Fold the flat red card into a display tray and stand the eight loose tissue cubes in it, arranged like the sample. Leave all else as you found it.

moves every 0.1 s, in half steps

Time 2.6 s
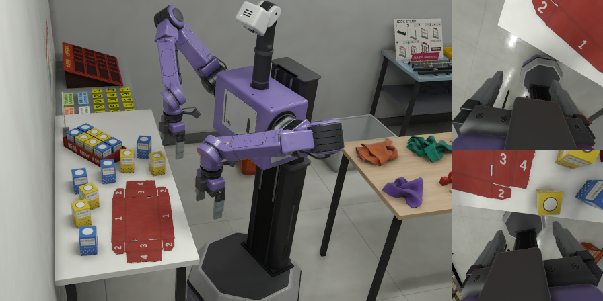C532 R476752641500600500445500583094e465654712 L511755566500600500445500583094e587671546

hold
B501500495
B504500482
B508500465
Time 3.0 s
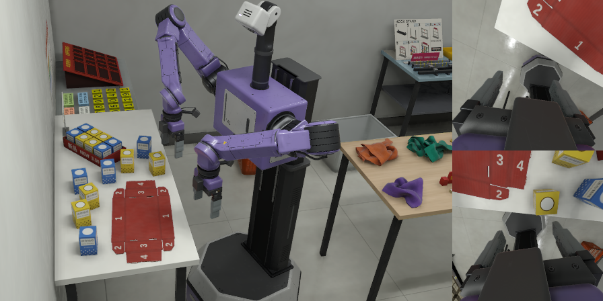C532 R474751643500600500447500585094e466654714 L507755567500600500448500585094e584671545

L495500502 B512499449
R495502502 B515499438
B516499433
B516499433
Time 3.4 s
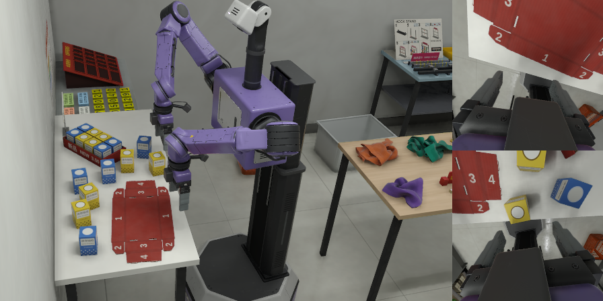C532 R465752656500600500464500593094e470654727 L483755576500600500464500593094e556671540

B515499437
R504498502 B513499446
B509500460
B505500476
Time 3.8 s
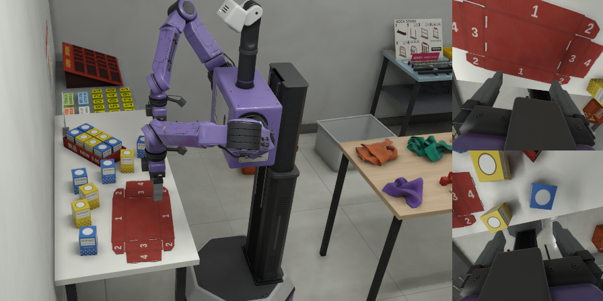C532 R460752669500600500478500598094e476654739 L466755587500600500478500598094e531670540

R504498497
L506500496
L504500497
R498500499
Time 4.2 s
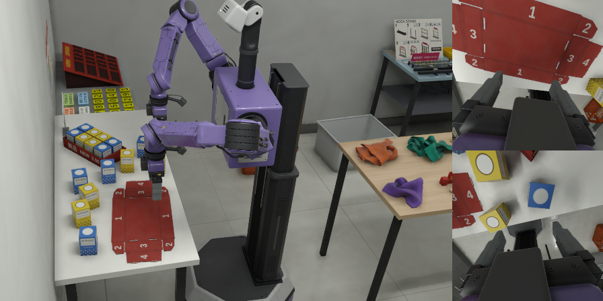C532 R461751669500600500479500598094e477654739 L466755587500600500479500598094e529671540

hold
hold
hold
hold
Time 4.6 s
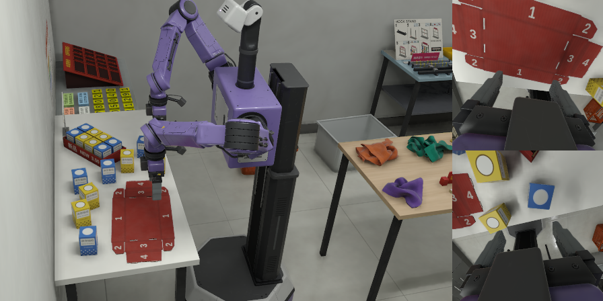C532 R460751669500600500479500598094e477654739 L466755587500600500479500598094e529671540

R498504450490500497500 L481500480500526500500
R493510399479502497500 L459500460500552500500
R491514358471502495500e450524425 L443500443500570500500
R491514344468504493460e448532424 L439502437500574500460
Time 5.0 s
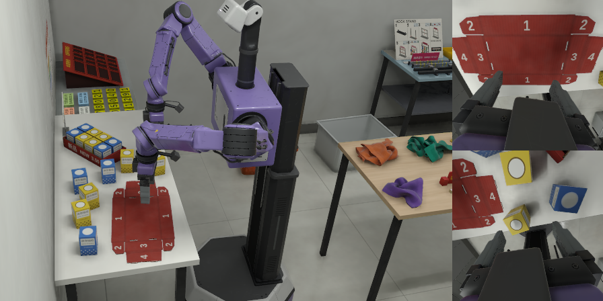C532 R459753652502599489480511597093e472656731 L459755580500600500509500600093e527674538

R491514344468504493460e450538425 L441502438500576500460
R492512347465502494460e456540421 L441500443500576500460
R493514350465502494460e461544421 L441498443499576502460
R492514347465502494461e465550421 L442500441499576502461
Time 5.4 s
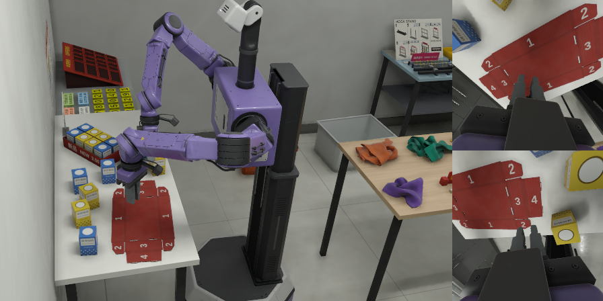C532 R458756626506595470482530594000e464662717 L449755570500600500552500585000e524680537

R490514346467504495500e468556420 L440502440499576502500
R492512347467504495500 L441502443500576500500
R493514350467504495500 L440506449499576502500
R493520354467502495500 L442518459499576502500
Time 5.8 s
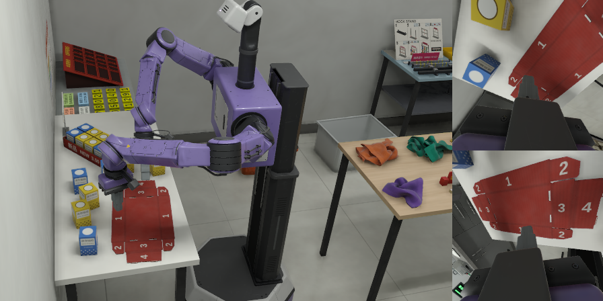C532 R456758599508588453485547587000e459672703 L438756560500600500584499554000e518684537

R497538369473502496500 L444546482499574502500e451536510
R500558386479502497500 L449576504499568502500e445544513
R504582404 L462602515499550502500e449546513
R506592423 L478610514499530502500e460548509
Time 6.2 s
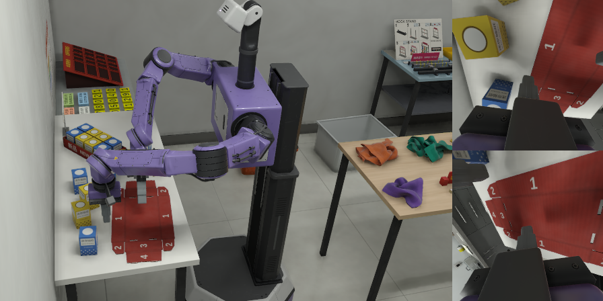C532 R456769580510582444487557581000e458686688 L430769560500600500598500519000e509691539

R508568451 L491580509
R504536478 L499542506
R503510495
hold
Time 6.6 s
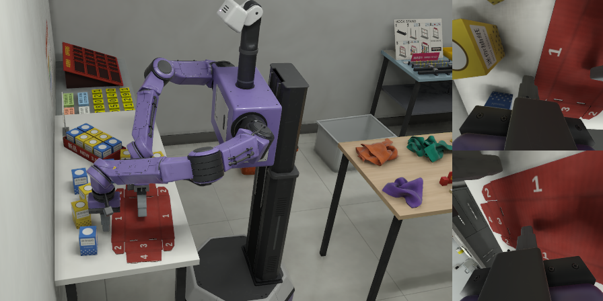C532 R457775575509582444487557581000e460693681 L430777560500600500599500516000e506695539

hold
R498512499 L499512497
R498526499 L499522497
R498540499 L498528499
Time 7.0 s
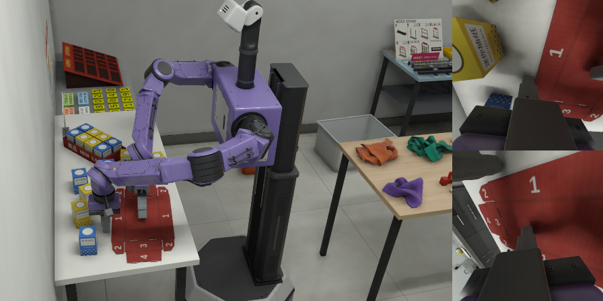C532 R457778575509582444487557581000e460694681 L429779560500600500599500516000e506695540

R497544501 L500524500
R498532499 L500516500
hold
R499528502
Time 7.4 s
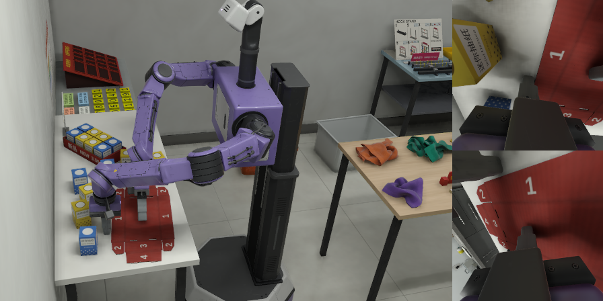C532 R457780575509581442487559580000e459697681 L430781560499600500599501516000e505696540

hold
hold
R497532501 L511506501
R496534500e501520494 L525504503
R491536500e499524497 L526492501
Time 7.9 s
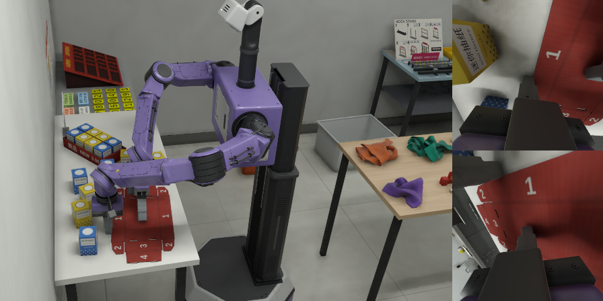C532 R457780575510580441487559579000e459697681 L431781561498600500599502516000e507696539

R489536499 L513482500
R487536500 L495496497
L479516497
L490522497
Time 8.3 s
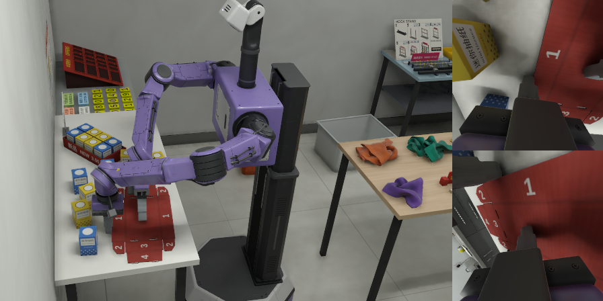C532 R457780575510580441487559579000e458699681 L431780561498600500599502516000e507696539

L511514501
L524500501
L526492501
L528486502
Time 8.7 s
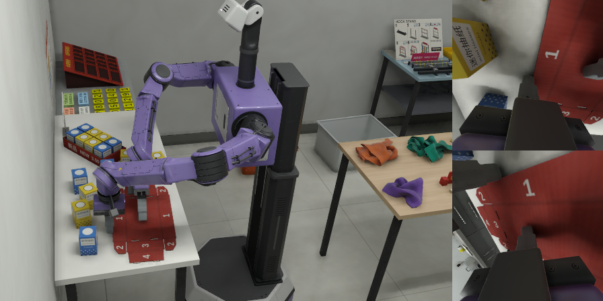C532 R457780575511580442487559579000e458699682 L433779561497600499599503516000e508695538

L529484505e520496490
L526482506e520496490
L518480500e518498491
L510486498
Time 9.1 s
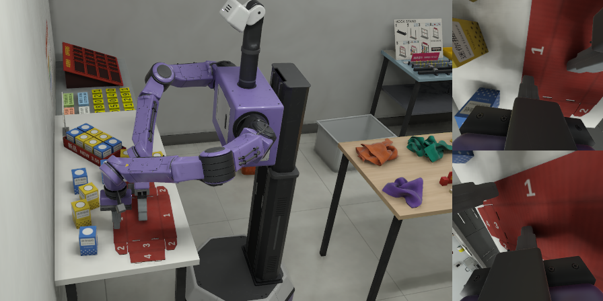C532 R457780575510580442487559579000e458699682 L438775562499600500599502516000e512694536

L508490497
L512490499
L516490499
L518494500
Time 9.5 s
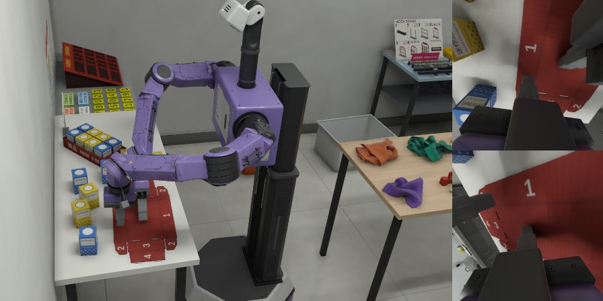C532 R457780575510580442487559579000e458699682 L441772563499600500599501516000e516693535

L522500500
L524508501
L524516501
R487536498 L526524501
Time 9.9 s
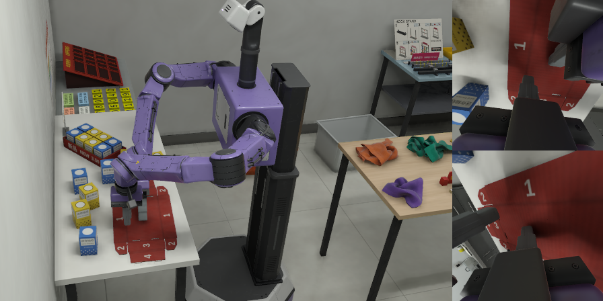C532 R457780575510580442487559579000e458699682 L447773563499600500599501516000e520693533

R491536500 L524530501
R494536499 L524540501
R496536500 L522548500
L513540500
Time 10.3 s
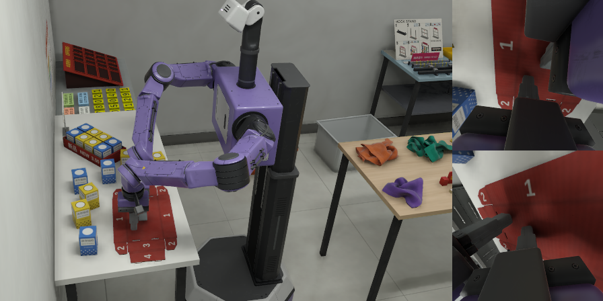C532 R457780575510580441486560579000e458698682 L452779564499600500599501516000e523695531

L505522498
hold
hold
hold
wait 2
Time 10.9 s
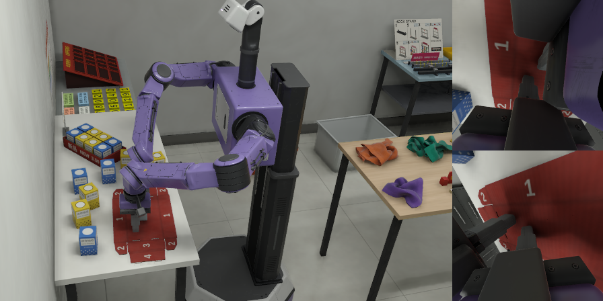C532 R457780575510580441486560579000e458698682 L452780564499600500599501516000e523696531

L494506495
L490508493
L491510491
hold
hold
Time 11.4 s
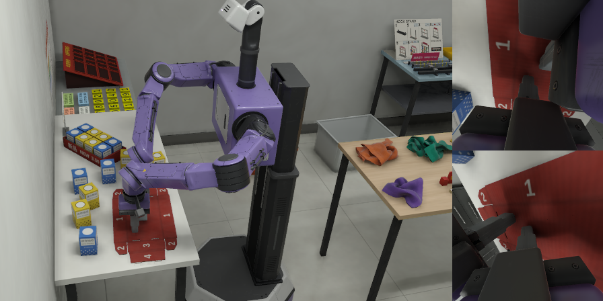C532 R457780575510580441486560579000e458698681 L452780564499600500599501516000e523696531

R497538501 L470488488
R499540502 L444470482501498498500e469490514
L415470479500496500500e446486525
L402488477500494500500e431496531
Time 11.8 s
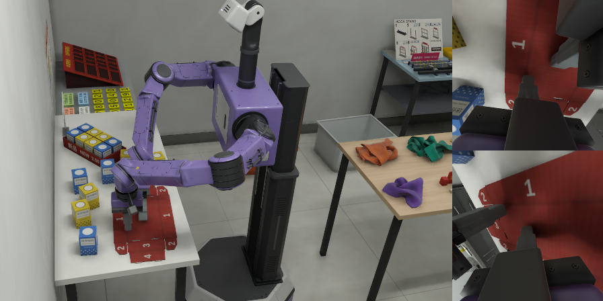C532 R457780575510580441486560579000e458698682 L445776562500600500598500517000e518694533

L408514480
L424536483500496500500
L452542488
L477538493
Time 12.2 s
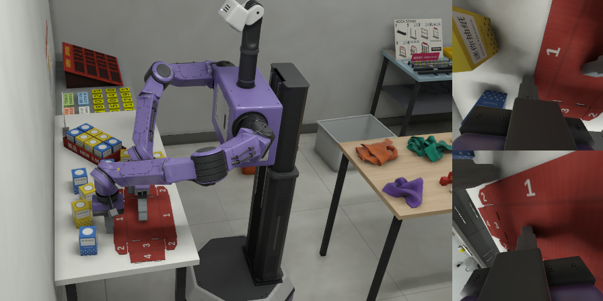C532 R457780575510580441487560579000e458698682 L432780559500600500598500520000e507696539

R496542500 L504526497
R494542499 L518518500
R491542500 L520516501
hold
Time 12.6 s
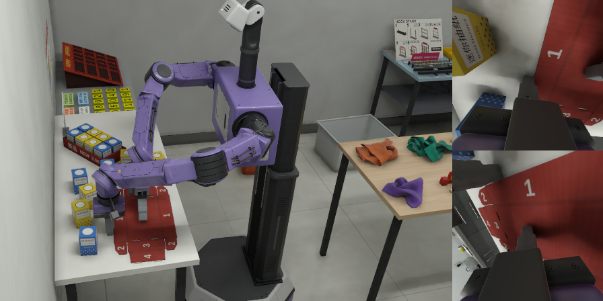C532 R457780575510580441487560579000e458698681 L433781560498600499598502520000e508696538

hold
hold
R489542499 L510502498
R485542499 L516488499
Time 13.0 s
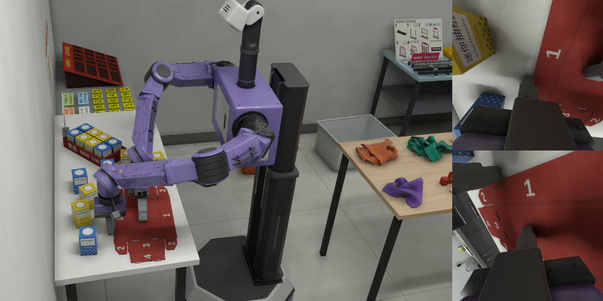C532 R457780575510580441487560579000e458698682 L433781560498600499598503520000e508696538

L524476501
L532472502
L535478506
R485542499 L539484508
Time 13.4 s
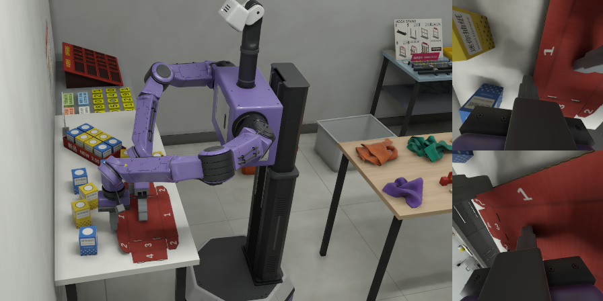C532 R457780575511580441487560579000e458699682 L436774560496600498598504520000e513693536

L539492508
R487542498 L537500507e527506486
R489542499 L537508507e524508487
L535514506
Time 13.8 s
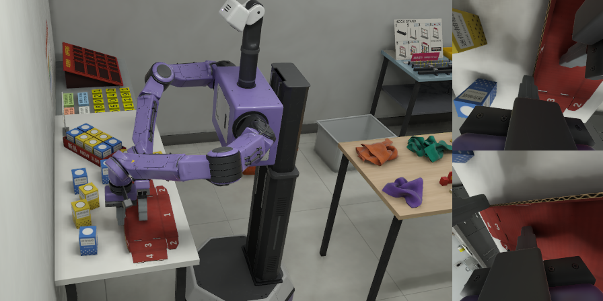C532 R457780575510580441487560579000e458699681 L442771561497600498598503520000e518692534

R491542500 L538524505
R494542499 L538532505
L536542504
R496542500 L534550503
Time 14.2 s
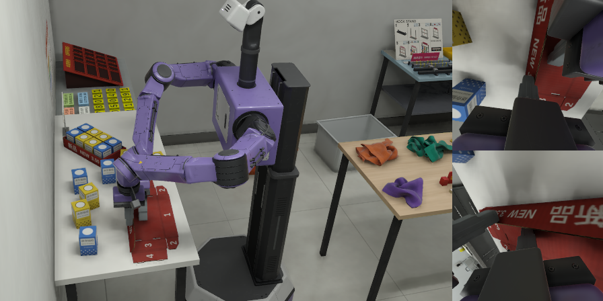C532 R457780575510580441486560579000e458699681 L448773563498600499598502520000e522693532

R497542501 L530554503
L529558501
L521552499
R497542501
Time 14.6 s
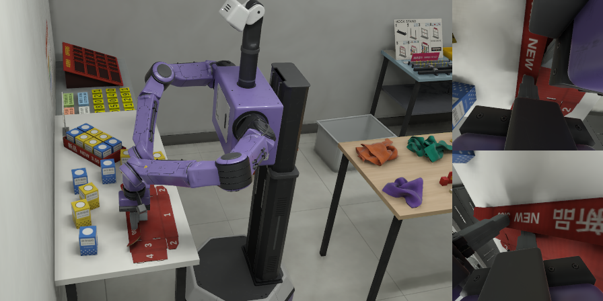C532 R457780575510580441486560579000e458698681 L452777564497600499598503520000e524695531

hold
L508536497
hold
hold
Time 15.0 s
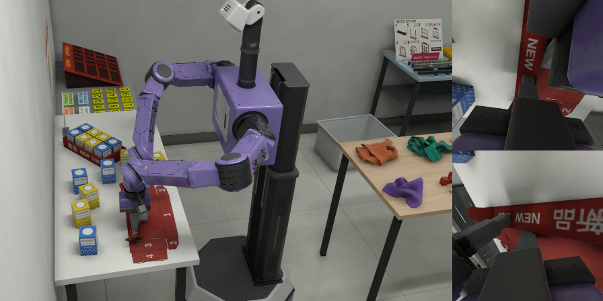C532 R457780575510580441487560579000e458698681 L452777564498600499598502520000e524695531

hold
hold
hold
hold
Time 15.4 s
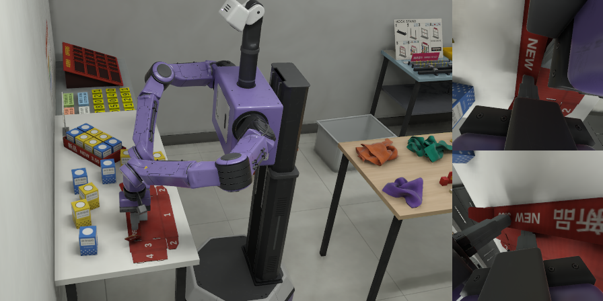C532 R457780575510580441487560579000e458698681 L452777564498600499598502520000e524695531

hold
R499542502 L506540496
L506548496
L506554496
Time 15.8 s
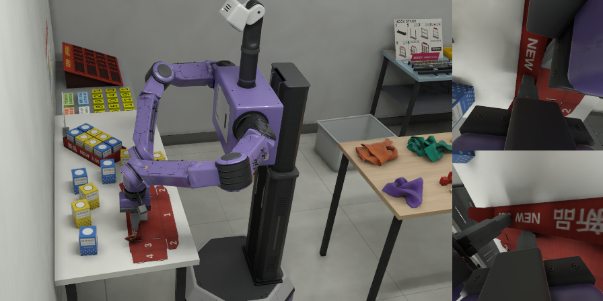C532 R457780575509580440486560579000e458698681 L452778564497600499598503520000e524695531

L506556496
hold
R500542500 L506548496
L504512495e505504498
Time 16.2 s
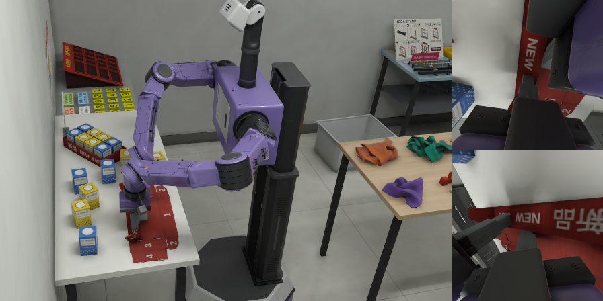C532 R457780575509580440487560579000e458698681 L452778564498600499598503520000e524695531

L503470495e515498496
L511436496
L524418501
L554446508501498498500
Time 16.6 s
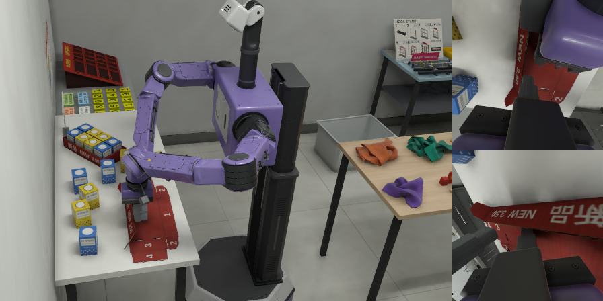C532 R457780575509580441487560579000e459698681 L455767564499600500598501520000e528694530

L585488517
L609516522
L619524525501498498500
L621528525
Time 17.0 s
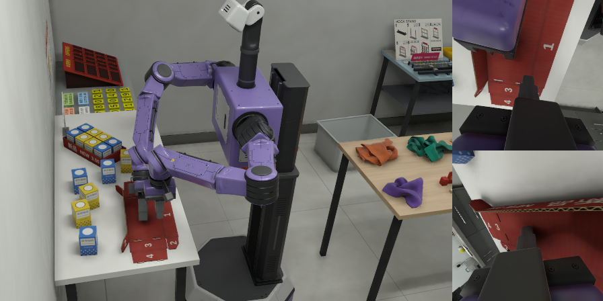C532 R457780575509580441487560579000e459698681 L474768568499600500598501521000e544701527

L612534526501498498500
L584558519501498498500
L550580511
L521578503
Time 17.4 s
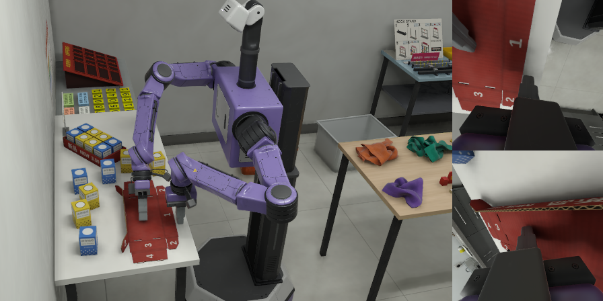C532 R457780575509580441487560579000e459698681 L488777572499600500597501522000e559717528

L503558499
R504542502 L485532495
R507542503 L473516491
L471518490
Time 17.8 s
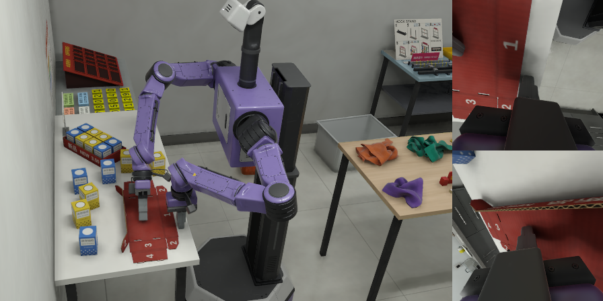C532 R457780575508580441486560579000e459698681 L488781572500600500598500522000e558715528

hold
hold
L479518492
hold
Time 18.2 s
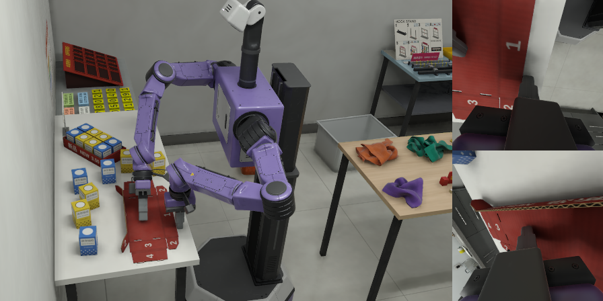C532 R457780575508580440486560579000e459697681 L488781572501600500598499522000e556714527

hold
R512542503 L478502491
R514542503 L471488490
R516542503 L468476489
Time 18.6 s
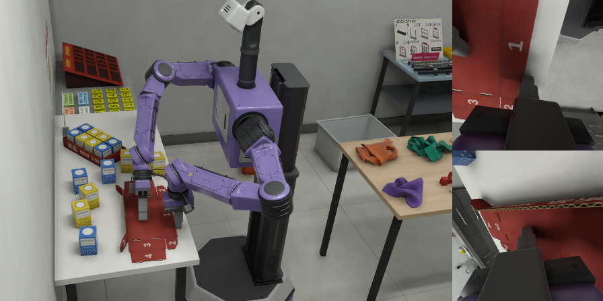C532 R457780575507580440487560579000e459696681 L486780571502600500598498522000e555713527

L461466488
L455468487
R517542502 L452472488
L452478488
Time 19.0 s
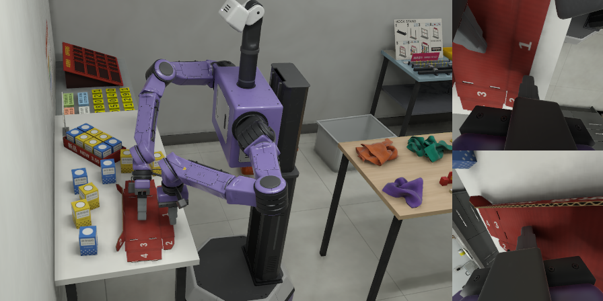C532 R456780576506580441488560579000e460695681 L481775570502600500598499522000e551709527

R518542500 L461486490
L469490490
R516542499 L472496489501498503500
R514542498 L468506489
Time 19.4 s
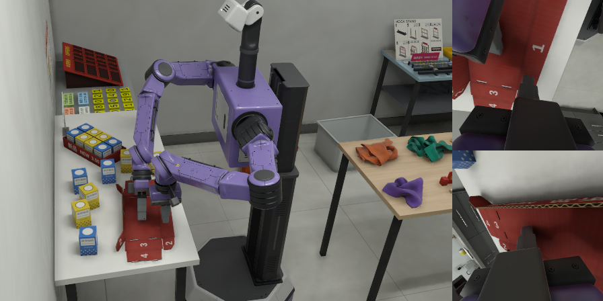C532 R456780576507580441488560579000e459696681 L475773569500600500597500523000e547704527

L466514488
R512542497 L466520488
L466526488
R511542496 L466538488
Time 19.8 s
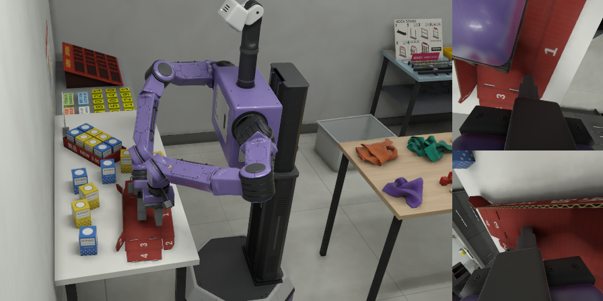C532 R456780576507580441488559580000e459696681 L470776568500600500597500523000e541700527

R508542497 L467546491e460494505
L478538491e471500504
L487522494
hold
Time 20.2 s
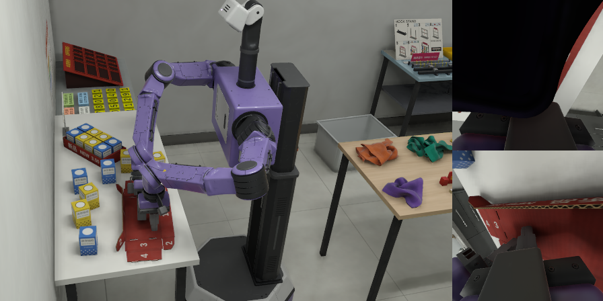C532 R456780576508580441488559580000e459696681 L467780567500600500597500523000e536699528

hold
R505542498 L516484499500502500500
R503542499 L539464506500504500500
R500542500 L573464511502506501500
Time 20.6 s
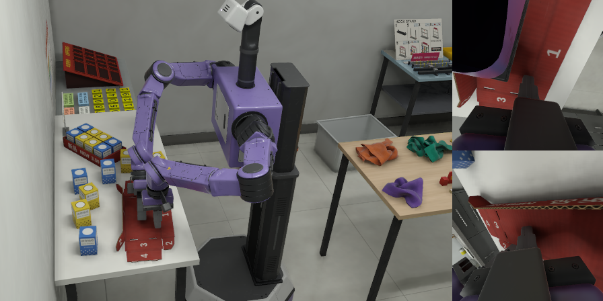C532 R456780576508580441489560579000e459697681 L471776568499600499598501522000e540700527

L591486513501508498500
L585520512501508498500
L565544509501506498500
L534546503501504498500
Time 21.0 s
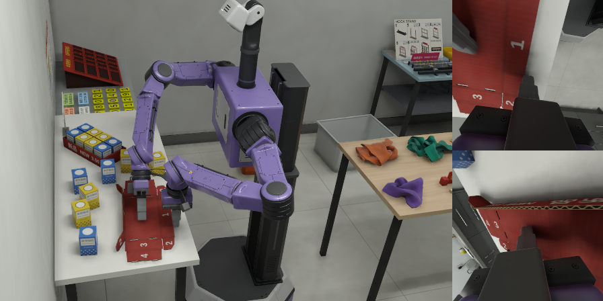C532 R456780576508580441489560579000e459697681 L486779570499600500598501518000e556714527

L505534498
R504542500 L483518494
R508542502 L470506492
R511542501 L469496491
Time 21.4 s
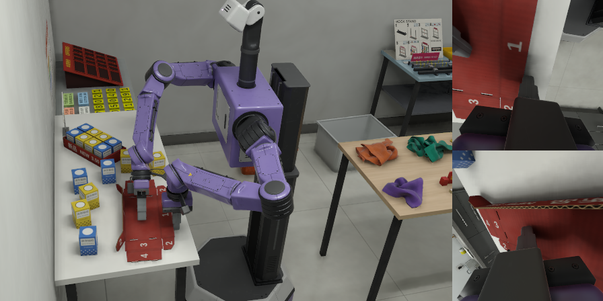C532 R456780576508580441488560579000e459697681 L485781570500600500599500517000e555713527

R514542503 L473484491
L469474491
L465470490
L459472489
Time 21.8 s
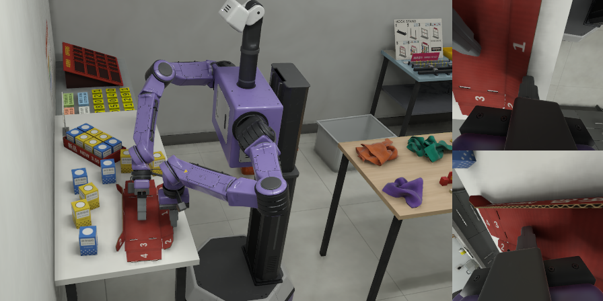C532 R456780576507580440488560579000e459696681 L483777570502600500599498517000e552710527

R513542502 L454476489
L452482488
R511542501 L452490488
L454500489
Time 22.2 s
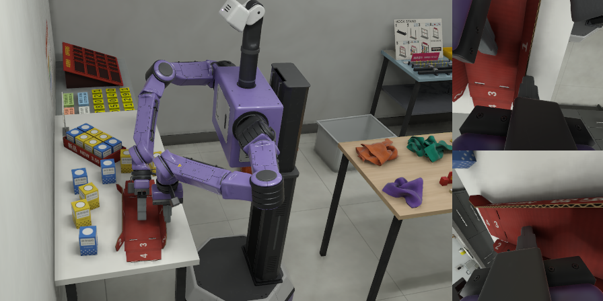C532 R456780576507580440488560579000e459696681 L477772569501600500599499516000e548704527

R508542502 L456508490
L457514488
R506542501 L459516489
R504542502 L459524489
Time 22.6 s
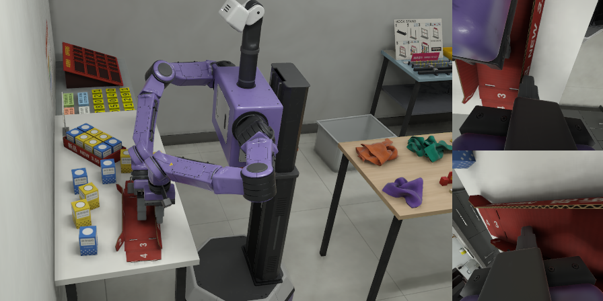C532 R456780576508580440488560579000e459697681 L471773568500600500599500517000e541699527

L459530489
R502542501 L461542488
R500542500 L463550489
L469546490
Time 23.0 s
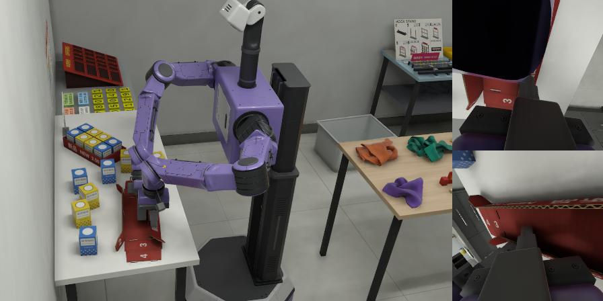C532 R456780576508580441488560579000e459697681 L467777568500600500599500517000e535696528

hold
hold
hold
hold
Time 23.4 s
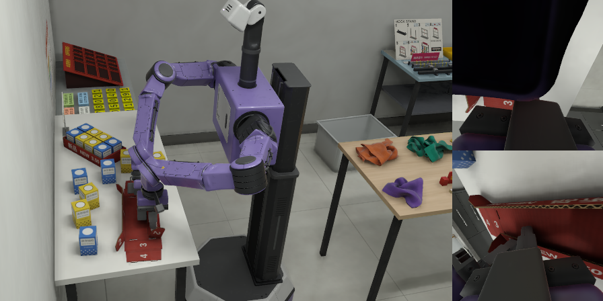C532 R456780576508580441488560579000e459697681 L466778567500600500599500517000e533696529

hold
L485478490e512502499
L492436489e534504494
L517420479
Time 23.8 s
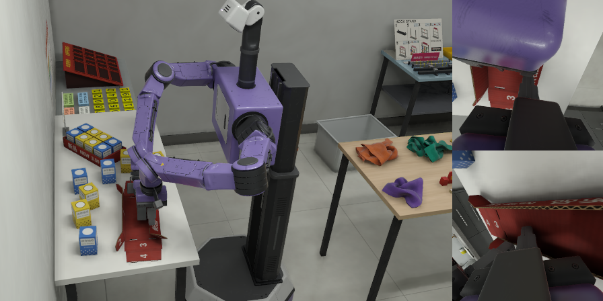C532 R456780576509580441489560579000e459697681 L465772567500600500599500517000e535696528

L558434468
L596466453
R500542500 L611500445
L579548452
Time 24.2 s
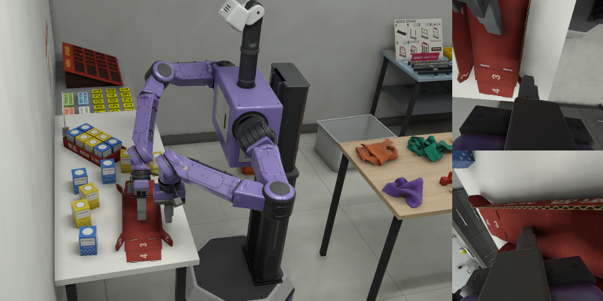C532 R456780576508580441488560579000e459697681 L482766560498600500599501517000e556714527

L534584463
R500542500 L492580452
L472554433499502497500
L456524434
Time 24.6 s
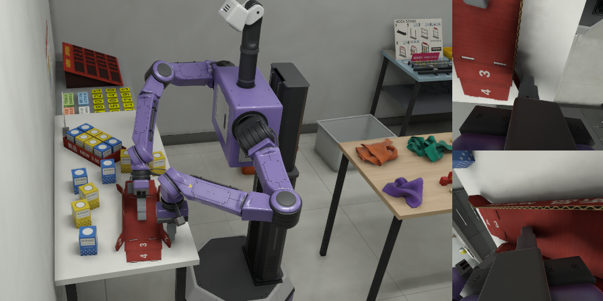C532 R456780576509580441488560579000e459697681 L482777551500600500599500516000e563723530

L448512452500500500540
L450504484500500500540
L459502511500500500534
L472502540
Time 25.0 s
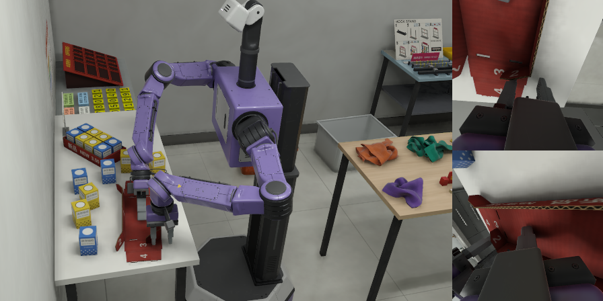C532 R456780576508580441488560579000e459697681 L475777549500600500599500516040e555713527

L479502557
L481502553
L483502536503500499472
L485502517
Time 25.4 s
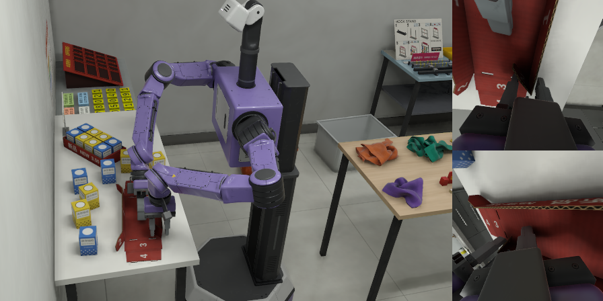C532 R456780576509580441488560579000e459697681 L472777558500600499599500516020e548704527

hold
L489500499
L487488496500500500500
L483456494
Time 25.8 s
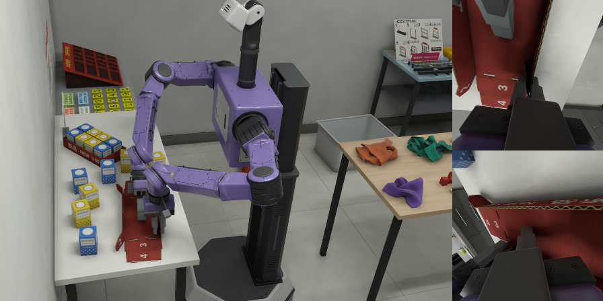C532 R456780576509580441488560579000e459697681 L472776559500600500599500516013e546702527

L472428489500500500509
L436432480
L400462472500500500478
L371492464
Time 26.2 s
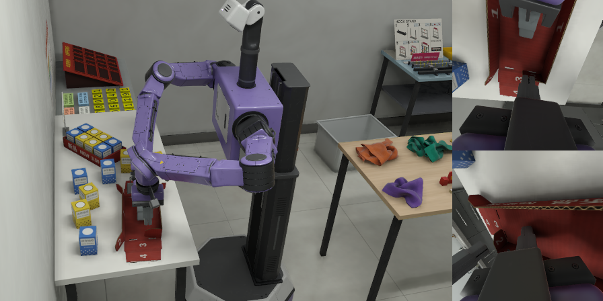C532 R456780576508580441488560579000e459697681 L461765556500600500599500517000e540693529

L358506462
L356508461e376474544
L365508463e385496544
L403508475
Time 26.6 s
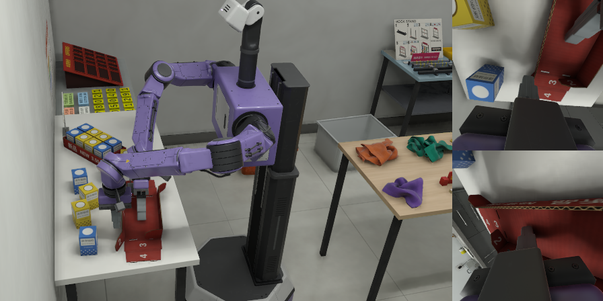C532 R456780576509580441488560579000e459697681 L438765551500600500599500516000e518685536

L447508485
hold
hold
hold
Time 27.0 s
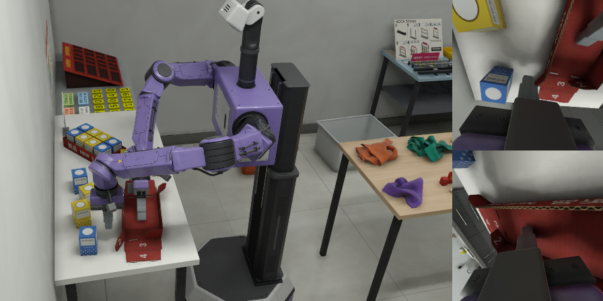C532 R456780576509580441488560579000e459697681 L434765550500600499599501516000e513686539

hold
hold
L496508494
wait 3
L500548491
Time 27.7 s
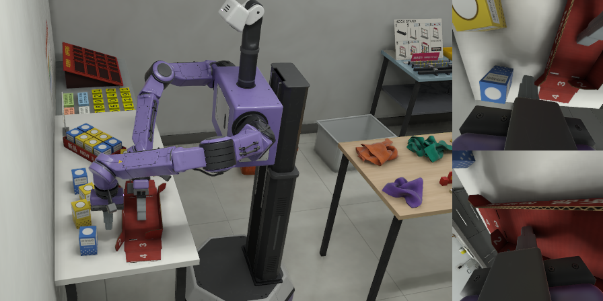C532 R456780576509580441488560579000e459697681 L434766550499600499599501516000e513686538

L507584486503500499500
L525586463
L541556444
L554526448501500498500
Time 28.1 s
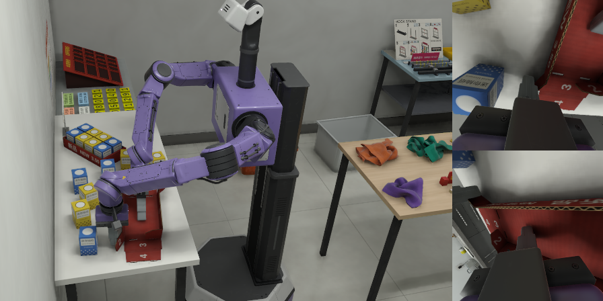C532 R456780576509580441488560579000e459697681 L440777544500600500599500517000e515690536

L556512472501500498540e561514472
L541506502501500498540
L524504525501500498525
L503502544
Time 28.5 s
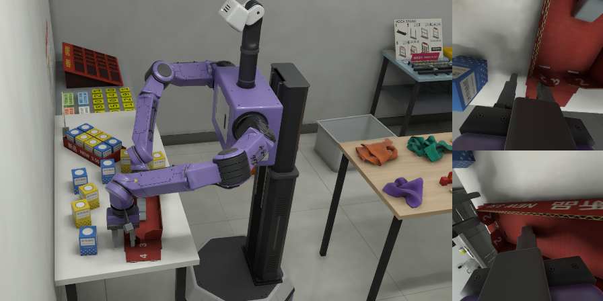C532 R456780576509580441488560579000e459697681 L447777545500600500599500517040e523692532

L492502558
L489502555
L493502541501500498472
hold
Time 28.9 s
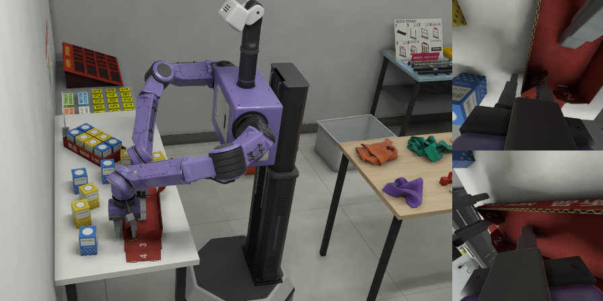C532 R456780576509580441488560579000e459697681 L446777554500600500599500517023e520689534

L497504505
L500500500
L503490499
L507456495502494501500
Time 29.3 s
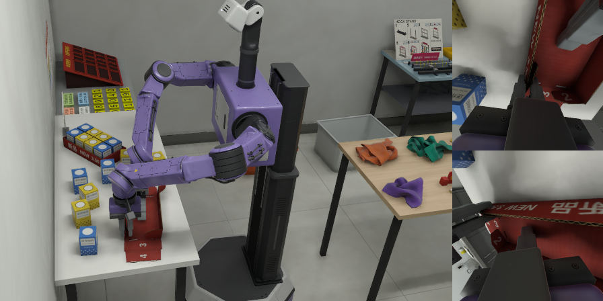C532 R456780576509580441488560579000e459697681 L447776555500600500599500516013e520688534

L512426484500484500508e542484491
L528436451501450498500
L544470415501414498479
L556502389501386498500
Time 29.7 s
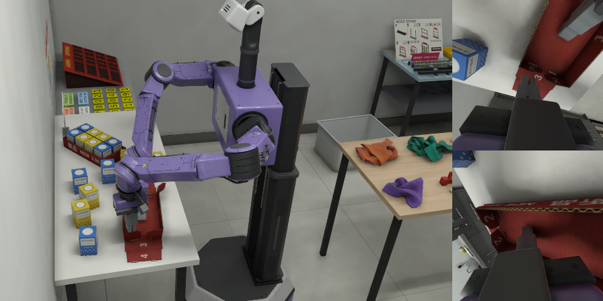C532 R456780576509580441488560579000e459698681 L453765546499600500588501548000e530687532

L559516384501376498500e580536477
L555528391501374498500e567542481
L548542406502372496500e554542486
L532568433502372496500
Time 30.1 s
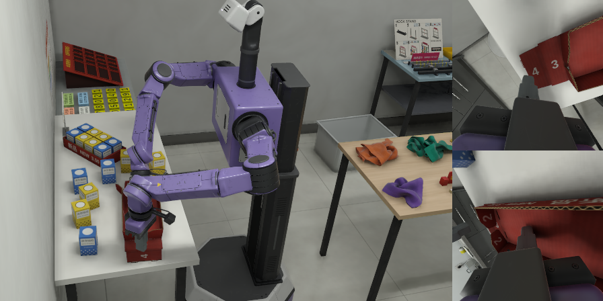C532 R456780576509580441488560579000e459697682 L463770529499600501531499595000e543693528

L517588461499378497500
L502580481499414497500
L497558492
L495532496
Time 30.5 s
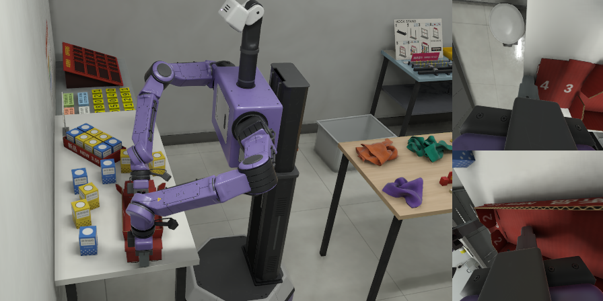C532 R456780576509580441488560579000e459697681 L464781526500600500484500599000e541693528

hold
hold
hold
L497514507498500499500
L496510518496498498500
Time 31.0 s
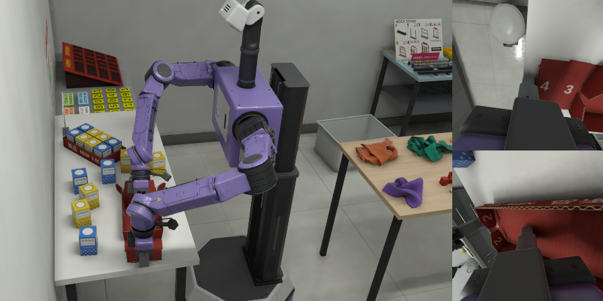C532 R456780576509580441488560579000e459698681 L464781526500600499483501599000e540693528

L495498520496498498500e502496501
L497490512
L498500490
L499516479
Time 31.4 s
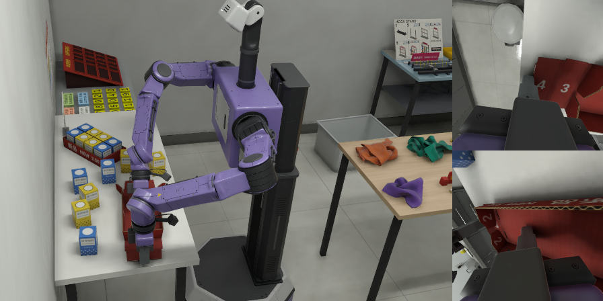C532 R456780576509580441488560579000e459697682 L464780528500600497482503598000e541692529

L498524490
L492516507
L490502515503500499500
L492492516506500501500
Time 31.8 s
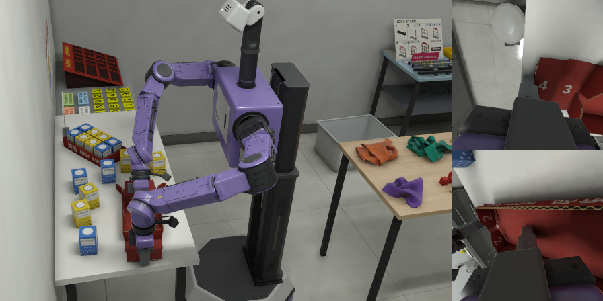C532 R456780576509580441488560579000e459697682 L465781528501600497482503598000e540692529

L492482512508500502500
L492474516511502501500
L490476522514502503500
L489480528517500502500
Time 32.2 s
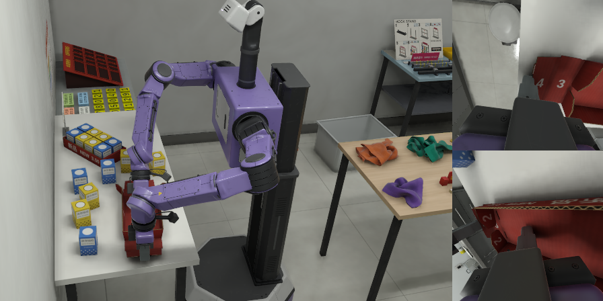C532 R456780576509580441488560579000e459697682 L464777530500600501483499598000e542692529

L488490534521500503500
L486498538523500502500
L488510539522500504500
L489522532519500502500
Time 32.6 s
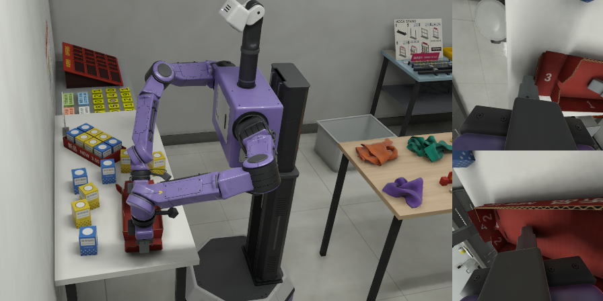C532 R456780576509580441488560579000e459697681 L463774535498599512483488598000e543693528

L490532520e497518496
L494544508
L496546500
L496538498
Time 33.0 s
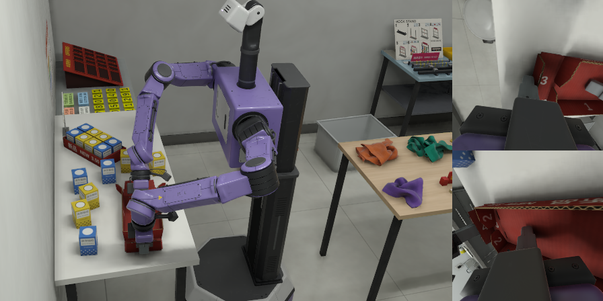C532 R456780576509580441488560579000e459698682 L463779538497599517483483597000e542695528

hold
L495510497
L494502499
L493494501
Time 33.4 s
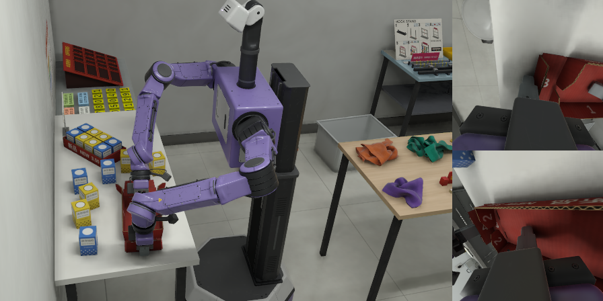C532 R456780576509580441488560579000e459698682 L463781538497599517483483597000e541695528

L493484505
L492474512
L490472520
L490474526
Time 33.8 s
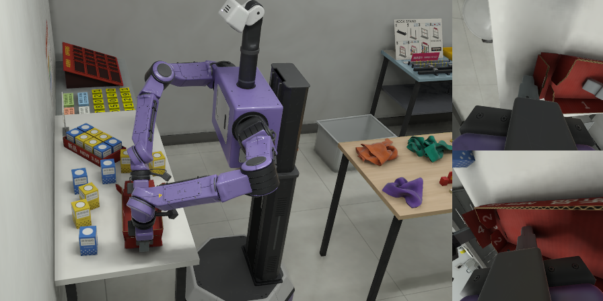C532 R456780576509580441488560579000e459697682 L463776539497599516483483597000e542694528

L488476534
L487478540
L486482542
L487484536
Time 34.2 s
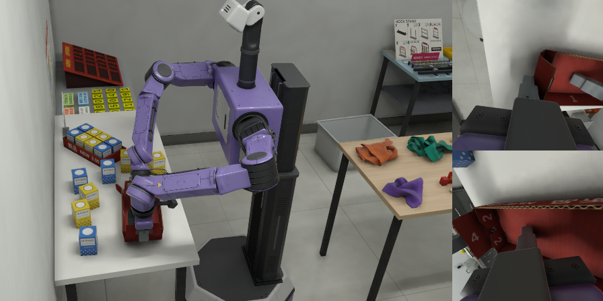C532 R456780576509580441488560579000e459698681 L462771545497599516483483597000e541691529

L489476523e502494501
L492470512e506496501
L493472505
L494482504502500501537
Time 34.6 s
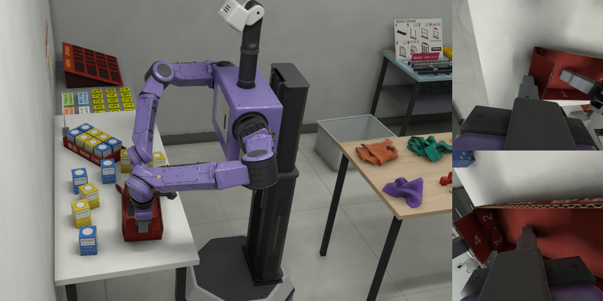C532 R456780576509580441488560579000e459698682 L461766549497599517483483597000e542689529

hold
hold
L494504495501500498500
L495508497
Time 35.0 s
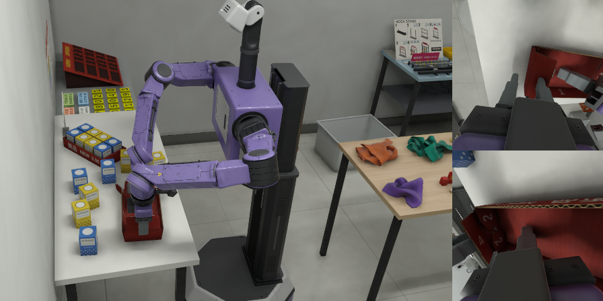C532 R456780576509580441488560579000e459697682 L461764550497598517483482597037e542689529

L493522501
L493538505
L492546507496500498500
L495544506495500497500
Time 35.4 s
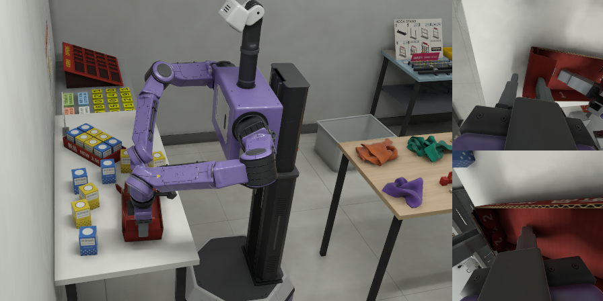C532 R456780576509580441488560579000e459698682 L460768551497599517483483597037e540689530

L495530502
L496520500
hold
hold
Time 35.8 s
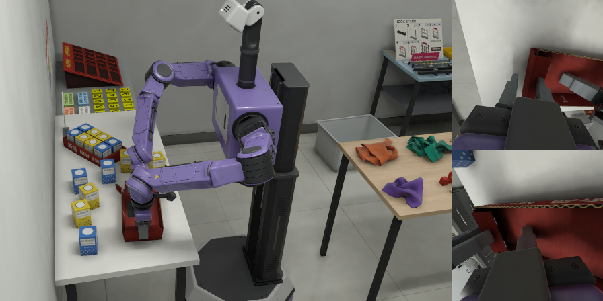C532 R456780576509580441488560579000e459698682 L460771552497599515483485597037e538688530

hold
hold
L495518496490500497500
L496524500480500495500
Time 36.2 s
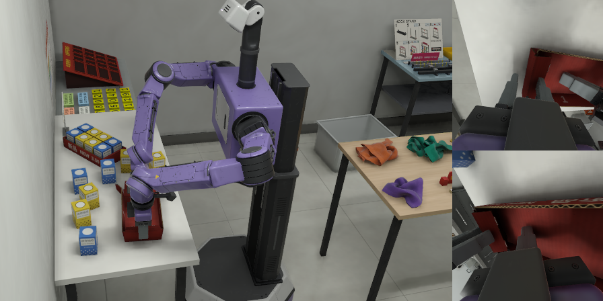C532 R456780576509580441488560579000e459698682 L460772552497599514482486597037e538687530

L495526502474500494500
L496520500476500495500e465472516
L495516496484500497500
hold
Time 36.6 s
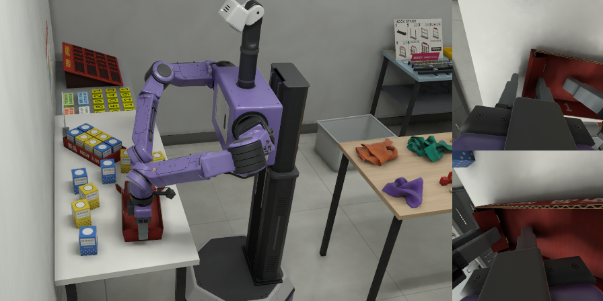C532 R456780576509580441488560579000e459698681 L460774553500600500482500598037e532682533

hold
hold
L496508494501500498471
hold
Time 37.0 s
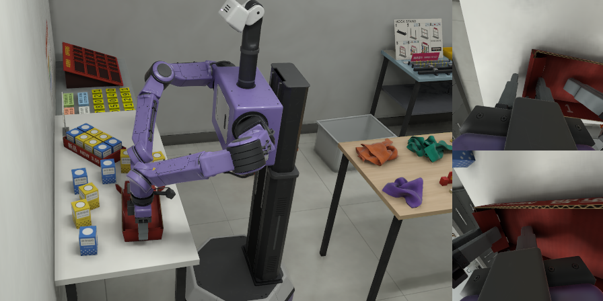C532 R456780576509580441488560579000e459698682 L460774553500600499482501598036e532682533

L496508494
hold
hold
hold
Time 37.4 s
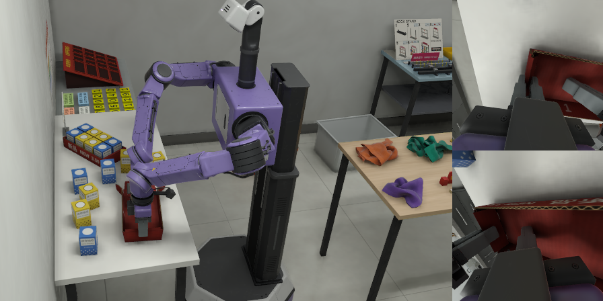C532 R456780575509580440488560579000e459698681 L460774554500600500482500598012e532682533

L496510489498500499496
L496516489
L495526491
L495532491
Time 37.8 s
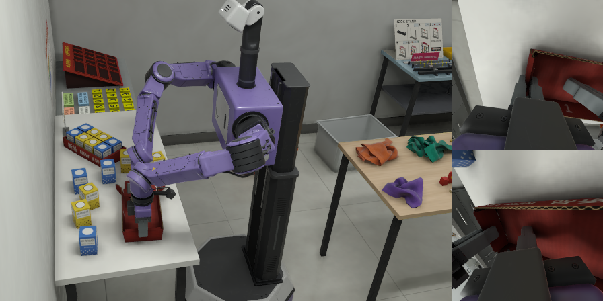C532 R456780575509580440488560579000e459698681 L460775553500600499483501598010e531682533

L496538494
L496540494
L496538494
L496538494
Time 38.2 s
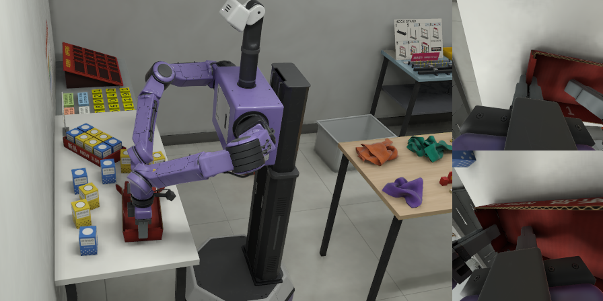C532 R456780575509580440487560579000e459698681 L460776553499600498483501598008e531682533

L496538494500500496500
L496536494497500496500
L497536492495500496500
L497534492487500494500
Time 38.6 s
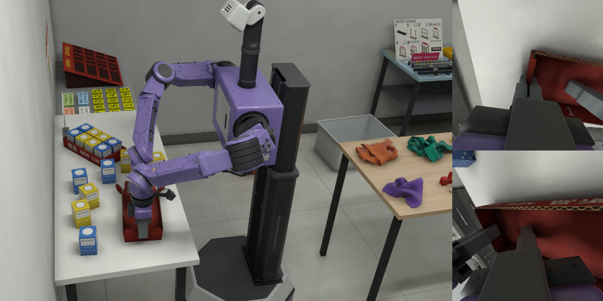C532 R456780575508580440487560579000e459698681 L460776553500600497483503598008e530682534

L498530490477500493500e459480520
L496530489467500491500
L497528488462500491495
L497528488462500491495
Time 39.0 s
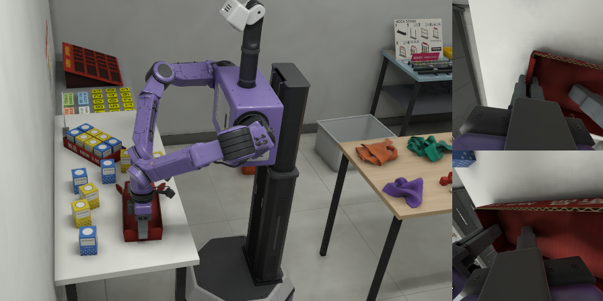C532 R456780575509580440487560579000e459698681 L460776552502598480483520597012e523676538

L497528488467500491494
L497528488475500492494
L496528489483500494493
L498528490489500495493
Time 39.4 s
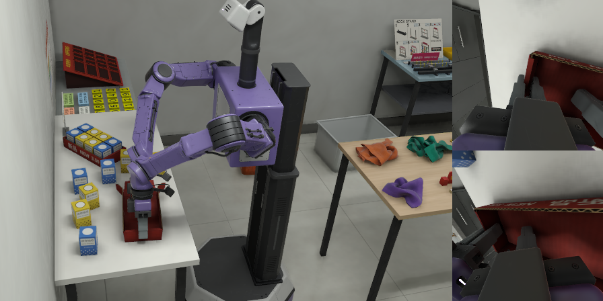C532 R456780575509580440488560579000e459698681 L460776552504595469483532593015e517672544

L498528490492500494492
hold
hold
hold
L497520492494500495510
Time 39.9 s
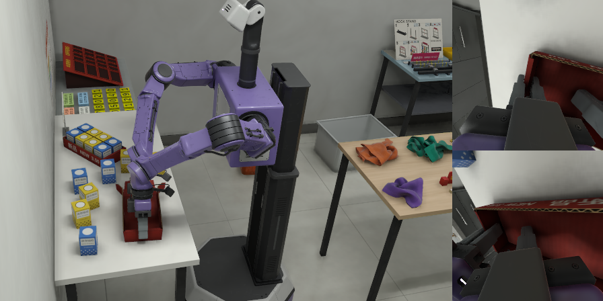C532 R456780575509580440488560579000e459698681 L460776552504595468483532593018e516672544

L497512492495500496500e491502505
L494488495510500498500e522504486
L494462504525500503500e559510466
L495446506539500506500
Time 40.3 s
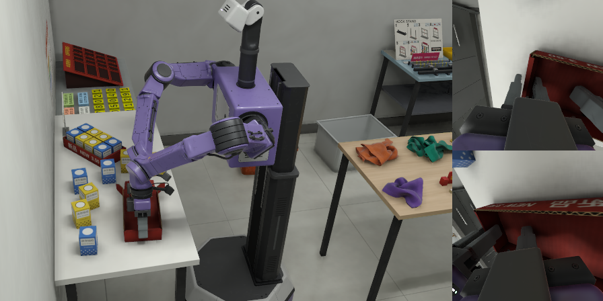C532 R456780575509580440488560579000e459697681 L460773553504597475483525595025e520673542

L493444510541500507500
L489464519531500504500
L488492530
L490522526
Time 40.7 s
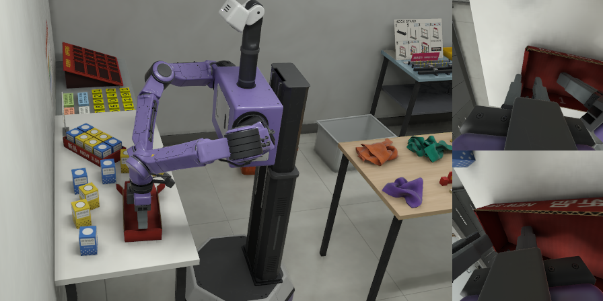C532 R456780575509580441488560579000e459697681 L459767557501600492483508598025e529675537

L492540516e477508502
L495544502e480514499
L495540497e486514497
L495536496e490512497
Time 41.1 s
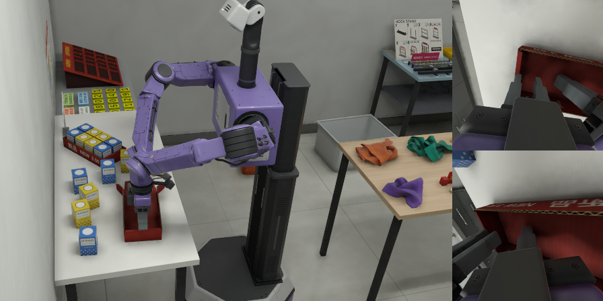C532 R456780575509580440487560579000e459698681 L459771558501600490483510598026e526676538

hold
hold
L496534494
hold
R501536503 L496530494
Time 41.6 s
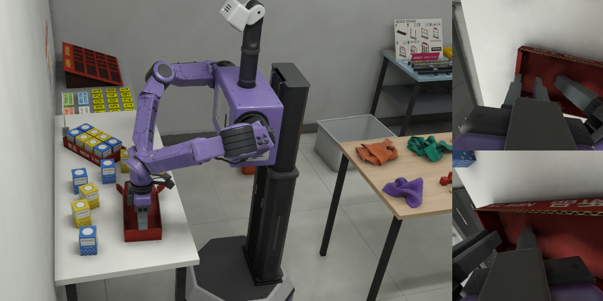C532 R456780575508580440488560579000e459698681 L459771558501599489483511598026e525675538

R501508503 L496506494
R500476504511498501500 L495480497509500500500
R496442522519496502500e505448512 L491474518525500503500
R495412542525498503500e509426522 L489480541540500508500
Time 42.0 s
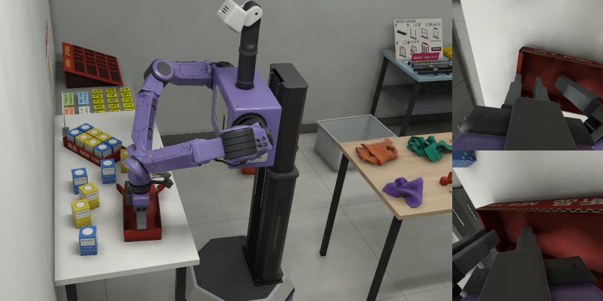C532 R456777576509583444487556582000e459693682 L458769558502600494483506598025e528675538

R499406562530498506500e513420524 L493504555548500510500
R508420571535498506500 L493532550548500510500
R521452579539498506500 L493560537546498507500
R537480589544498506500 L494572526541498507475
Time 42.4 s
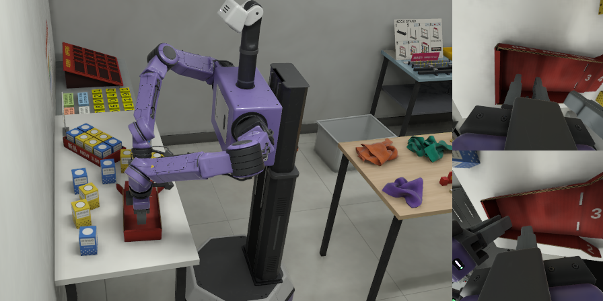C532 R457762588506592461484539591000e462680686 L457772567497597522483477596025e532685532

R552498599546500507500 L497566516529500505500
R559504602545500508500e539442501 L500552509513500504500
R561504603545500508500 L500540504
R559508598543500508500 L504538502e490518497
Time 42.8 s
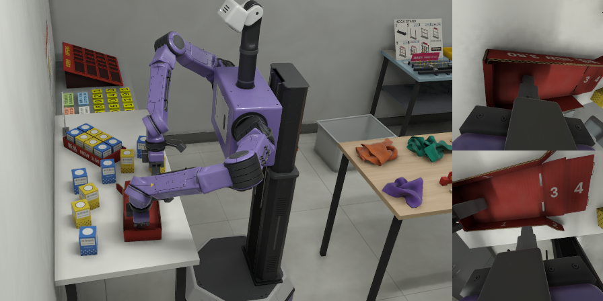C532 R466762605502599486483514598000e469669687 L456780569494594534484465592000e531691530

R552516567531500504500 L504540502e490518497
R542532532 Le492514498
R526562510
R508588511e485540477
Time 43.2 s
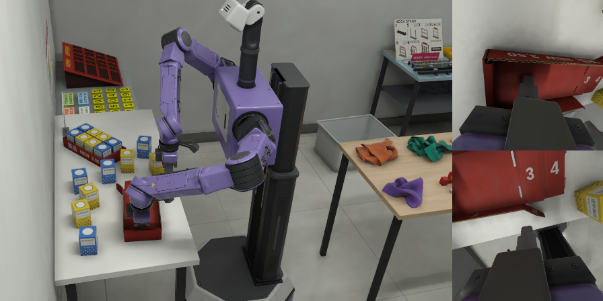C532 R475766614499600499483501598000e474666684 L456780569493594534484465592000e532692530

R481580526e463542502
R458556542e457530528
R429528546e459516543
R413514533e463516540
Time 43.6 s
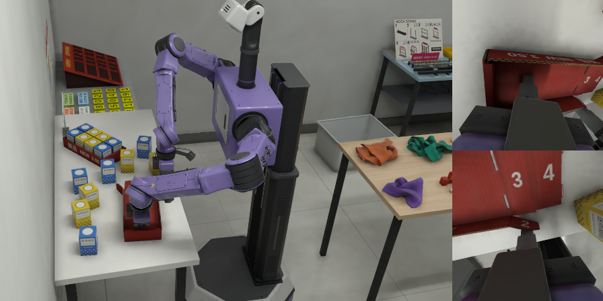C532 R470777620500600499483501598000e467671686 L456780569493594534484465592000e532692530

R406504497e470528516
R413498460e481540489
R441492434e496540467
R474488425e508532455
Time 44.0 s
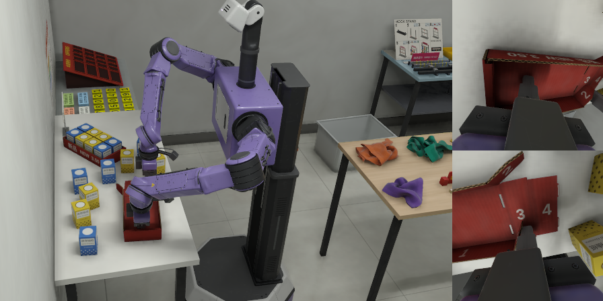C532 R456777617500600500483500598000e463677687 L456780569493594534484466592000e532692530

R502490432e515524456
R517494442e513522464
R524498456500500500500e504522478
R525500468
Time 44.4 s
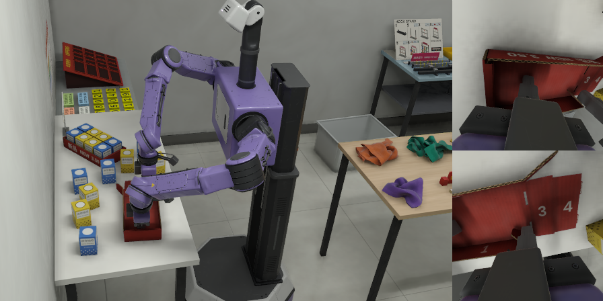C532 R459775607500600500483500598000e465681680 L456780569493594534484465592000e532692530

R519500480
R507494490
R487466498
R467440504
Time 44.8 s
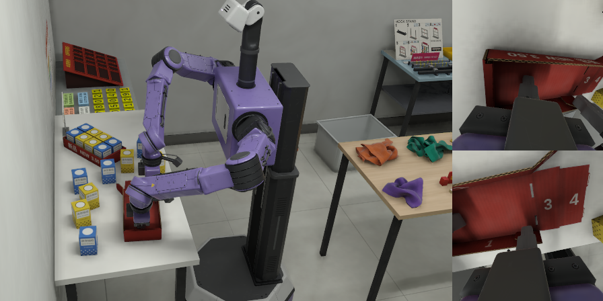C532 R461773605499600500483500598000e466681679 L456780569493594534484465592000e532692530

R429442503e486494524
R404468500
R419492498
R453502497
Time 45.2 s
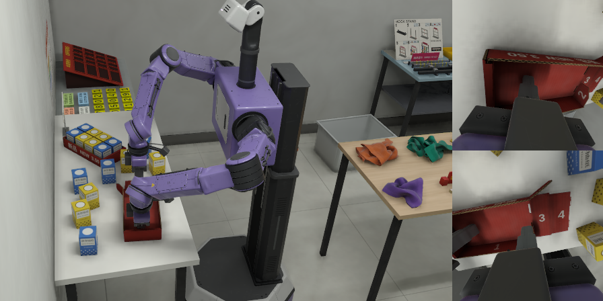C532 R449765605500600500483500598000e463682682 L456780569493594534484465592000e532692530

hold
hold
hold
hold
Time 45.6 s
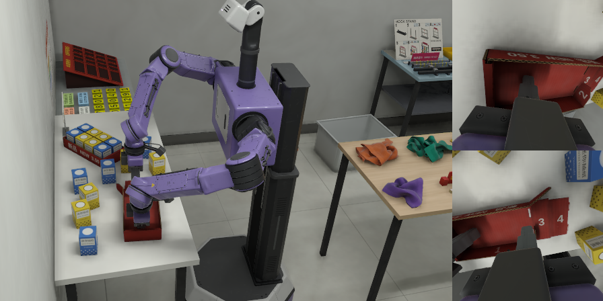C532 R447765605499600500483500598000e463682682 L456780569493594534484465592000e532692530

hold
R492506494
R490508493
R490508493
hold
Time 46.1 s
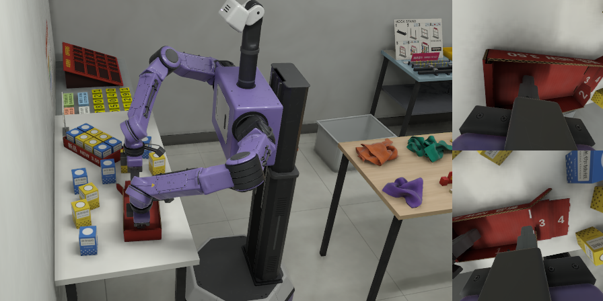C532 R447765605499600500483500598000e463683682 L456780569493594534484465592000e532692530

hold
hold
R450504493
R406504492
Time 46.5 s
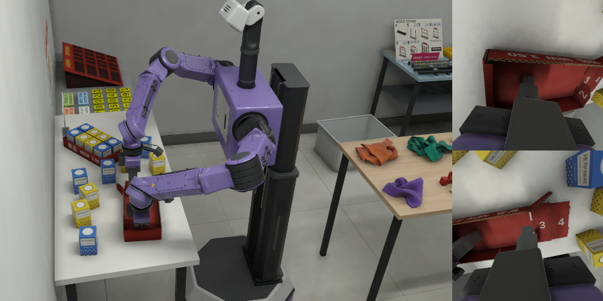C532 R443765605499600500483500598000e463683681 L456780569493594534484465592000e532692530

R371506491
R372512493
R411546499e495574478
R461578508e488556497
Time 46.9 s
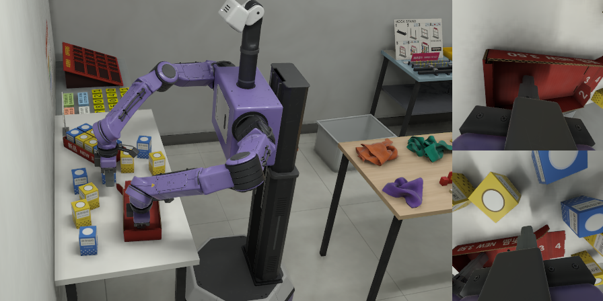C532 R425769604500600500483500598000e462695677 L456780569493594534484465592000e532692530

R499580530
R518558553
R541530567
R563516562
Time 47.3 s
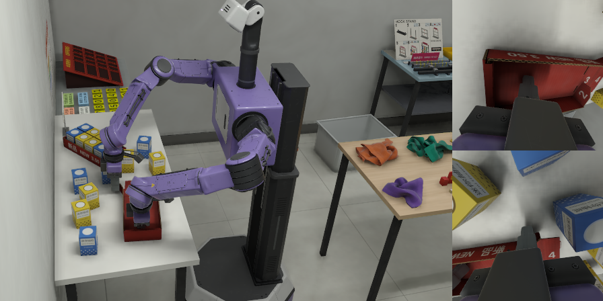C532 R429778614499600499483500598000e458693684 L456780569493594534484465592000e532692530

R580506528e499446533
R586498488e513464500
R569492454e521488470
R542488436
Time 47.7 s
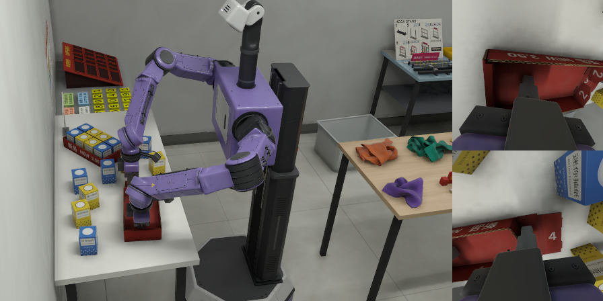C532 R443777612499600500483500598000e459686687 L456780569493594534484465592000e532692530

R514492435
R494496439
R482500449
R477502460
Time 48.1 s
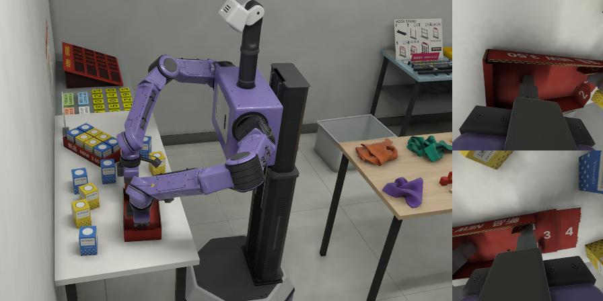C532 R443775603500600500483500598000e463690678 L456780569493594534484465592000e532692530

R477502473
R485494486
R497466505
R505438527e492442540
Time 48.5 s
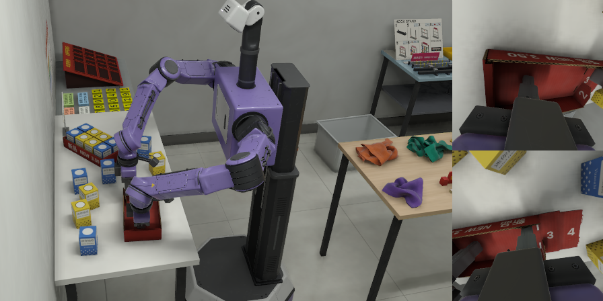C532 R442772602500600500483500598000e464691677 L456780569493594534484465592000e532692530

R508446562e482428569
R506472592e474434590
R503498613
R502510619
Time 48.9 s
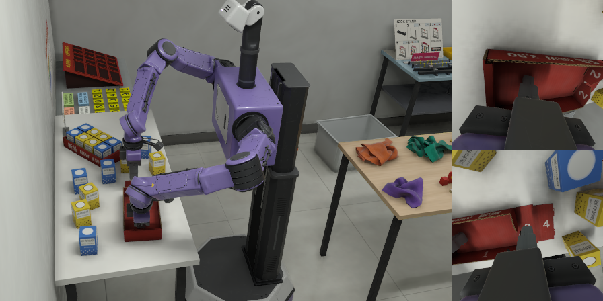C532 R444766618499600499483501598000e460679690 L456780569493594534484465592000e532692530

R502520614e485462595
R504532602e485478582
R501562572e484506548
R499586539e481528511
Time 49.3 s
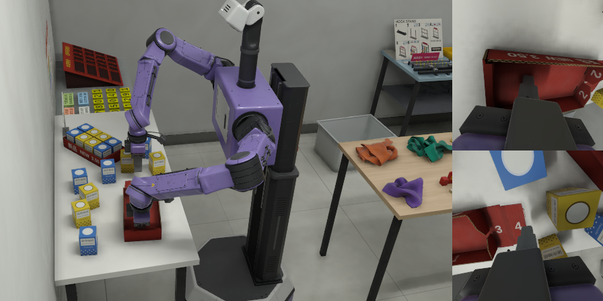C532 R445772634499600499483501598000e458674705 L456780569493594534484466593000e532692530

R496582513
R495558502
R495530497
hold
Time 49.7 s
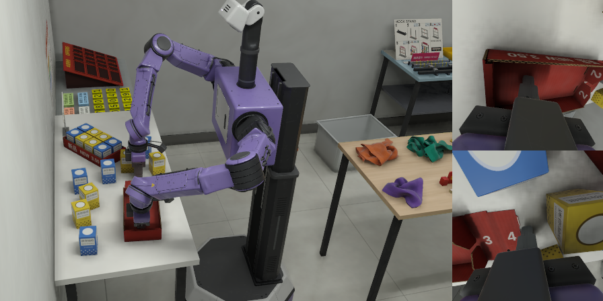C532 R445781635499600500483500598000e456679703 L456780569493594534484465592000e532692530

hold
R500510487503500499500
R502508477506502501500
R501496474
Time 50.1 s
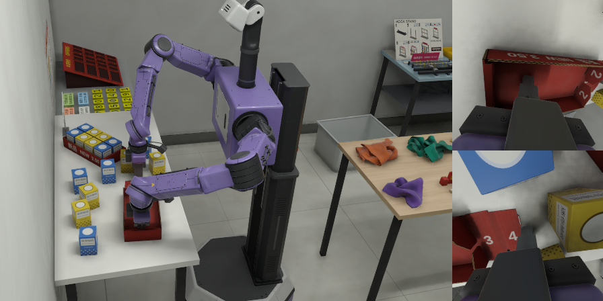C532 R446781634499600502483498599000e456679701 L456780569493594533484466593000e532692530

R500486482
R496496498
R494512508
R496522500
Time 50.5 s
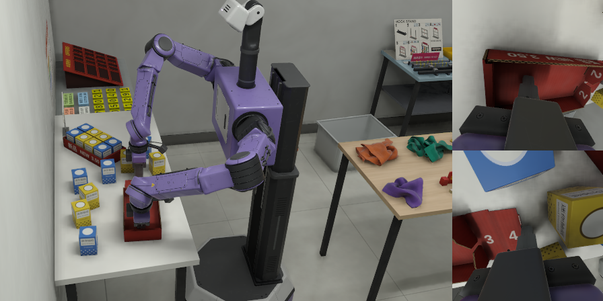C532 R446781635499600503483497599000e457678700 L456780569493594534484465592000e532692530

R496514485e495514496
R498498477499500497500e498508495
R499488475496500498500e499502502
R498478477492500498500e502490510
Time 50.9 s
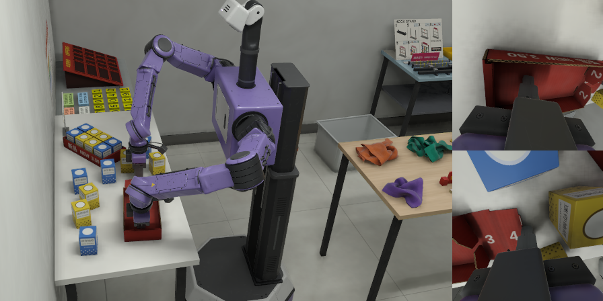C532 R446780634499600502483497599000e456679700 L456780569493594533484466593000e532692530

R498470472490500497500e502488514
R500472469486500497500
R500476464484500497500
R500488458479500497500
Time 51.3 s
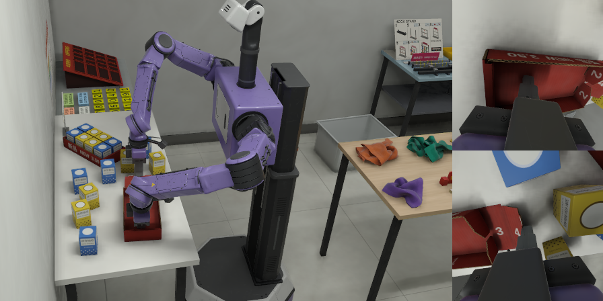C532 R447775631500600495483505598000e457677703 L456780569493594533484466593000e532692530

R502498454478500496500
R502510454480500495500
R501516461485500495500
R499528475490500497500
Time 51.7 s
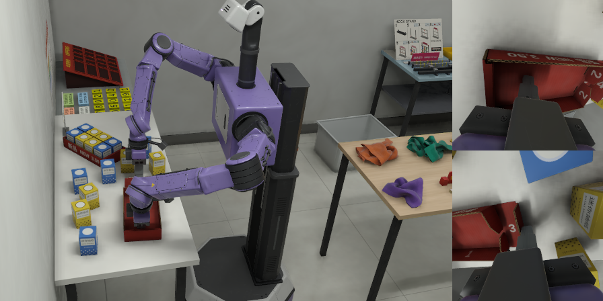C532 R448775624502599484483516597000e455679704 L456780569493594534484466593000e532692530

R498540486e489526495
R496544494e491524496
R495536497
hold
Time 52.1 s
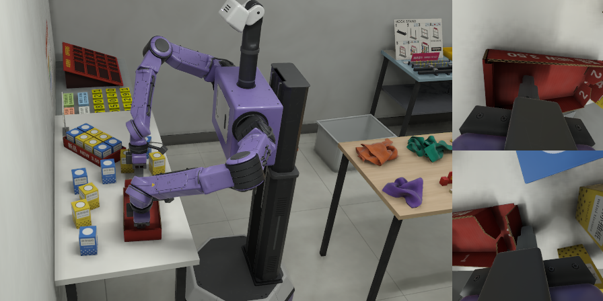C532 R448780624502598483483517597000e454682704 L456780569493594534484466593000e532692530

R495516491
R495500488
R495490487
R497480483
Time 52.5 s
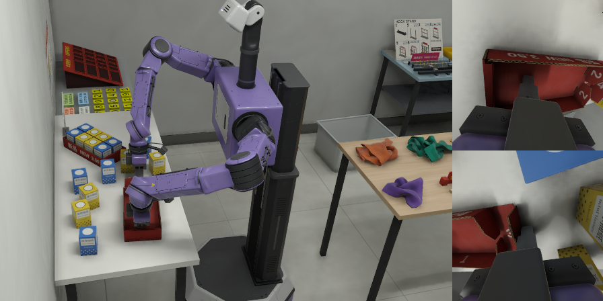C532 R448780624502599484483517597000e454682703 L456780569493594534484466593000e532692530

R498474477
R500470469
R501470461
R503472453
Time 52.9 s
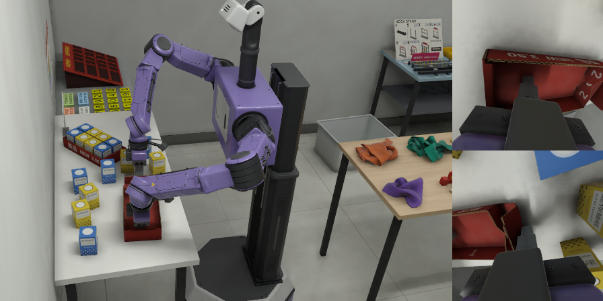C532 R448774621502599484483516597000e456680702 L456780569493594533484466593000e532692530

R503478448
R502484450
R502486454
R499484466e503502488
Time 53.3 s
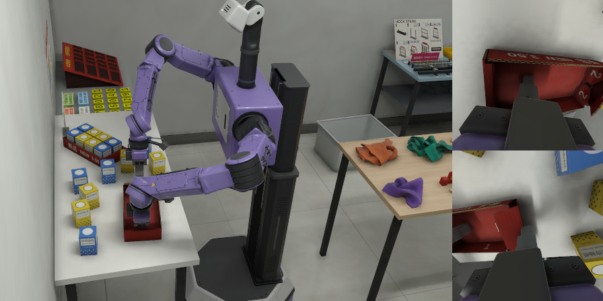C532 R449769614502599483483517597000e457678698 L456780569493594534484466593000e532692530

R498476477
R496476485
R496480489500500500537
R495492491
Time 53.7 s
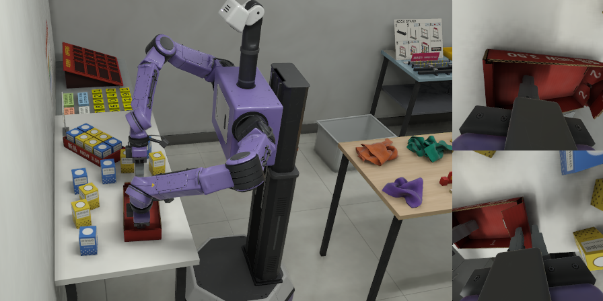C532 R450765612502599483483517597033e458678697 L456780569493594534484465592000e532692530

hold
hold
R494506495
R495522491
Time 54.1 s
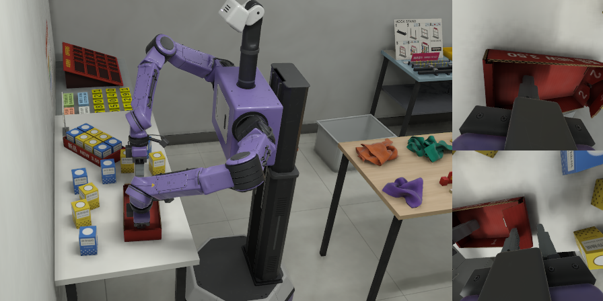C532 R450764612502599483483517597037e458677697 L456780569493594534484465592000e532692530

R496538485
R497544483503500499500
R497540488507500499500
R495528491
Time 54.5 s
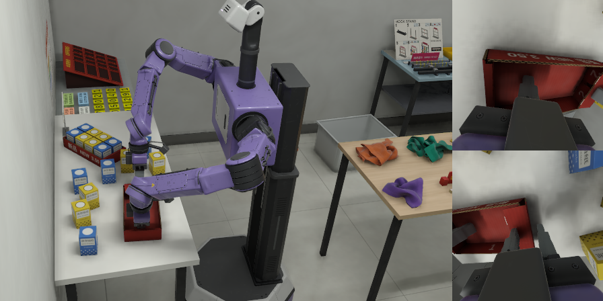C532 R450770610502599485483515597037e458680693 L456780569493594534484465592000e532692530

R496518494504500500500
hold
hold
hold
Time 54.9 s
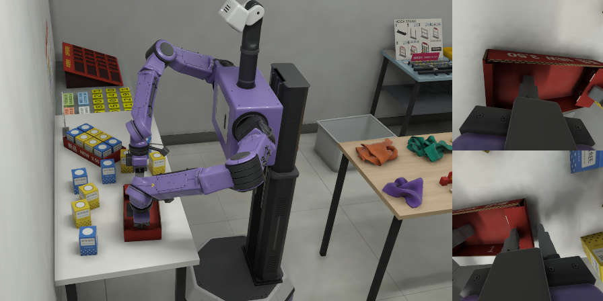C532 R450771610502599486483515597037e459681692 L456780569493594534484465592000e532692530

R496516494511500501500
R495522491521500502500
R495524491525500503500e516522448
R495518491525500503500
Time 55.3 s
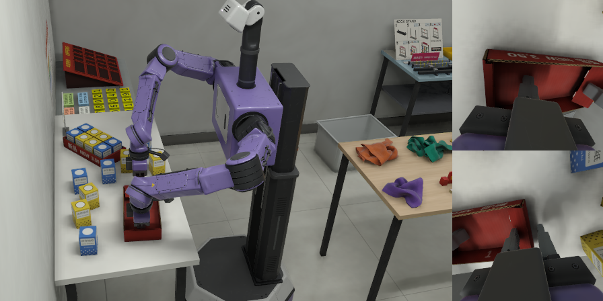C532 R450773609500600496483504598037e461683686 L456780569493594534484465592000e532692530

hold
R495510497
R495508497504500500500
hold
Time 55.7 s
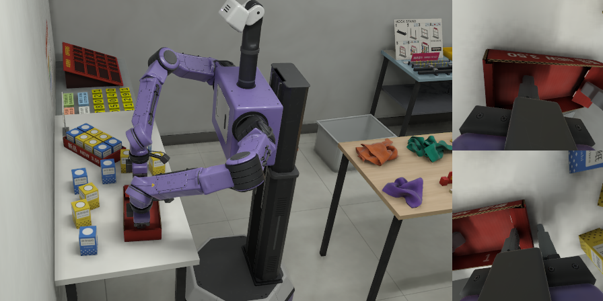C532 R450774609499600501483499599037e462684683 L456780569493594534484465592000e532692530

hold
R495506497500500500471
hold
hold
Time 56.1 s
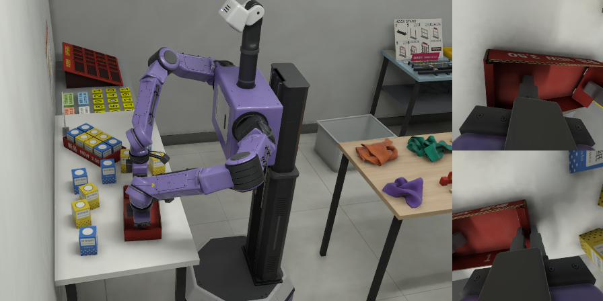C532 R450774608499600501483499599013e462684683 L456780569493594534484465592000e532692530

R495504496 L494504495500500500510
L494504495501500498505
hold
hold
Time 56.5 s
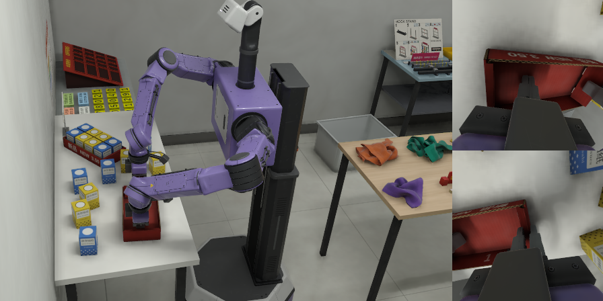C532 R450774608499600501483499599012e462684683 L456780569494593535484464592000e532692530

R498504499501500498504
R500504500501500498492
R499506502 L501512498
R498508504 L501518498
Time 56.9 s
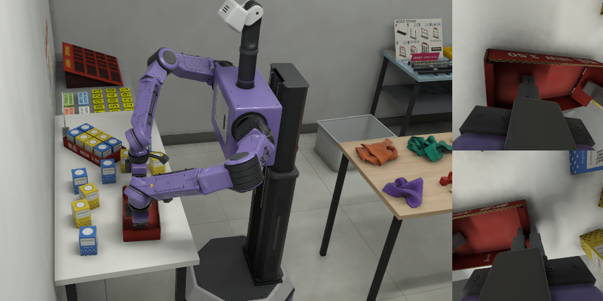C532 R450774608499600501483499599012e462684683 L456780569493593535484464592000e532692530

R497514505503500499504 L501522498
R497522505
R497530505 L501520498498500499500
R497538505
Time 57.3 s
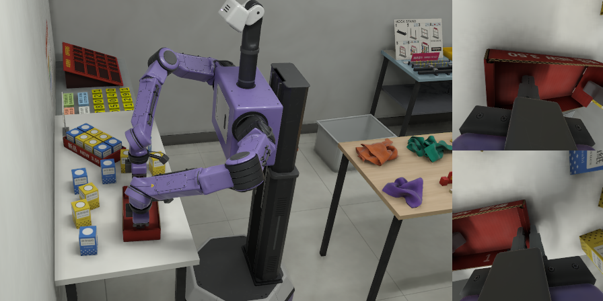C532 R450774608499600501483499599011e462684682 L456780569492594535484465592000e532692530

R497542505
R497542501
R498536499
R497534501504502497500
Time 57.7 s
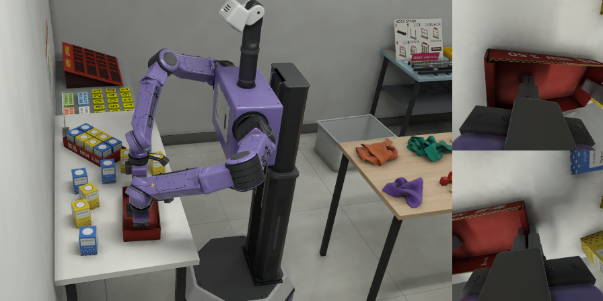C532 R450776609499600501483499599009e462685682 L456780569492594534485465592000e532692530

R497532501505502498500
R497530501
R497530501505500498500e489528499
Re473550514
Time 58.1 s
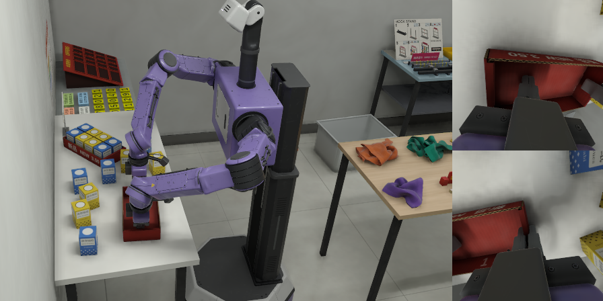C532 R450776609499600503484497599009e462686682 L456780569492594534485465592000e532692530

Re463572522
Re460588527
Re464598529
Re471606524
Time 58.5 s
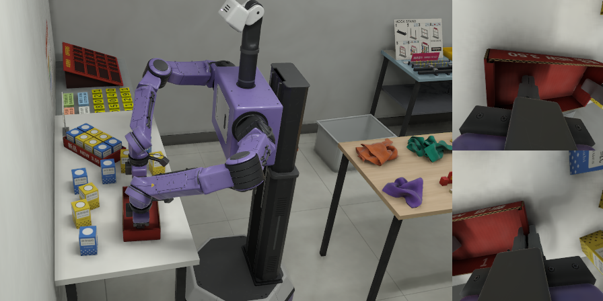C532 R450776609499600503483497599009e456697687 L456780569492594534484465592000e532692530

R500530500e481610522 Le496504500
R499530502504500497490e489608513
R499528502513500500500e505578489
R498526504524500501500
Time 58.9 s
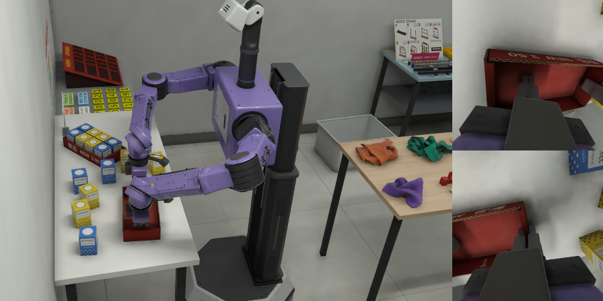C532 R449776609498600505483495598008e453712689 L456780569493594534484465592000e532692530

R497526505537500502500
R498526508547500505500e547506423
R498526508548500506500e554510417
R498526508544500506500e555514424
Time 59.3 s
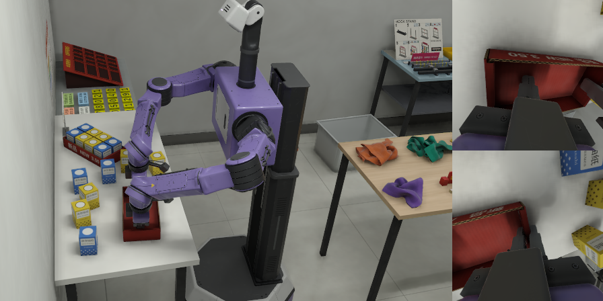C532 R449776609496597524484475596013e459712680 L456780569492594534484465592000e532692530

R498524508534500503500
hold
hold
hold
hold
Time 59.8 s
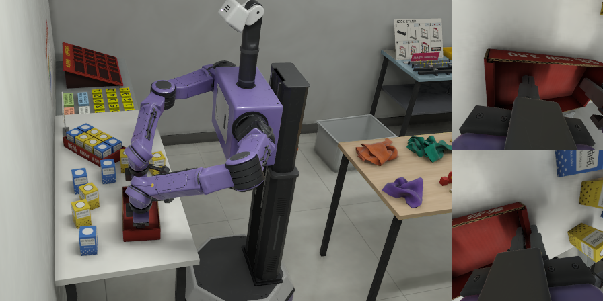C532 R449776610494595531484468594015e463712674 L456780569492594534484465592000e532692530

R498518504511502501510
R498510504509502500500
R497490496495500497500
R498462490476500495500
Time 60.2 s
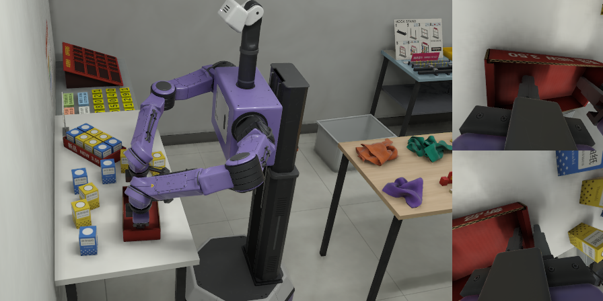C532 R450777610495595532484468593025e462712674 L456780569493594535484465592000e532692530

R497444488463500493500e452478568
R497440488461500494500e455482569
R501460476471500495500e477496538
R501488465
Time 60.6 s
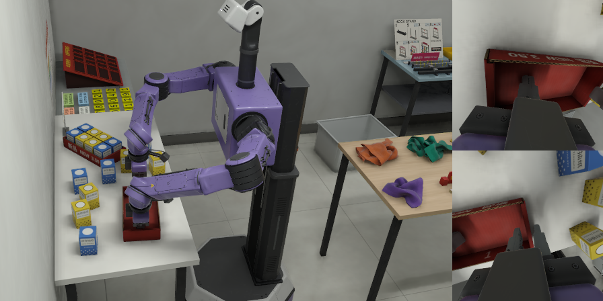C532 R450767608498599511483489598025e455709685 L456780569493594535484465592000e532692530

R503518466
R502536479
R500542491
R497538496
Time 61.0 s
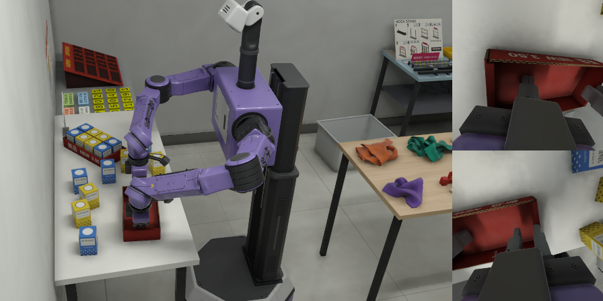C532 R451770604499600509483491598025e457711682 L456780569493594535484465592000e532693530

R496536498
hold
hold
hold
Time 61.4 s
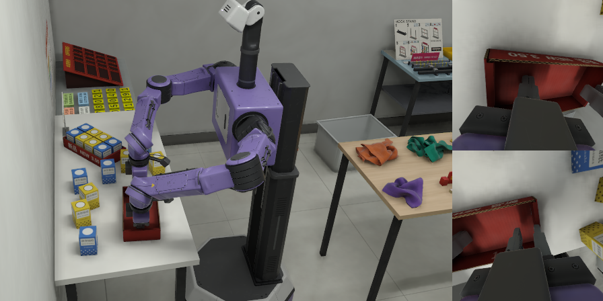C532 R451771603498599510483489598025e458711681 L456780569492594534485465592000e532692530

R496514498e495514511 L501488498
R496496498e493504514 L500454500
R496476498e492492512 L498424499
R497462501 L498410499
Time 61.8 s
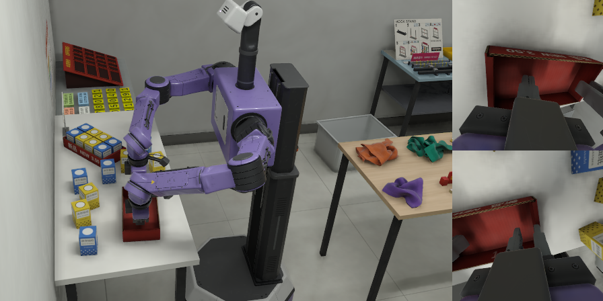C532 R450770603499599511483489598025e458711681 L455774569493594534484465592000e535692530

R501464503 L501434503
R501480503 L503466504
hold
hold
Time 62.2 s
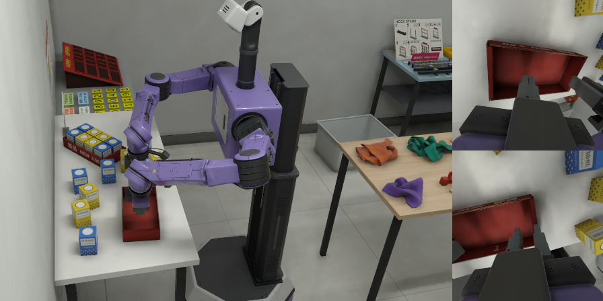C532 R450765603499600509483491598025e457708682 L456765569493594534484465592000e537689530

hold
hold
hold
R502500501
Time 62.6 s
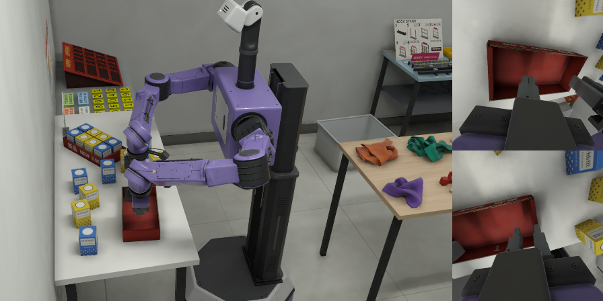C532 R450765603499600509483491598025e457708682 L456765569493594534484465592000e537689530

R503500504 L503498504
R505498504 L504496506
R505498504
L503498504
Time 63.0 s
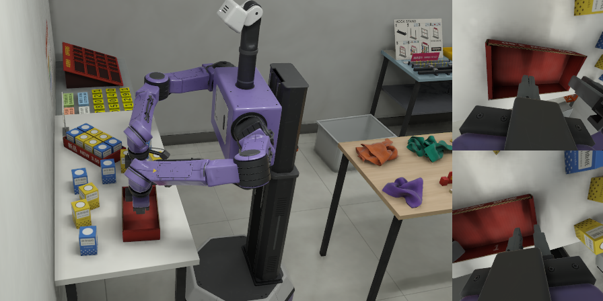C532 R451765604499600509483491598025e457708683 L456765570493594534484465592000e537689530

hold
hold
R494456499496496503540 L502452496
R484418497494490508540e498460508 L505408489498500499500
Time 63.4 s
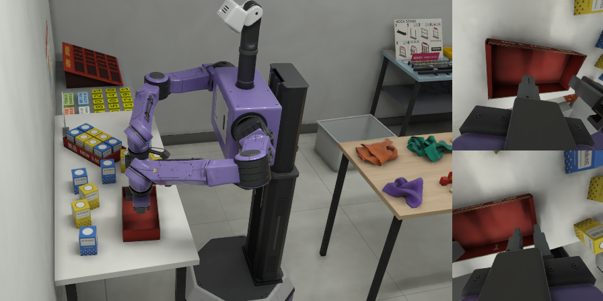C532 R451763604499600509483491598030e457707683 L456763569494594534484465592000e538689530

R458418491485472522539e490472520 L519400460492500498500e543508494
R433452483477454533500e481506535 L537428424486500497500e554552484
R409484476470442543500e474534549 L550464389482500496500e560598478
R397498470469440545500e473546556 L557488363478500494500e561616481
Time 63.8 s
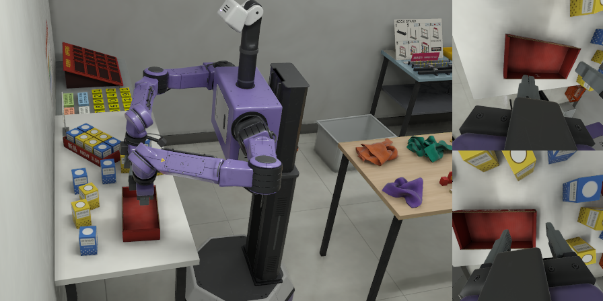C532 R441752601481598495462498592069e454705688 L461749559494596528484471594000e547696528

R391506469472450540500e480548546 L565500352474500494500
R383510470479462530500e491542522 L570502347472500493500
R375514468487478518500e506532492 L572502348472500493500
R376518467e520520459 L569504349472500493500
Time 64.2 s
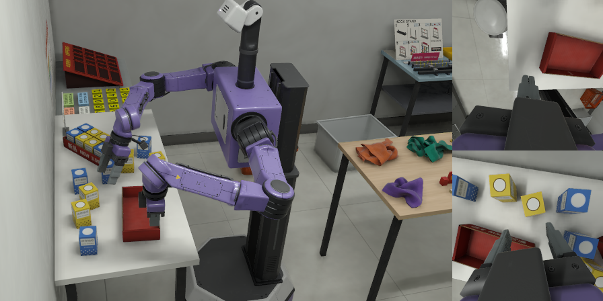C532 R421754596467591475440500580069e452712692 L472748534496599514483485598000e556713527

R410516474497496505500 L564516360474498494500e535546510
R455510487 L555524378477498493500
L541520420
L521510461491500496500
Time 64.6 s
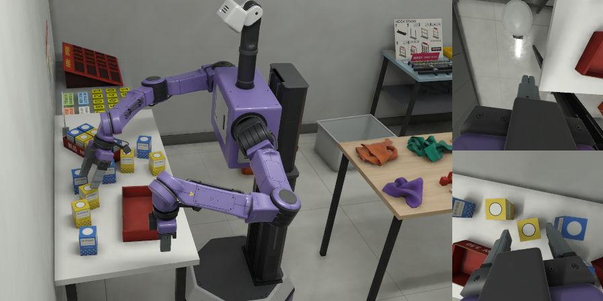C532 R410756593466590474438500579069e454714687 L482751512499600502482498598000e561720529

R499500502
hold
hold
hold
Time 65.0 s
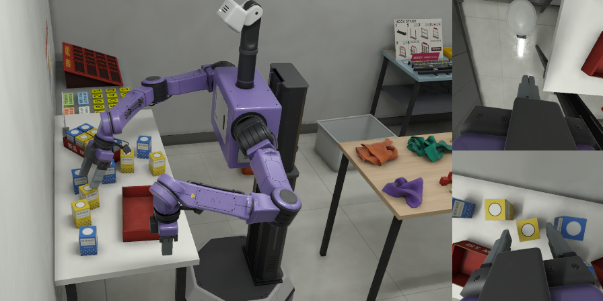C532 R410756593466590473439500579069e454714687 L483752511500600500482500598000e561720529

hold
hold
R500498500
hold
hold
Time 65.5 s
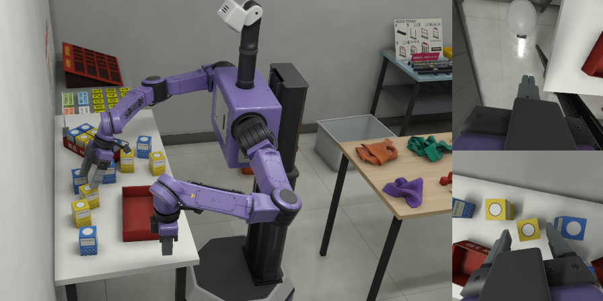C532 R410755593465590473439500579069e454713687 L483752511500600500482500598000e561720529

R500500500
hold
hold
R499528497
R497554496
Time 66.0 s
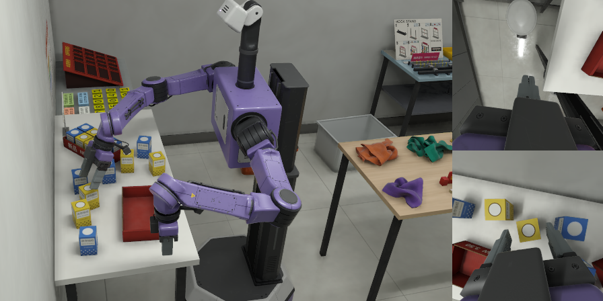C532 R410758592466590473439500579069e455714687 L483752511500600500482500598000e561720529

R497564496
R498552499 L500500500
R500532500
R501514503500500500477e501512503
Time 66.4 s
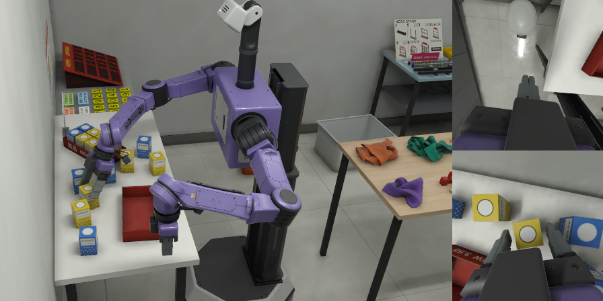C532 R409766592465590474439500579069e455717686 L483752511500600500482500598000e561720529

Re501510503
R502500501
hold
R500498500
R500494500
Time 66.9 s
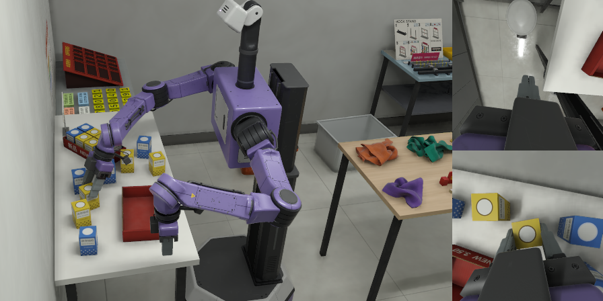C532 R409766592466590474439500579048e455718686 L483752511500600500482500598000e561720529

R500484500
R501442498500498500500
R505404498500494500500e496456498
R526398493500476500500e494462508
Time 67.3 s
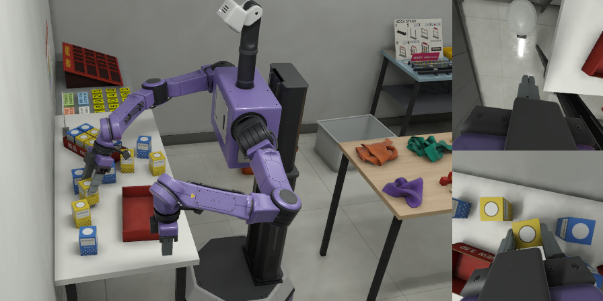C532 R409758592466590473438500578048e455714686 L483752511500600500482500598000e561720529

R547422485500458500500e493480514
R570458479500436500500e491502518
R582482473498424499500e493518514
R592496471499416497500e498528508
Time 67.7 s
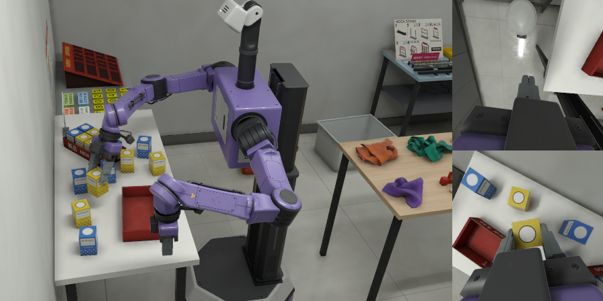C532 R420748589476590464416500554048e453713689 L483752511500600500482500598000e561720529

R594500470498414499500e502526496
R597500469500414500500e509522486
R599500470500420500500e513520477
R604504468500434500500
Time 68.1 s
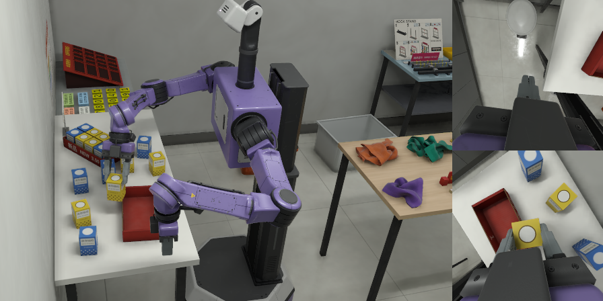C532 R437748583498590457400500506048e455717687 L483752511500600500482500598000e561720529

R610508467498452499500
R619514462500472500500e518512471
R618516464e519510469
R584512474
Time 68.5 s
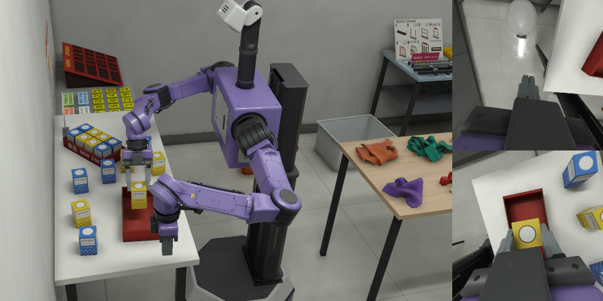C532 R456750577507590457401500484048e458719682 L483752511500600500482500598000e561720529

R544504488
hold
hold
hold
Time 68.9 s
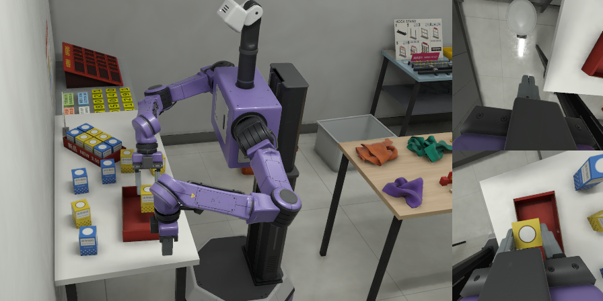C532 R462751575507590457401500483048e458719681 L483752511500600500482500598000e561720529

hold
hold
R500526500
R500550500
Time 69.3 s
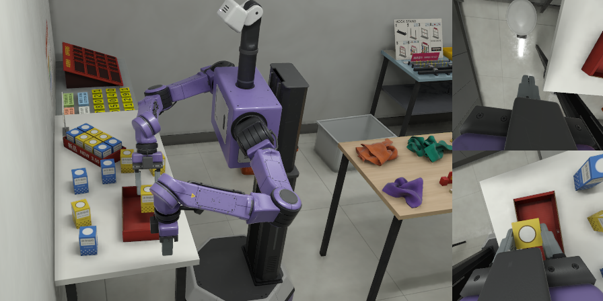C532 R462752575507590457401500483048e458720681 L483752511500600500482500598000e561720529

R505558503e503536508
R510546503
R510538503
R505534503
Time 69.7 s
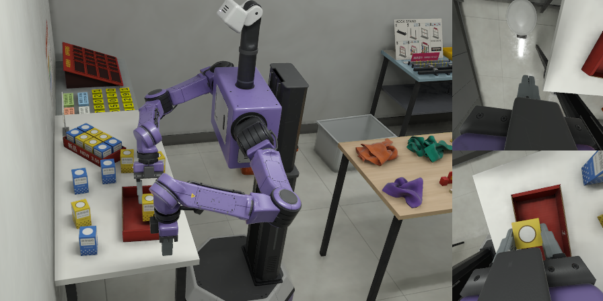C532 R463761575507590457401500484048e459725682 L483752511500600500482500598000e561720529

R502530501
R499522502
hold
hold
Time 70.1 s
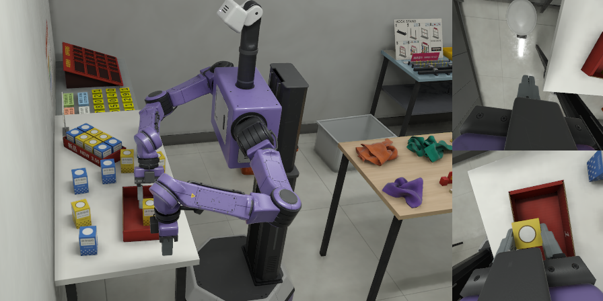C532 R463765576507590457401500484048e459727682 L483752511500600500482500598000e561720529

hold
R500498500500500500505
R500496500
R500488500
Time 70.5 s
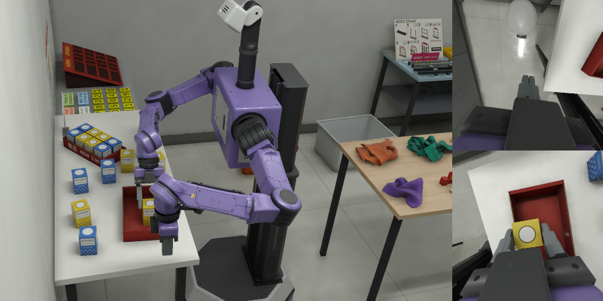C532 R463765576507590457401500484053e459727682 L483752511500600500482500598000e561720529

R500464500e499488497
R498440504
R481430524506498501500
R459438551516494503500
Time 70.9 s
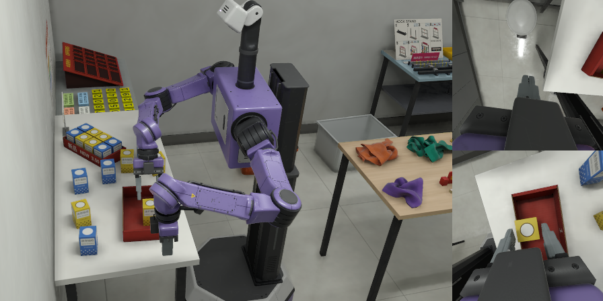C532 R462756578507591459401500483053e458723682 L483752511500600500482500598000e561720529

R433460583526492506500e476458531
R416480604534490508517e477466533
R406494616539490508500e477468538
R402498619539490508500e478466541
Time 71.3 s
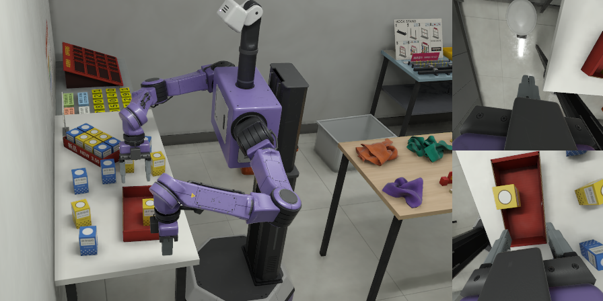C532 R447752595505597478403500477070e454716688 L483752511500600500482500598000e561720529

R404502620539490508500e481472544
R404504620534490508500e480474546
R407508617528492507500e481486553
R410510612520494505500e481498557
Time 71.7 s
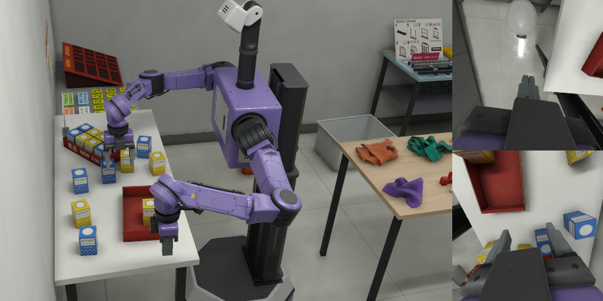C532 R431752615501600496404500472070e450712697 L483752511500600500482500598000e561720529

R414516607513498502500e483506567
R421520597e486514569
R446514569504500500500e492514545
Re498510523
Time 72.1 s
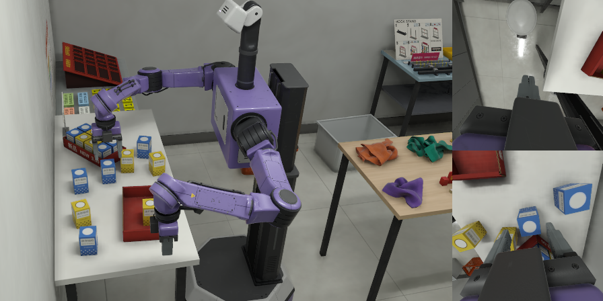C532 R419755631501600500404501471070e448713708 L483752511500600500482500598000e561721529

R493502510
hold
hold
hold
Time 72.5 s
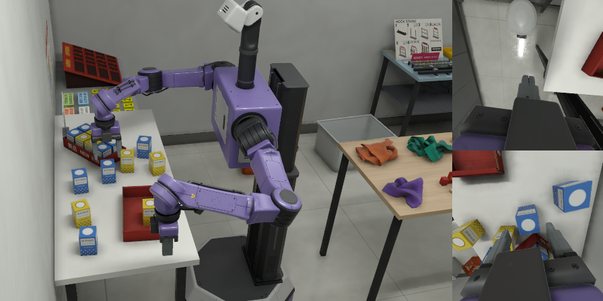C532 R419755631501600501404501471070e448714708 L483752511500600500482500598000e561720529

hold
R501526498499500502500 L457500534500526500540
R500552496 L413500569500554500540
R500564496 L380500595500572500540
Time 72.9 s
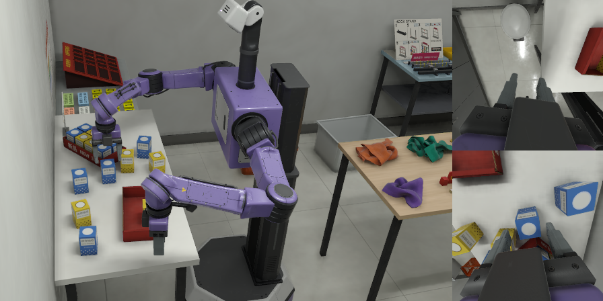C532 R419760630500600501404500471070e448716708 L474752517501600500501500600040e557715527

R498554499 L372500603499578502530
R500532500 L372500603499578502500
R502514501497500501476 L373500601501578503500e374402526
L372500603501578503500e364428536
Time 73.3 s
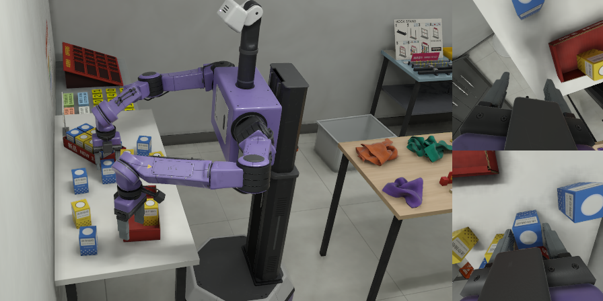C532 R419766630500600500404500471048e448719708 L452752535501600499546500589070e538693529

R500500500 L368502607502580501500e365452545
R500496500 L368502607502578501500e365470554
R500486500 L371504606502572501500
R500448500500502500500e497474496 L375508602503558504500
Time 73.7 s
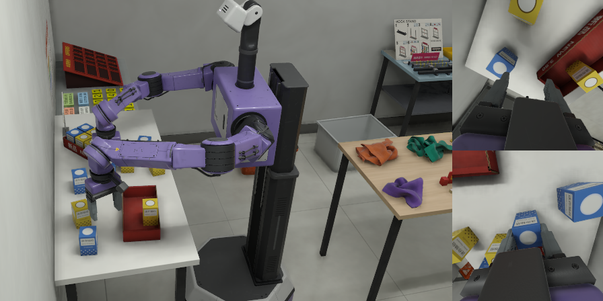C532 R419765630500600500404500471048e448719709 L430752552502600499580499560070e514686538

R504410495e497452492 L380510600503544504500
R519400478500506500500e499442475 L387514594501526503500
R537418456500508500500e504450460 L395516587
R559454429500514500500e513462442 L428514561
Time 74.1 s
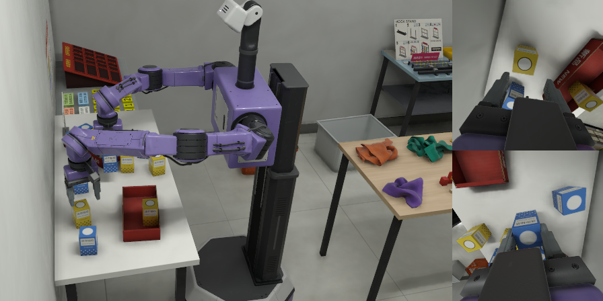C532 R422750626500600499403500475048e448711706 L411755568501600499588499547070e494688552

R575480410500516500500e519472425 L463508531
R584500401500514500500e525484417
R587506400500510500500e531490417 L500498500501500503500
R582512404e536498417
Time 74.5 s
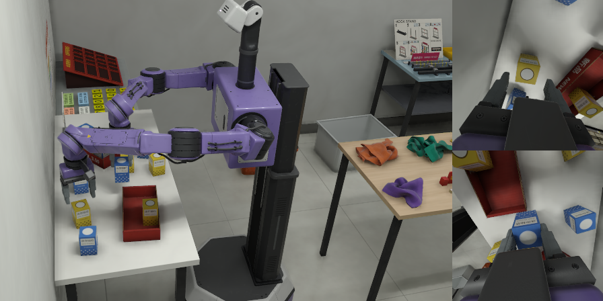C532 R437749609500600500401500483048e452707692 L408755570500600500588500547070e490689557

R573514413e539504419
R550510442e528502447
R526506470
hold
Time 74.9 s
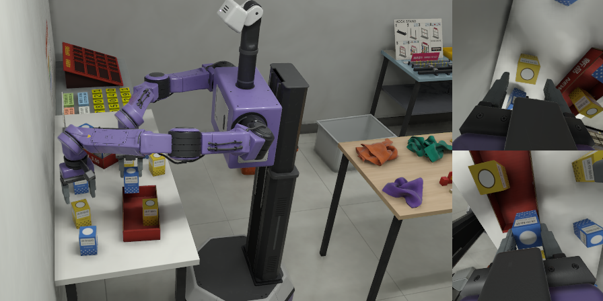C532 R445751599500600500401500483048e457707682 L408755570500600500588500547070e490689556

hold
L499500502
hold
hold
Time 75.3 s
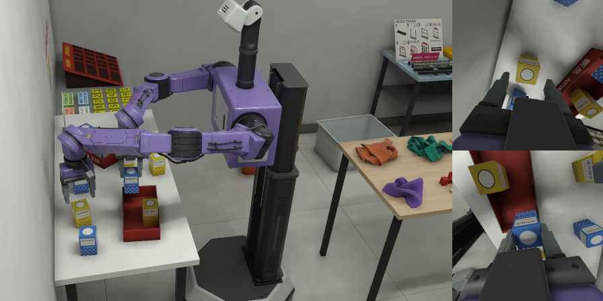C532 R445751599500600500401500483048e457707682 L408755570500600500588500547070e490689556

hold
L499498497
hold
hold
hold
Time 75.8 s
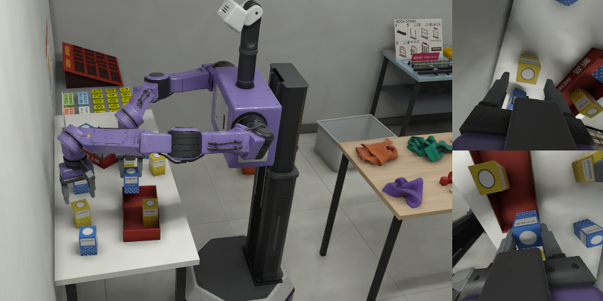C532 R445751599500600500401500483048e457707682 L408755570500600500588500547070e490689556

hold
R502526501
R500550500
R496558500
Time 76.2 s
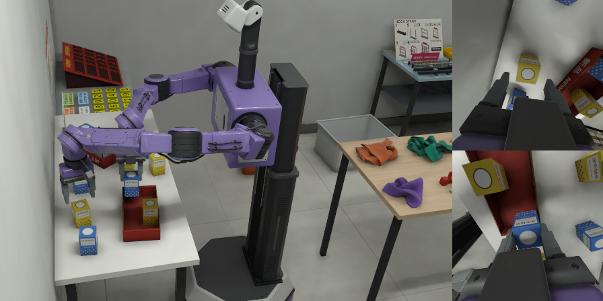C532 R445756599500600500401500483048e457709682 L408755570500600500588500547070e490689556

R491548500 L499504502
R491538500e502528496 L501528503
R496536500 L500554504
R498528499 L499562502
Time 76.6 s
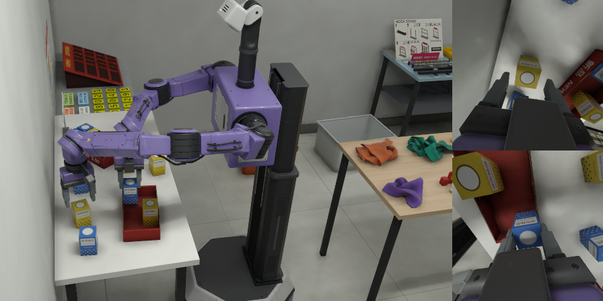C532 R443763599500600500401500483048e457714682 L408761570500600500588500547070e490690556

R500522500 L499552502
L500530500
L502514501500500500477
hold
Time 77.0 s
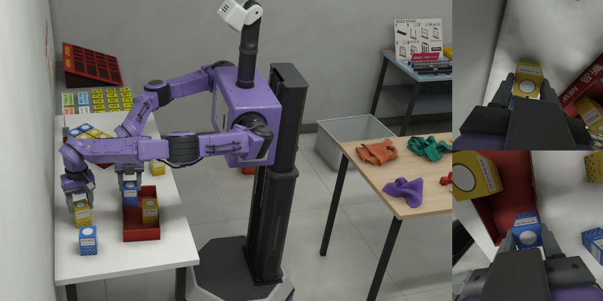C532 R443765599500600500401500483048e457715682 L408766570500600500588500547048e489693556

R500500500
hold
R500500500500500500506
R500496500 L500496500
R500488500 L500484500
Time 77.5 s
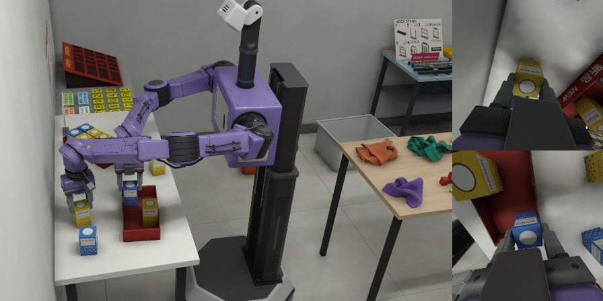C532 R443765599500600500401500483054e457715682 L408766570500600500588500547048e489693556

R500464500 L500440500e507482499
R500438504 L502394501
R501418521 L516370503500506500500
R501414545e477456538 L538378505500516500500
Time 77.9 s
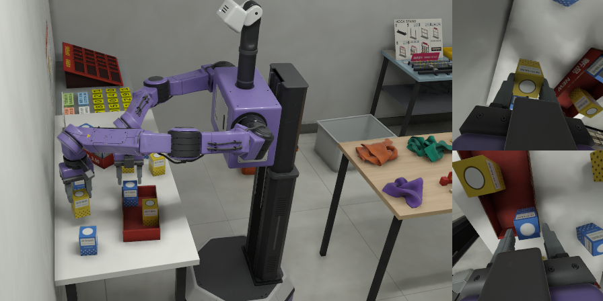C532 R443757600500600500401500483054e457710683 L408752570500600500588500547048e491687556

R498438586e460472583 L575416505500532500500
R496468623e450490620 L610452507500544500500
R495492649e452498648 L636484508500544500500
R496500660e465506659 L646502511501536498500
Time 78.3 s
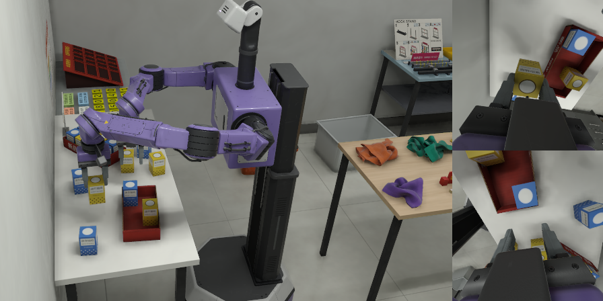C532 R442749618499600499401499483054e449707701 L424741571499600500596501527048e505681546

R496502663e480504655 L645514513499522497500
R496502663e496506656 L634518512499512497500e598522441
R496502660e510504654 L593514510e568520462
R496502660e526508653 Le536512482
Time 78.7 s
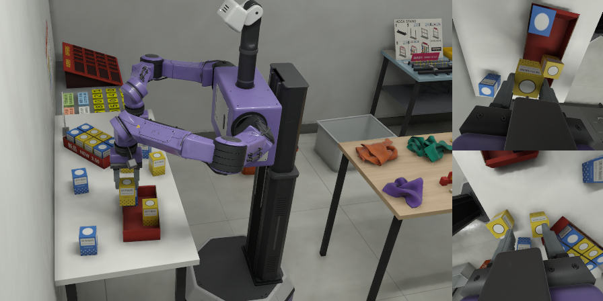C532 R442749646499600499401499483054e447708729 L447743573499600499599501517048e522684535

R496502660e540506651 L514502503501500498500
R495502662e554510646
R496502663e569510642
R497502661e582506638
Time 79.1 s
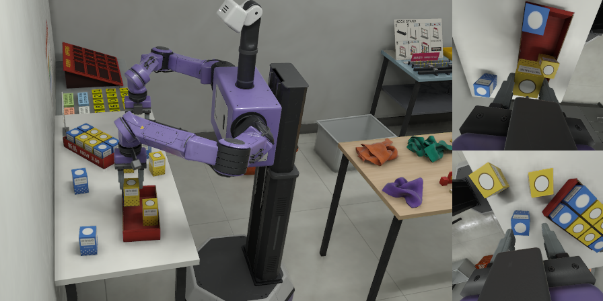C532 R441749673499600499401499483054e456710755 L449743573500600500599500517048e523684535

R497502661e595504629 L503500499
R496504658e606504616
R495514647
R496522627
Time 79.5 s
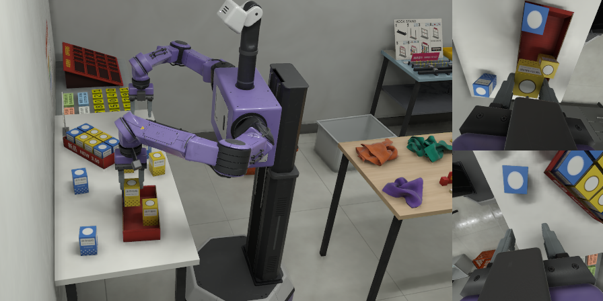C532 R440749700499600499401499483054e474711776 L449744573500600500599500517048e524685535

R499520584
R500512542
hold
hold
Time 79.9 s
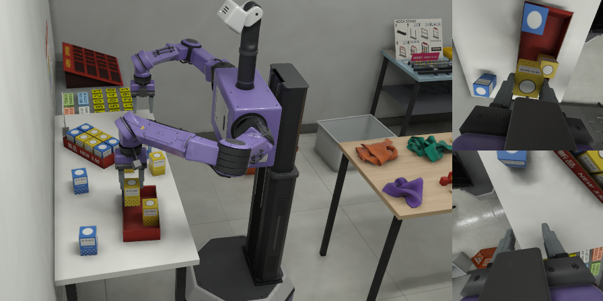C532 R440752711500600499401500483054e482711782 L449743573500600500599500517048e524685535

hold
hold
hold
R479500452492498498516 L500538500
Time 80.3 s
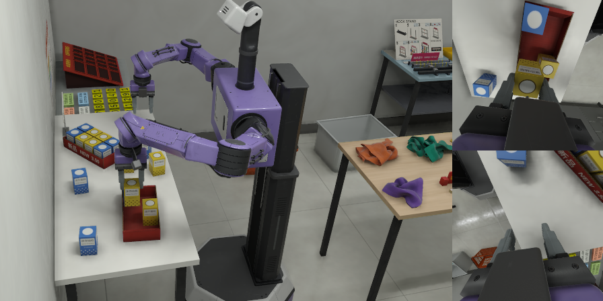C532 R440752711500600500401500483054e482711782 L449743573500600500599500517048e523685535

R457500401485494495500e422514442 L500574500
R441500365478492494500e401522421 L498588499
R436502353478490494500e402528408 L497574496
R438500354476490495500e412524402 L495552497
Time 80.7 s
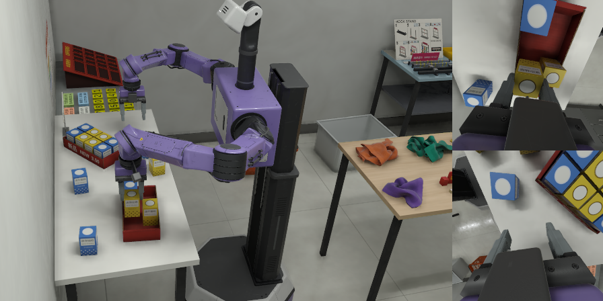C532 R431752692504599490402502479070e468714770 L449756573500600500599500517048e522688534

R439500355476490495500e423526398 L494538499
R439498355475490497500e431524391 L494534499
R436498353475490497500e439526384 L494534499
R436500353475492497500e450528382 L496528498
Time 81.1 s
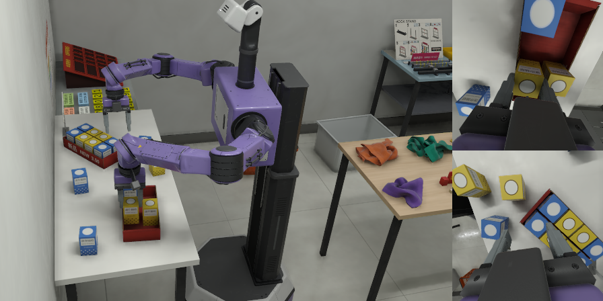C532 R420752667508597477404502473070e455718751 L448763573500600500599500517048e520690534

R436500353476492495500e459526373 L500520500
R437500356476492495500
R438502357478492496500
R440506362481494498500 L500500500
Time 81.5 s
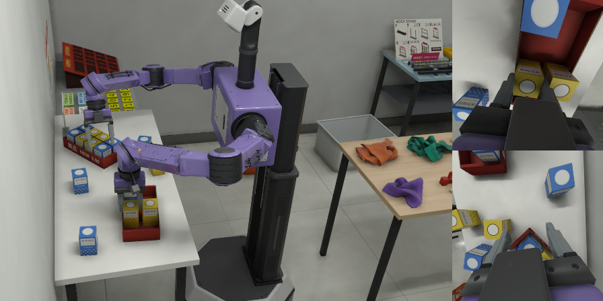C532 R409752642514592465405502468070e448720728 L448766573500600500599500517048e519691534

R442508367485496499500e502494354 L500500500500500500505
R449512384 L500498500
R456514399 L500494500
R466512419 L500484500
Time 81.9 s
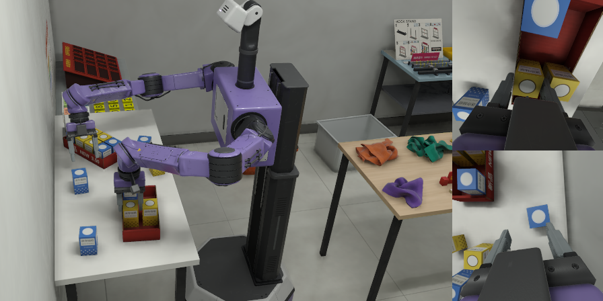C532 R400754621516590459406501465070e449717702 L447765573500600500599500517053e519691534

R478508449 L502460501
R489504477 L504434495
L511414481e532484493
L525416457e553498483
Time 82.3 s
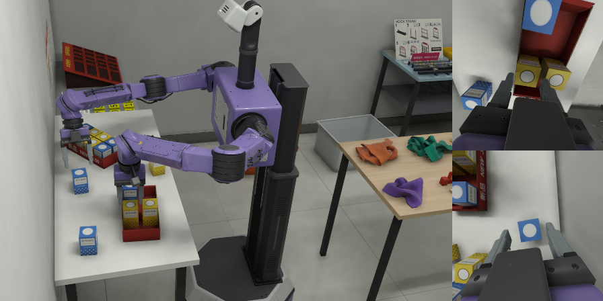C532 R397755614516590459406501466070e453713691 L448756572500600500599500517053e522688534

L547444416
L566476383
L577496364
L581500361
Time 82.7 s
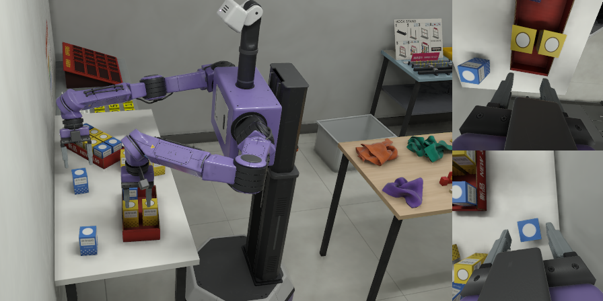C532 R397755614515590459406500466070e453713691 L458749554499600500599501517053e538695528

L581502361
L581502361
L580504359
L579506360
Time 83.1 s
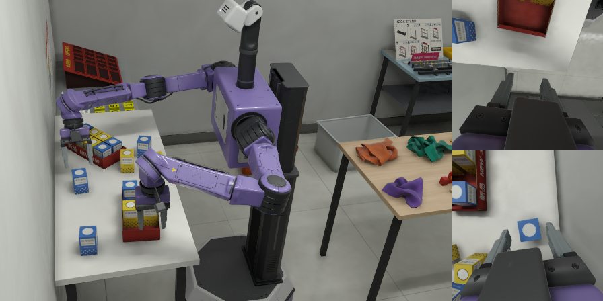C532 R397755614515590459406500466070e453713691 L471748530499600500599501517053e554709527

L574516371
L562524395
L539520434
L519512469
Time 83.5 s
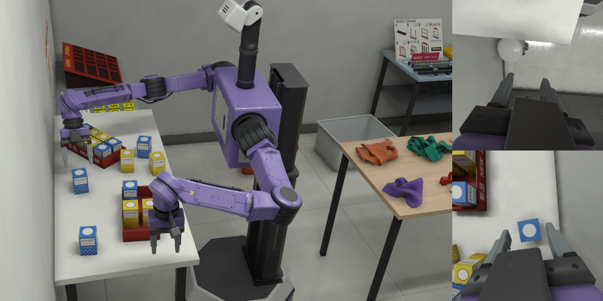C532 R397755614515590459406500466070e453713691 L482751511499600500599501516053e561718529

hold
hold
hold
R501526498 L448500524500500500517
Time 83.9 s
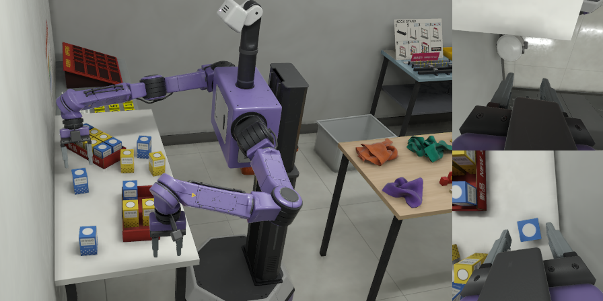C532 R397755614515590459406500466070e453713691 L483752510500600500599500517053e562719529

R500552496 L397500548
R499564497 L359498567
R496554500 L347500572e370382501
R499532502 L349500573e358398518
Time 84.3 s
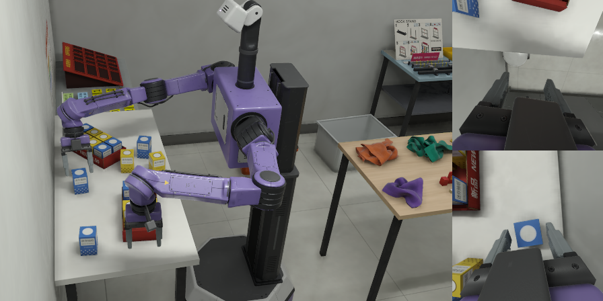C532 R397764613515590459406500466070e453717690 L463752519501600500599499517070e546701527

R502512501500500500477 L351502574501502503500e354424531
L354506571501502503500e356444544
R500500500 L358512569e358466553
R500498500500500500497 L364516565e366484561
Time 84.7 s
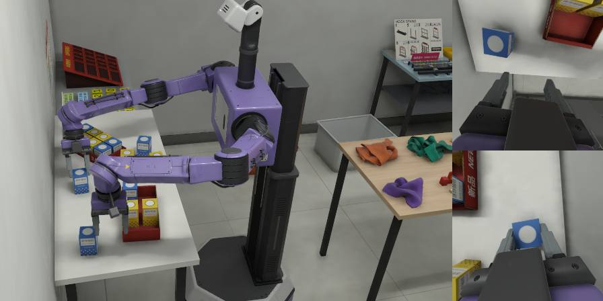C532 R397766613515590459406500466048e453717690 L438753531501600500599499516070e520690534

R500486500 L375518561e377500565
R500444500 L415514543
R502402501499500502508 L456508523
R514378498e492458512
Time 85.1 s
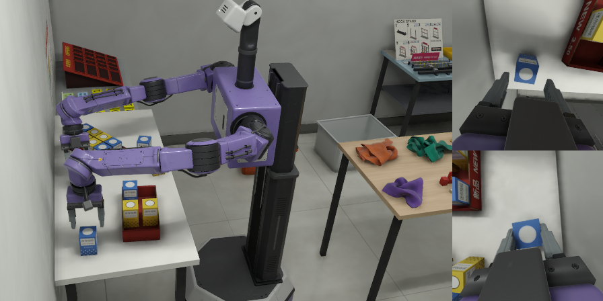C532 R397758614515590459406500466048e453714691 L421755539501600500599499516070e504690543

R532384493500504500500 L499498502
R560412487500508500500
R586442484500512500500
R617472479501514498500e481526571
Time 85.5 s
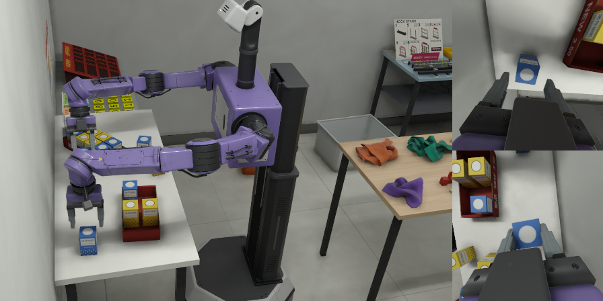C532 R405741612512590458405499470048e450711698 L421755539500600500599500516070e504690543

R637488473499516497500
R647498471499516497500
R650504471499516497500e494506535
R645510472501512498500e498508517
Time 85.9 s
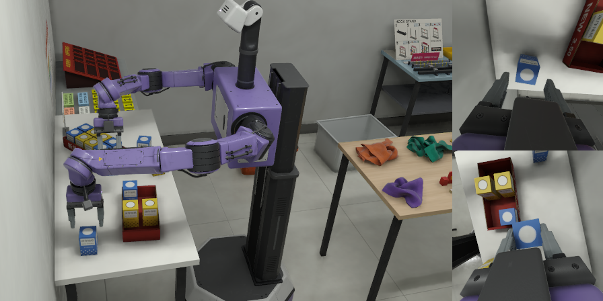C532 R429740607508590457402499480048e448714708 L421755540500600500599500516070e504690543

R637512473501508498500e501508498
R632516475
R620516476
R584512483
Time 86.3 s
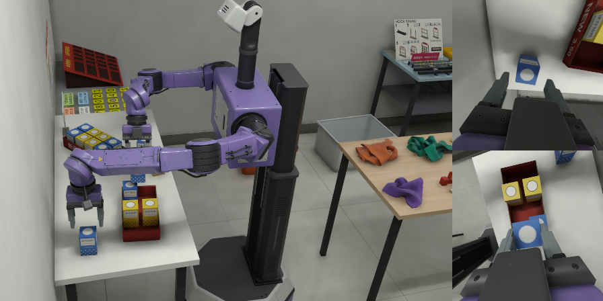C532 R452742602506590457401499484048e448714707 L421755540500600500599500516070e504690543

R544506492499500497500
hold
hold
hold
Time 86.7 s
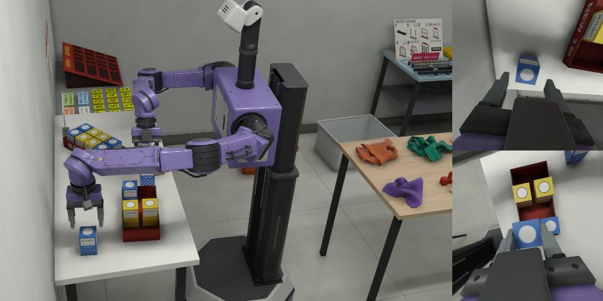C532 R458743601507590457401500484048e448714707 L421755540500600500599500516070e504690543

R500538500e502526501 L500528500
R498574499e505550504 L500554500
R497588501e505556507 L500566500
R499572502e505544507 L497554501
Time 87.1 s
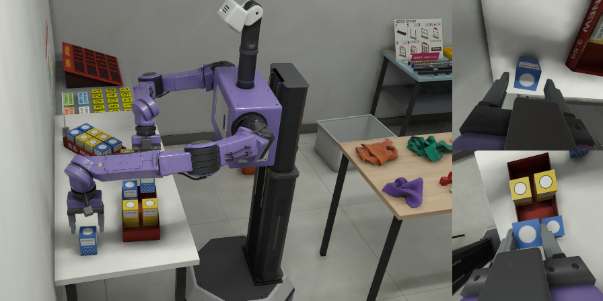C532 R458753601507590457401500484048e448720707 L421762540500600500599500516070e503692542

R505552503 L499530502
R512540503 L502512501500500500477
R510534503
R506534501 L500500500
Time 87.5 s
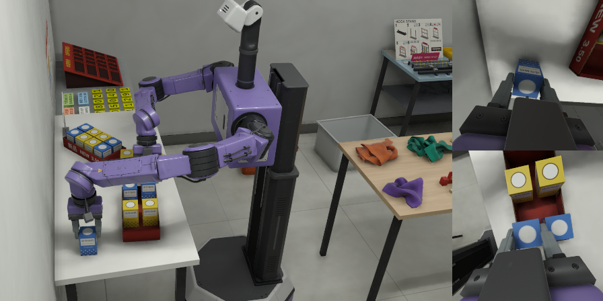C532 R459761601507590456401500484048e449725708 L421766540500600500599500516048e502694542

R502530501 L500496500500500500497
R500520500e504516502 L500484500
R500510500 L500444500
L501400503499500502508
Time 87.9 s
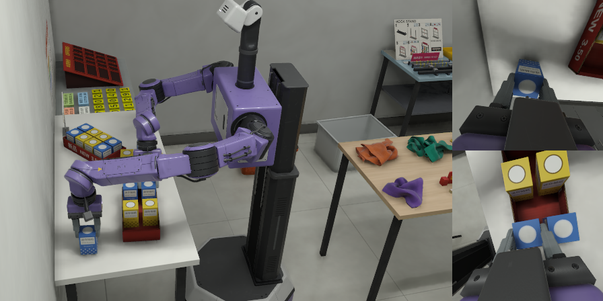C532 R459765601508590457401500484048e450727708 L420763539500600500599500516048e503693542

L512380508
R502500501500500500510 L528386516500500500500
R502498501500500500506 L556416527e557464479
R500488500 L580444541e577476466
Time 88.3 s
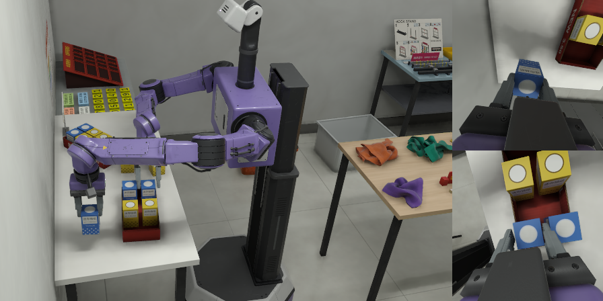C532 R459765602508590457401500484054e450727708 L424744542499600500599501516048e509684542

R500464500 L606470556501498498500e597490456
R502440505502498501500 L622488564e604502455
R504430533507490503500 L628502567e602516459
R504438569515480505500 L623510567e595528464
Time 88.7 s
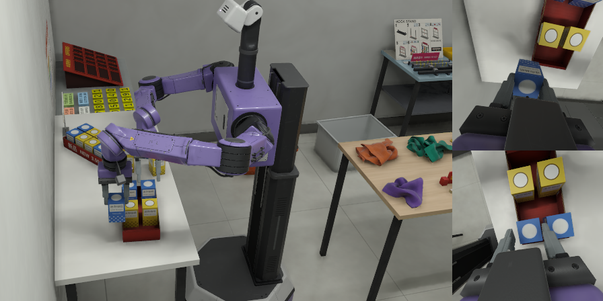C532 R459757603508590458402500482054e449722709 L444741552499600499599501517048e526684534

R505460609523472507500 L618516564
R507482637528466507516e491464578 L609516560
R508500648525470508500e498478597 L577512544
R508510648520476505500e506492607 L540506524
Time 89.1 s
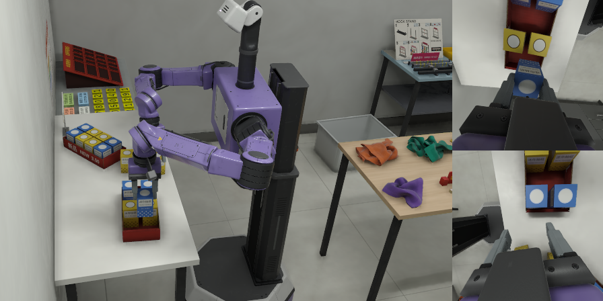C532 R460752624509595472406499465070e447716721 L462743561499600500599501517048e540691529

R506518643513486502500e516500619
R505520631e525508619
R506516592
hold
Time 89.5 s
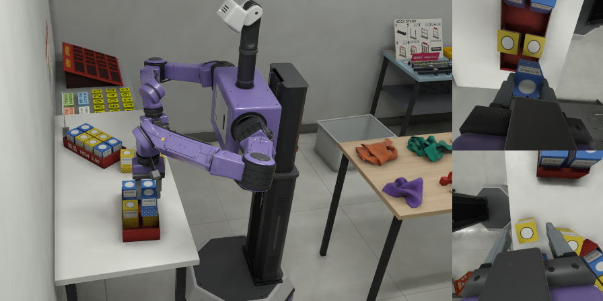C532 R461755646510597477409500460070e450717741 L464744563500600500599500517048e541691529

hold
hold
hold
R499500502
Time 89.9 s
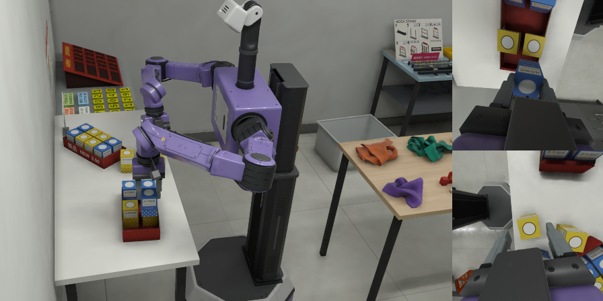C532 R462755647510597478409500459070e451717742 L464744562500600500599500517048e541691529

hold
R499500502
R499500502 L502500501
hold
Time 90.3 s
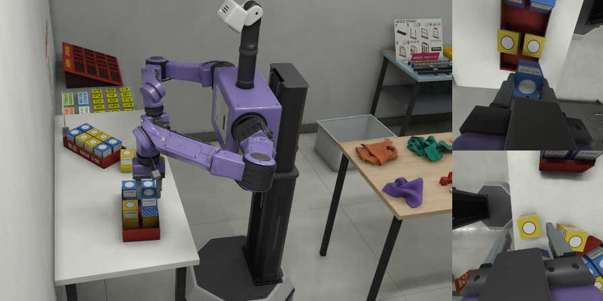C532 R461755648510597478409500459070e451717743 L464744562500600500599500517048e541691529

R499500502
hold
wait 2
R499528497500498500500 L498538499
R500554496 L498572499
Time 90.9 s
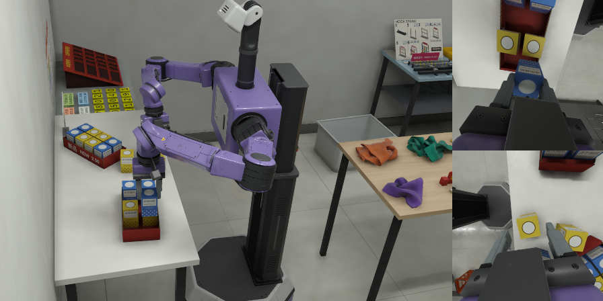C532 R461756648510597478409500459070e451717743 L464745563500600500599500517048e541691529

R500564496500496500500e505540498 L498586499
R499554497e506536501 L500570500
R500532500e504522500 L506550501
R502514501499500502477e503512499 L512538503
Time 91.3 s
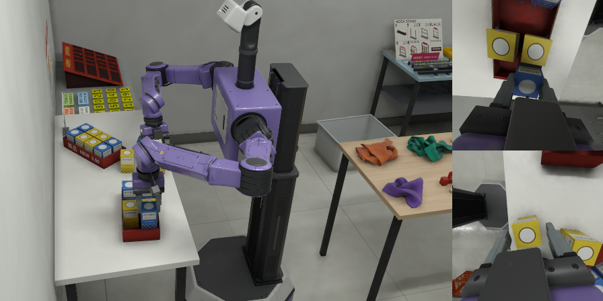C532 R461766647511597478409500458070e452723743 L464758562500600500599500517048e540695528

L510534503
L506534501
R500496500500500500497 L502530501
R499484502 L502522501
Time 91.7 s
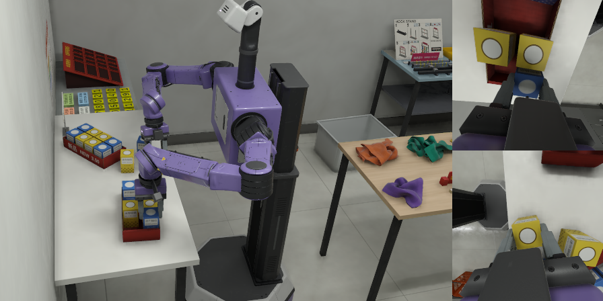C532 R461766647510597478409500458048e452724743 L465764563500600500599500517048e540697528

R499442502
R499402497500500500496e488440488
R498380486500502500508e485428475 L500500500
R495386469500506500500e484430459 L500500500500500500510e500500500
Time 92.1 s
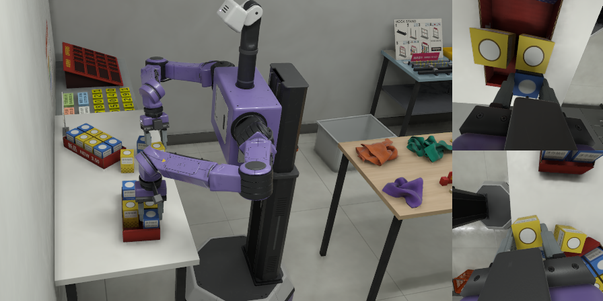C532 R461753647510597478409500458048e450715741 L465766563500600500599500517048e540697528

R487414440500512500500e482440436 L500496500500500500505e500504500
R479444410500516500500e482456409 L500488500
R471470381500522500500e485470388 L500462500
R468488364500526500500e493476372 L502438496
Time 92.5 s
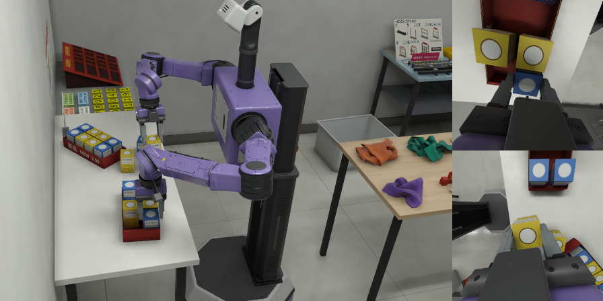C532 R458741633508597478406500466048e447706727 L465763563500600500599500517053e541697528

R465498356499526502500e503484366 L506418483
R466502355497524501500e514490362 L514414462
R467506357497520501500e524496367 L527438422
R469512363497514501500e534502374 L538470385
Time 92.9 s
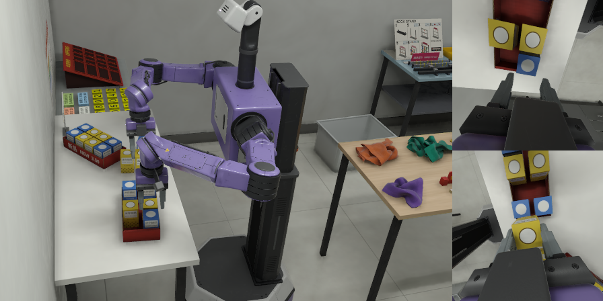C532 R452740608506597477402501480048e449704703 L467750557499600500599501517053e546699527

R470516370e545504371 L548492361
R472518380498504504500e554506380 L549502353
R479514419 L552502352
R489506459 L550504355
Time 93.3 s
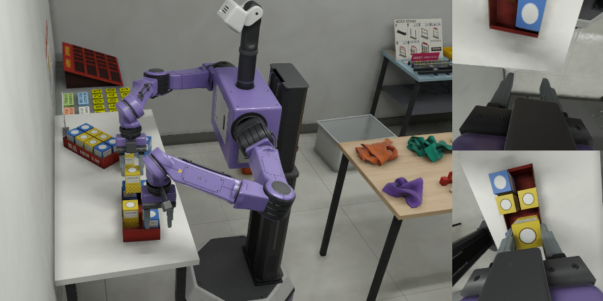C532 R447743587505597477401501483048e457704682 L475749532499600501599500517053e557714527

R494502490 L547512367
L540522386e521528508
L528520425e515512505
L515514460
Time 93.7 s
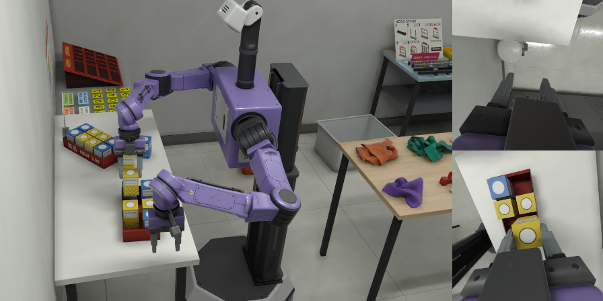C532 R446743586504597476401499483048e458704681 L482751512500600501599500517053e561720529

hold
hold
hold
R500538500
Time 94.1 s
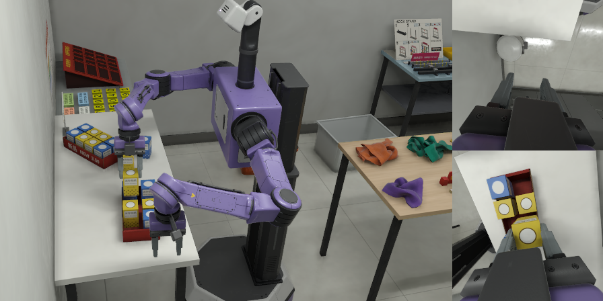C532 R446743586504597476401500483048e458704681 L483752510500600500599500517053e561720529

R500574500e494542504
R500586500
R499572502
R495550502
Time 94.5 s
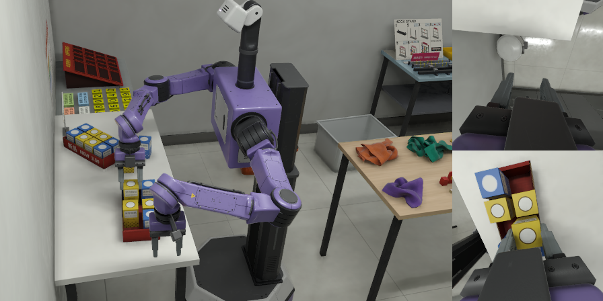C532 R446756586504597476401500483048e457711682 L483752510500600500599500517053e561720529

R491538500
R492534498
R496534498
R498530499
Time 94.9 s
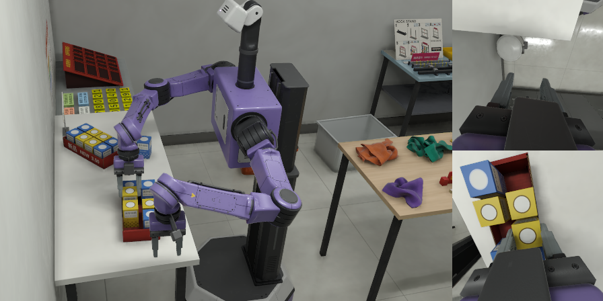C532 R445763586504597476401500483048e457714682 L483752510500600500599500517053e561720529

R499522502
hold
R499504502
hold
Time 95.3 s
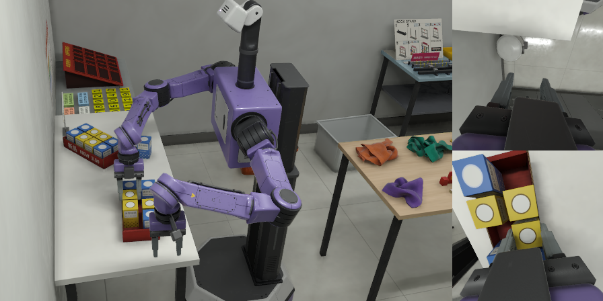C532 R445766586504597476401500483048e457715682 L483752510500600500599500517053e561720529

R500498500500500500510
R500496500500500500506e501504498
R500488500e501502498
R500464500e500486500
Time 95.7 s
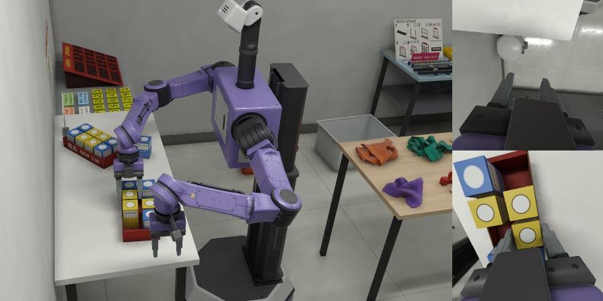C532 R445764586504597476401500483054e457715682 L483752510500600500599500517053e561720529

R499440506e496474503
R493430537506502501500
R486438575513502502500
R478460618519504502500e460468583
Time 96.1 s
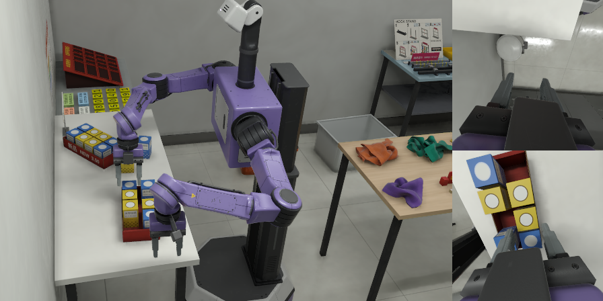C532 R444753593503598480401500484054e455709685 L483752510500600500599500517053e561720529

R471480646523504502516e458474604
R468496662525504503500e462480615
R468502667526504501500e471478619
R471506664521504502500e479484621
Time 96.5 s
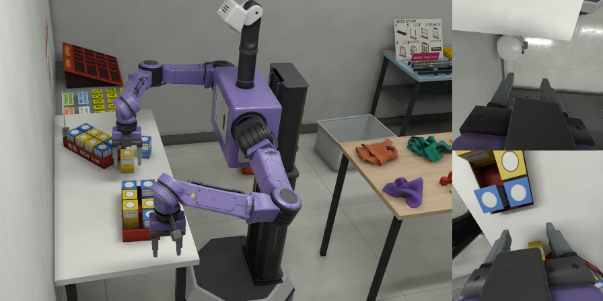C532 R438752621500600493401499487070e448705705 L483752510500600500599500517053e561720529

R472510658518504500500e489490624
R473516651e497504625
R475520639507500499500e505512618
R484516597
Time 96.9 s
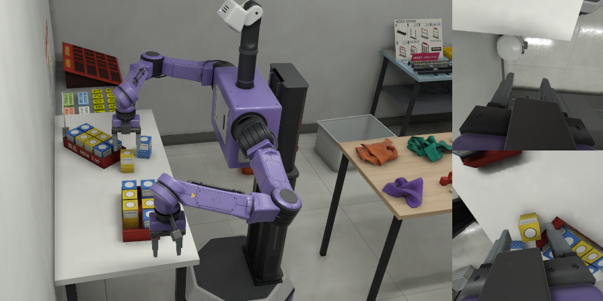C532 R434755646500600499401500488070e447706727 L483752510500600500599500517053e561720529

R492510549
hold
hold
hold
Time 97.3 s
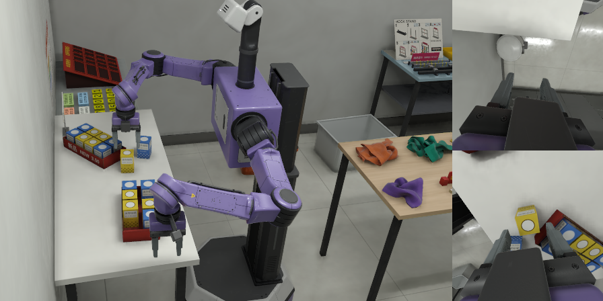C532 R433755649500600500401500488070e448706732 L483752510500600500599500517053e561720529

hold
hold
R501528498500498500500
R500554496500496500500
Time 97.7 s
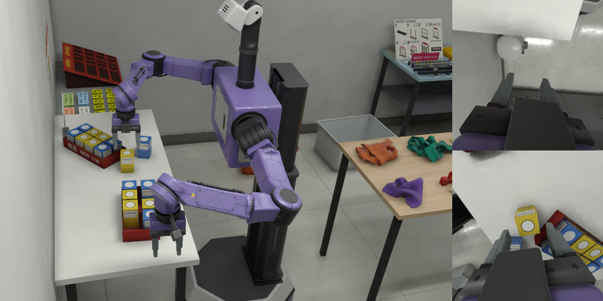C532 R433758649500600500401500487070e448707732 L483752510500600500599500517053e561720529

R499564497e500540500
R498552499e500532500
R500532500e501522503
R502514501500500500477e501510503
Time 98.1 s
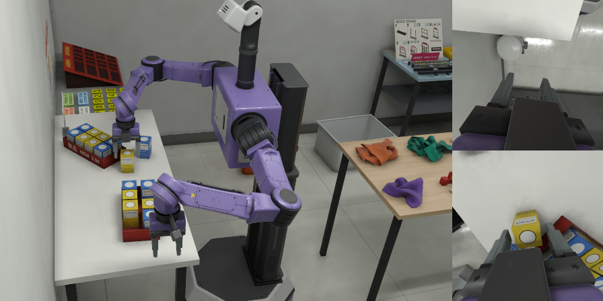C532 R433766649500600500401500486067e448712732 L483752510500600500599500517053e561720529

hold
hold
R500500500500500500497
R500498500
R500494500
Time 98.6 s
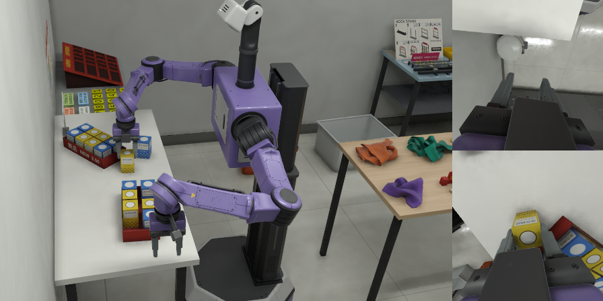C532 R433766649500600500401500486048e448713732 L483752510500600500599500517053e561720529

R500482500500500500496
R500442500500500500509
R501400498e501442498
R507380486e501430480
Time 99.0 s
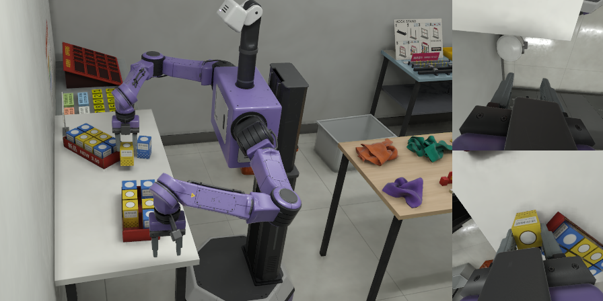C532 R433755649500600499401500486048e448707732 L483752510500600500599500517053e561720529

R515386469e501432465
R528416438502498501500e500444436
R540446408e502458414
R551474380e505476389
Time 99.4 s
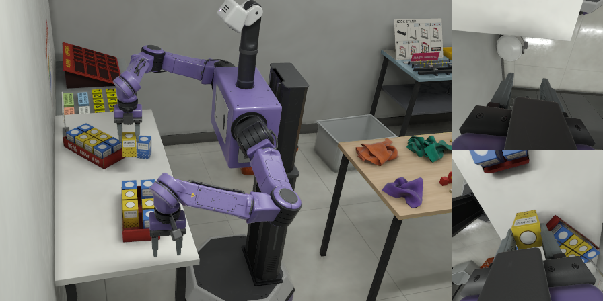C532 R438741637500600501401500485048e448697722 L483752510500600500599500517053e561720529

R559490364500498500500e514482371
R562498359e524490369
R565502358497498501500e534496365
R562506363497498501500e545502366
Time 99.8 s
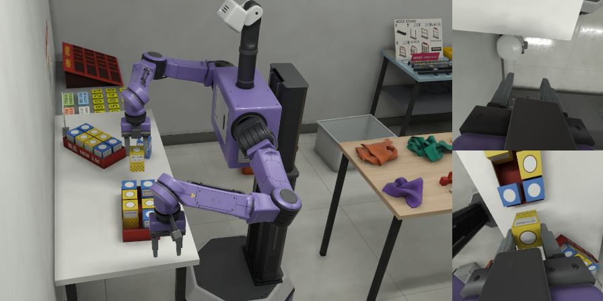C532 R449740613500600501401501484048e451694699 L483752510500600500599500517053e561720529

R560510367e556508371
R555516373497498501500e565514376
R550518384e570516392
R535514424
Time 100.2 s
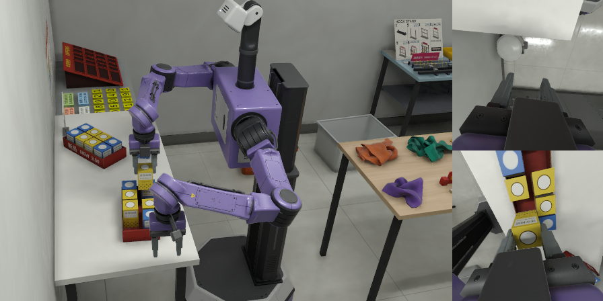C532 R458743591500600501401501483048e462696677 L483752510500600500599500517053e561720529

R517506461
hold
R497500501
hold
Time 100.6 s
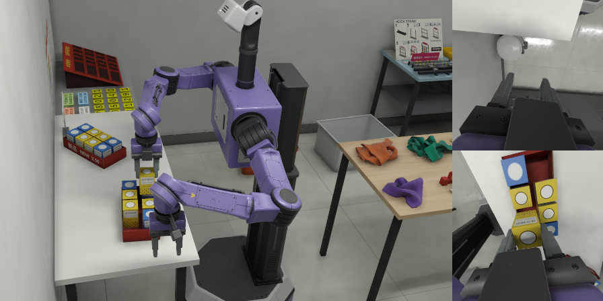C532 R459743589500600500401500483048e466697672 L483752510500600500599500517053e561720529

hold
hold
R500500500
R500500500
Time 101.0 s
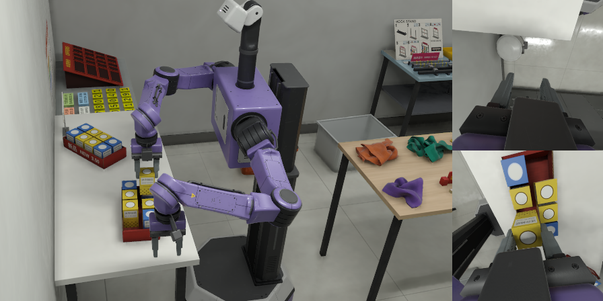C532 R459743589500600500401500483048e466697672 L483752510500600500599500517053e561720529

hold
hold
R501538498
R501574498
R501586498e491548500
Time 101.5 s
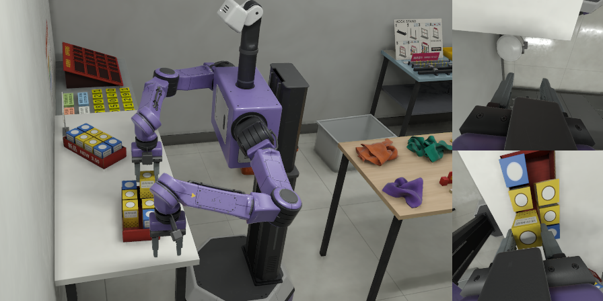C532 R459749588500600500401500483048e465699672 L483752510500600500599500517053e561720529

R501572498 L500500500
R506552501
R510540503
R510534503
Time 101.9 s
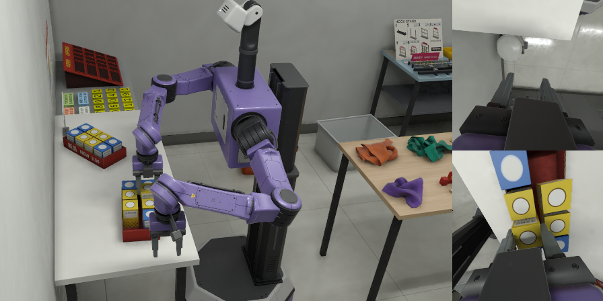C532 R460760588500600500401500483048e464705672 L483752510500600500599500517053e561720529

R505534503
R502528501
R500520500
R500510500
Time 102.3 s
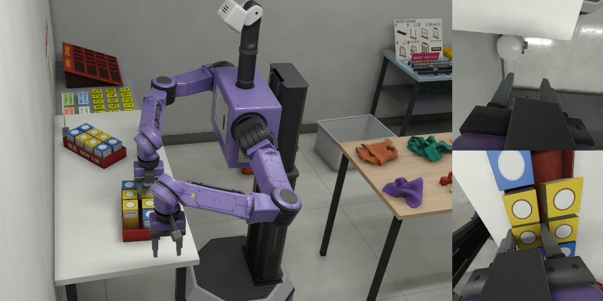C532 R461765588500600500401500483048e464707672 L483752510500600500599500517053e561720529

hold
hold
R500498500500500500510
R500496500500500500506
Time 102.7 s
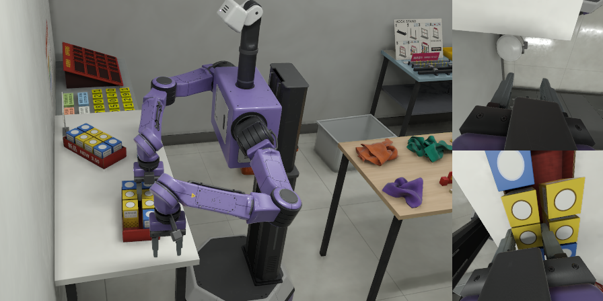C532 R461766588500600500401500483058e464707672 L483752510500600500599500517053e561720529

R500488500
R501458503e499482502
R501432503e501468503
R500440500e503476499
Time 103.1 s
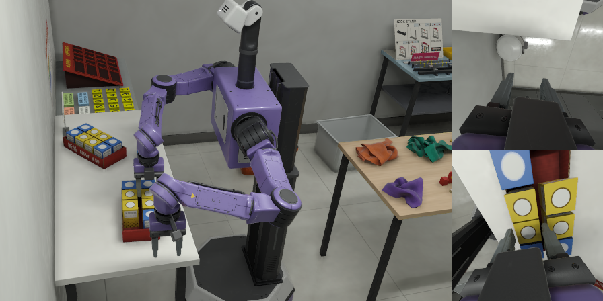C532 R461760588500600500401500483054e464705673 L483752510500600500599500517053e561720529

R500466500
hold
hold
hold
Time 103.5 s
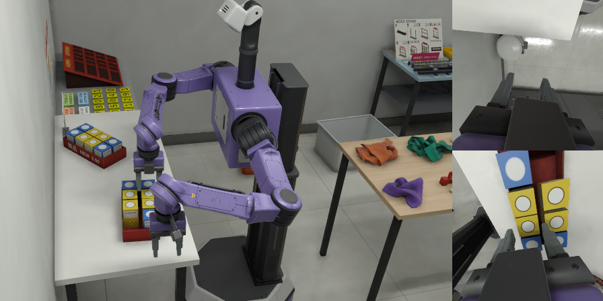C532 R461756588500600500401500483054e464703672 L483752510500600500599500517053e561720529

R498470528500500500540 L486498556500502500517
R494446557 L475498610500506500500
R485446604e439462597 L466498652500508500500
R480470642e430476630 L464498665500508500500
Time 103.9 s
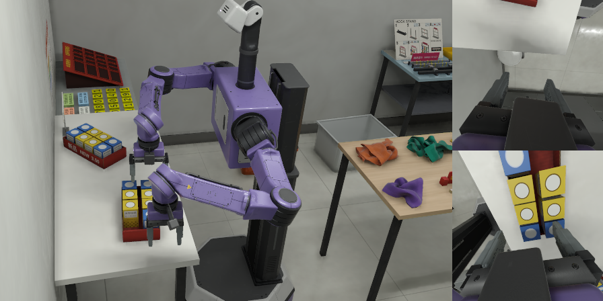C532 R460749596499600500401499483094e459698681 L479752524500600500599500514070e560718528

R478490665e432486658 L463500667500506500500
R477498671e446494665 L464502665500508500500
R479500672e464500665 L465500663502508501500
R480502673e482502665 L465500663503508499500
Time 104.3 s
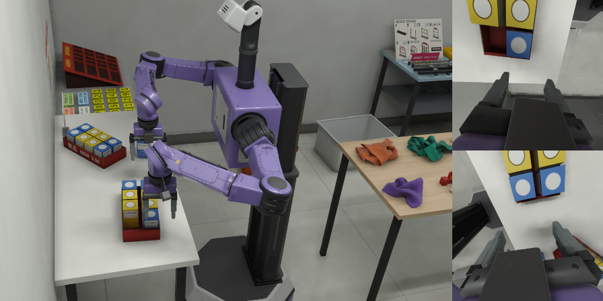C532 R456748625499600499401499483094e449697709 L473752553500600499600500510070e552707527

R480502673e499506666 L465500663503508499500
R478502674e516510668 L463500664502508501500
R478500674e534514668 L463500664502508501500
R479500672e552516668 L463500664502508501500
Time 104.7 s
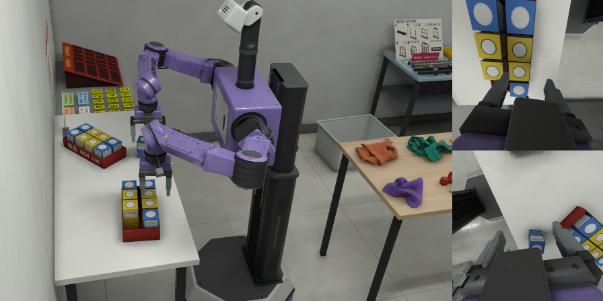C532 R452748654499600499401499483094e450699739 L467752581500600498600500505070e533688531

R480500673e570518658 L464502665504508502500
R479502672e588522654 L464500665504508502500
R479502672e604526644 L464500665504508502500
R480502670e616526627 L463500667502508501500
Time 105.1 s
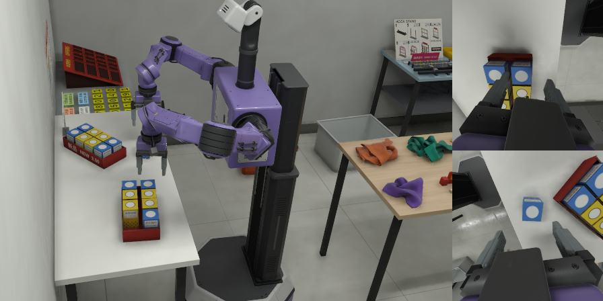C532 R448748684500600499401499483094e464703766 L460752609500600499600500500070e510675546

R479500672e630524617 L463500667502508501500
R480500673e635522597 L463500667502508501500
R480500673 L464500665504508502500
R480502670 L463502662504506502500
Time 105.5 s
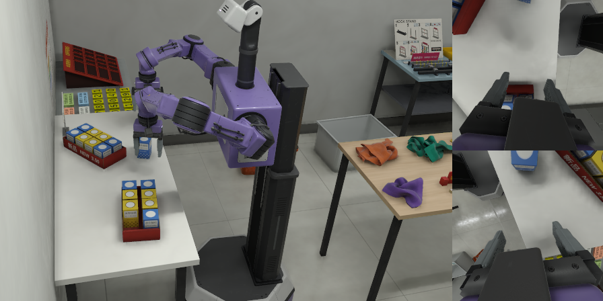C532 R444748713500600499401500483094e487707785 L454752637500600498600499496070e492671568

R481512658 L465506659504506502500e437514634
R484522639 L466510652e447526632
R490520593 L467516646e457534630
R495512547 L469516632e467536622
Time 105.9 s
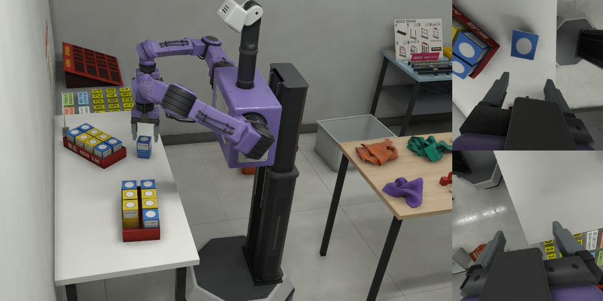C532 R442751737500600499401500483094e505709791 L448754664500600499600499493070e482674592

L480514591
L491506547
hold
L498498504502500501500
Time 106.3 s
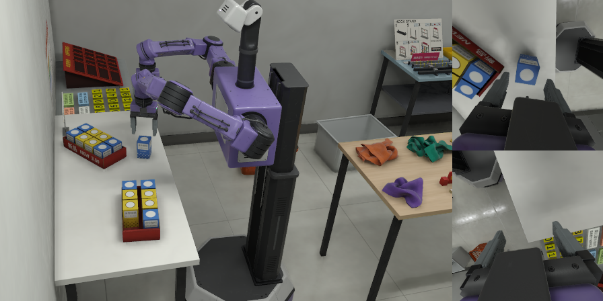C532 R441751739500600500401500483094e506709791 L446756675500600499600500493070e480677602

hold
hold
L497528501
L497554501
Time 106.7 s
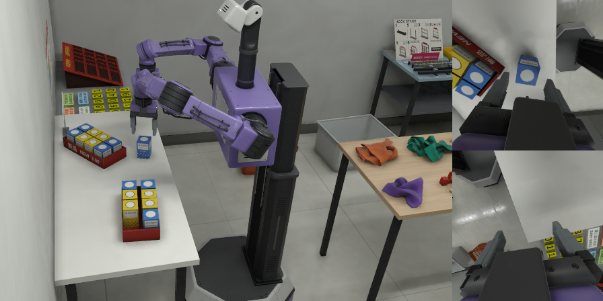C532 R441751739500600500401500483094e506709791 L445756675500600500600500493070e480678603

L498564499
L498552499
L500532500
L500514500500498500477
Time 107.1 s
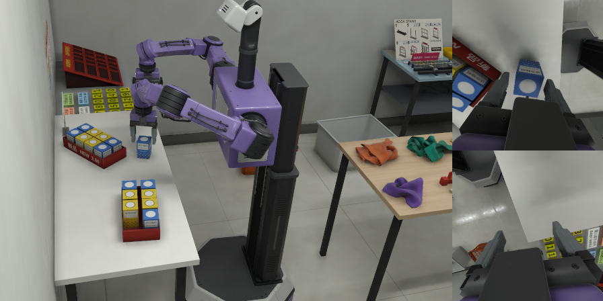C532 R441751739500600500401500483094e506709791 L445766675500600500600500493070e478682604

hold
hold
L500500500500500500497
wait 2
L501498498500500500508
L501496498
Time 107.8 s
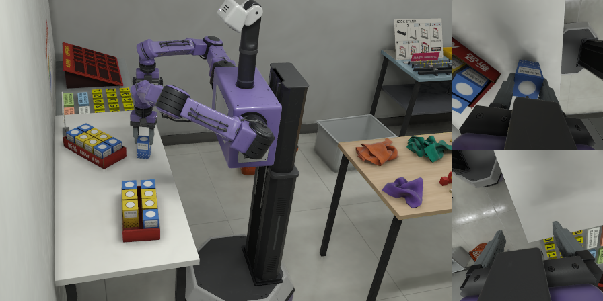C532 R441751739500600500401500483094e506709791 L445766675500600500600500494048e478682604

L500482500
L500438500e510478489
L499394497e519458483
L501374480e526446470
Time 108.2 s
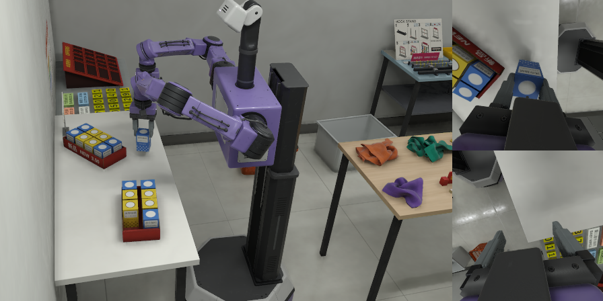C532 R441751739500600500401500483094e506709791 L445755675500600500600500494048e480678603

L505384458500498500500e530444457
L506418419500494500500e530454425
L506450383500492500500e532466398
L506478354498490499500e538478376
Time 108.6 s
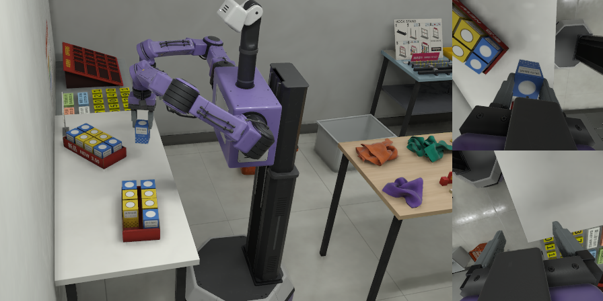C532 R441751739500600500401500483094e506709791 L446741661499600500600501497048e485670591

L509492340499488497500e546488369
L510498334499488497500e556498367
L511500332498488499500e563506370
L511502330498488499500e571514377
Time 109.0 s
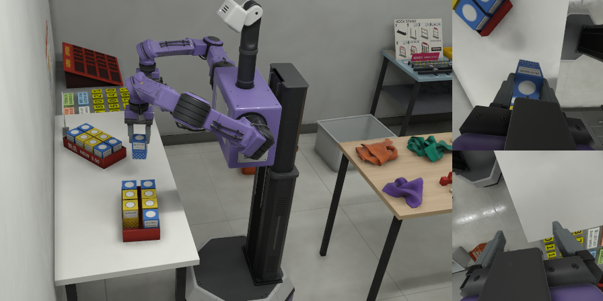C532 R441751739500600500401500483094e506710791 L447740632499600500600501504048e494669568

L511502330498488499500e578520385
L511502330498488499500e583528394
L511502332498488499500e585534403
L511502332498488499500e587540413
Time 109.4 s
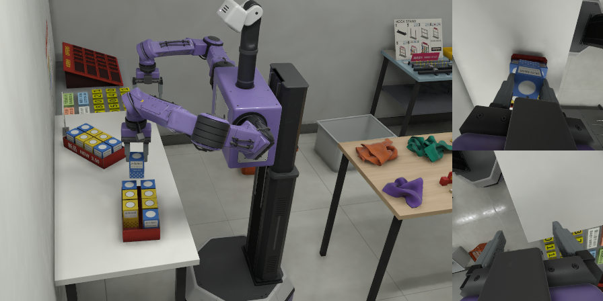C532 R441751739500600500401500483094e506709791 L448740603499600500599501511048e508673548

L510502334498488499500e585544426
L510506338e580548436
L509510344498494499500e573550446
L508516351
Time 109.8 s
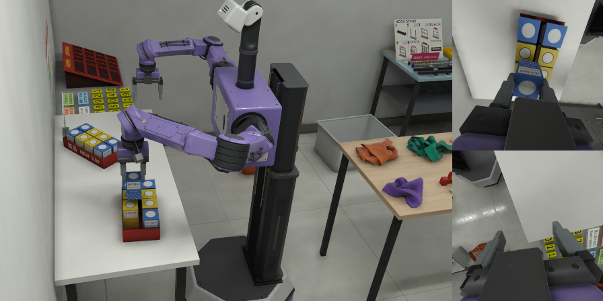C532 R441751739500600500401500483094e506710791 L450741575499600500599501516048e522681536

L509520362
L507516403498498499500
hold
hold
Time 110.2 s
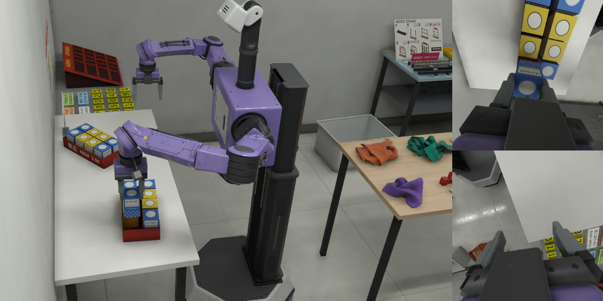C532 R441751739500600500401500483094e506709791 L451743560500600500598500517048e530687532

hold
hold
hold
L501500498
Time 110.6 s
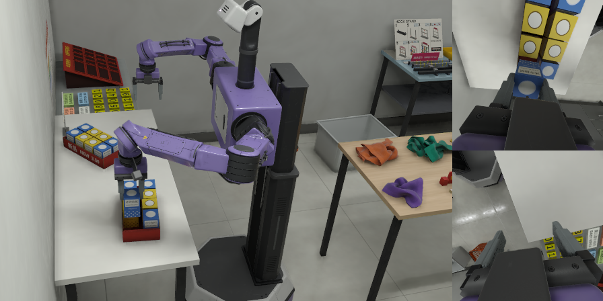C532 R441751739500600500401500483094e506709791 L451744560500600500598500517048e530687532

L501500498
L499500497
L499500497
hold
hold
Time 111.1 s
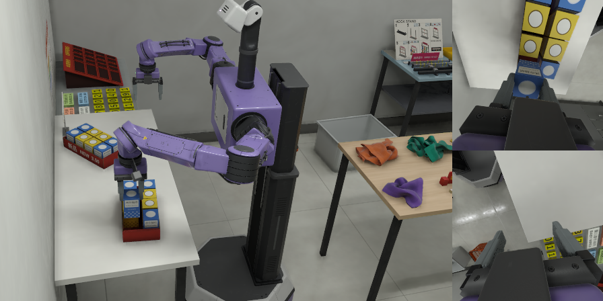C532 R441751739500600500401500483094e506709791 L451744560500600500598500517048e530687532

hold
L500538500
L501572503
L502586501
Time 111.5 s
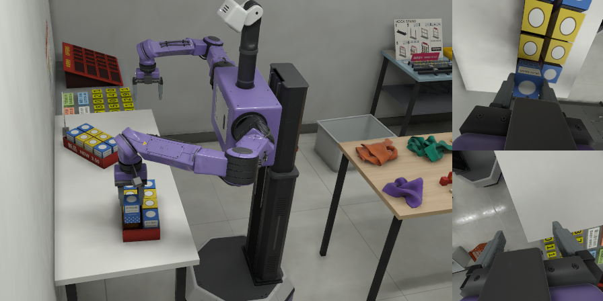C532 R441751739500600500401500483094e506709791 L451751560500600500598500517048e529689531

L500570500
L496550500
L491538500e487518498
L491534500e487514500
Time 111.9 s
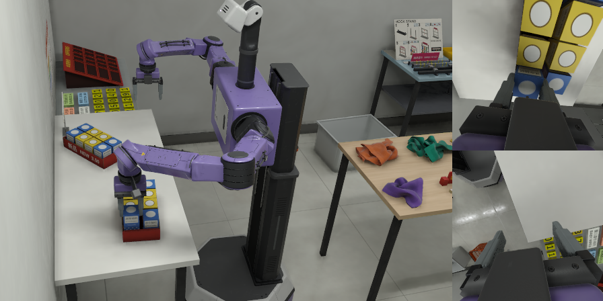C532 R441751739500600500401500483094e506709791 L450760560500600500598500517048e528692531

L495536497
L498528499
L500520500
L500510500
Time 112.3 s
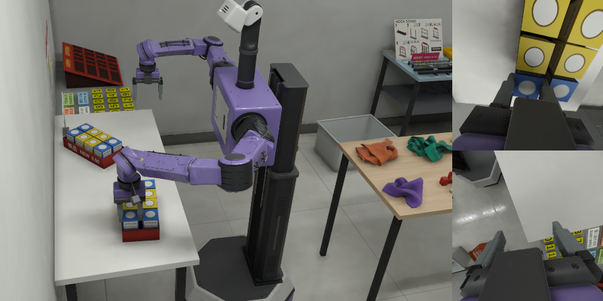C532 R441751739500600500401500483094e506709791 L449765560500600500598500517048e526694531

hold
hold
L500498500500500500510
L500496500500500500505
L500488500
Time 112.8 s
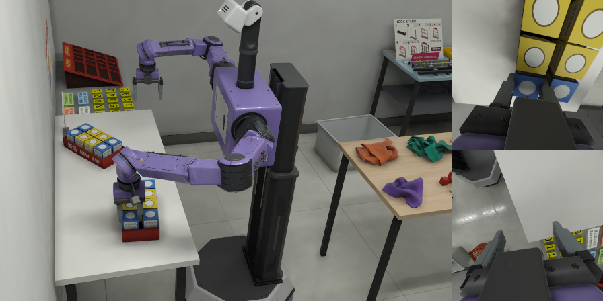C532 R441751739500600500401500483094e506709791 L449765560500600500598500517048e526694531

L500468500
L500444500
L503420499
L507410495
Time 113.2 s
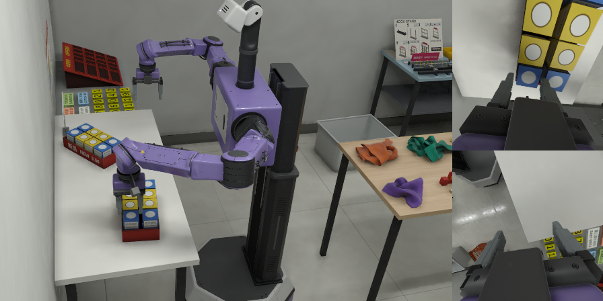C532 R441751739500600500401500483094e506709791 L449755559500600500598500517053e528691531

L520418477
L536434458
L554452439
L564464429501500498540
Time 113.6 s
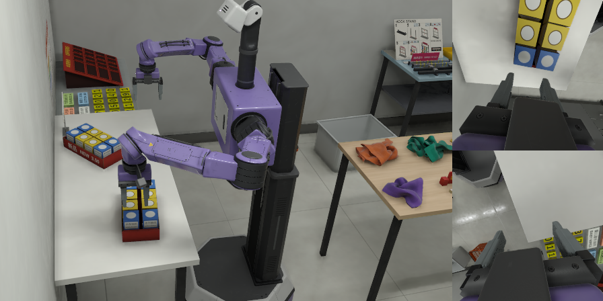C532 R441751739500600500401500483094e506709791 L456744552499600500598501517056e535691530

L568468424
L564472427
L545482449
L524492474
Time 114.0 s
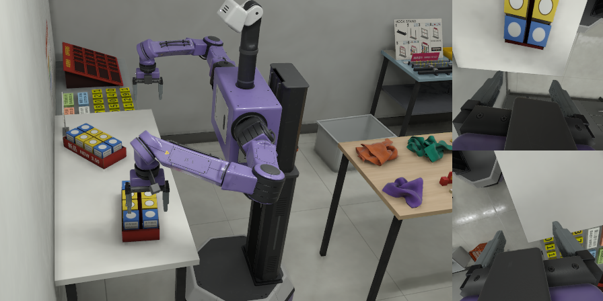C532 R441751739500600500401500483094e506709791 L466739541499600500598500517093e547699527

hold
hold
hold
hold
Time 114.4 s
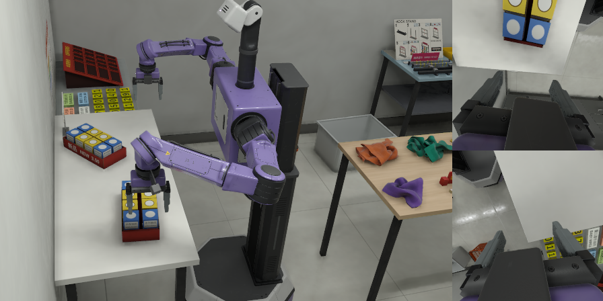C532 R441751739500600500401500483094e506709791 L466739541500600500599500517093e548700527

hold
hold
L500500500
hold
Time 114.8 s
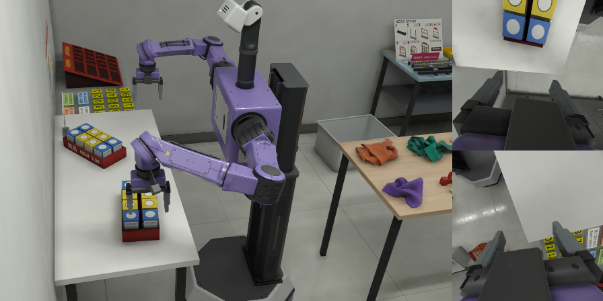C532 R441751739500600500401500483094e506709791 L466739540500600500598500517093e548700527

hold
hold
hold
hold
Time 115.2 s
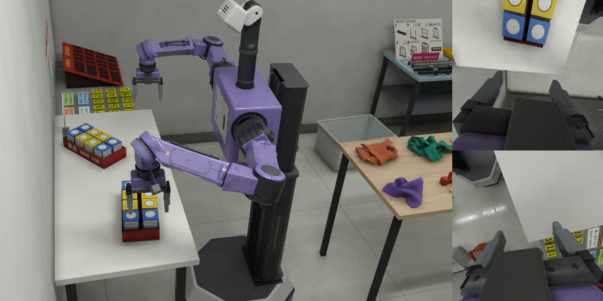C532 R441751739500600500401500483094e506709791 L466739540500600500599500517093e548700527

done
